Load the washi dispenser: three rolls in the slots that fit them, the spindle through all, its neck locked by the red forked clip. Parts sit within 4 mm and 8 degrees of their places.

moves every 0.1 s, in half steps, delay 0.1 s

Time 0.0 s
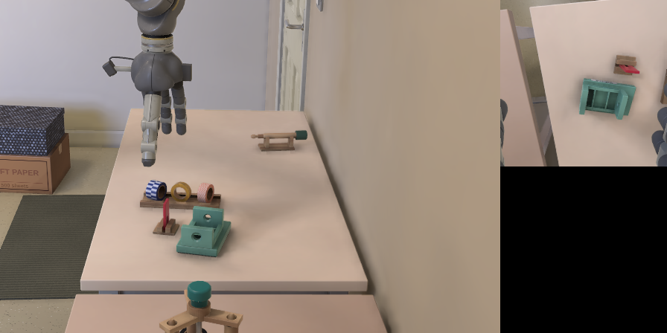C521 R459629610500600500507500600152t500408676i530590678m500590678r470590678e369521624

hold
B500500503
B500500512
B500500523
B500500535
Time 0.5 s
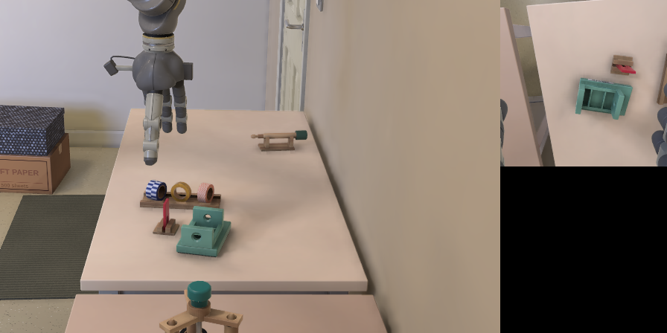C521 R460629615500600500504500600152t500408676i530590678m500590678r470590678e370521626

R501500503 B500500545
R500500504 B500500554
B500500562
B500500568
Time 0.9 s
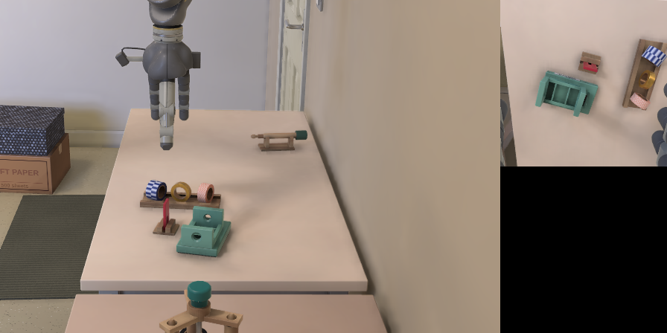C521 R462629641500600500488500599152t500408676i530590678m500590678r470590678e371521637

B500500573
B500500576
B500500577
B500500576
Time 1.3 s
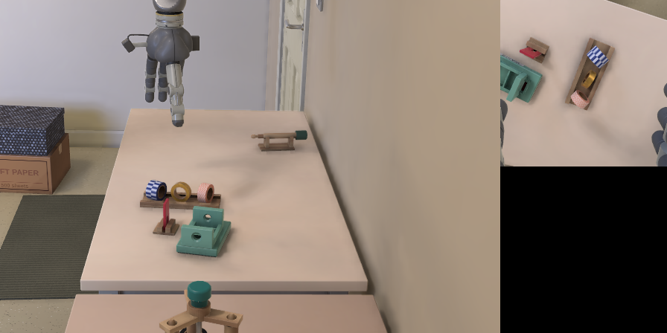C521 R457629676500600500465500594152t500408676i530590678m500590678r470590678e369521652

B500500573
B500500569
B500500564
B500500557
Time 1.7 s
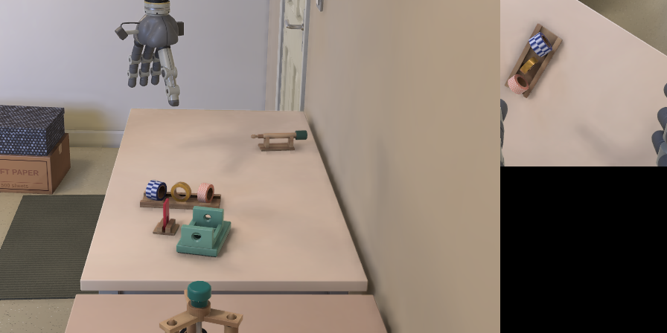C521 R445629707500600500446500584152t500408676i530590678m500590678r470590678e364521665

B500500548
B500500538
R501500498 B500500527
B500500516
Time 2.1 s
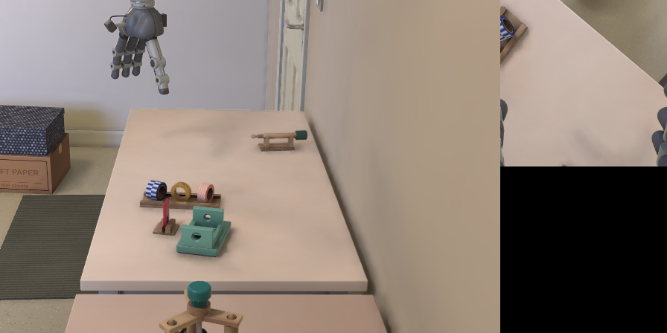C521 R436629723500600500437500577152t500408676i530590678m500590678r470590678e361521670

R502500496 B501500506
B508500501
R503500499 B520500499
B533500499
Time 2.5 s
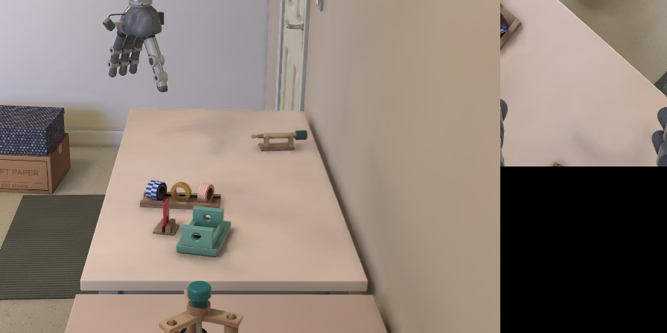C521 R437628727500600500435500576152t500408676i530590678m500590678r470590678e363521674

B544500499
B553500499
B559500499
B562500499
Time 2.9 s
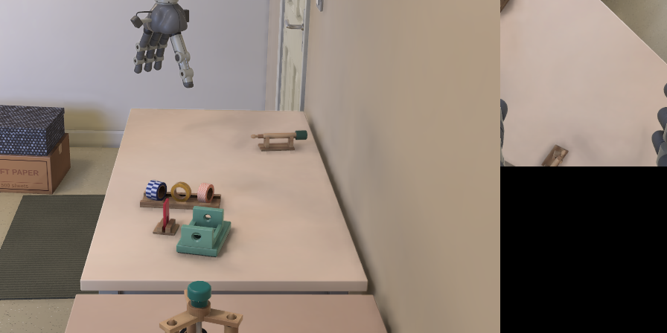C521 R455629741500600500435500576152t500408676i530590678m500590678r470590678e380521689

B562500499
B560500500
B556500500
B549500500
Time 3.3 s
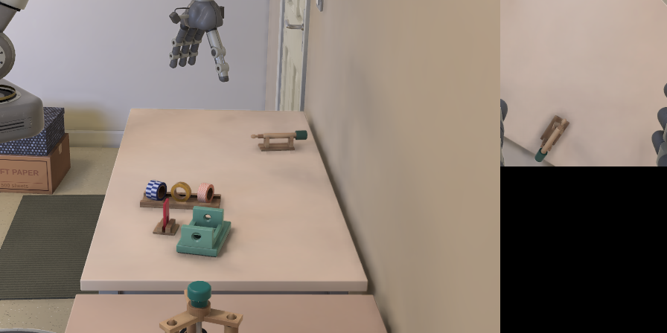C521 R475629758500600500436500576152t500408676i530590678m500590678r470590678e401521706

B539500499
B527500499
B515500500
hold
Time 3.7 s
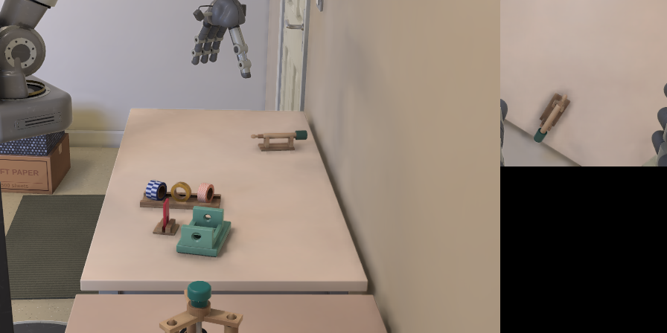C521 R485629767500600500436500577152t500408676i530590678m500590678r470590678e411521714

hold
hold
R500500500
hold
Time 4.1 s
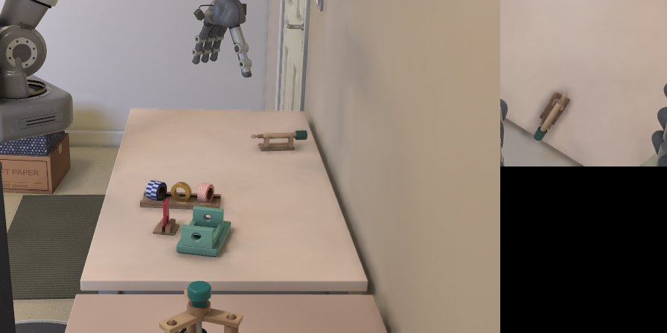C521 R485629767500600500436500577152t500408676i530590678m500590678r470590678e411521714

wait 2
Ri500505498r500505498
Ri500516492r500516492
Ri500522488r500522488
Ri500522486r500522486
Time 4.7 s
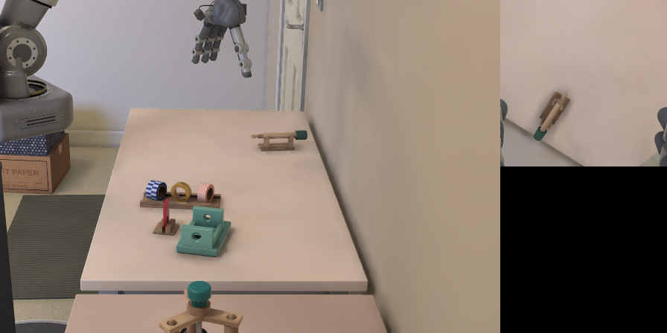C521 R485629767500600500436500577152t500408676i530600674m500590678r470600674e411521714

Ri500516489r500516489
Ri500512491r500512491
Ri500508494r500508494
Ri500505496r500505496
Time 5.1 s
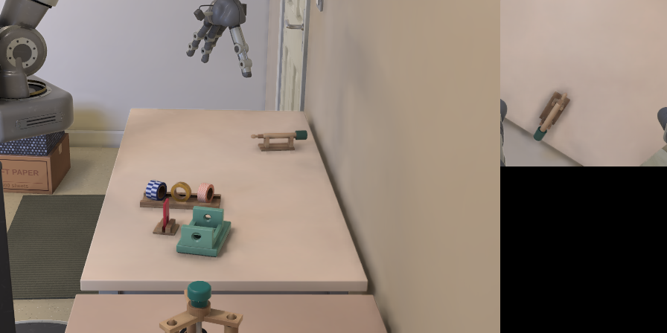C521 R485629767500600500436500577152t500407676i530621660m500590678r470621660e411521714

Rt500503500m500497500
R501504489500504500500t500512500i500501499m500489500r500501499
R497510477500508500500m500489500
R497516454500514500500t500510499m500490499
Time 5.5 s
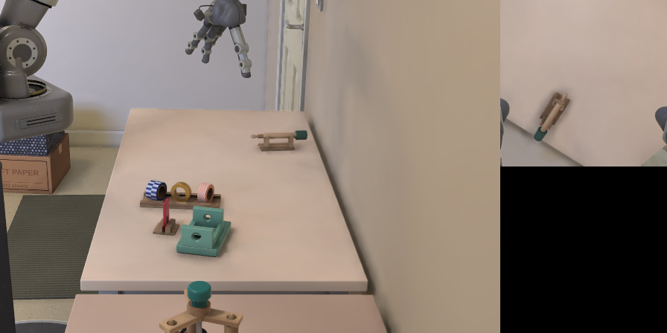C521 R485630765500600500437500578144t500415677i530624657m500582679r470624657e410521713

R497524435499522502500t500508499m500490499
R495530419499528502500t500507500m500489500
R497536406499530502500t500507500m500488500
R495538401499532502500t500507500m500488500
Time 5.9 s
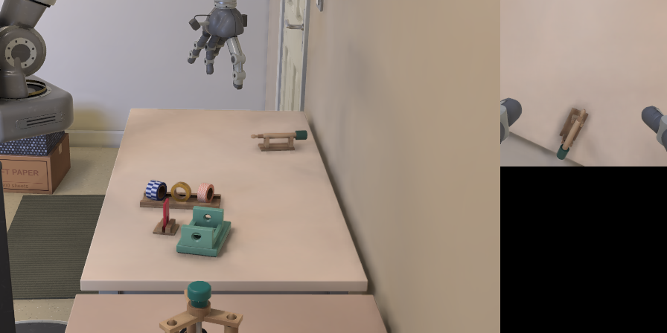C521 R484636750499600500452500588121t500425676i530624657m500569678r470624657e408519708

R495538401499534502500t500507500m500488500
R495538401499534502500t500508500m500488500
R495538401498532504500t500508499m500488500
R495538401498532504500t500509500m500488500
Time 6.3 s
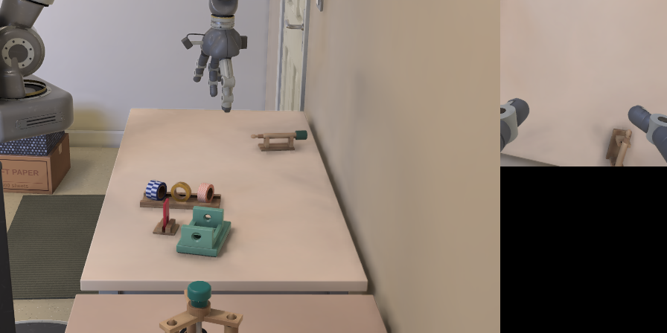C521 R483644728497600500476500597098t500433676i530624657m500554678r470624657e409518703

R497538402499532502500t500509500m500488500
R494538403499534502500t500510500m500495500
R495538401499534502500t500510500m500495500
R495538401499532502500t500510500m500496500
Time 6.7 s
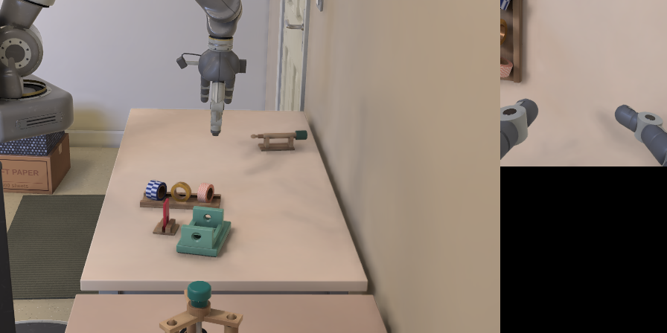C521 R482653706495600501502499600077t500443676i530624657m500543678r470624657e412519698

R495538401499532502500t500511500
R494538403499532502500t500511500
R496538408499532502500t500504499i500499501m500491498r500499501
R496536421499526502500t500502500i500501500m500499500r500501500
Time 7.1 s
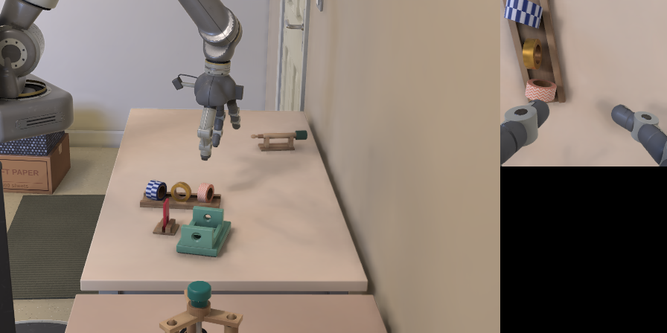C521 R481661684494600502526500596061t500455676i530624657m500539678r470624657e418522692

R497534439500520500500t500504499i500500501m500495499r500500501
R498526462500512500500t500503500i500500499m500504501r500500499
R498516481498506499500t500503500i500499500r500499500
R500508496498502499500i500501499r500501499
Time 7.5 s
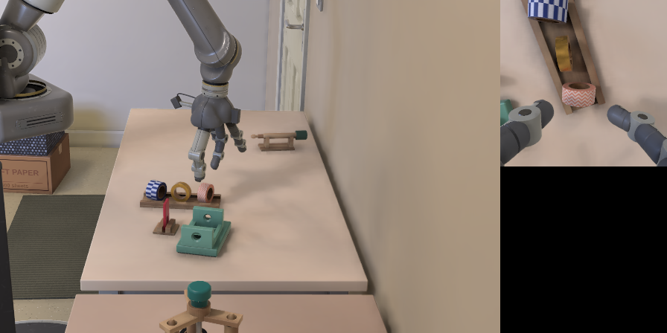C521 R480668672493600503539500592056t500457676i530624658m500536678r470624658e423524688

R500504500
hold
hold
R498506499
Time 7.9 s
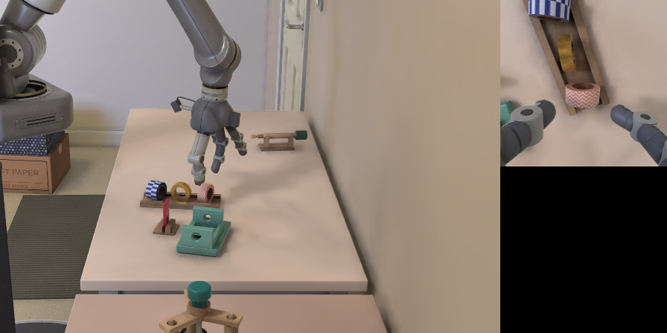C521 R480669672494600503540500592057t500459676i530625657m500539678r470625657e423525688

R498514499
R497528501
R497538501
R497540501
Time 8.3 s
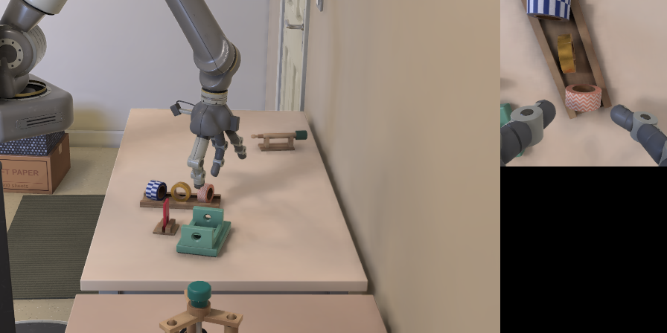C521 R480673672493600503540500592057t500459676i530625657m500539678r470625657e427527688

R500534500
R500524500
R500514500
hold
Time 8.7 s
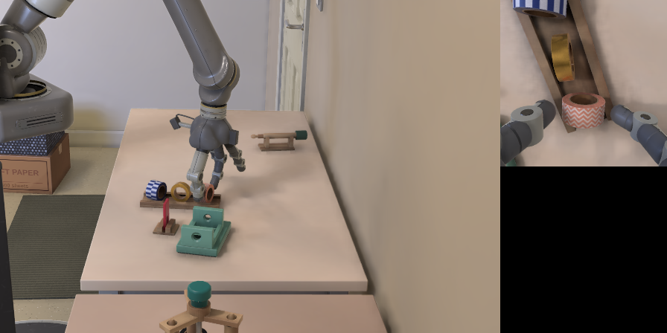C521 R480680672493600503540500592057t500459676i530625657m500539678r470625657e430530687

hold
hold
Rt500508500m500492500
Rt500512500m500488500
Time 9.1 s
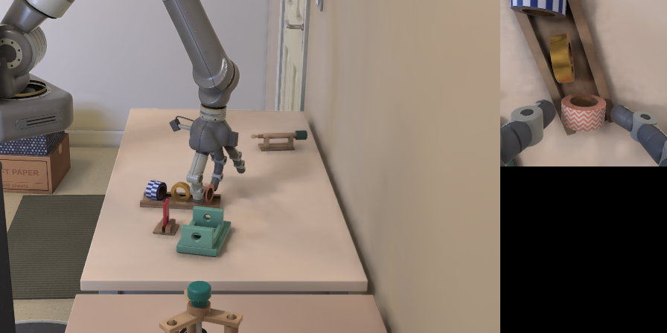C521 R480681672494600503540500592054t500460676i530625657m500537678r470625657e430530687

Rt500512500m500488500
Rt500502500i500499501m500496499r500499501
Rt500507497i500495504m500486495r500495504
Rt500515495i500493506m500475491r500493506
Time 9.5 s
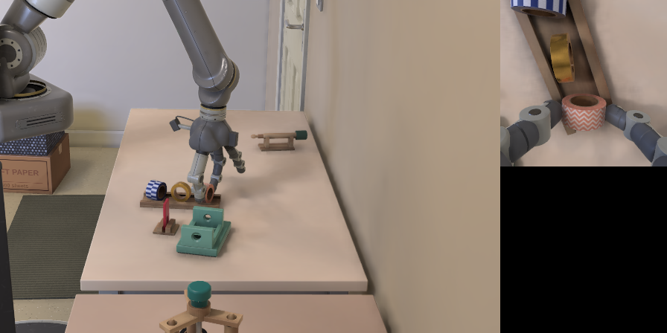C521 R480680672494600503540500592042t500466676i530623658m500531678r470623658e430530687

Rt500519494i500492506m500472490r500492506
Rt500520494i500492506m500472490r500492506
R500496500i500492506r500492506
R500488500i500492505r500492505
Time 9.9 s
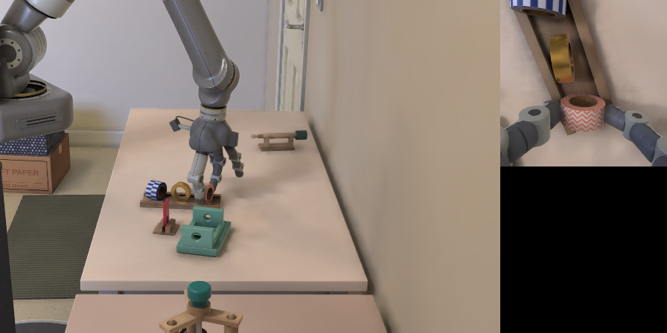C521 R480680672494600503540500592040t500466675i530613665m500530677r470613665e430530687

R500478496500502500500i500492505r500492505
R500468491500506500500i500492505r500492505
R501462478500518500500i500492505r500492505
R501462463500532500500i500492504r500492504
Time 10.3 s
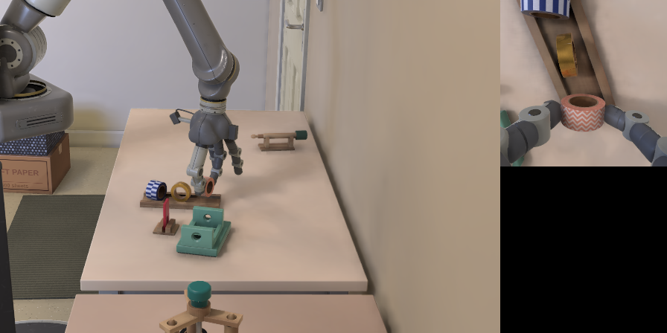C521 R480674670494600503546500589040t500466675i530604672m500530677r470604672e426527687

R504468449502544501500i500491504r500491504
R503476435502556501500
R502482428499562502500e504504491
R503482427500564500500e508506493
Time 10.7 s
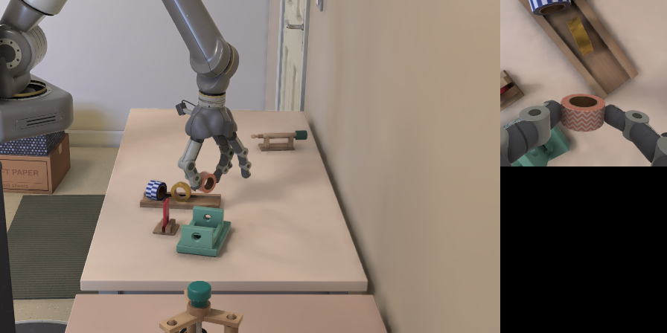C521 R480668656495600506577500564040t500466675i530595675m500530677r470595675e425526684

R505482427500564500500e508506488
R503482427500562500500
R502484428500562500500
R504484429498562499500
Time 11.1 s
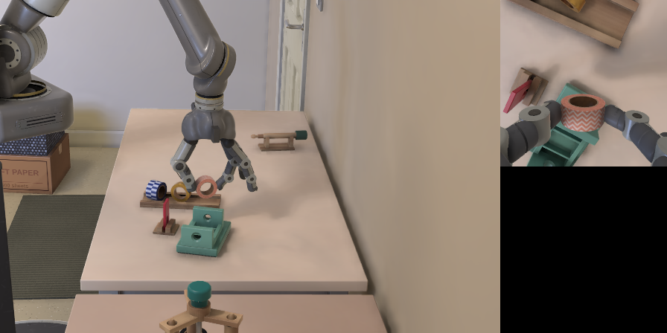C521 R481664640499600507598500520040t500466675i530595675m500530677r470595675e427528681

R502490437497554501500
R504496449500542500500
R502504466500530500500
R499508482498516499500
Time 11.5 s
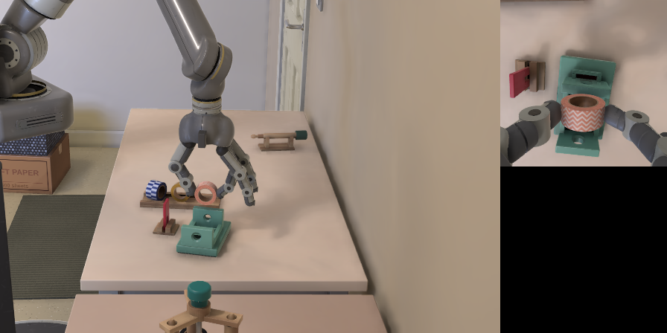C521 R482663629501600507599500485040t500466675i530595675m500530677r470595675e430530678

R499506493498506499500
hold
hold
hold
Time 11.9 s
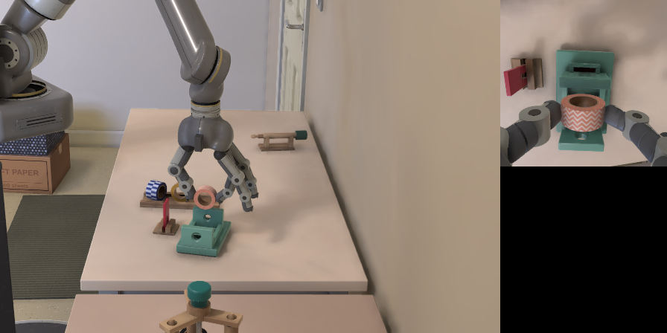C521 R482664627501600507598500483040t500466675i530595675m500530677r470595675e430531678

hold
R501506503
R502514501
R502526501
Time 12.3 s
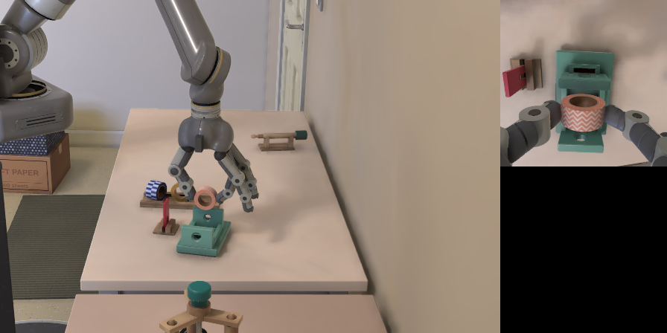C521 R482665628501600506599500483040t500466675i530595675m500530677r470595675e431531678

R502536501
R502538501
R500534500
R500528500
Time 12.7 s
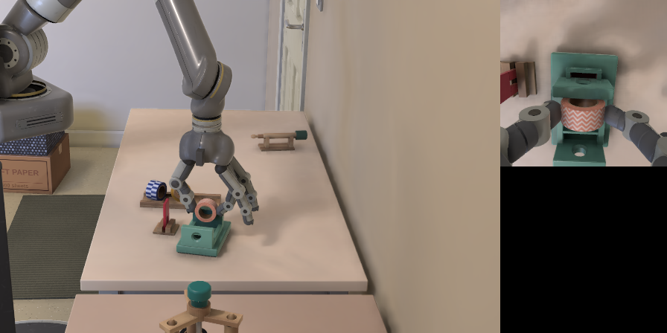C521 R482673628501600506599500483040t500466675i530595675m500530677r470595675e435535676

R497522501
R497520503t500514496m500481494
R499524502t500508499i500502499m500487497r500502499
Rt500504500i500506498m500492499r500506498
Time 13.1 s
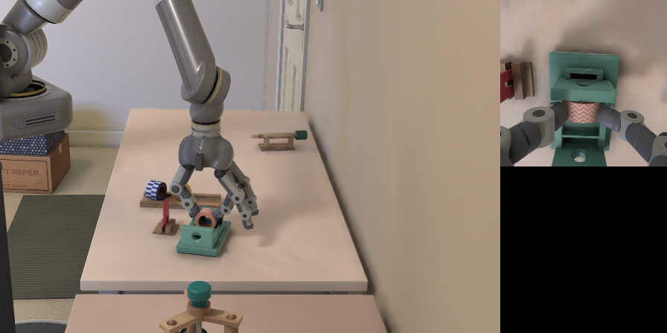C521 R482675628502600506599500483031t500471674i530595675m500525676r470595675e436536676

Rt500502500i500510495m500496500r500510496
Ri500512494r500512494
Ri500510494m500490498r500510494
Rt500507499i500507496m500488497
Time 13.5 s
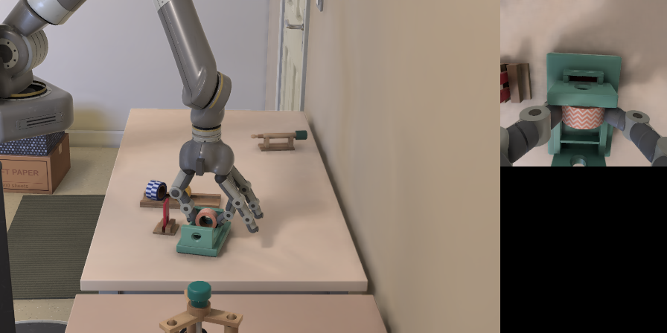C521 R482677628501600506599500483040t500467675i530608669m500531678r470608670e436537675

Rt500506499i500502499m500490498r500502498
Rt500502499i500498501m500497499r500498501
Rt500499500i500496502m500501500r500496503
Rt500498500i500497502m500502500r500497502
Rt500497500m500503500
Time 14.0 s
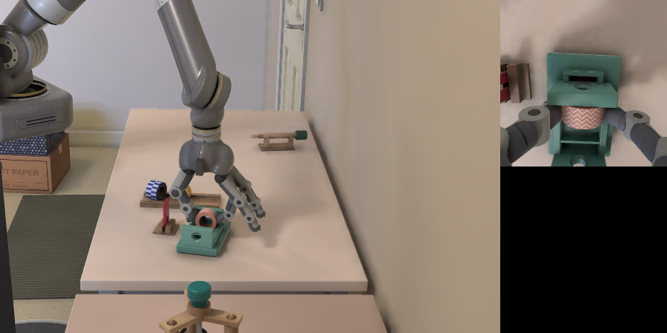C521 R482677628501600506599500483043t500466676i530607669m500532678r470608669e436537675

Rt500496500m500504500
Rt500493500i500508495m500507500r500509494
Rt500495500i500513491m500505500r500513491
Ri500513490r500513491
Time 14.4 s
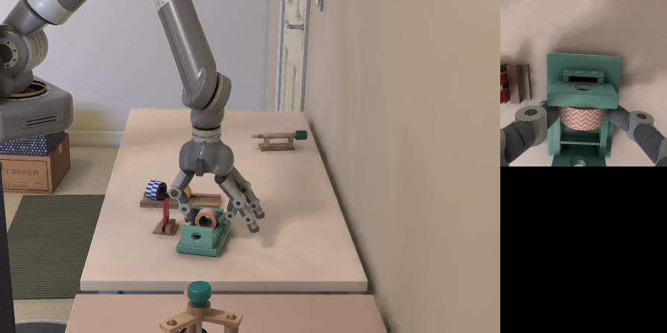C521 R482677628501600506599500483053t500461676i530612667m500537678r470611667e436537675

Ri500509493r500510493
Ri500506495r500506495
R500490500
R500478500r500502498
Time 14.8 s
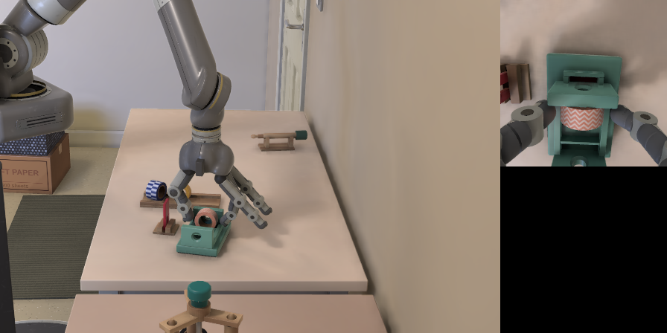C521 R482677628501600506599500483057t500459676i530624658m500539678r470622659e436537675

R499460502r500503497
R498446504
R491440509499492502500
R484446521499482502500r500504496
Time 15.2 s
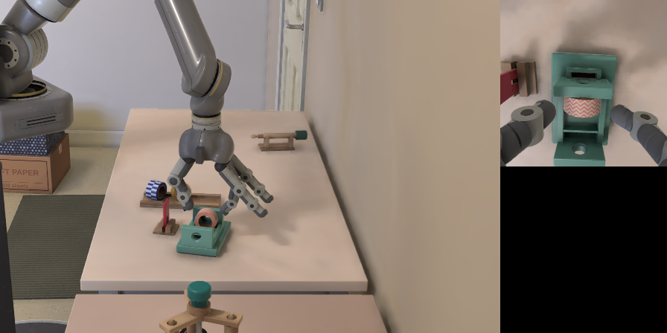C521 R482667628501600506599500484057t500459676i530624657m500539678r470622660e430531678

R474462539498468499500
R462480555497456501500
R452496566497446501500
R448506575497438501500r500503497
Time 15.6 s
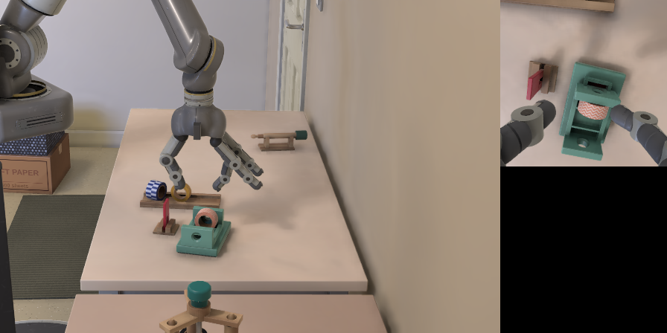C521 R475660638500600505599499511057t500459676i530624657m500539678r470622659e419522683

R445508576497436501500
R445508576498436499500r500504496
R445508578498436499500
R445510576498438499500r500503497
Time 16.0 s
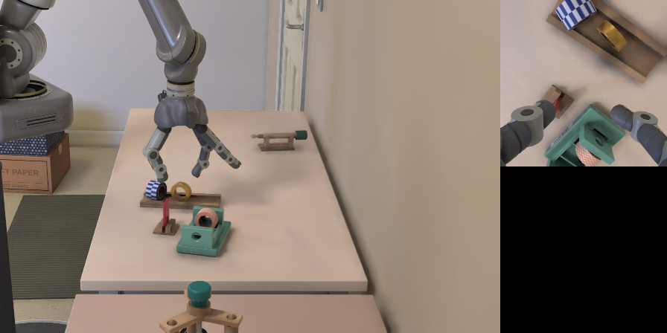C521 R463662655499600502582499558057t500459676i530624657m500539678r470621660e407516686

R450512572498442499500
R454516562498450499500
R465522548500462500500
R477526531500474500500r500503497
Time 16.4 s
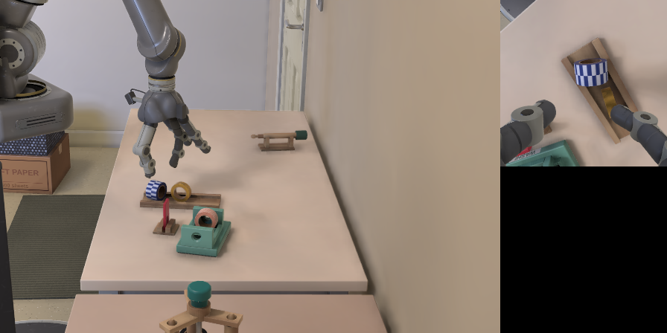C521 R452665670500600500551500586057t500459676i530624657m500539678r470620661e401513688

R489524515500486500500
R498518505
R499510502r500503497
hold
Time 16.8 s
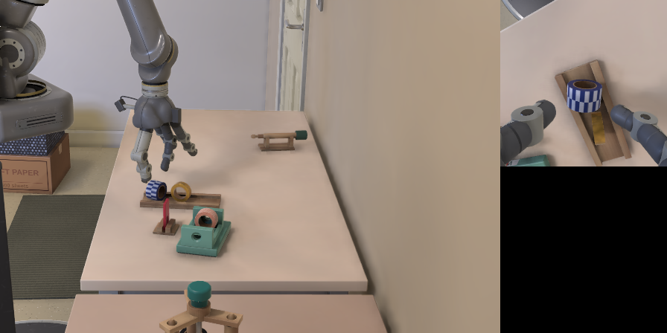C521 R450670673500600500543500590057t500459676i530624657m500539678r470619662e404515689

Rr500503497
Rr500506494
hold
R502506501
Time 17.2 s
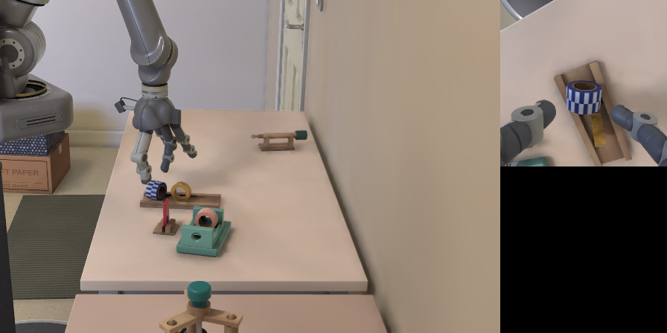C521 R450670673500600500543500590057t500459676i530624657m500539678r470618663e404515688

R502514501
R500526500
R500536500
R500536500
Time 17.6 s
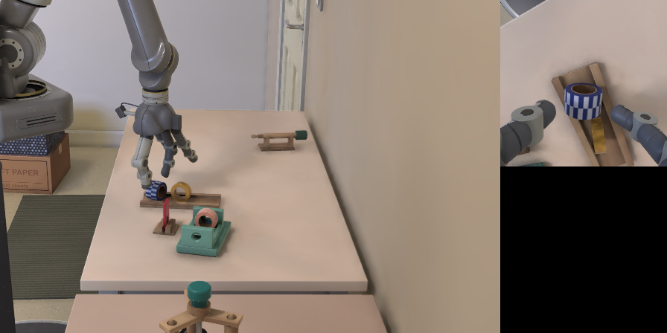C521 R450675673500600500543500590057t500459676i530624657m500539678r470619662e410517688

R500532500
R500522500
R500512500
hold
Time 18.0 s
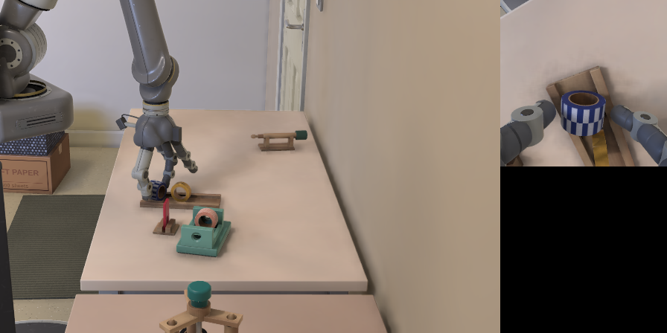C521 R450681673500600500543500590057t500459676i530624657m500539678r470619662e415520687

hold
hold
Rt500508500m500491500
Rt500512500m500488500
Rt500512500m500489500
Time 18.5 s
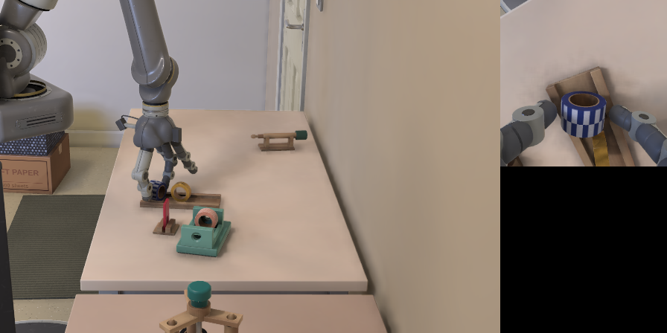C521 R450681673500600500543500590045t500464676i530624657m500532678r470619662e415520686

Rt500502500m500497499
Rt500507498i500497502m500486495r500503497
Rt500514495i500494505m500474490r500499500
Rt500518494i500493506m500471490r500496503
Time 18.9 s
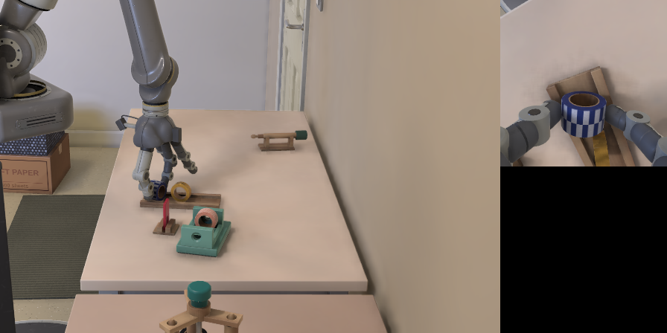C521 R450681673500600500543500590041t500466676i530621660m500530677r470616664e415520686

Rt500520494i500492506m500471490r500495504
R500496500i500492506r500497502
R500488500i500492506r500498501
R501476498500502500500i500492505r500498501
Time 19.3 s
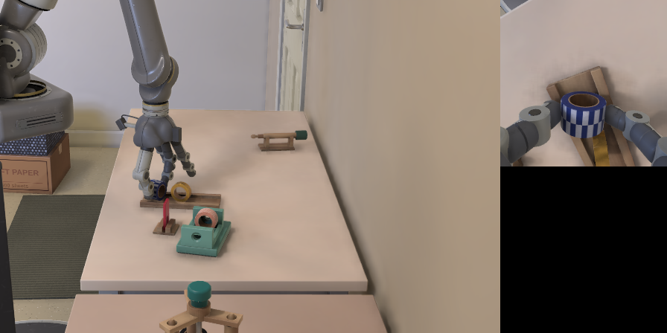C521 R450679673500600500543500590040t500466676i530612667m500530677r470610669e414519687

R502464495500504500500i500492505r500495503e467484514
R512458483500512500500r500494503
R522458466500526500500i500494503r500494503
R532466444502540501500r500495503
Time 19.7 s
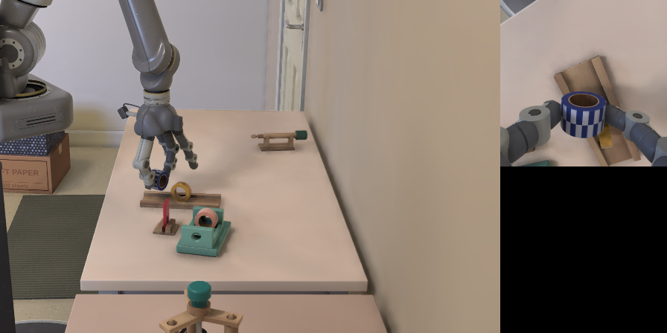C521 R452671669500600500553500585040t500466676i530604672m500530677r470603672e407516688

R543476425502552501500i500495503r500494503
R551482413499560502500i500495502
R552484410499562502500
R552486410498564499500r500497501
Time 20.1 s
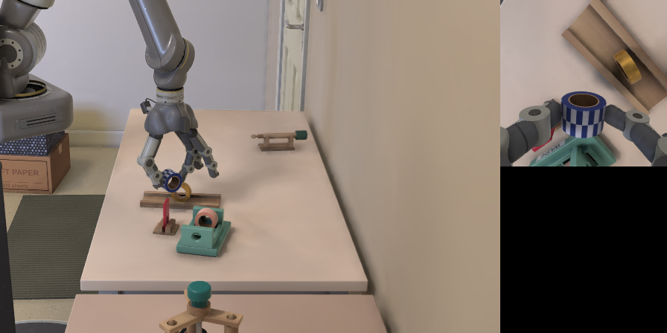C521 R463666651500600501584500555040t500467676i530597675m500530677r470598675e413519685

R552486410498564499500i500498501r500497501
R552486410500562500500
R552486411500562500500
R545492421498556499500
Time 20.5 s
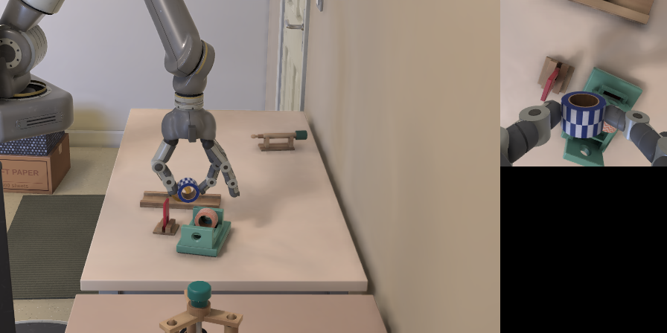C521 R475663631499600501600501508040t500467676i530595676m500530677r470595676e424526681

R537500438498544499500
R525504459498530499500
R513508477498516499500
R504506491499506497500
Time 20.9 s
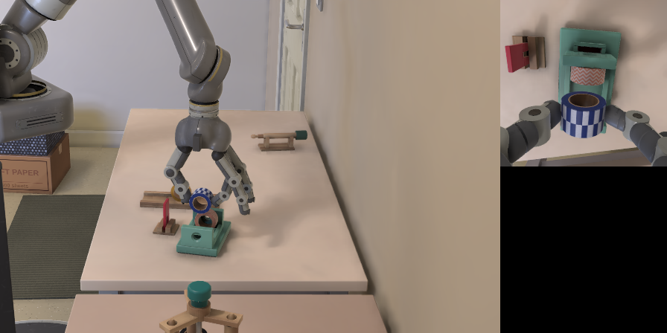C521 R481664621499600500599501483040t500467676i530595676m500530677r470595676e432532679

R501502498
hold
hold
hold
R502506501500498500500
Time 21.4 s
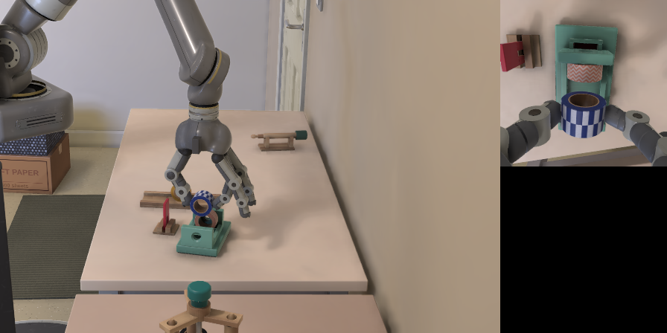C521 R481664621500600500598500483040t500467676i530595676m500530677r470595676e431532678

R502514501e511510505
R501524503499498502500e516514503
R498534504e517516497
R498538499498498499500e517516492
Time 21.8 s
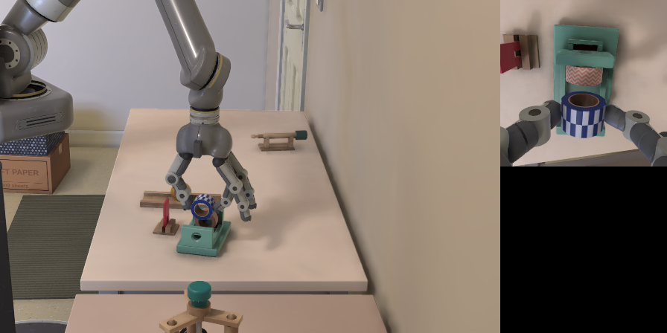C521 R481668621499600500599501484040t500467676i530595676m500530677r470595676e435535678

R500536500
R500528500
R500520500
R500514500
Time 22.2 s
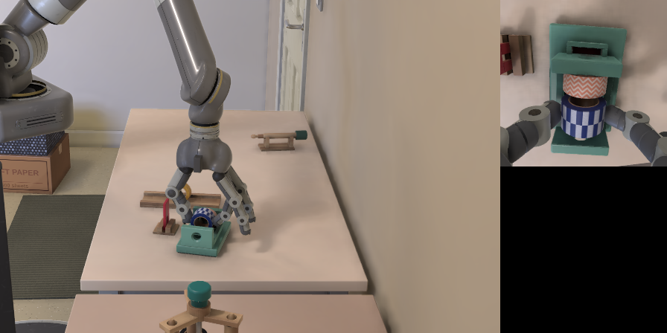C521 R481675621500600499599500485040t500467676i530595676m500530677r470595676e437537677

R501512503
R500508504
hold
hold
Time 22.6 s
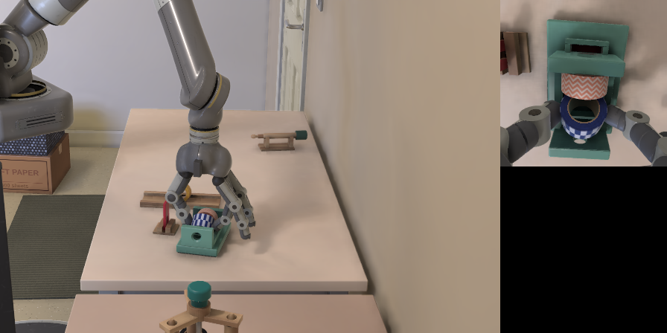C521 R481677620500600499599500485040t500467676i530595676m500530677r470595676e438538676

hold
Rt500515496m500479494
Rt500505499m500493499
Rt500499500m500501500
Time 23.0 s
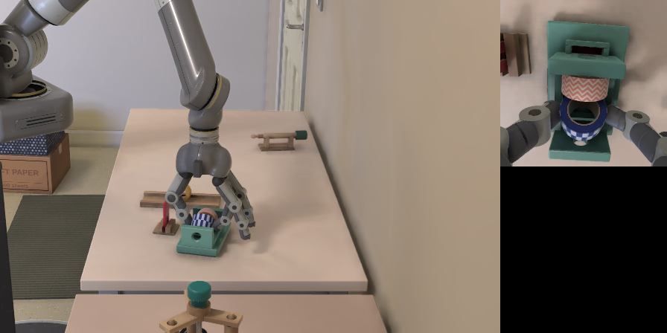C521 R481677620500600499599500485040t500467676i530595676m500530677r470595676e438538676

Rt500498500m500501500
Rt500497500m500502500
Rt500496500m500503500
Rt500493500i500514492m500507500r500515492
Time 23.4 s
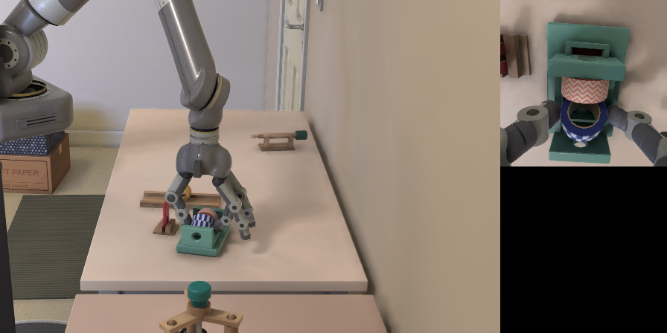C521 R481677621500600499599500485046t500464676i530595676m500533678r470595676e438538677

Rt500495500i500517491m500506500r500517491
Ri500519488r500517490
Ri500516489m500501500r500516489
R500498500i500512490r500513490
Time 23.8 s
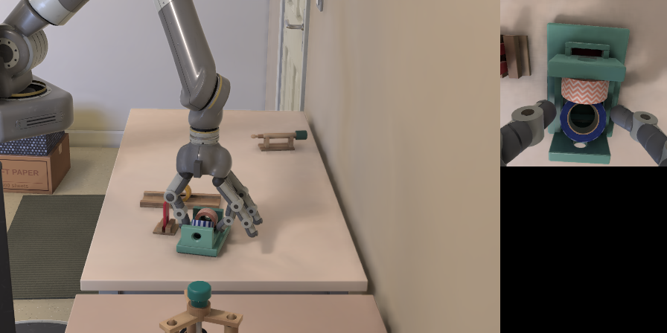C521 R481677621500600499599500485057t500459676i530613666m500539678r470612667e438538677

R500490500i500508493r500509493
R499478502
R496462509i500503498r500504496
R493454519r500503497
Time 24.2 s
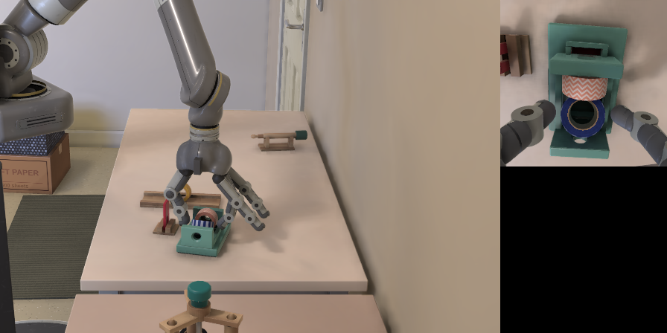C521 R481674621500600499599500485057t500459676i530624657m500539678r470622659e435535678

R487458543497502501500
R481470566495504502500r500504496
R475486588492506503500r500504496
R469498600489506504500
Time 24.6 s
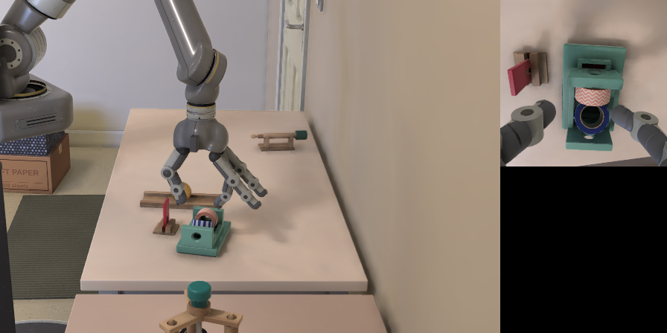C521 R478666632500600496599499483057t500459676i530625657m500539678r470622659e427528689

R469504607489504504500
R469504607490504502500r500503497
R467506606492506503500
R469508602492506503500r500504496e467496577
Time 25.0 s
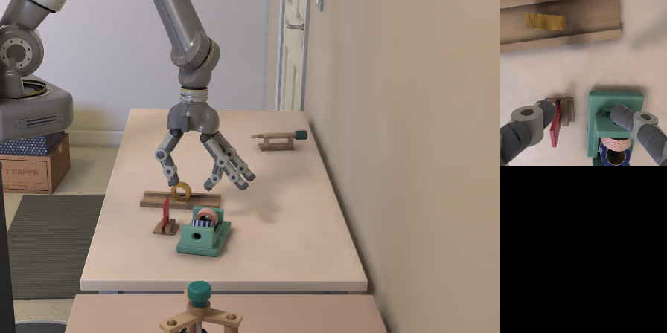C521 R470666655498599489598499479057t500459676i530625657m500539678r470622660e419523705

R476510586492504503500
R481514566494502504500r500503497
R488514541
R493512519499500502500
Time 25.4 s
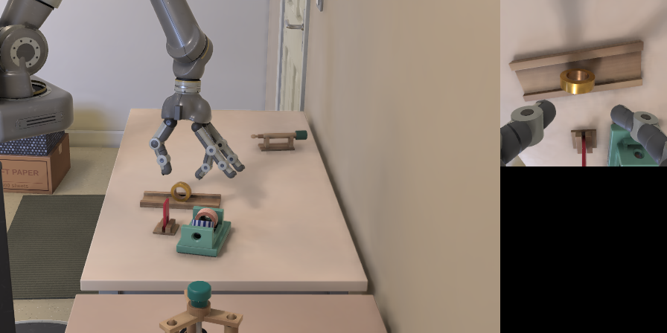C521 R465669672496599483597500476057t500459676i530625657m500539678r470621660e415524717

R498508508
Rr500503497
hold
hold
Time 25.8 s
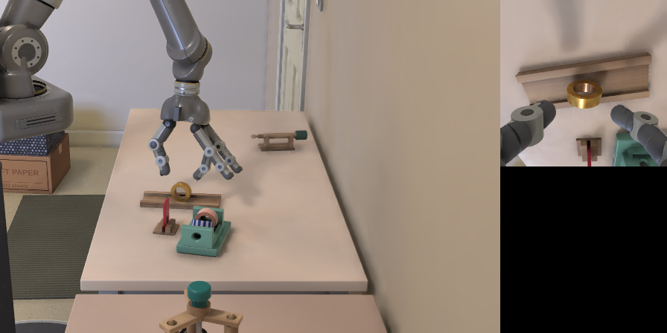C521 R465670674495598483597500476057t500459676i530625657m500539678r470620661e415525718

R501506498r500503497
R501514498
R501526498r500503497
R500534500r500503497
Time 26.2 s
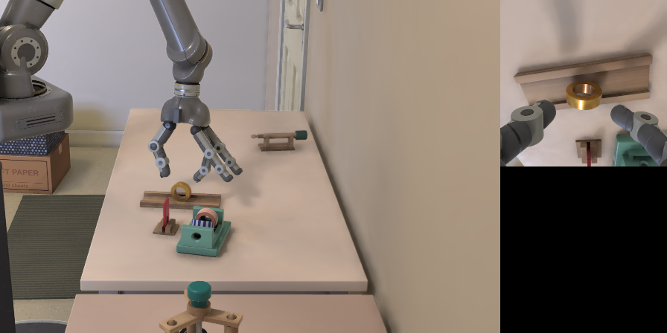C521 R465672674495598483597500476057t500459676i530625657m500539678r470618663e418526718

R500536500r500503497
R499532502r500503497
R498522499r500504496
R500512500
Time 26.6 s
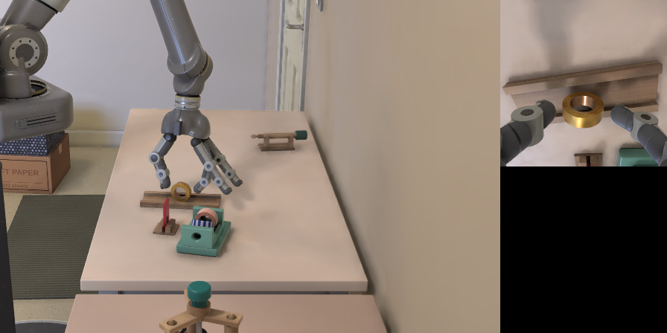C521 R465680674495598483597501476057t500459676i530625657m500539678r470616665e423530718

Rr500506495
hold
hold
Rt500504500m500496500r500508493
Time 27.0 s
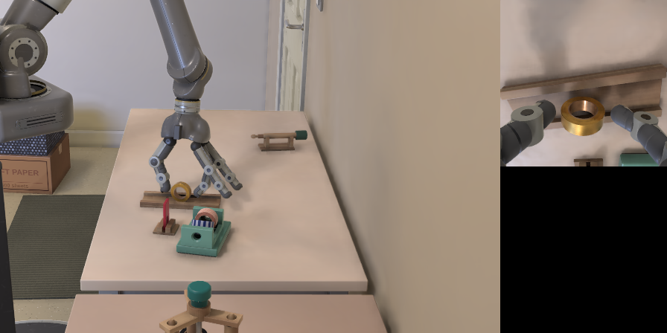C521 R465681674496598483597500476057t500459676i530625657m500539678r470617663e424530718

Rt500512500m500488500
hold
Rt500502500m500498500r500503497
Rt500506498i500498502m500489497r500500499
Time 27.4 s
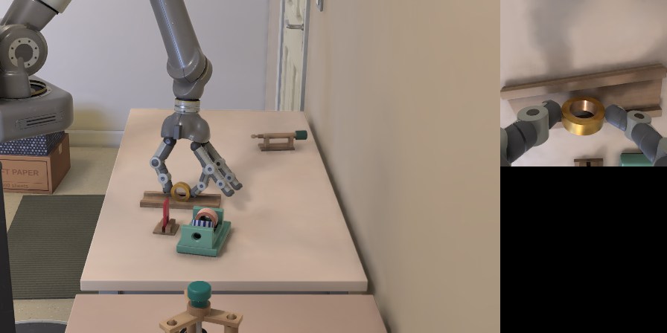C521 R465681674496598483597500476043t500466676i530625657m500532678r470622659e424530718

Rt500513496i500494505m500477492r500497503
Rt500519494i500491508m500471489r500494505
R498492499i500492507m500473490r500493505
R499484497t500520494i500492506m500472491r500492506
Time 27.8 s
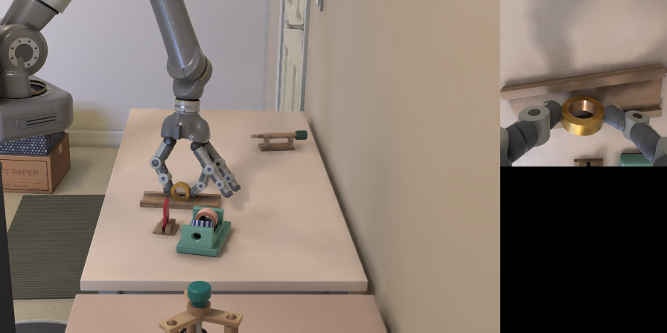C521 R465681674495598483597500476040t500466675i530618663m500530677r470617664e423530718

R502472492i500492506r500494505
R506464483r500493504
R510462463i500498501m500472490r500497502
R516464441500498500500
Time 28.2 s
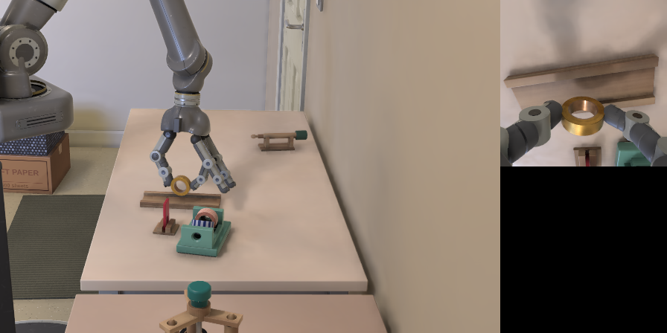C521 R466674671496598483597500476040t500467675i530609670m500530677r470606671e419526715

R520472423
R523480407500498500500i500497502
R523482403500496500500i500495503r500503498
R523482401500496500500
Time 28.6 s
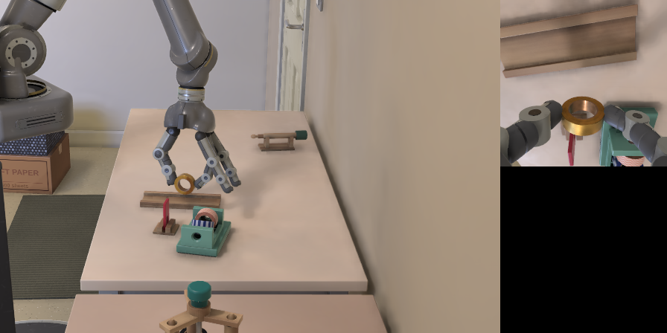C521 R470668653496599484597500478040t500467675i530606671m500530677r470605672e423526705

R525482402498496499500
R524484403498496499500
R524484405
R522486409500498500500i500498501e526520457
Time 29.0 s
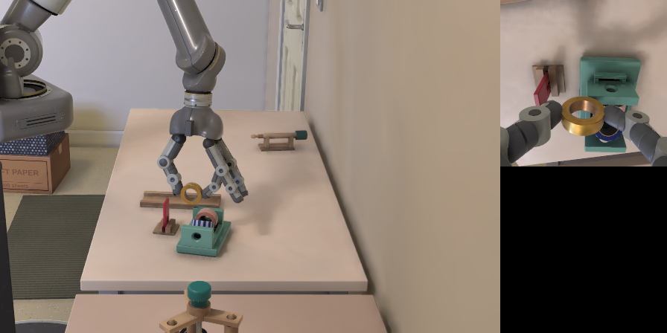C521 R475664631496599483598500481040t500467675i530603673m500530677r470605672e429529693

R519492425500496500500e526520463
R515500443
R510506465
R503508484
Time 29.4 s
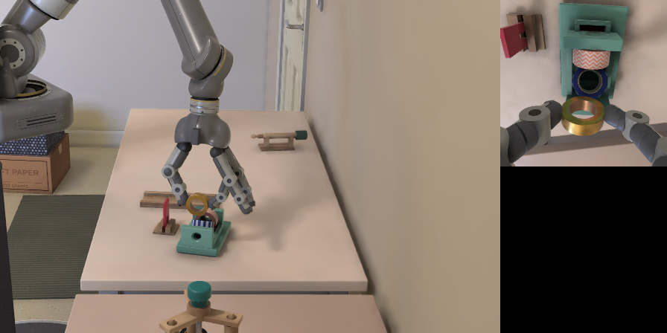C521 R479663616496599484598501482040t500467675i530601674m500530677r470605672e434533686

hold
R500500500
hold
hold
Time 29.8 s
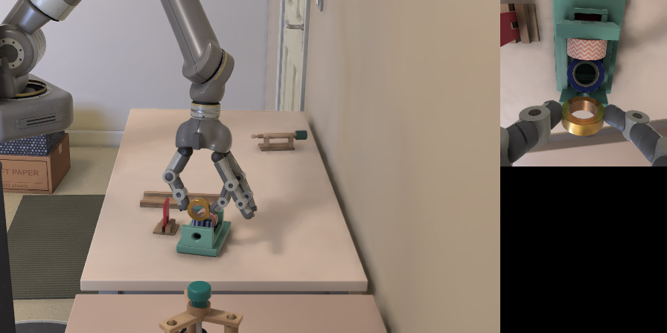C521 R480664615497599483598500482040t500467675i530601674m500530677r470605672e434533686

R500506500498500499500
R500514500
R501526503498500499500
R501534503497500501500
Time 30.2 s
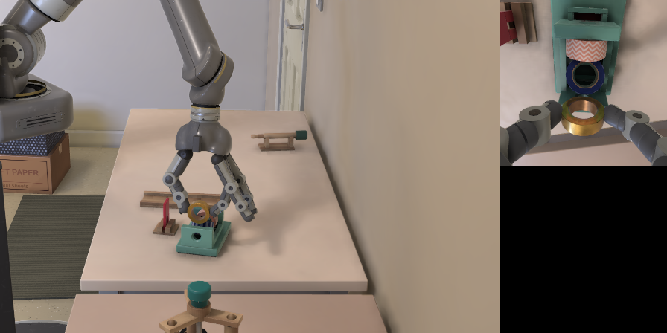C521 R480667615497598482598500482040t500467675i530601674m500530677r470605672e435535686

R499536502
R499540502
R501532498
R498524504t500510498i500496502m500488497r500500499
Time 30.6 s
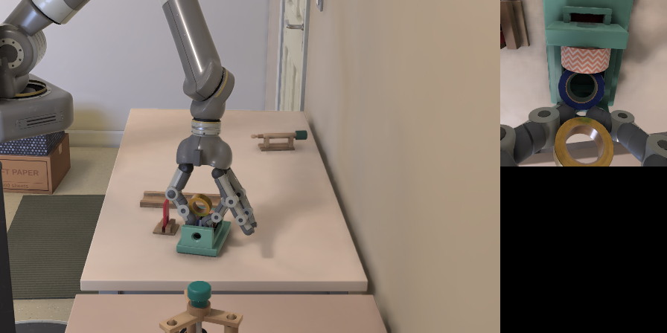C521 R480674614497598481598500482006t500481671i530601674m500511671r470606672e439538685

R498520508t500502501i500493504m500498502r500497502
R498524508t500496504i500491504m500506505r500495503
R498524508502498501500t500492504i500499500m500512506r500504497
Rt500491504i500509495r500511493
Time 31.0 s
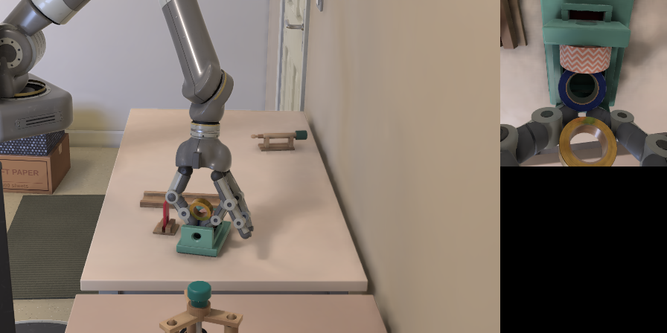C521 R480675614497598481598500482013t500481672i530593678m500517675r470601675e440539684

Ri500516491m500507502r500514490
Ri500517490r500511492
Ri500514490r500509493
Ri500510492r500510492
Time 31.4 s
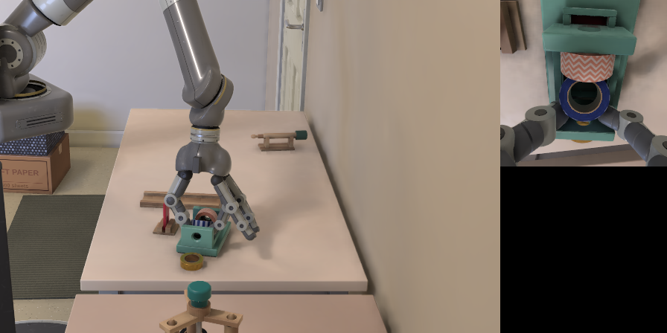C521 R480677615497598481598500483028t500473675i530612667m500524678r470612667e440540684

Ri500507494r500509492
Ri500505496r500505496
Ri500501500r500502499
Ri500496503m500501500r500499501
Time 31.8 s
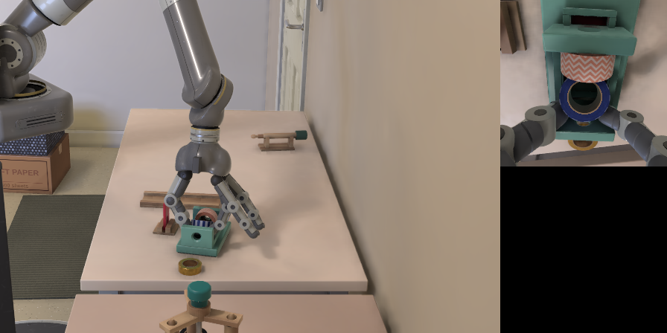C521 R480677615497598481598500483029t500472676i530620661m500525678r470619662e440539684

Rt500498500m500502500
Rt500497500i500497502m500503500
Rt500495500m500504500
R502500501t500490500i500503498m500509500r500502498
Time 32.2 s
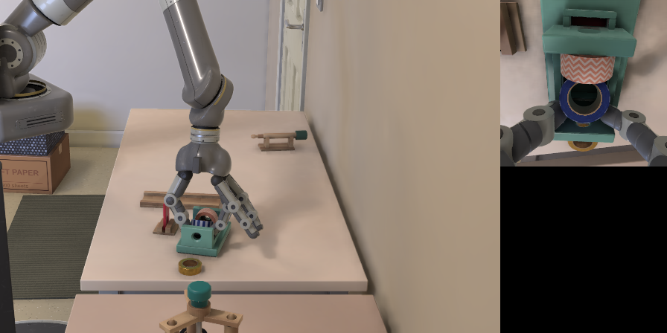C521 R480677615497598481598500483035t500470676i530615664m500528678r470617664e440539684

Rt500487500i500506496m500512500r500505496
Rt500491500i500507495m500509500r500506495
Ri500505496r500505496
Ri500503497r500505496
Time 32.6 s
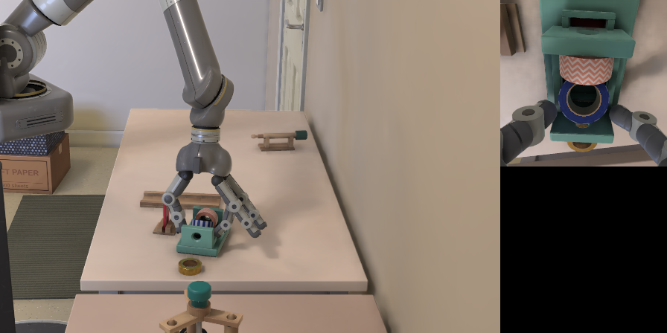C521 R480677615497598481598500483056t500459676i530623659m500539678r470621660e440540684

R500500500504500500500
R500500500510500498500i500503497r500503497
R499498502517500497500i500505496r500503497
R498498504528500495500
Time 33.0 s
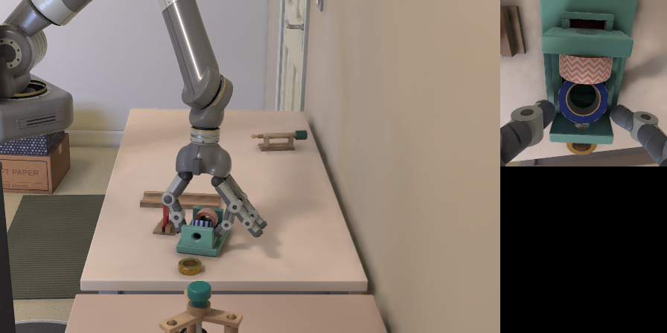C521 R480677615498599488598500483057t500459676i530622660m500539678r470622660e439539679

R498498504538500493500i500503497r500504496
R499498502544500491500
R499500502548500491500
R500502500550500492500
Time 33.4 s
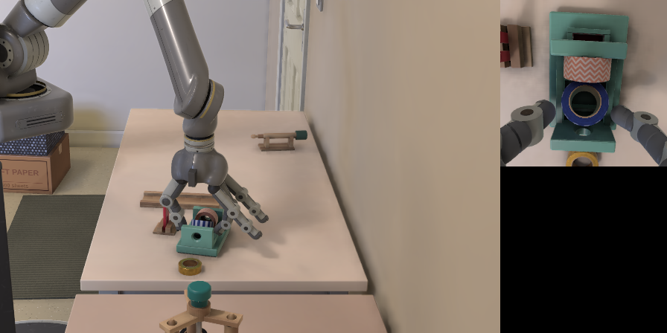C521 R480677617503598519599500483057t500459676i530625657m500539678r470622660e435540660

R501504498551500490500r500503497
R501506498549502489500
R499506497546502490500r500503497
R499506497541500492500
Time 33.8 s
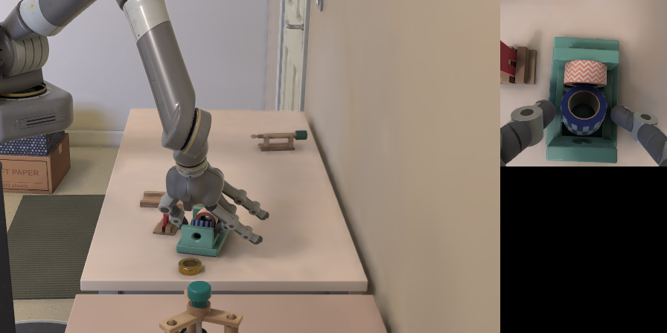C521 R480677617509585552599500483057t500459676i530625657m500539678r470621660e433551640

R499504497531500494500
R500502500521502497500r500503497
R499502502512502497500
hold
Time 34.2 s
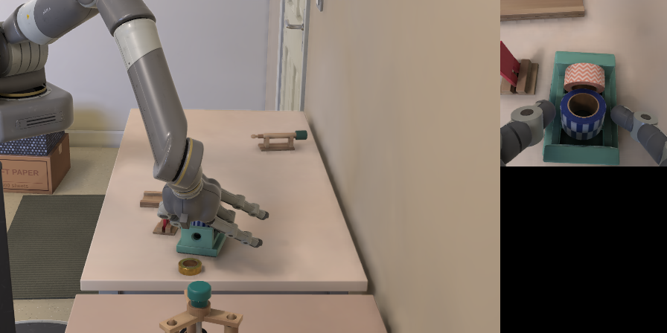C521 R480678617512575566598500483057t500459676i530625657m500539678r470620661e431558631

Rr500503497
hold
Rt500501500m500499500r500505495
Rt500509500m500491500
Rt500512500m500488500
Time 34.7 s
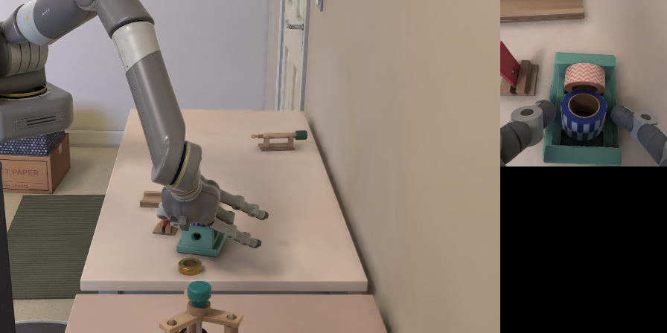C521 R480678617512574566598500483056t500459676i530625657m500538678r470619662e431559631

Rt500512500m500489500
Rt500503499i500499501m500496499r500505496
Rt500508497i500494505m500484495r500502498
Rt500515495i500493506m500473490r500498502
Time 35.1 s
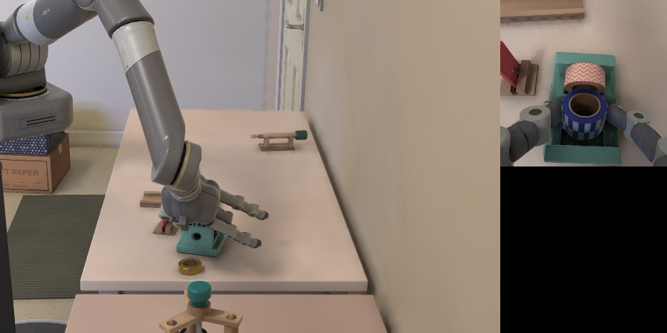C521 R480678617512574566598499483043t500466676i530624657m500532678r470620661e431558631

Rt500518494i500492506m500471489r500493505
Rt500520494i500492506m500471489r500493505
R500498500499500502500i500492506m500471490r500493505
R500496500495500502500i500492505r500492505
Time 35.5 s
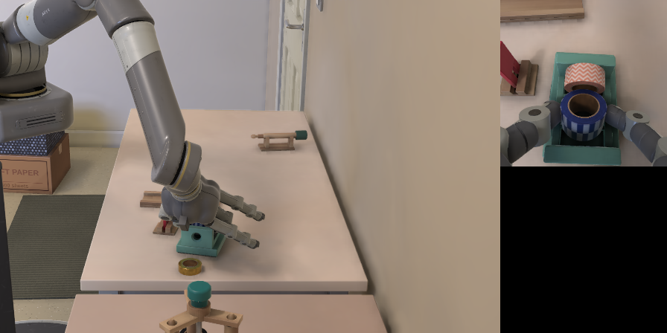C521 R480678617512574566598500483040t500467675i530616664m500530677r470613666e431559631

R500492500488500501500i500492505r500492505
R500486500483500503500i500492505r500493504
R502484501473500505500i500492505r500494504
R502484505466500507500i500492505r500495503
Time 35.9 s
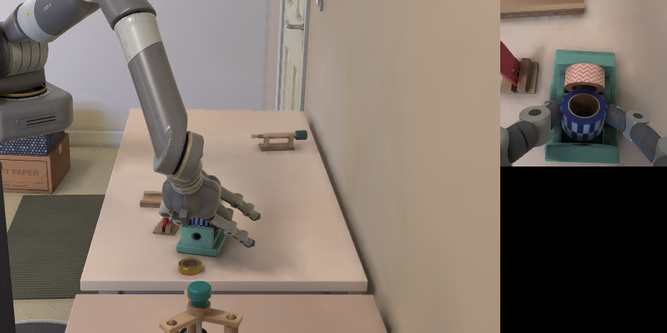C521 R480676617510581558598500482040t500467675i530605671m500530677r470604672e432551638

R501484507462500507500i500493504
R500484509459500508500r500499500
R502488510456498509500
R503494512456498509500r500499500
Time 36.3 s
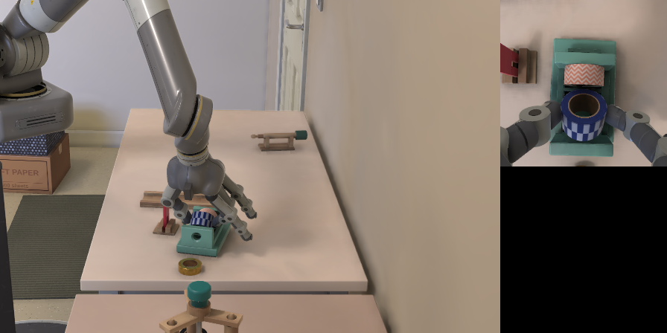C521 R480674618507593536598500482040t500467675i530598675m500530677r470600675e432542651

R501496512456500509500i500499500r500497501
R501498512456500509500
R502500514459500508500i500499500r500496501e518492601
R503502512464498508500
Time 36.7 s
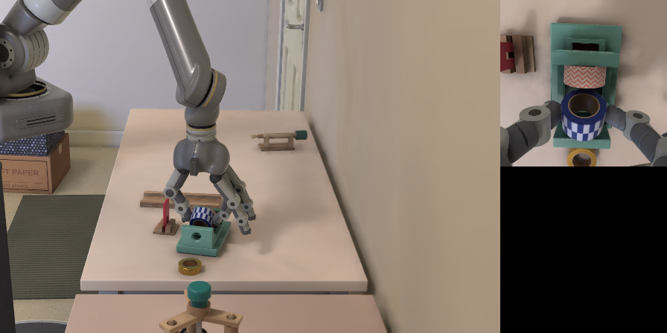C521 R481673620500600500598500482040t500467675i530596676m500530677r470597675e435535676

R502502510471498506500
R500500504480500504500
R499500502490500502500
hold
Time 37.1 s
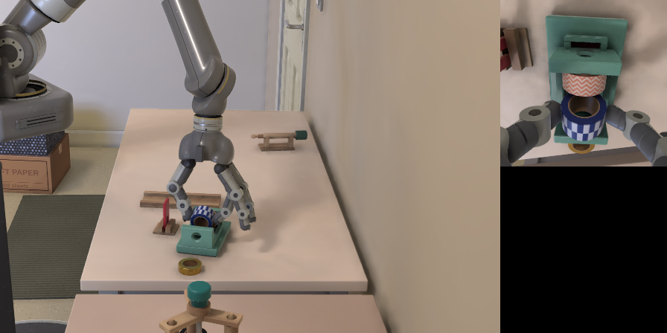C521 R481673621497598482598500482040t500467675i530595676m500530677r470594676e437536688

R500500500
hold
hold
R500502500
hold
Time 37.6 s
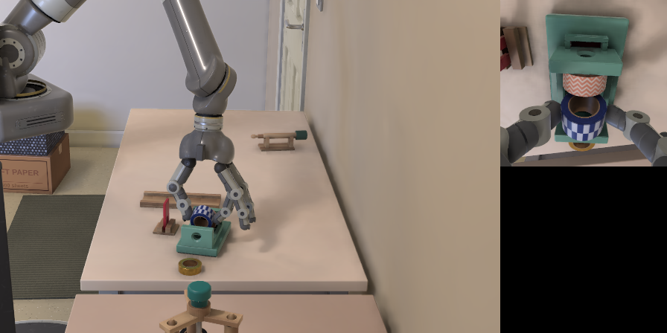C521 R481673621497598481598500483040t500467675i530595676m500530677r470595676e437536688

R499506497
R499508497498500499500
R499510497496500500500
R500510500493498501500
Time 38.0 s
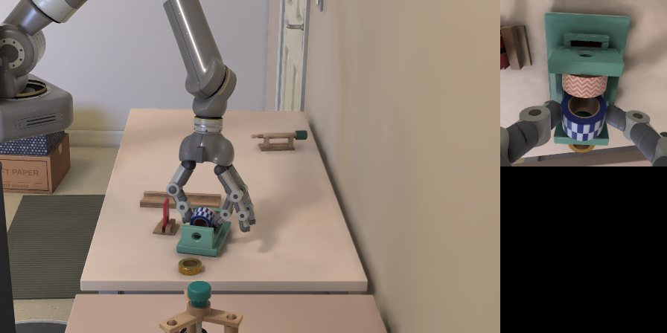C521 R481674621497598481598500483040t500467675i530595676m500530677r470595676e438537688

R501510503490498502500
R500510504486500502500
R499510506483500503500
R501510507485500504500
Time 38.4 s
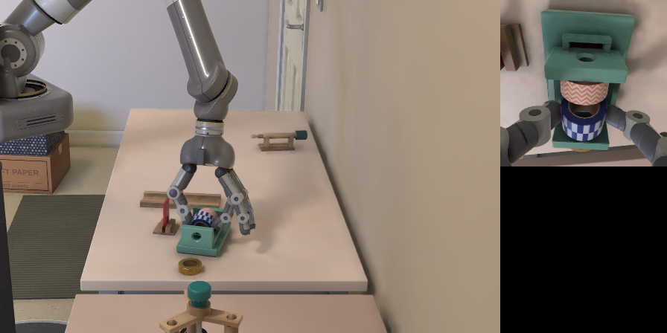C521 R481677621495596472599500483040t500467675i530595676m500530677r470595676e441541696

R502506505488500503500
R500504504491500500500
R499502502496500500500
hold
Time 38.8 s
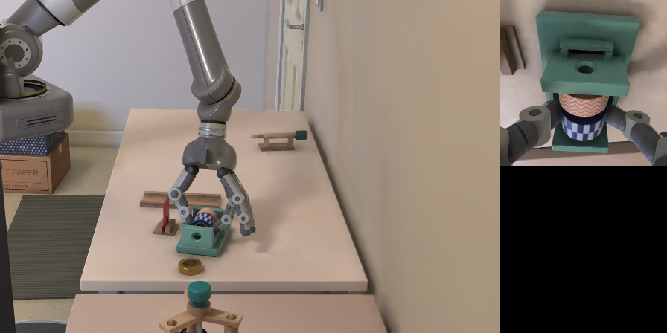C521 R481678622494593464599500483040t500467675i530595676m500530677r470595676e443544702

hold
hold
Rt500513496i500499500m500479494
Rt500504499i500499500m500494499
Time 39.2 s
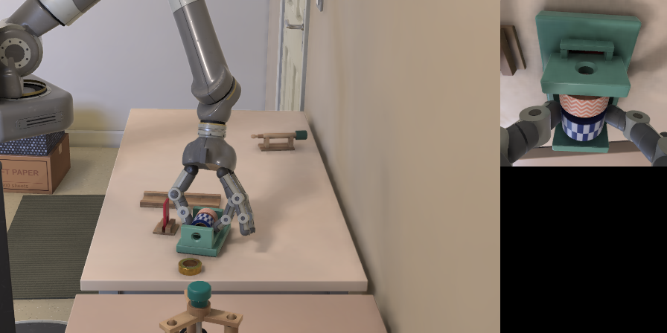C521 R481678622494593464599500483040t500467675i530595676m500530677r470595676e443544702

Rt500499500i500501500m500501500
Rt500498500i500501500m500502500
Rt500497500m500503500
Rt500496500i500501499m500505500r500502499
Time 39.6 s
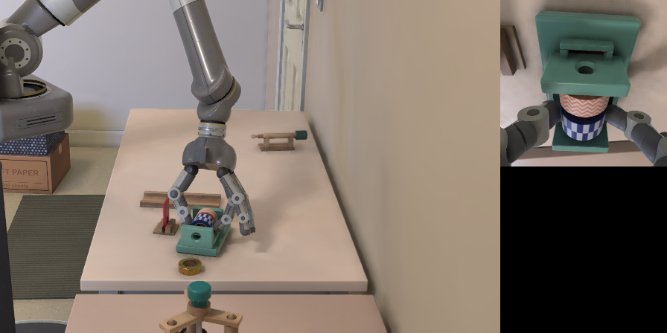C521 R481678622494593464599500483044t500464676i530596676m500532677r470595676e443544702

Rt500493500i500515492m500508500r500514493
Rt500495500i500519489r500517491
Ri500519488r500520488
Ri500515489m500501500r500517488
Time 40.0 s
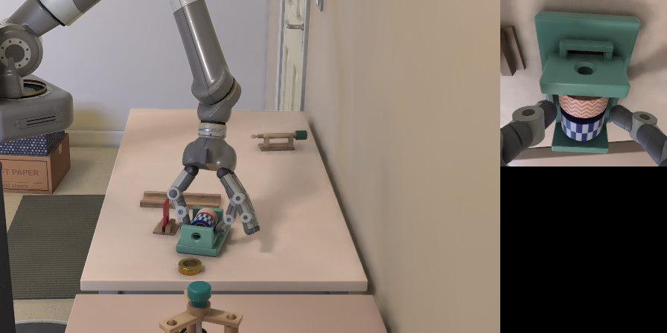C521 R481678622494593464599500483057t500459675i530611668m500539677r470609669e443544702

R500498500i500511492m500500501
R500492500r500507494
R500482500i500503498
R499470497503500499500i500502498r500502498
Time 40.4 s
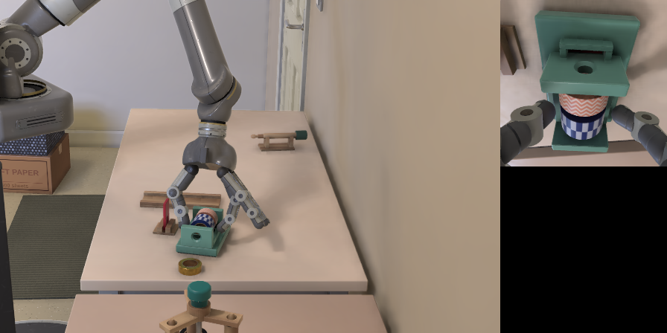C521 R481677622494593464599500483058t500458675i530623659m500540678r470623658e442543702

R497462492507500499500i500502498
R495462482517500497500
R495468472526500496500r500501500
R494476460537500495500e481480401
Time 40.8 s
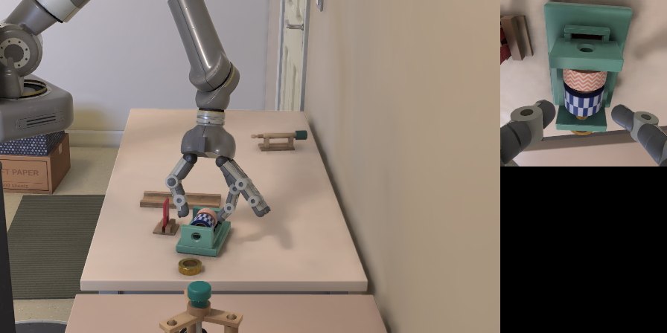C521 R481669619496596473599500483058t500458675i530625657m500540678r470624657e436535692

R492486455545500494500e492500397
R492492450545500492500e503516398
R492496450546500490500e506528395
R494504451546500490500
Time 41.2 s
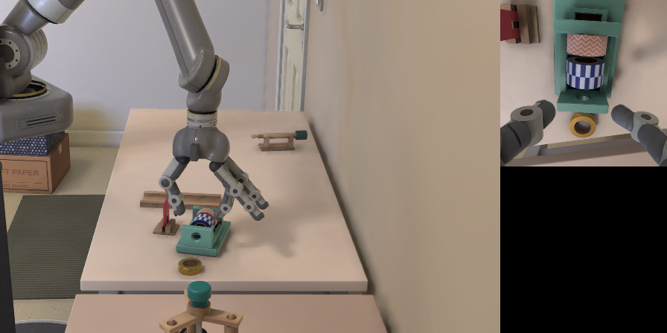C521 R479666610500600504599501484058t500458675i530625657m500540678r470625657e436538670

R493514448546500490500
R491526448545500492500
R491538448543500493500
R492544450538500493500
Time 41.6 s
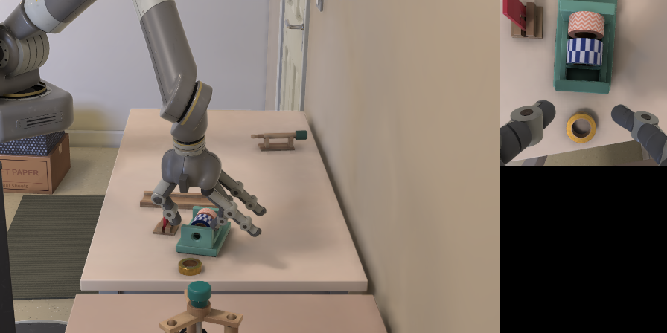C521 R478669600505593536599501485058t500458675i530625657m500540678r470625657e436552644

R491540456534500493500
R493530468527500495500
R496520480517500497500
R500510491508500497500
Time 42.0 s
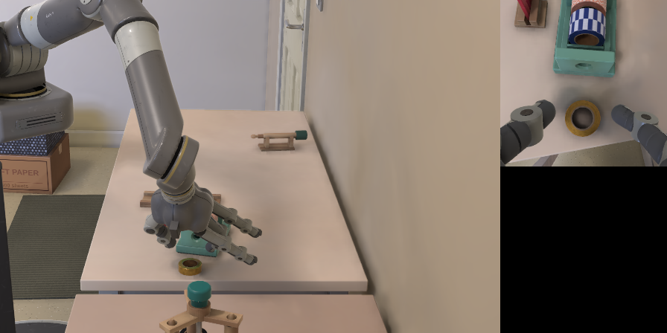C521 R476677592508582557599500486058t500458675i530625657m500540678r470625657e434568627

hold
hold
R500506500499502502500
R500514500497504501500
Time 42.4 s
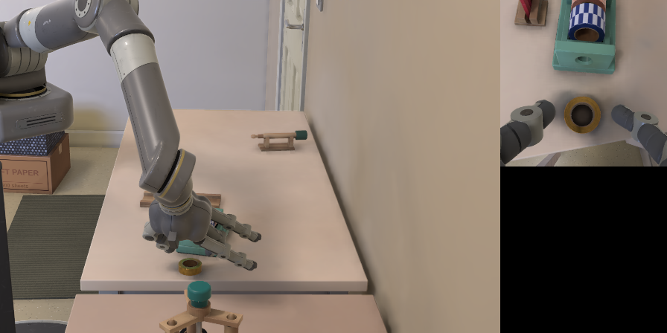C521 R476678591509581558599500486058t500458675i530625657m500540678r470625657e433570626

R497524501497506501500
R497530501
R500532500498502499500
R500526500
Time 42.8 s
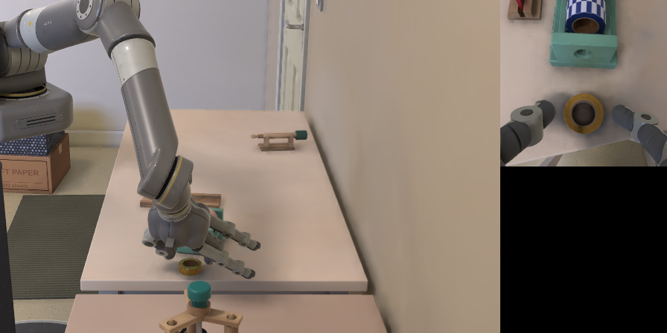C521 R476683591510582557598500483058t500458675i530625657m500540678r470625657e434572625

R499516502
R500508500
hold
Rt500500501
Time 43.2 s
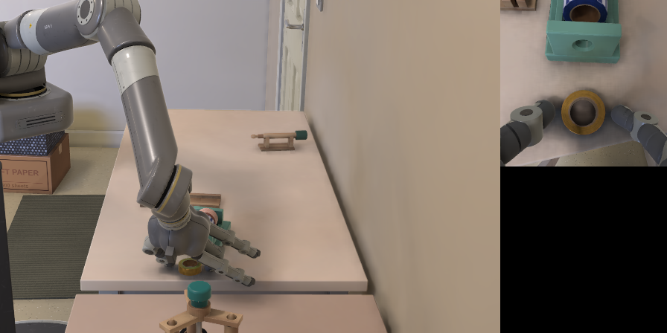C521 R476686591510582557598500482058t500458675i530625657m500539678r470625657e434573625

hold
Rt500501501
Rt500504500m500496500
Rt500512500m500488500
R499504502
Rt500513500m500494500
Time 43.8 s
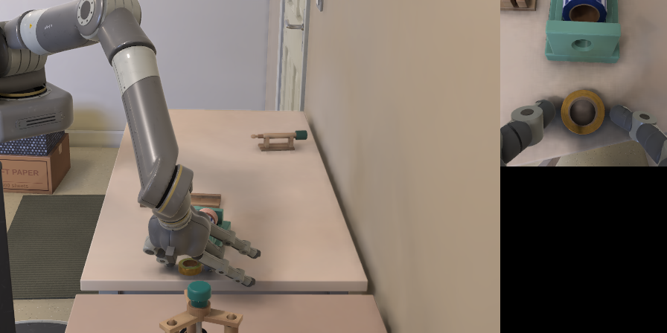C521 R476686591510582557598501482048t500461676i530625657m500533678r470625657e434573625

Rt500501500
Rt500506498i500497502m500489497r500498502
R502506501t500512496i500493506m500479493r500494505
Rt500518495i500493506m500473491r500492506
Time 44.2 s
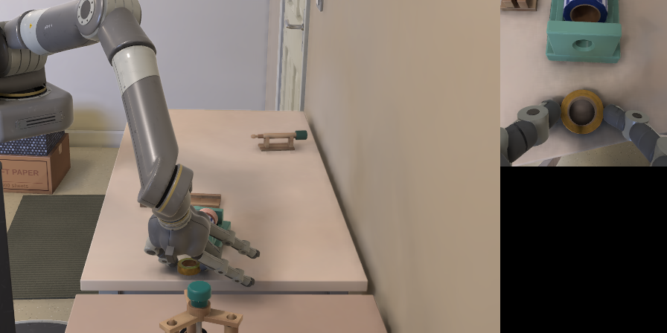C521 R476686591510582557598501482041t500464676i530622659m500529678r470623659e434573625

Rt500518495i500492506m500476492r500493506
Ri500492506m500476492r500492506
Ri500492506r500492506
Ri500492505r500492506
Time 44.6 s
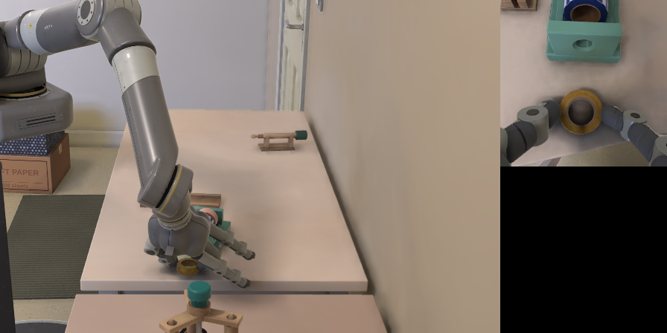C521 R476686591510582557598501482040t500464676i530612667m500528678r470612667e434573625

Ri500492505r500492505
R502500501i500492505
R501498503i500492505r500498501
R501494503t500518495i500493504r500496502
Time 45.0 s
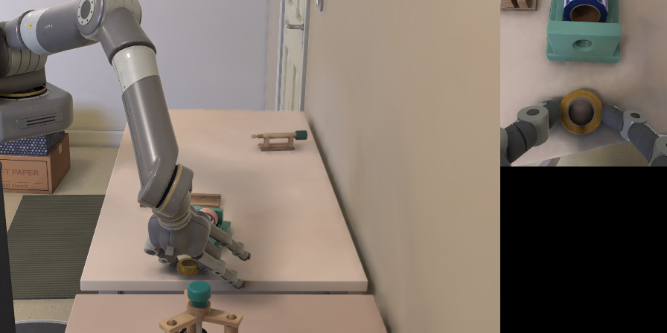C521 R476686591510582557598501482040t500465676i530604672m500528678r470605672e434573625

R501492503
R502490505
R501490507r500496502
R500490509
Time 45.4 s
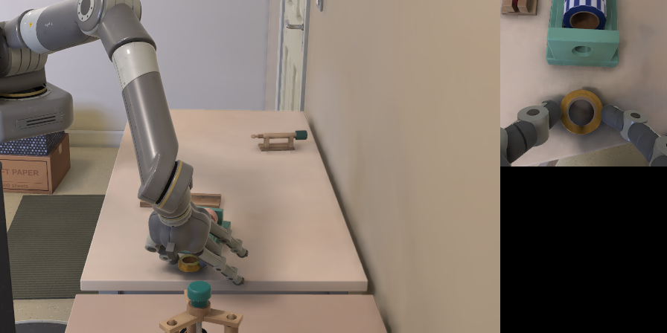C521 R477684592510582556598500482040t500465676i530598675m500528678r470601674e434571626

R500492509
R502494505i500499500r500497501
R501498503
Ri500498500r500497501
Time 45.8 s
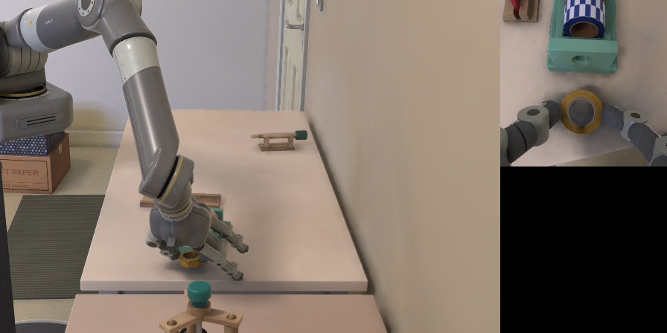C521 R477683593510582556598500482040t500465676i530597675m500528678r470596676e434569627

Ri500497501r500497501
R500498500
R501492503495500502500
R502486505488500501500
R501476512479500503500
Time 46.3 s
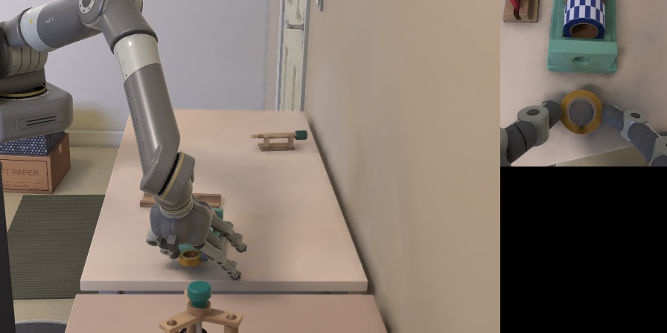C521 R477681594510584553598500482040t500465676i530595676m500528678r470594676e435566630

R501464516471500506500e518432576
R503458521461498509500
R504462524456498509500
R506466525454500510500
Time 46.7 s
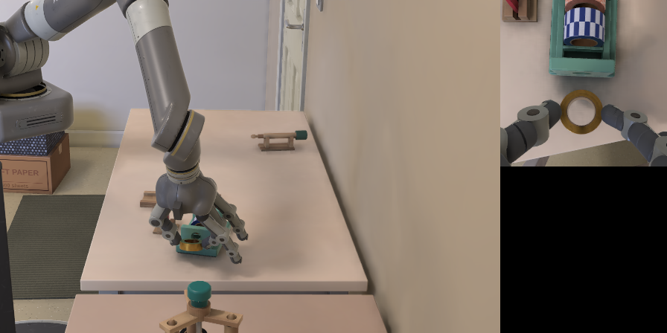C521 R478673598505596528598500482040t500465676i530594676m500528678r470594676e438550650

R504472526451500511500
R505474528451498511500
R503474528452498509500e502466615
R504478526452500509500e496474606
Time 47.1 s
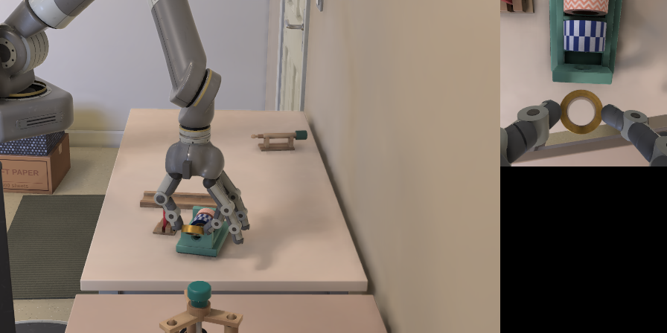C521 R478668602499600493598500482040t500465676i530594676m500528678r470594676e439539675

R505482527453500511500e497486602
R506486529453500511500e507504609
R508490530452500509500e516522619
R506498531451498511500e521544628
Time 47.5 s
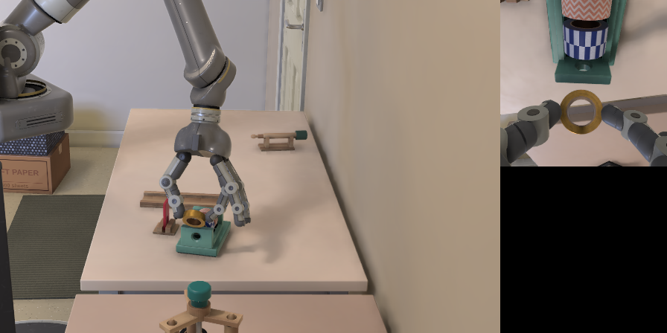C521 R479664608493591459598500482040t500465676i530594676m500528678r470594676e439539698

R506502531451498511500e526570635
R507506532451500511500e526594646
R507508532452500509500e519612641
R505508527459500508500
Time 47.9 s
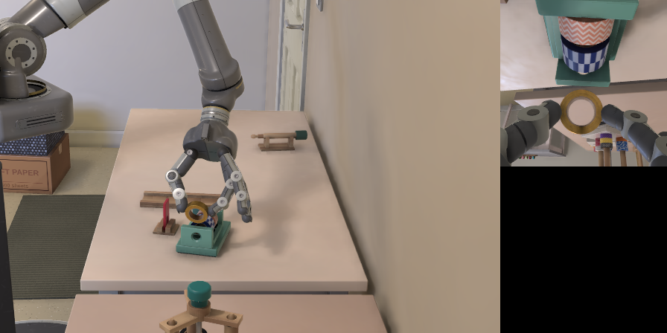C521 R480665614488571431598500482040t500465676i530594676m500528678r470594676e443556727

R503508521466500507500
R502508514475500506500
R504508511485498504500
R500504504493500501500
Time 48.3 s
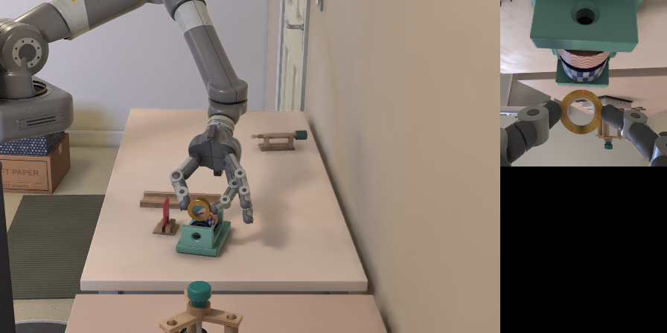C521 R481666617486556419598500483040t500465676i530594676m500528678r470594676e443573742

R500502500497500501500
R500500500
hold
hold
R500504500
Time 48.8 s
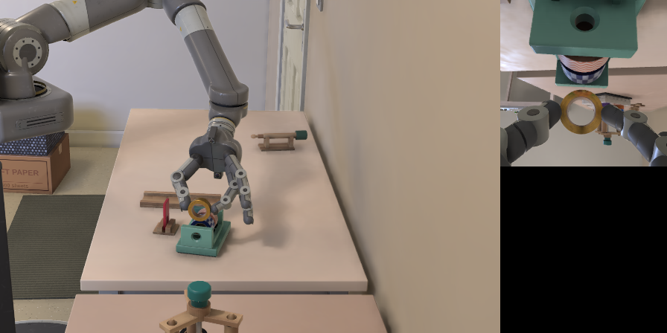C521 R481666618485555418598500483040t500465676i530594676m500528678r470594676e443574743

R500510500
R498516499
R498520499
R498522499498500499500
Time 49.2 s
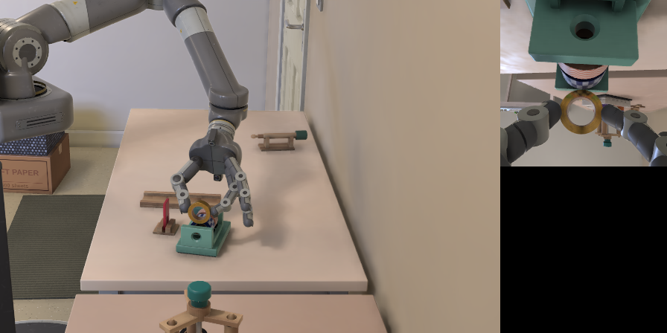C521 R481668618485555418598500483040t500465676i530594676m500528678r470594676e444577743

R500520500
R501518498
R500516496499500502500
R499516497
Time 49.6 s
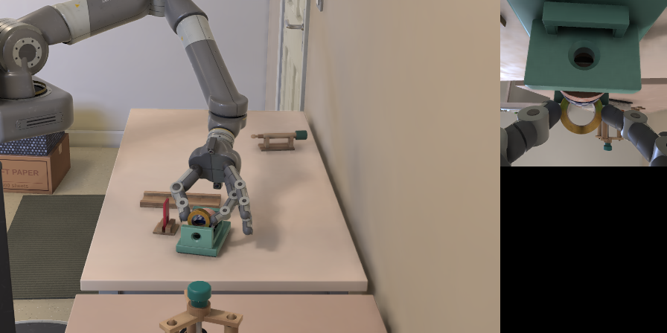C521 R481673617485554417598500482040t500465676i530594676m500528678r470594676e446581743

R500514500
R499512497
R499510497
R500510500501500498500
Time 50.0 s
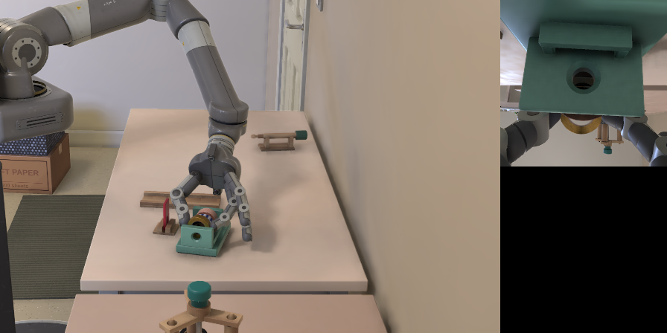C521 R481676617485554417598500482040t500465676i530594676m500528678r470594676e446583743

R500510500503500499500
R500508500503500499500
R501508498504500500500
R498506499
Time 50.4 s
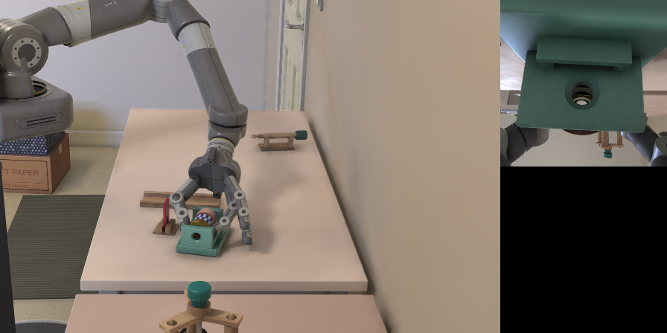C521 R481678617485556418598500482040t500465676i530594676m500528678r470594676e447582741

R498504499503500499500
hold
R500500500
hold
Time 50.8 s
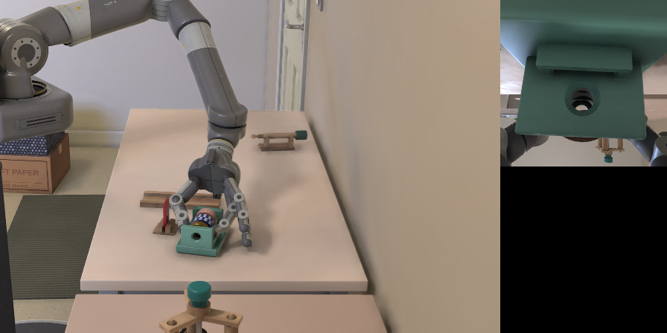C521 R481679617485557419598500482040t500465676i530594676m500528678r470594676e447582741

hold
Rt500509498m500488497
Rt500500499m500499500
Rt500498500m500501500
Rt500497500m500502500
Rt500497500m500503500
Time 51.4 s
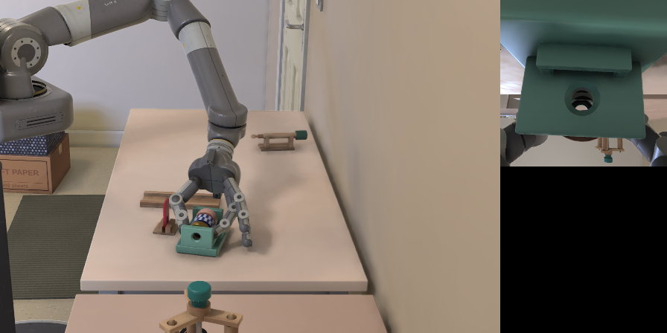C521 R481679617485557419598500482045t500462676i530594676m500531678r470594676e447582741

Rt500494500i500509496m500509500r500509496
Ri500517491r500517491
Rt500498500i500520488r500517491
Ri500516489m500502500r500516489
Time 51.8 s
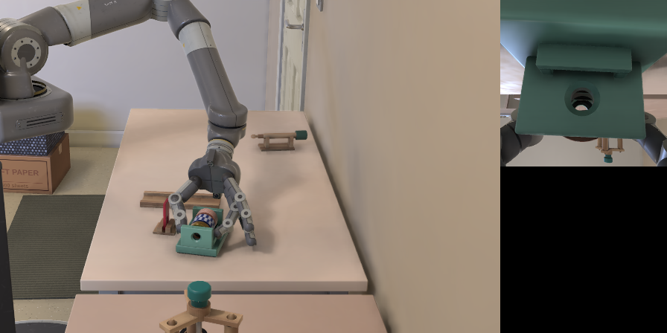C521 R481679617485557419598500482058t500458676i530609669m500539678r470609669e447582741

Ri500514490r500514489
R500496500i500510492r500511491
R500488500504500500500r500507494
R500476500512500499500
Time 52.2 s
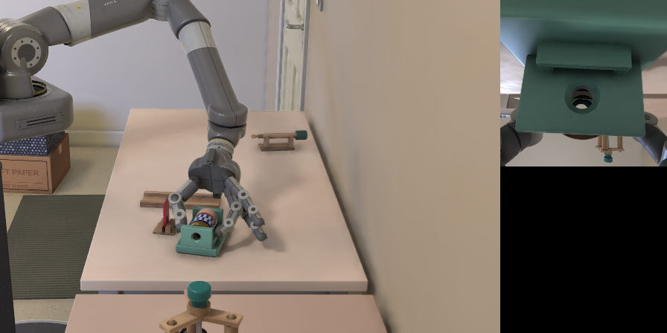C521 R481678617486558420598500482058t500458676i530623658m500539678r470623658e447580740

R499464497520500496500r500502499
R498460499529500494500i500501499e486388434
R499462502538500493500e480378414
R500468500545500492500e474384398
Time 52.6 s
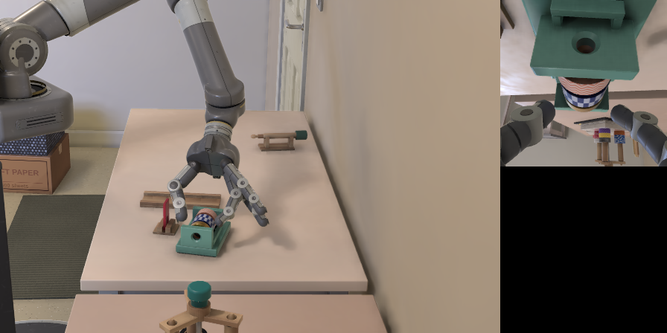C521 R481670617488574434599500483058t500458676i530624657m500539678r470625657e444557727

R499476502550502492500e468392382
R499480502552502491500e465404370
R499482502555500490500e465426374
R499482502555500490500e469450385
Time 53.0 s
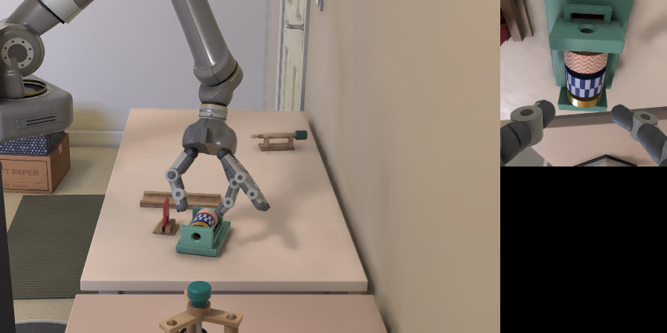C521 R480666619494594466599501483058t500458676i530625657m500539678r470625657e437537701

R501486503551500490500e472466393
R501488503544500491500e479480407
R499492502531502494500
R501496503520502496500
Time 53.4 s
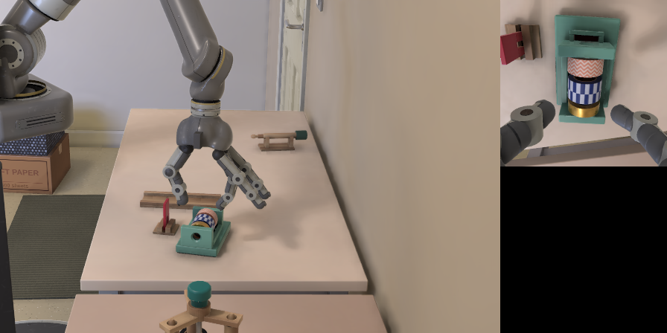C521 R480663620499600496599500483058t500458676i530625657m500539678r470625657e433532683

R501500503
hold
hold
R505502513500496500500t500506500m500495500
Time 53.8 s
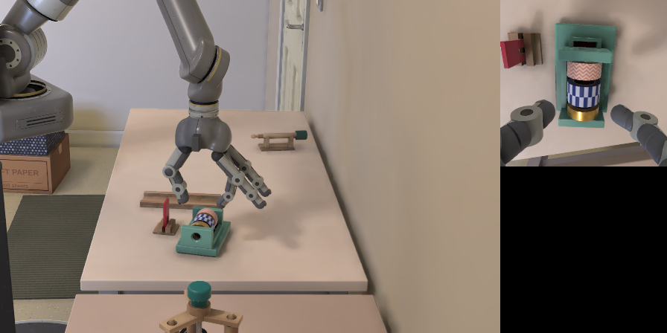C521 R481663620500600500598500483058t500458676i530625657m500539678r470625657e432532681

R510502527500490500500t500510500
R519500550497482501500t500505500m500495500
R527500572497476501500t500505500m500495500
R534502590496470500500t500501500m500497499
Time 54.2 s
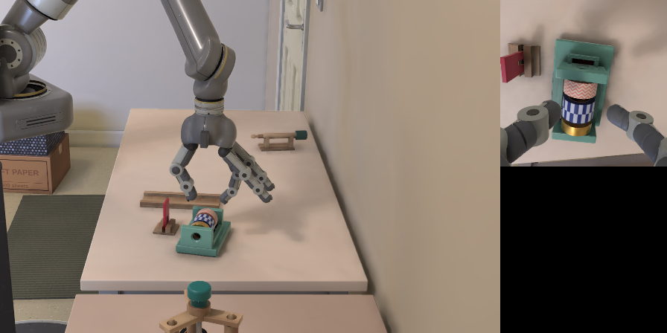C521 R485663630500600499600500495045t500465676i530625657m500533678r470625657e431531686

R537504598496464500500t500507499i500496503m500490498r500497502
R538504603496462500500t500502500i500500501m500496499r500499500
R538502603496464500500t500508498i500496504m500488497r500496503
R538502603496464500500t500500501i500502498m500502501r500502498
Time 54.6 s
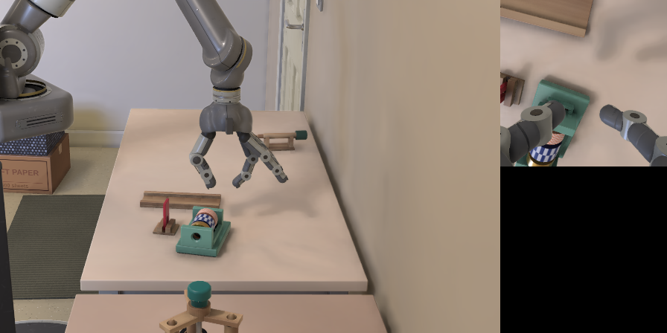C521 R493664653501600495597501523033t500469675i530623658m500526677r470622659e430530696

R538502603498464499500t500499501
R538504605498464499500m500506502r500503498
R538504603496464498500
R538502603496464498500t500499500
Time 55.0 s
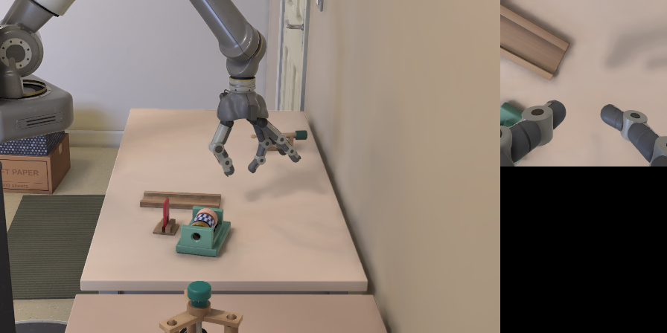C521 R501665676503600493587501549036t500469676i530624657m500529678r470625656e429531705

R538502603496464498500e502512545
R537504603497462497500e502514543
R538504603497462497500e502516538
R538502603497464497500e506518536
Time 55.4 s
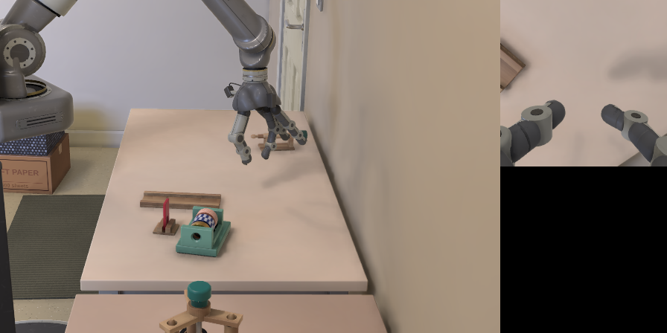C521 R510665699506599491570502572037t500468676i530624657m500529678r470625657e430534714

R538502603499464497500e507518534
R538504603499464497500
R537504601497464497500
R537502603498464495500
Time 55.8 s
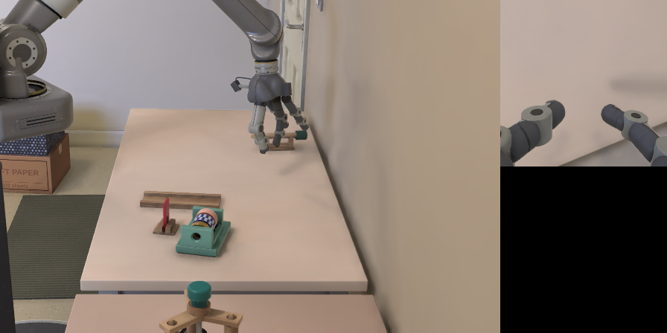C521 R518666719510599492550502586037t500468676i530624657m500529678r470625657e431538720

R537502603500464496500
R537504603500464496500
R539504602500464496500
R539502602500462496500
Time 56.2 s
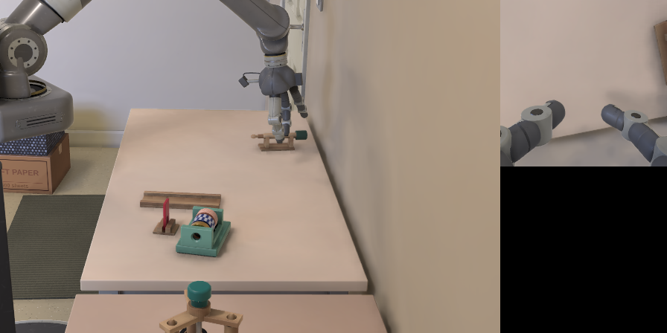C521 R527667744515599494521503598037t500468676i530624657m500529678r470625657e435546728

R539502602500462496500
R537504601501464494500
R536506595501466494500
R530510580502472496500
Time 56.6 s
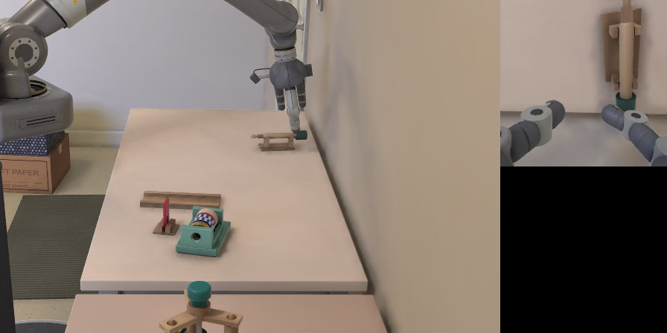C521 R535668767519598498493503600037t500468676i530624657m500529678r470625657e440557734

R523514561502478496500
R516514536502486496500
R507510519
R502506505
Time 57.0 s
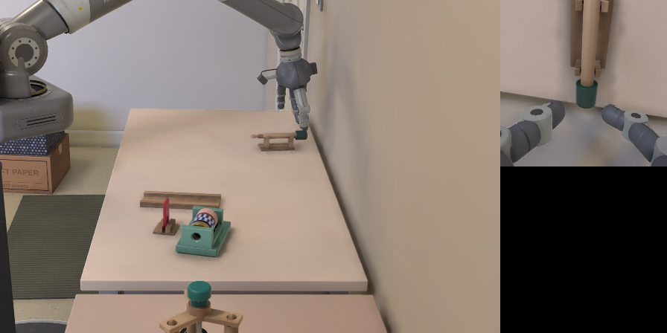C521 R539671776520598501482503598037t500468676i530624657m500529678r470625657e443564737

hold
R500500500500498500500
hold
hold
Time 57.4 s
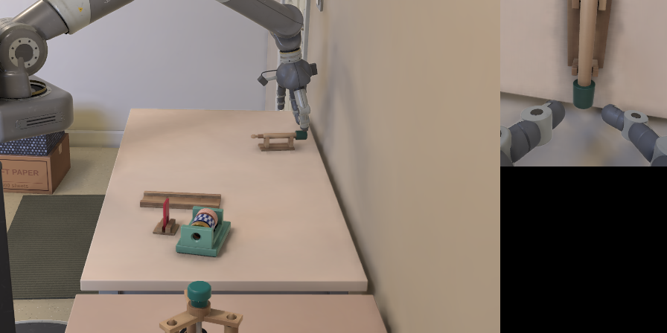C521 R539671777521598501481503598037t500468676i530624657m500529678r470625657e443564737

R499504497
R499512497
R501522498
R501530498
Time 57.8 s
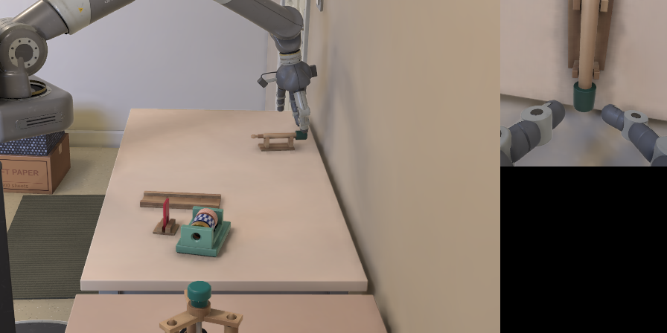C521 R539673776521598501481503598037t500468676i530624657m500529678r470625657e443566737

R500532500
R498528499
R500516500
R500510500
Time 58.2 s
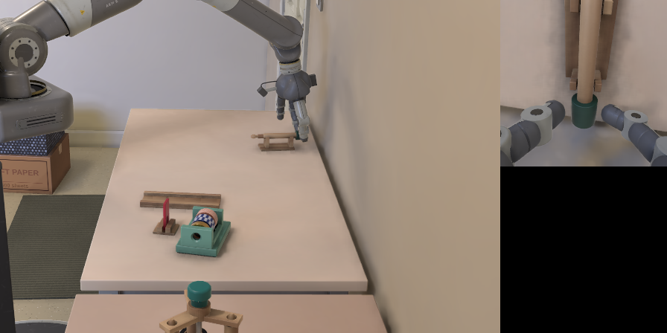C521 R539679776521598501481503598037t500468676i530624657m500529678r470625657e444568737

hold
hold
hold
Rt500505500m500496500
Rt500512500m500488500
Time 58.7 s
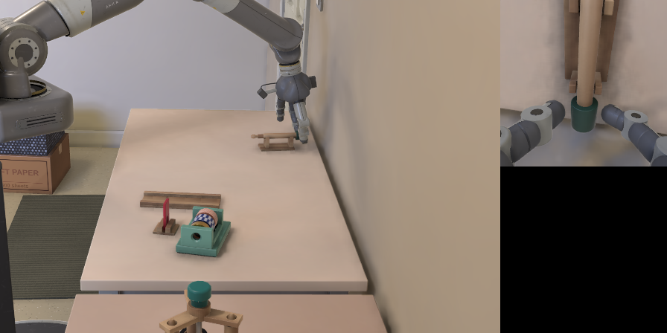C521 R539680776521598501481503598036t500469676i530624657m500528678r470625657e445569737

Rt500512500m500488500
Rt500504499i500500501m500495499
Rt500509496i500498502m500485493r500497503
Rt500517492i500493506m500472486r500494506
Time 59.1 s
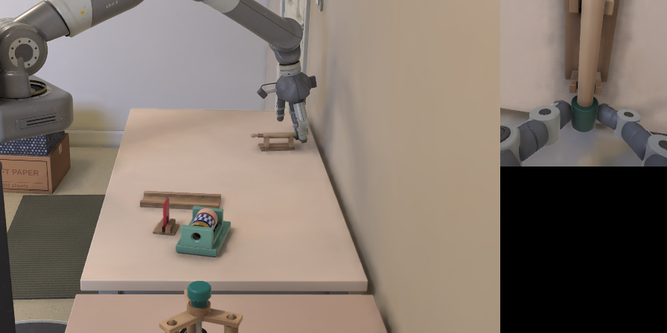C521 R539680776521598501481503598022t500476676i530625657m500521678r470624657e445569737

R500498500t500522490i500493506m500466483r500492506
R500492500i500492506m500467484r500491507
R500482500t500522491i500492506m500466484r500492506
R498466499i500492506r500496503
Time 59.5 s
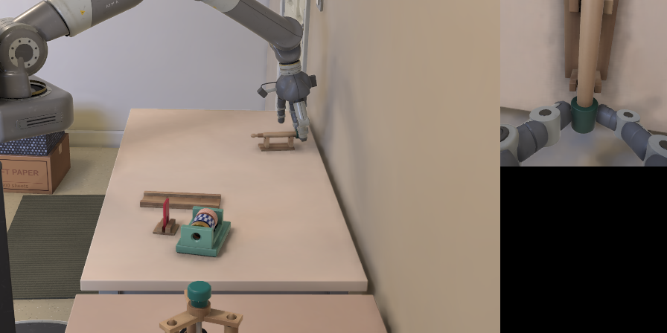C521 R539678776521598501481503598020t500477675i530615665m500521677r470610669e444568737

R498452499i500492505r500498501
R500442496500502500500i500492505
R497440488500504500500i500492505e482466496
R492450470500508500500i500492505r500503498
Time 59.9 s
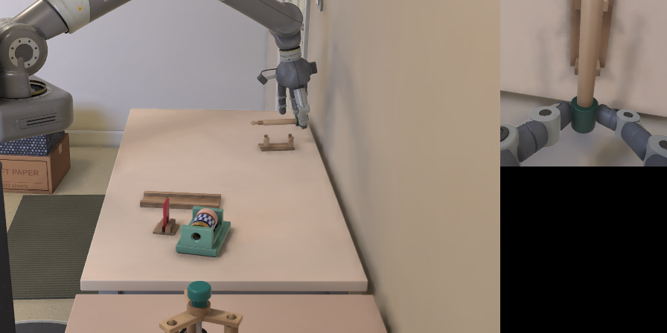C521 R539666775521598501482503598020t500477675i530605671m500521677r470604673e441561736

R481466450499514502500i500492504
R476482427497520501500
R471494410497524501500i500496502
R466500401497526501500i500496501
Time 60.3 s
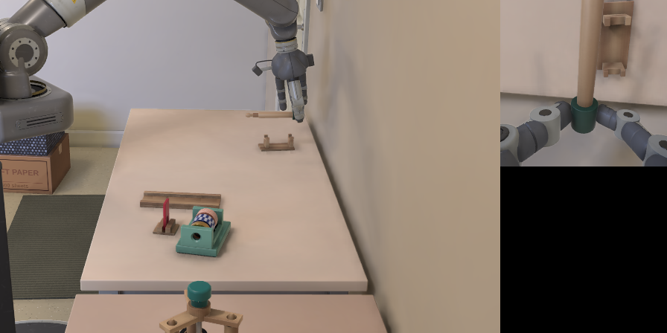C521 R534662760521598497496503600020t500477675i530597675m500521677r470605672e436550732

R468500397497528501500
R467502399497528501500
R467502399497528501500
R466502401497528501500
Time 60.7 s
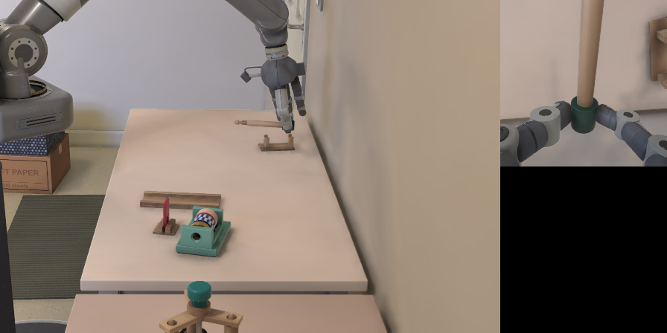C521 R526662737520598492518505598020t500477675i530594676m500521677r470605672e431541726

R467502399497528501500
R467504399497528503500
R467502399497528503500e490482484
R467502399497526501500e491484485
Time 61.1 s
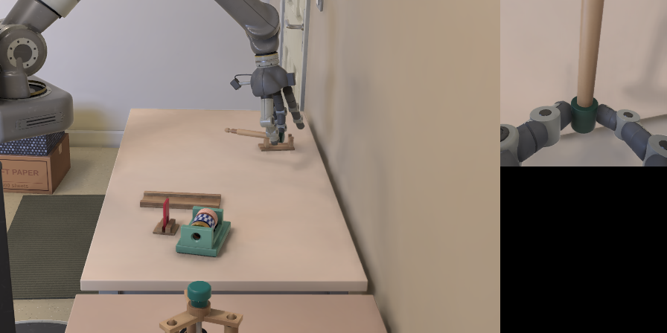C521 R519663714517598486538506592020t500477675i530594676m500521677r470605672e429536721

R466502401497526501500
R468502397497528503500
R468502397497528503500
R467502399497528503500
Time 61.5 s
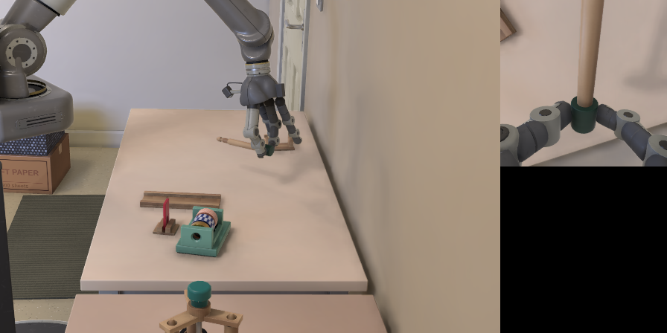C521 R512663692512598482556508582020t500477675i530594676m500521677r470605672e428533715

R467502399499528502500
R467502399499528502500
R468502397497528503500
R467502399497526503500
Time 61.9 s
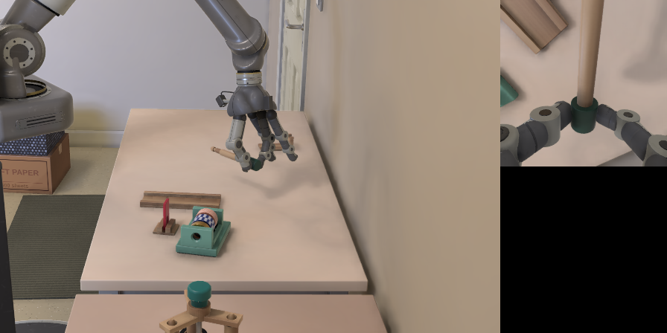C521 R504664669507597479573510568020t500477675i530594676m500521677r470605672e429532709

R467502399497526501500
R468502397499528502500
R468504397499528502500
R468504397498528504500
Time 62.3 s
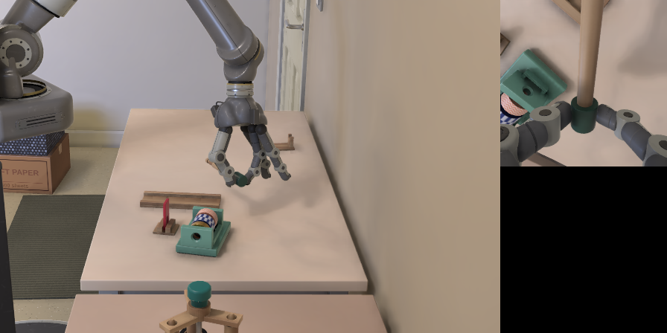C521 R497664646501597477585511551020t500477675i530594676m500521677r470605672e432532700

R467502399498528504500e521516468
R468502397497526501500e520516465
R467502399497526501500e521516459
R466502396499528502500e523520455
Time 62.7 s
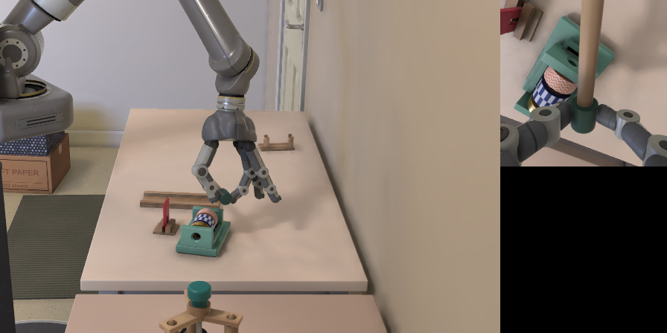C521 R489665624494597476594513532020t500477675i530594676m500521677r470605672e437536692

R468502397499528502500
R468502397499526502500
R468502397499526502500
R467502399499528502500
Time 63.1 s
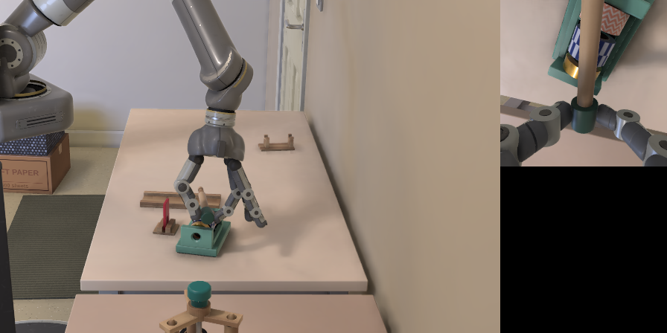C521 R482666601488597478598515512020t500477675i530594676m500521677r470605672e442542680

R467502399499528502500
R469504400499526502500
R469506404499524502500
R473516419499520502500
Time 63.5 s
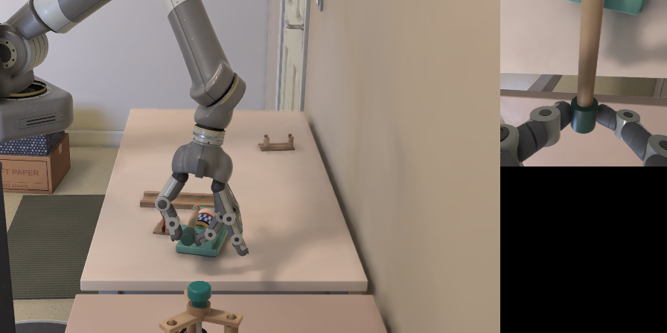C521 R475667579482597481598517491020t500477675i530594676m500521677r470605672e445550666

R480528438498516499500
R488538464498510499500
R494540484
R498532495500502500500
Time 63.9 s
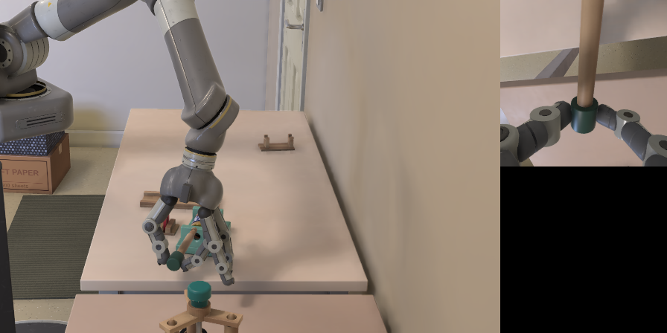C521 R472674570480596483597517483020t500477675i530594676m500521677r470605672e447558658

R500522500
hold
R501502503
hold
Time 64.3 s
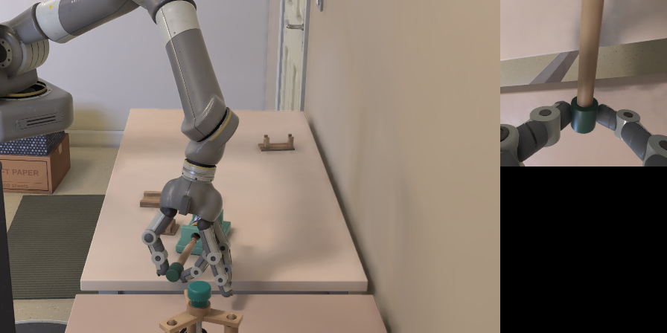C521 R472677569480596483597517482020t500477675i530594676m500521677r470605672e448559657

hold
R500502504
R502504510500498500500
R503504517503498499500
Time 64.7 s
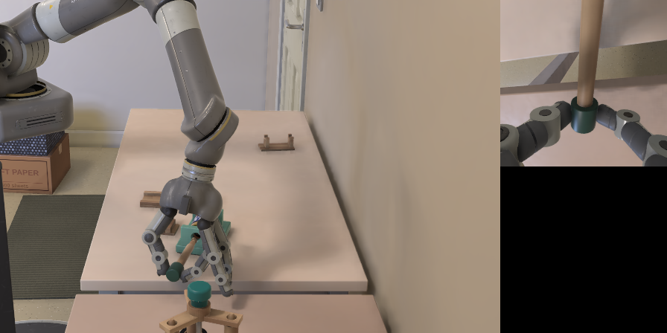C521 R472678570480596483597517483020t500477675i530594676m500521677r470605672e448559658

R504504526
R505504533
R505502537
R507500538502498501500e506494529
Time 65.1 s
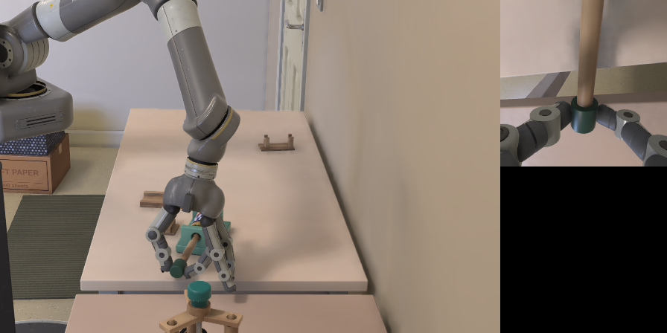C521 R473679577480597484597517484020t500477675i530594676m500521677r470605672e448557661

R507498538e506492531
R509500544e503490532
R509498548e500486533
R509498552
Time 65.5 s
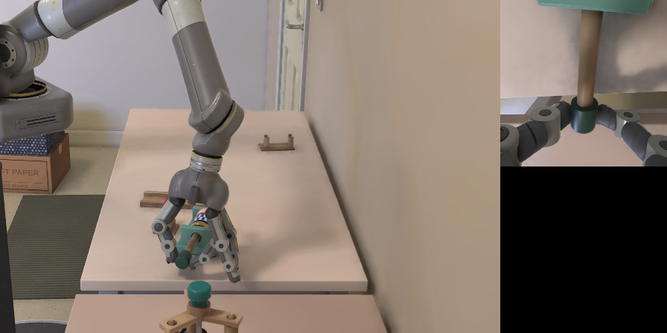C521 R475679587480597484597517484020t500477675i530594676m500521677r470605672e449555669

R509500552
R507500547
R507500543
R505500537
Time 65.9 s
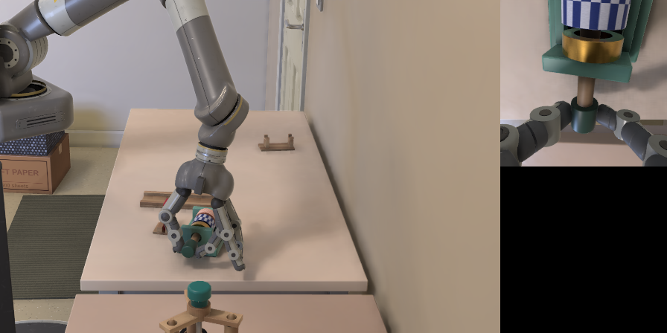C521 R477679598480597484597517484020t500477675i530594676m500521677r470605672e449552676

R507498534
R505498527
R503500521
R502500514
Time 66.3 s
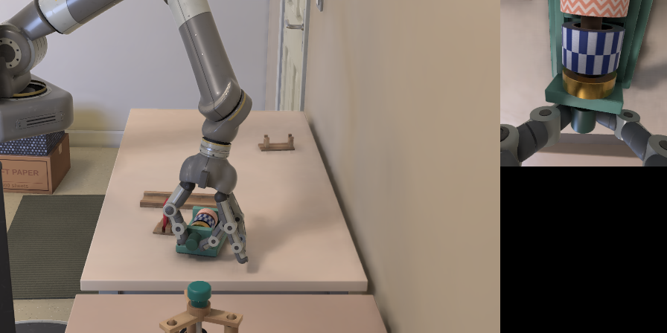C521 R478679604480597484597517485020t500477675i530594676m500521677r470605672e449551680

R502500510
R500500504
hold
hold
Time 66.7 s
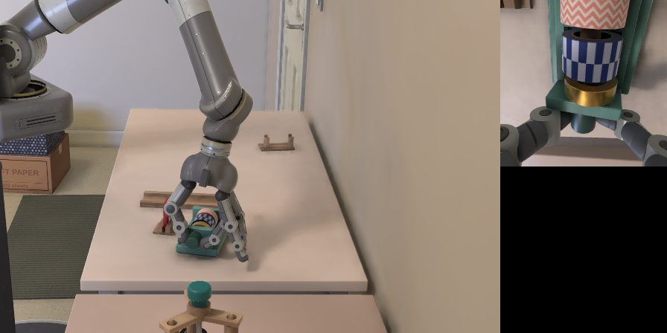C521 R478679605480597484597517484020t500477675i530594676m500521677r470605672e449551680

hold
hold
hold
hold
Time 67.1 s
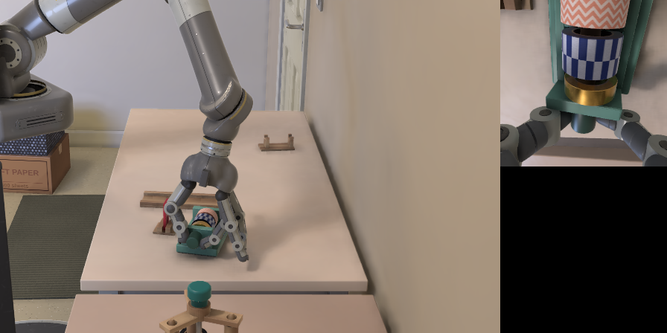C521 R478679605480597484597517484020t500477675i530594676m500521677r470605672e449551680

hold
Rt500520492m500469485
Rt500509497m500485495r500501499
Rt500499500m500500501r500501500
Rt500498500m500501500r500501500
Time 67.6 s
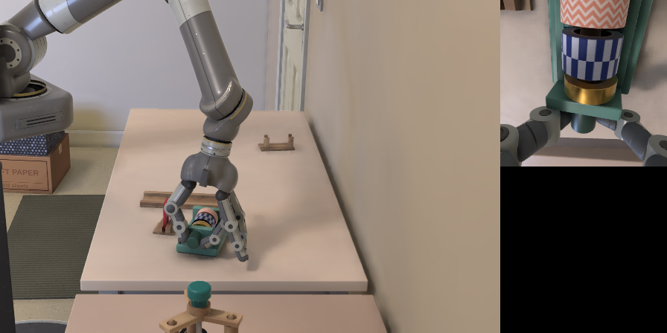C521 R478679605480597484597517485022t500477675i530594676m500522678r470604673e449551680

Rt500497500m500502500
Rt500496500m500503499
Rt500490500i500512495m500510499r500507495
Rt500483500i500520489m500517500r500512492
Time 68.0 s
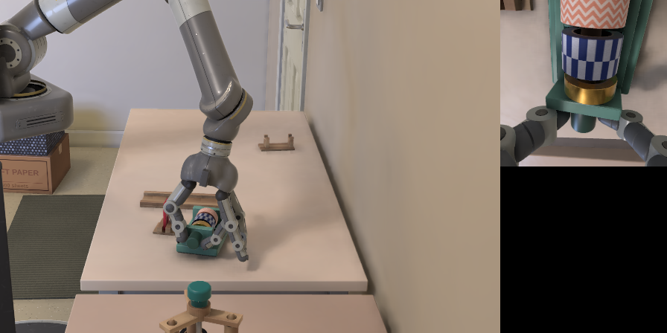C521 R478679605480597485597517485032t500472675i530597675m500526678r470606672e449551680

Rr500509494
Ri500516489r500512491
Rt500496500i500513491
Rr500508494
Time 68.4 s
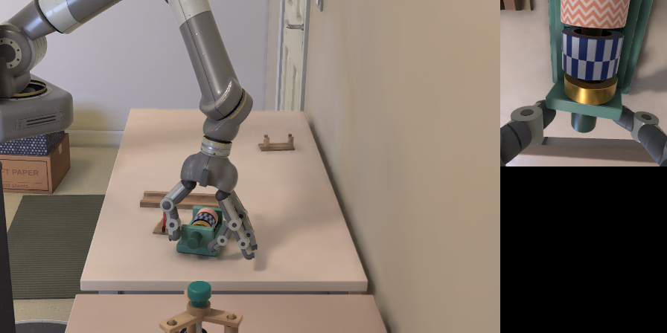C521 R478679605480597485597517485059t500458675i530620661m500540678r470619662e449551680

Ri500505496r500505495
R500494500498500499500
R500488500499500497500r500503497
R499476502499500493500
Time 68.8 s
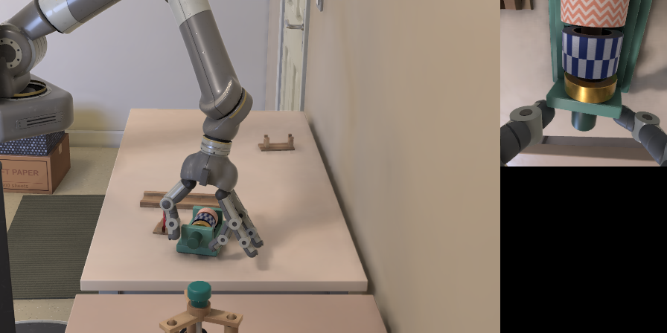C521 R478677605481597484597516484060t500458675i530624658m500541678r470620661e448550681

R498466504500500491500
R501464516499500488500
R503470528500500487500r500505496
R503482537500502487500
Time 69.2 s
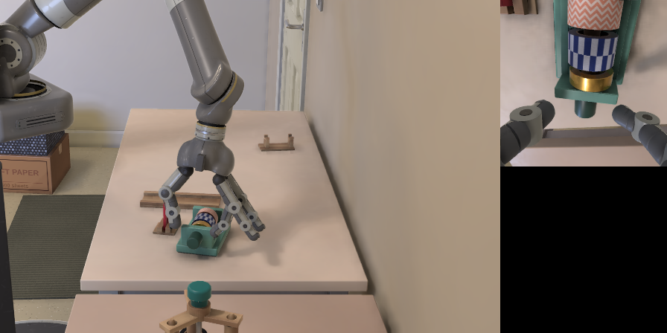C521 R478670608490598483598508484060t500458675i530624658m500541678r470622659e441541683

R507498538499502488500r500503497
R506516531500502491500
R503528521501500494500
R500530509
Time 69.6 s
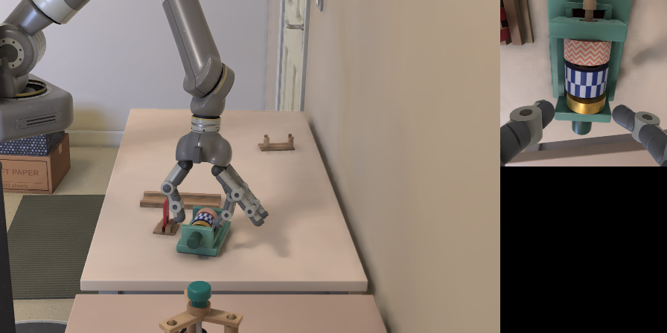C521 R480673615497598483599500483060t500458675i530624657m500541678r470625656e439538686

R499528502
R500520500
R500510500
hold
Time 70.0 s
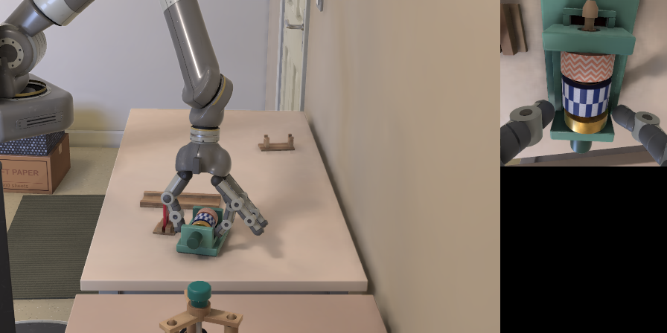C521 R480677615497598483599500483060t500458675i530624657m500541678r470625656e441540685

hold
R500500500
hold
Rt500501500m500498500
Rt500510500m500490500
Rt500501500m500497500r500499501
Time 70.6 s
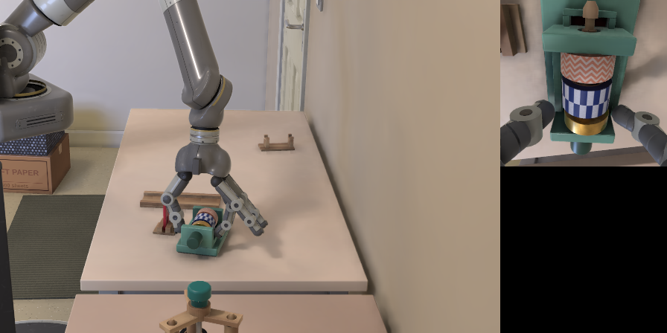C521 R480677615497599483599500483055t500460676i530624657m500538678r470625656e441540685

Rt500500501
Rt500504500m500495500
Rt500505500m500495500
Rt500505500m500495500
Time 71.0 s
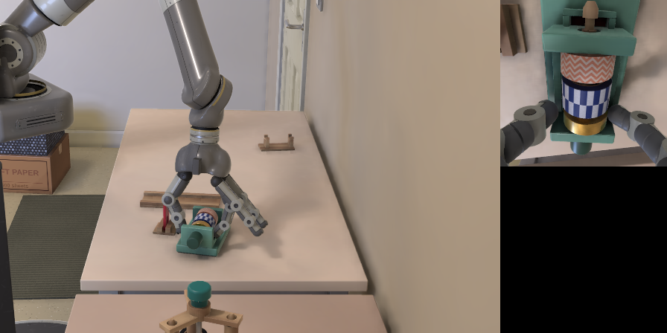C521 R480677615497599483599500483048t500462676i530624657m500534678r470624657e441540685

Rt500505500m500496500
Rt500502499m500497499
Rt500504499i500498502m500492498r500496503
Rt500507498i500493506m500488496r500493506
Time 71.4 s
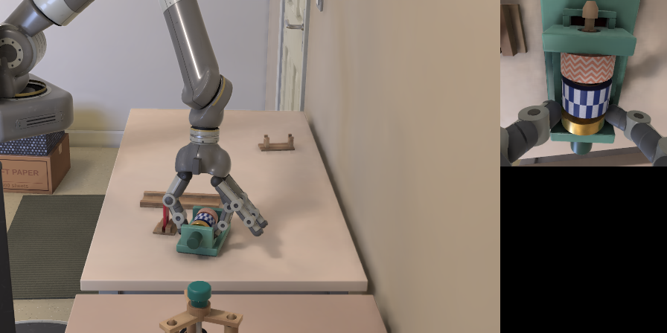C521 R480677615497599483599500483043t500465676i530624658m500531678r470623658e441540685

Ri500491508m500488497r500492506
Rt500508498i500491507m500488497r500492506
Ri500491507r500492506
Ri500494504r500492505
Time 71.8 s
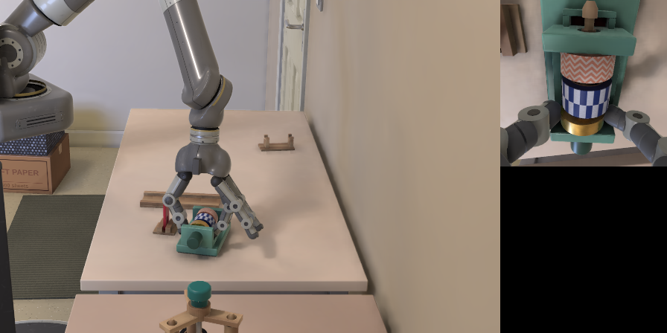C521 R480677615497599483599500483041t500466676i530611668m500530677r470614666e441540685

Rt500507499m500490498r500493504
Rt500503499i500501499m500495499r500499500
Rt500499500i500502499m500501500r500506497
Rt500498500i500503498m500501500
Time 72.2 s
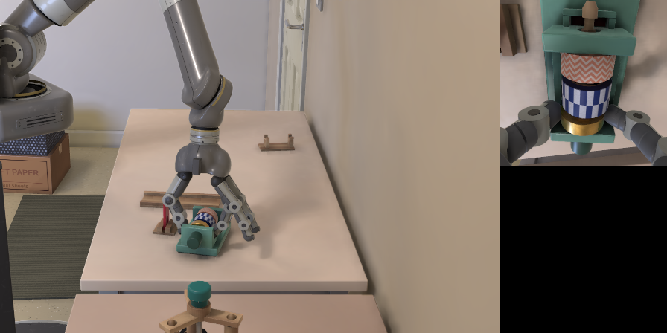C521 R480677615497599483599500483043t500465676i530610669m500531678r470611668e441540685

Rt500497500i500501500m500503500r500503498
Rt500496500m500503500
Ri500501499
Rt500498500i500507495m500503500r500505496
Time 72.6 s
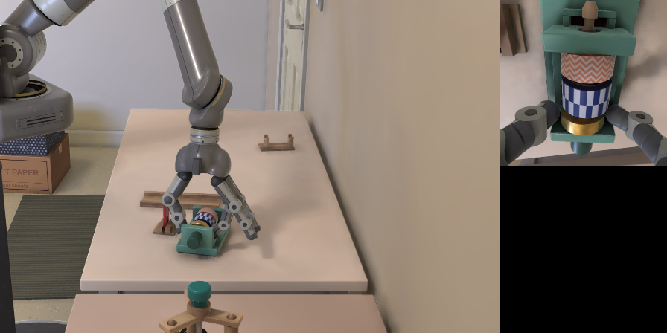C521 R480677615497599483599500483050t500462676i530611668m500535678r470613666e441540685

Ri500510492r500508494
R500494500i500510492m500502500r500509493
R500484500
R499472502500504500500r500504497
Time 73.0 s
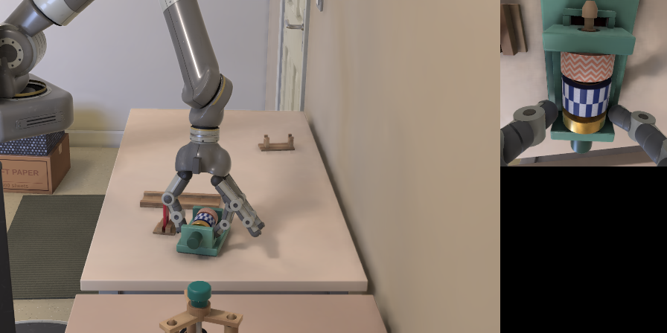C521 R480677615497599483599500483052t500461676i530619662m500537678r470621660e441540685

R496462505500510500500i500505496
R491460511503522499500i500504496r500501499
R484466515504534500500
R479478521504546500500
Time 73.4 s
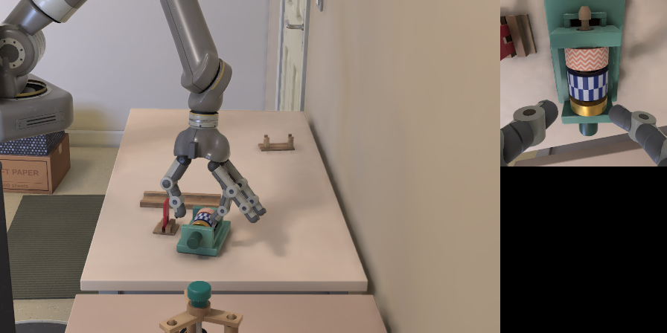C521 R478668617495599485595500467053t500461676i530624658m500537678r470624658e437536689

R475488526505556498500r500501499e500502529
R473492530506560496500e500502529
R473492530506560496500
R471494529506560496500
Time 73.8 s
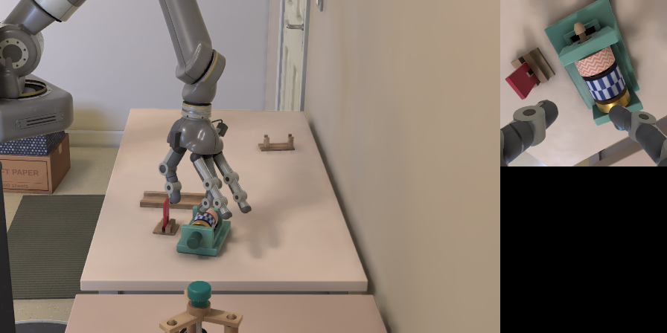C521 R473666623493599491575499434053t500461676i530624657m500537678r470625657e436535694

R472494527504560495500
R471494529504562495500
R471494529505560494500
R473494530503560493500
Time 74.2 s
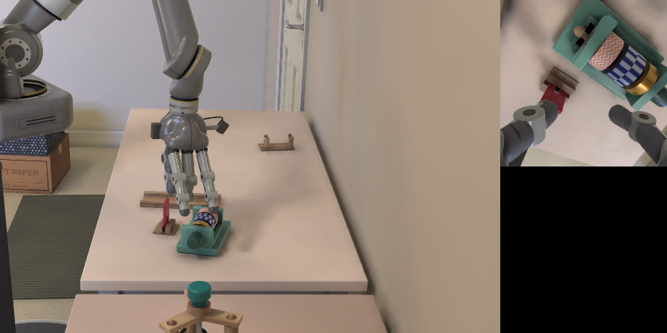C521 R466664630495600499531500405053t500461676i530625657m500537678r470625657e433533700

R474496528501558494500
R476500524500550496500
R481506518502538496500
R489510510501524498500
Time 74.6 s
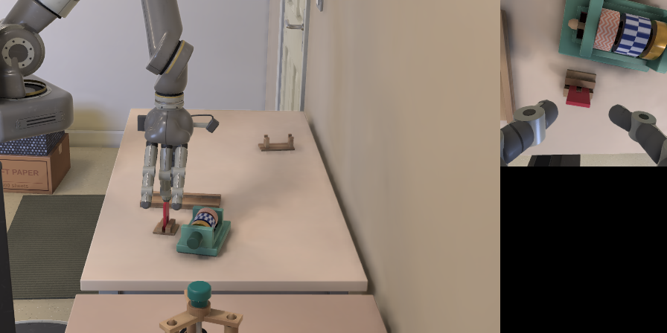C521 R461664636500600500493500400053t500461676i530625657m500537678r470625657e431532705

R495510506500512500500e508510512
R498506504500504500500
hold
R498500499500500500500
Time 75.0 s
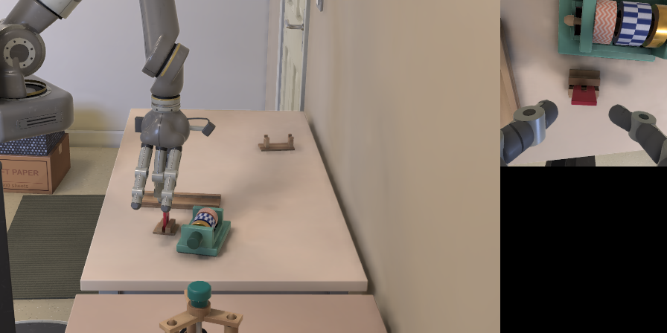C521 R460666636500600500487500401053t500461676i530625657m500537678r470625657e432533707

hold
Rt500501500m500499500
R500506500t500505500m500495500
R500514500
R500524500t500501500m500499500
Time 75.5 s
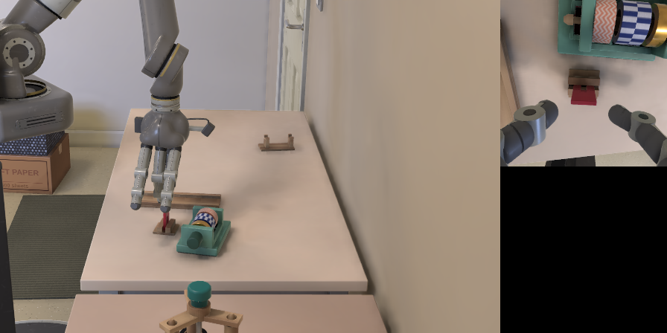C521 R460667636500600500487500401048t500463676i530625657m500534678r470625657e433534707

R500532500t500503499i500498502m500495499r500498502
R500528500t500501500i500501500m500499500r500500501
R500518500t500503499i500499501m500495499r500498502
R500508500t500506499i500494505m500492498r500496504
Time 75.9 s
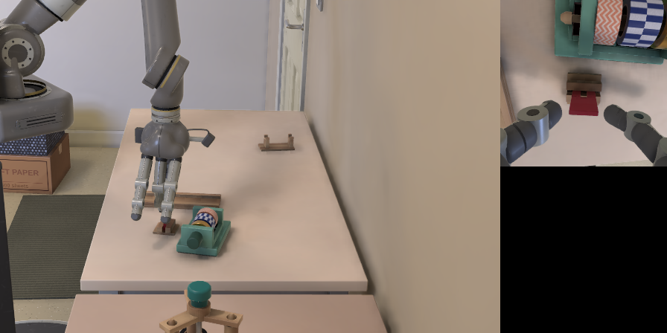C521 R460673636500600500487500401042t500466675i530625657m500531678r470625657e436537705

Rt500499500i500500499m500501500r500501499
Rt500499501i500505496m500503501
Ri500507494
Rt500500501m500500501
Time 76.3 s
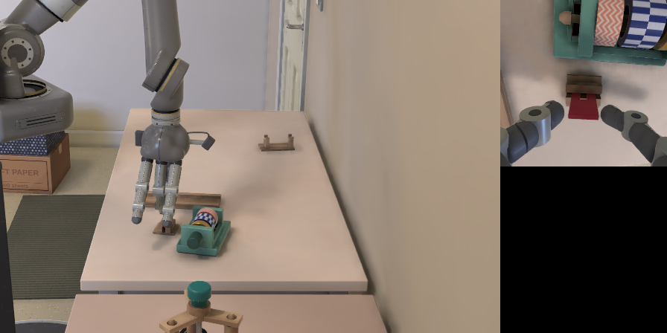C521 R460673636500600500487500401040t500467675i530620661m500530677r470624658e436537705

Rt500509500m500491500
Rt500512500m500489500
Rt500512500m500490500
Rt500503499i500499500m500494498r500499501
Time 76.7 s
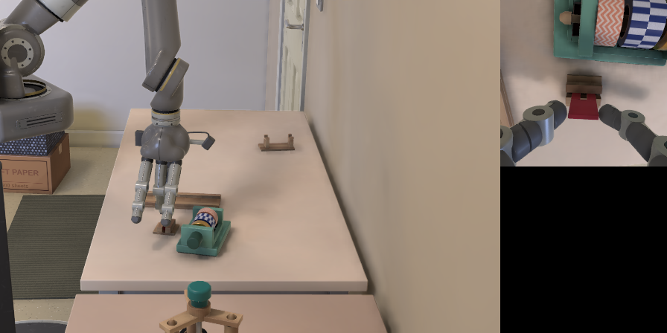C521 R460673636500600500487500401028t500473676i530624657m500524678r470625657e436537705

Rt500510495i500496503m500480491r500496504
Rt500519491i500493506m500467484r500493506
Rt500522491i500493505m500467484r500491508
Rt500523491i500494504m500467485r500491507
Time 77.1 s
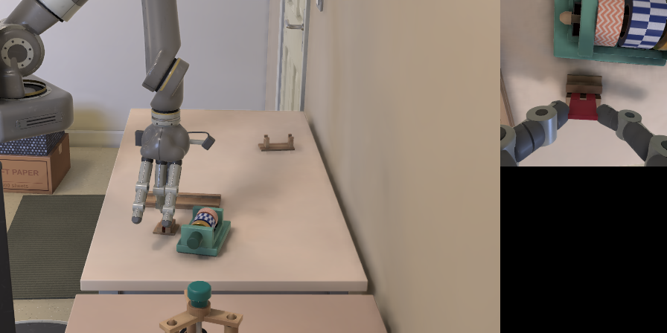C521 R460673636500600500487500401025t500474675i530616665m500522677r470619662e436537705

R500494500i500496503r500493505
R500486500i500499501r500494504
R500472500r500494504
R500458500500498500500r500494504
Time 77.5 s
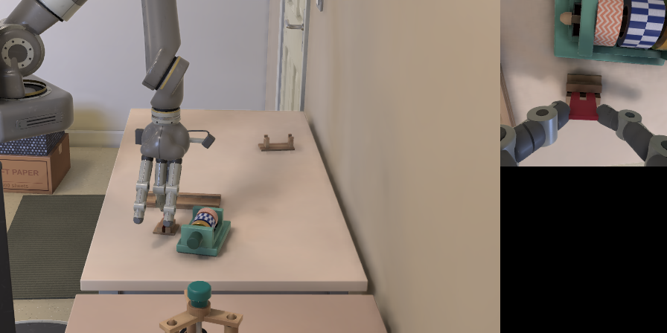C521 R460671636500600500487500401024t500475675i530608670m500522677r470610669e434535706

R504454500500488500500
R512456499500478500500
R522466499500464500500
R529476500500450500500
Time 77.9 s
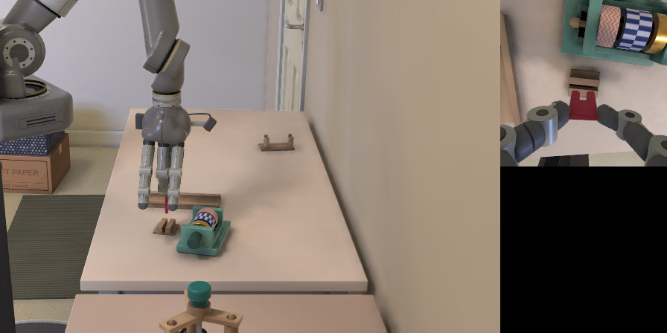C521 R462661636500600500499500400024t500475675i530609670m500522677r470605672e428530706

R530486501500440500500
R535490501500434500500
R536492499500434500500
R536490499500434500500
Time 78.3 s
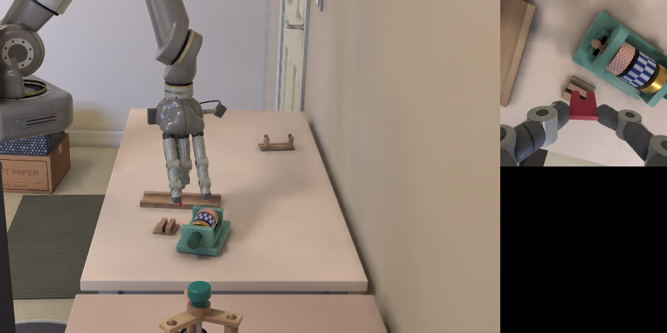C521 R469658636500600500545500411024t500475675i530609670m500522677r470605672e426527700

R533490500500434500500
R533492500500436500500e502500481
R535494501500436500500e504502482
R535494501500436500500e503500479
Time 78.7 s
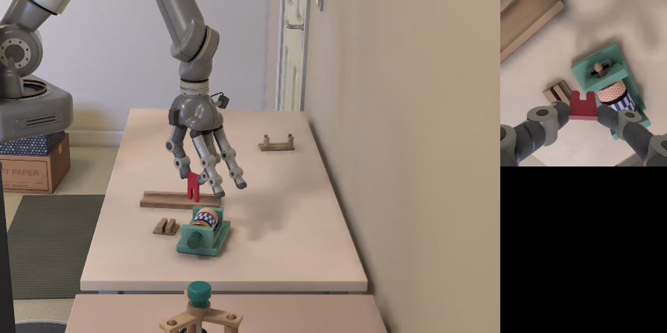C521 R477656636500600500583500444024t500475675i530609670m500522677r470605672e426527695

R529498500501446498500e504500482
R522504501501458498500e505504485
R515508500500472500500
R507508499500486500500
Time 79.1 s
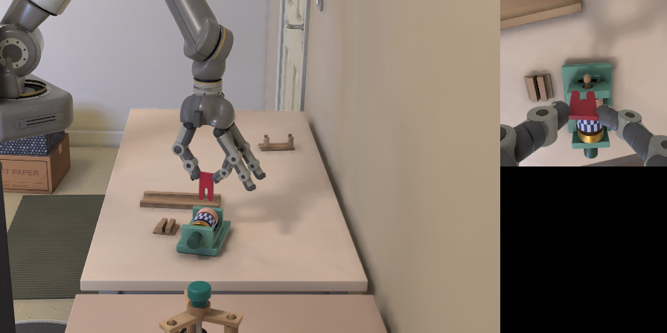C521 R482657636500600500598500479024t500475675i530609670m500522677r470605672e427528692

R504506502500494500500
hold
R500500500
hold
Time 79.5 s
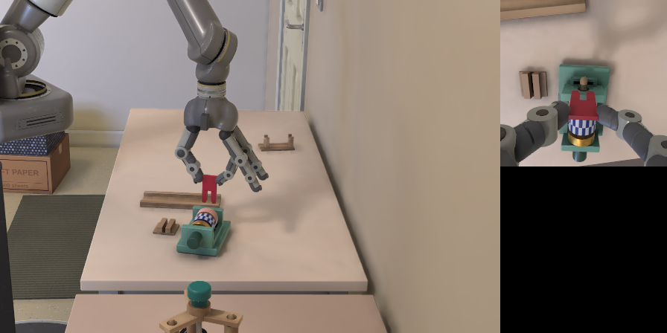C521 R483658636500600500599500483024t500475675i530609670m500522677r470605672e428528692

hold
R500504500
R500506500
R500512500498502499500
R500518500
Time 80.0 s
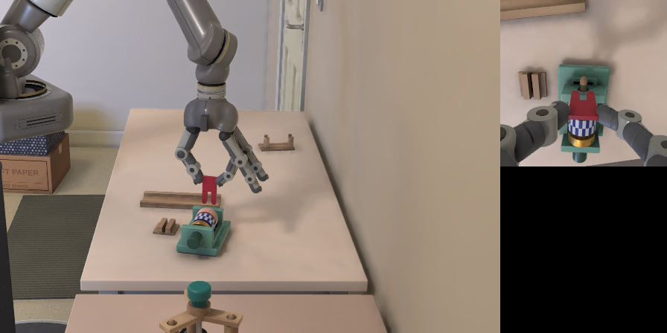C521 R483659636500600500599500483024t500475675i530609670m500522677r470605672e429529692

R500522500
R500520500
R500518500
R500518500
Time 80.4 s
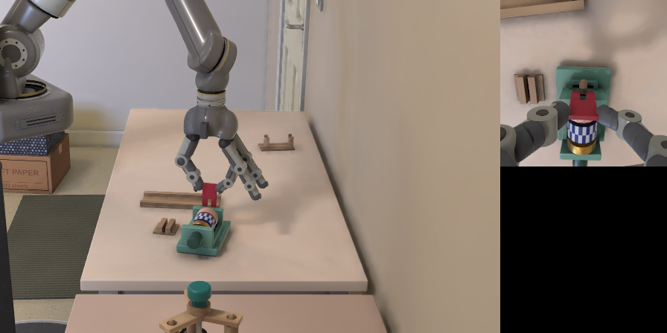C521 R483663636500600500598500482024t500475675i530609670m500522677r470605672e430530691

R500518500
R499518502
R499518502
R500514500
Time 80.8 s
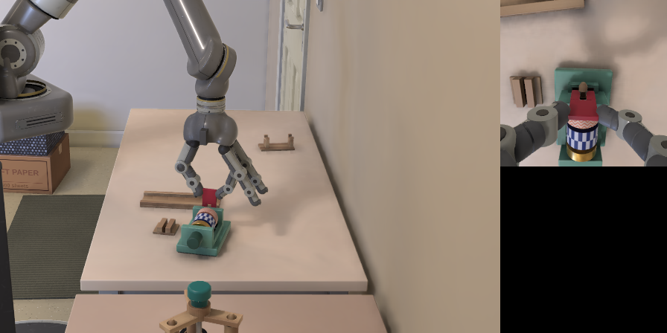C521 R483666636500600499598500482024t500475675i530609670m500522677r470605672e432532691

hold
hold
R499508502
R499512502
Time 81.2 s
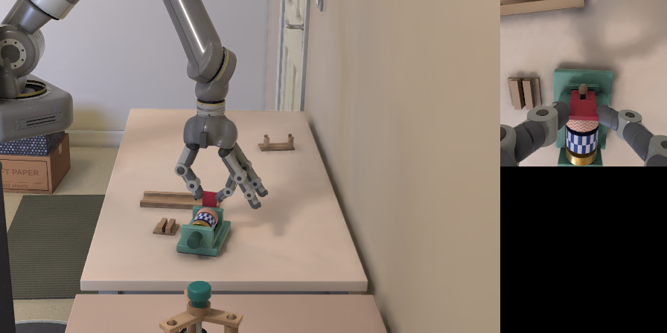C521 R483667636500600499598500482024t500475675i530609670m500522677r470605672e433532690

R500518500
R500522500
R500524500
R500524500
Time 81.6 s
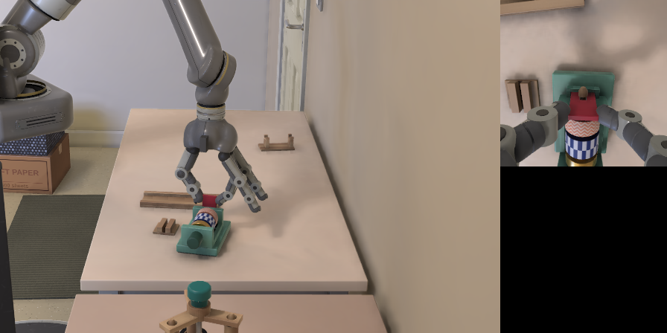C521 R483670636500600499598500482024t500475675i530609670m500522677r470605672e434534690

R500526500
R500528500
hold
R500524500
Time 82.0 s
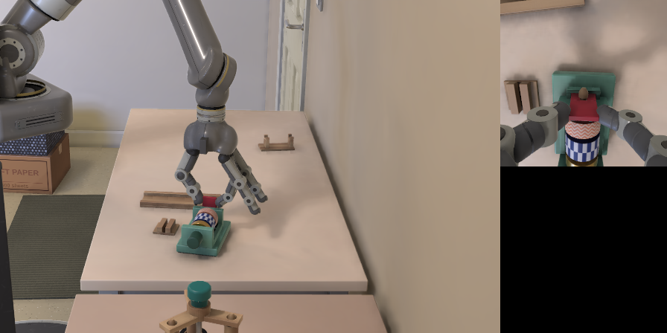C521 R483670636500600499598500482024t500475674i530609670m500522677r470605672e435534690

R500518500
R500510500
R500506500
R500502500
hold
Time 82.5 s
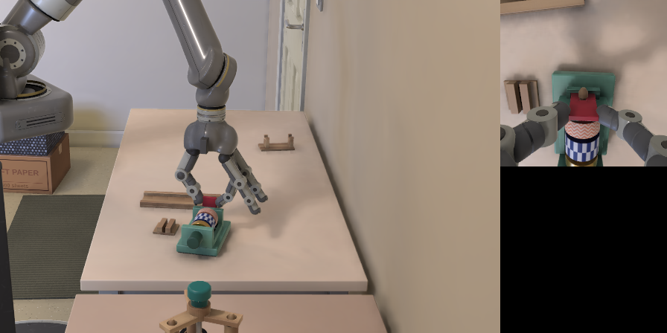C521 R483670636500600499598500482024t500475675i530609670m500522677r470605672e434534690

hold
Rt500517494i500499500m500474489
Rt500506498i500499500m500491497
Rt500499500i500501500m500501500
Rt500498500m500502500
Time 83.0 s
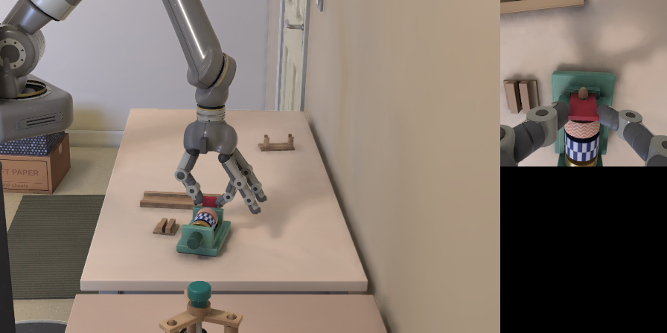C521 R483670636500600499598500482027t500474675i530608670m500524677r470605672e434534690

Rt500497500m500502500
R499502502t500495500m500503500
Rt500491501i500508495m500508501r500510493
Rt500490502i500512491m500509501r500511492
Rt500490502i500512491m500509501r500511492
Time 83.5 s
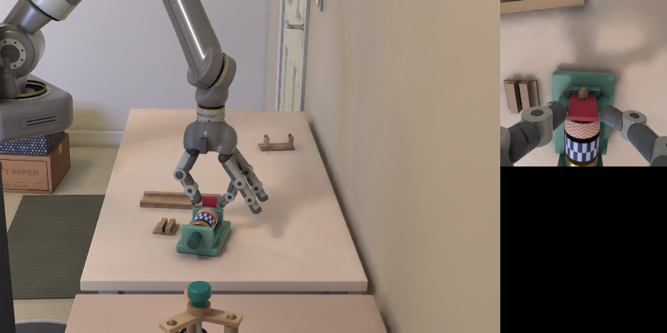C521 R483670636500600499598500482039t500466675i530615665m500529677r470612667e434534690

Rt500497501i500509493m500509501r500511491
Rt500501500i500505495r500509492
R500494500m500506501r500507494
R500482500i500504497
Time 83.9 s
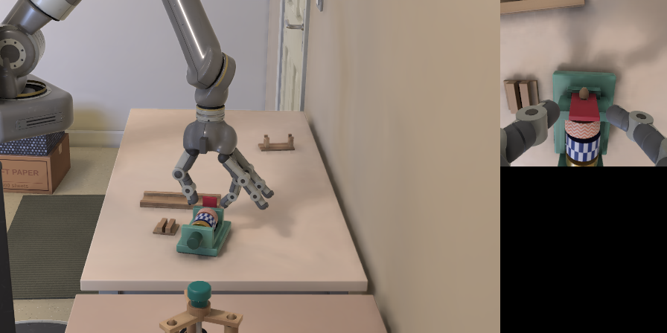C521 R483670636500600499598499482049t500464676i530620661m500536678r470623658e434533690

R500464500m500499501
R499450502i500504496m500496500
R500436500
R500430500
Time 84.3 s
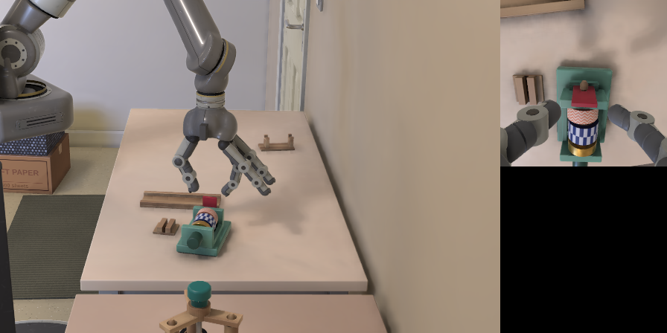C521 R483659636501600499598499482047t500464676i530624657m500535678r470625657e428528691

R500434500
R500444500m500499500
R500460500
R500476500
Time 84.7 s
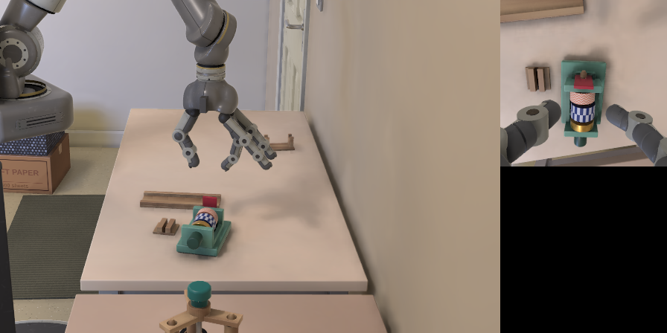C521 R483647636501600499598499482046t500464676i530625657m500534678r470625657e421524692

hold
hold
hold
R500500500
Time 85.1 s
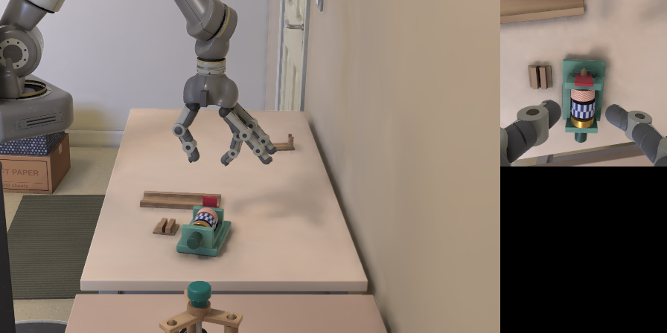C521 R483646636500600499598500482046t500464676i530625657m500533678r470625657e421523692

hold
hold
hold
hold
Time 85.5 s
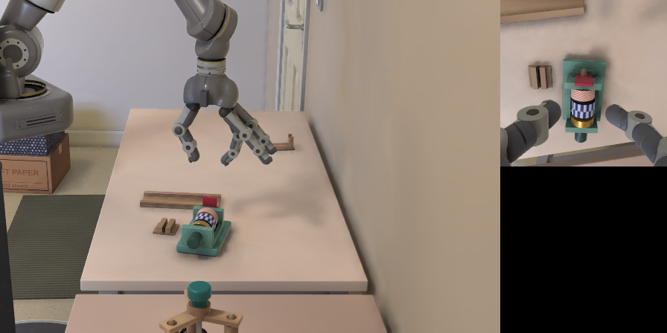C521 R483646636500600499598500482046t500464676i530625657m500533678r470625657e421523692

hold
hold
hold
hold
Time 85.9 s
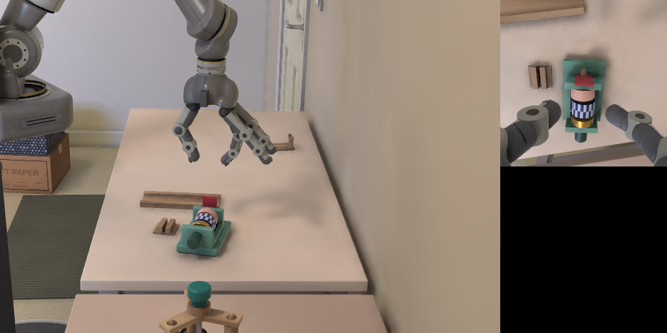C521 R483646636500600499598500482046t500464676i530625657m500533678r470625657e421523692

done
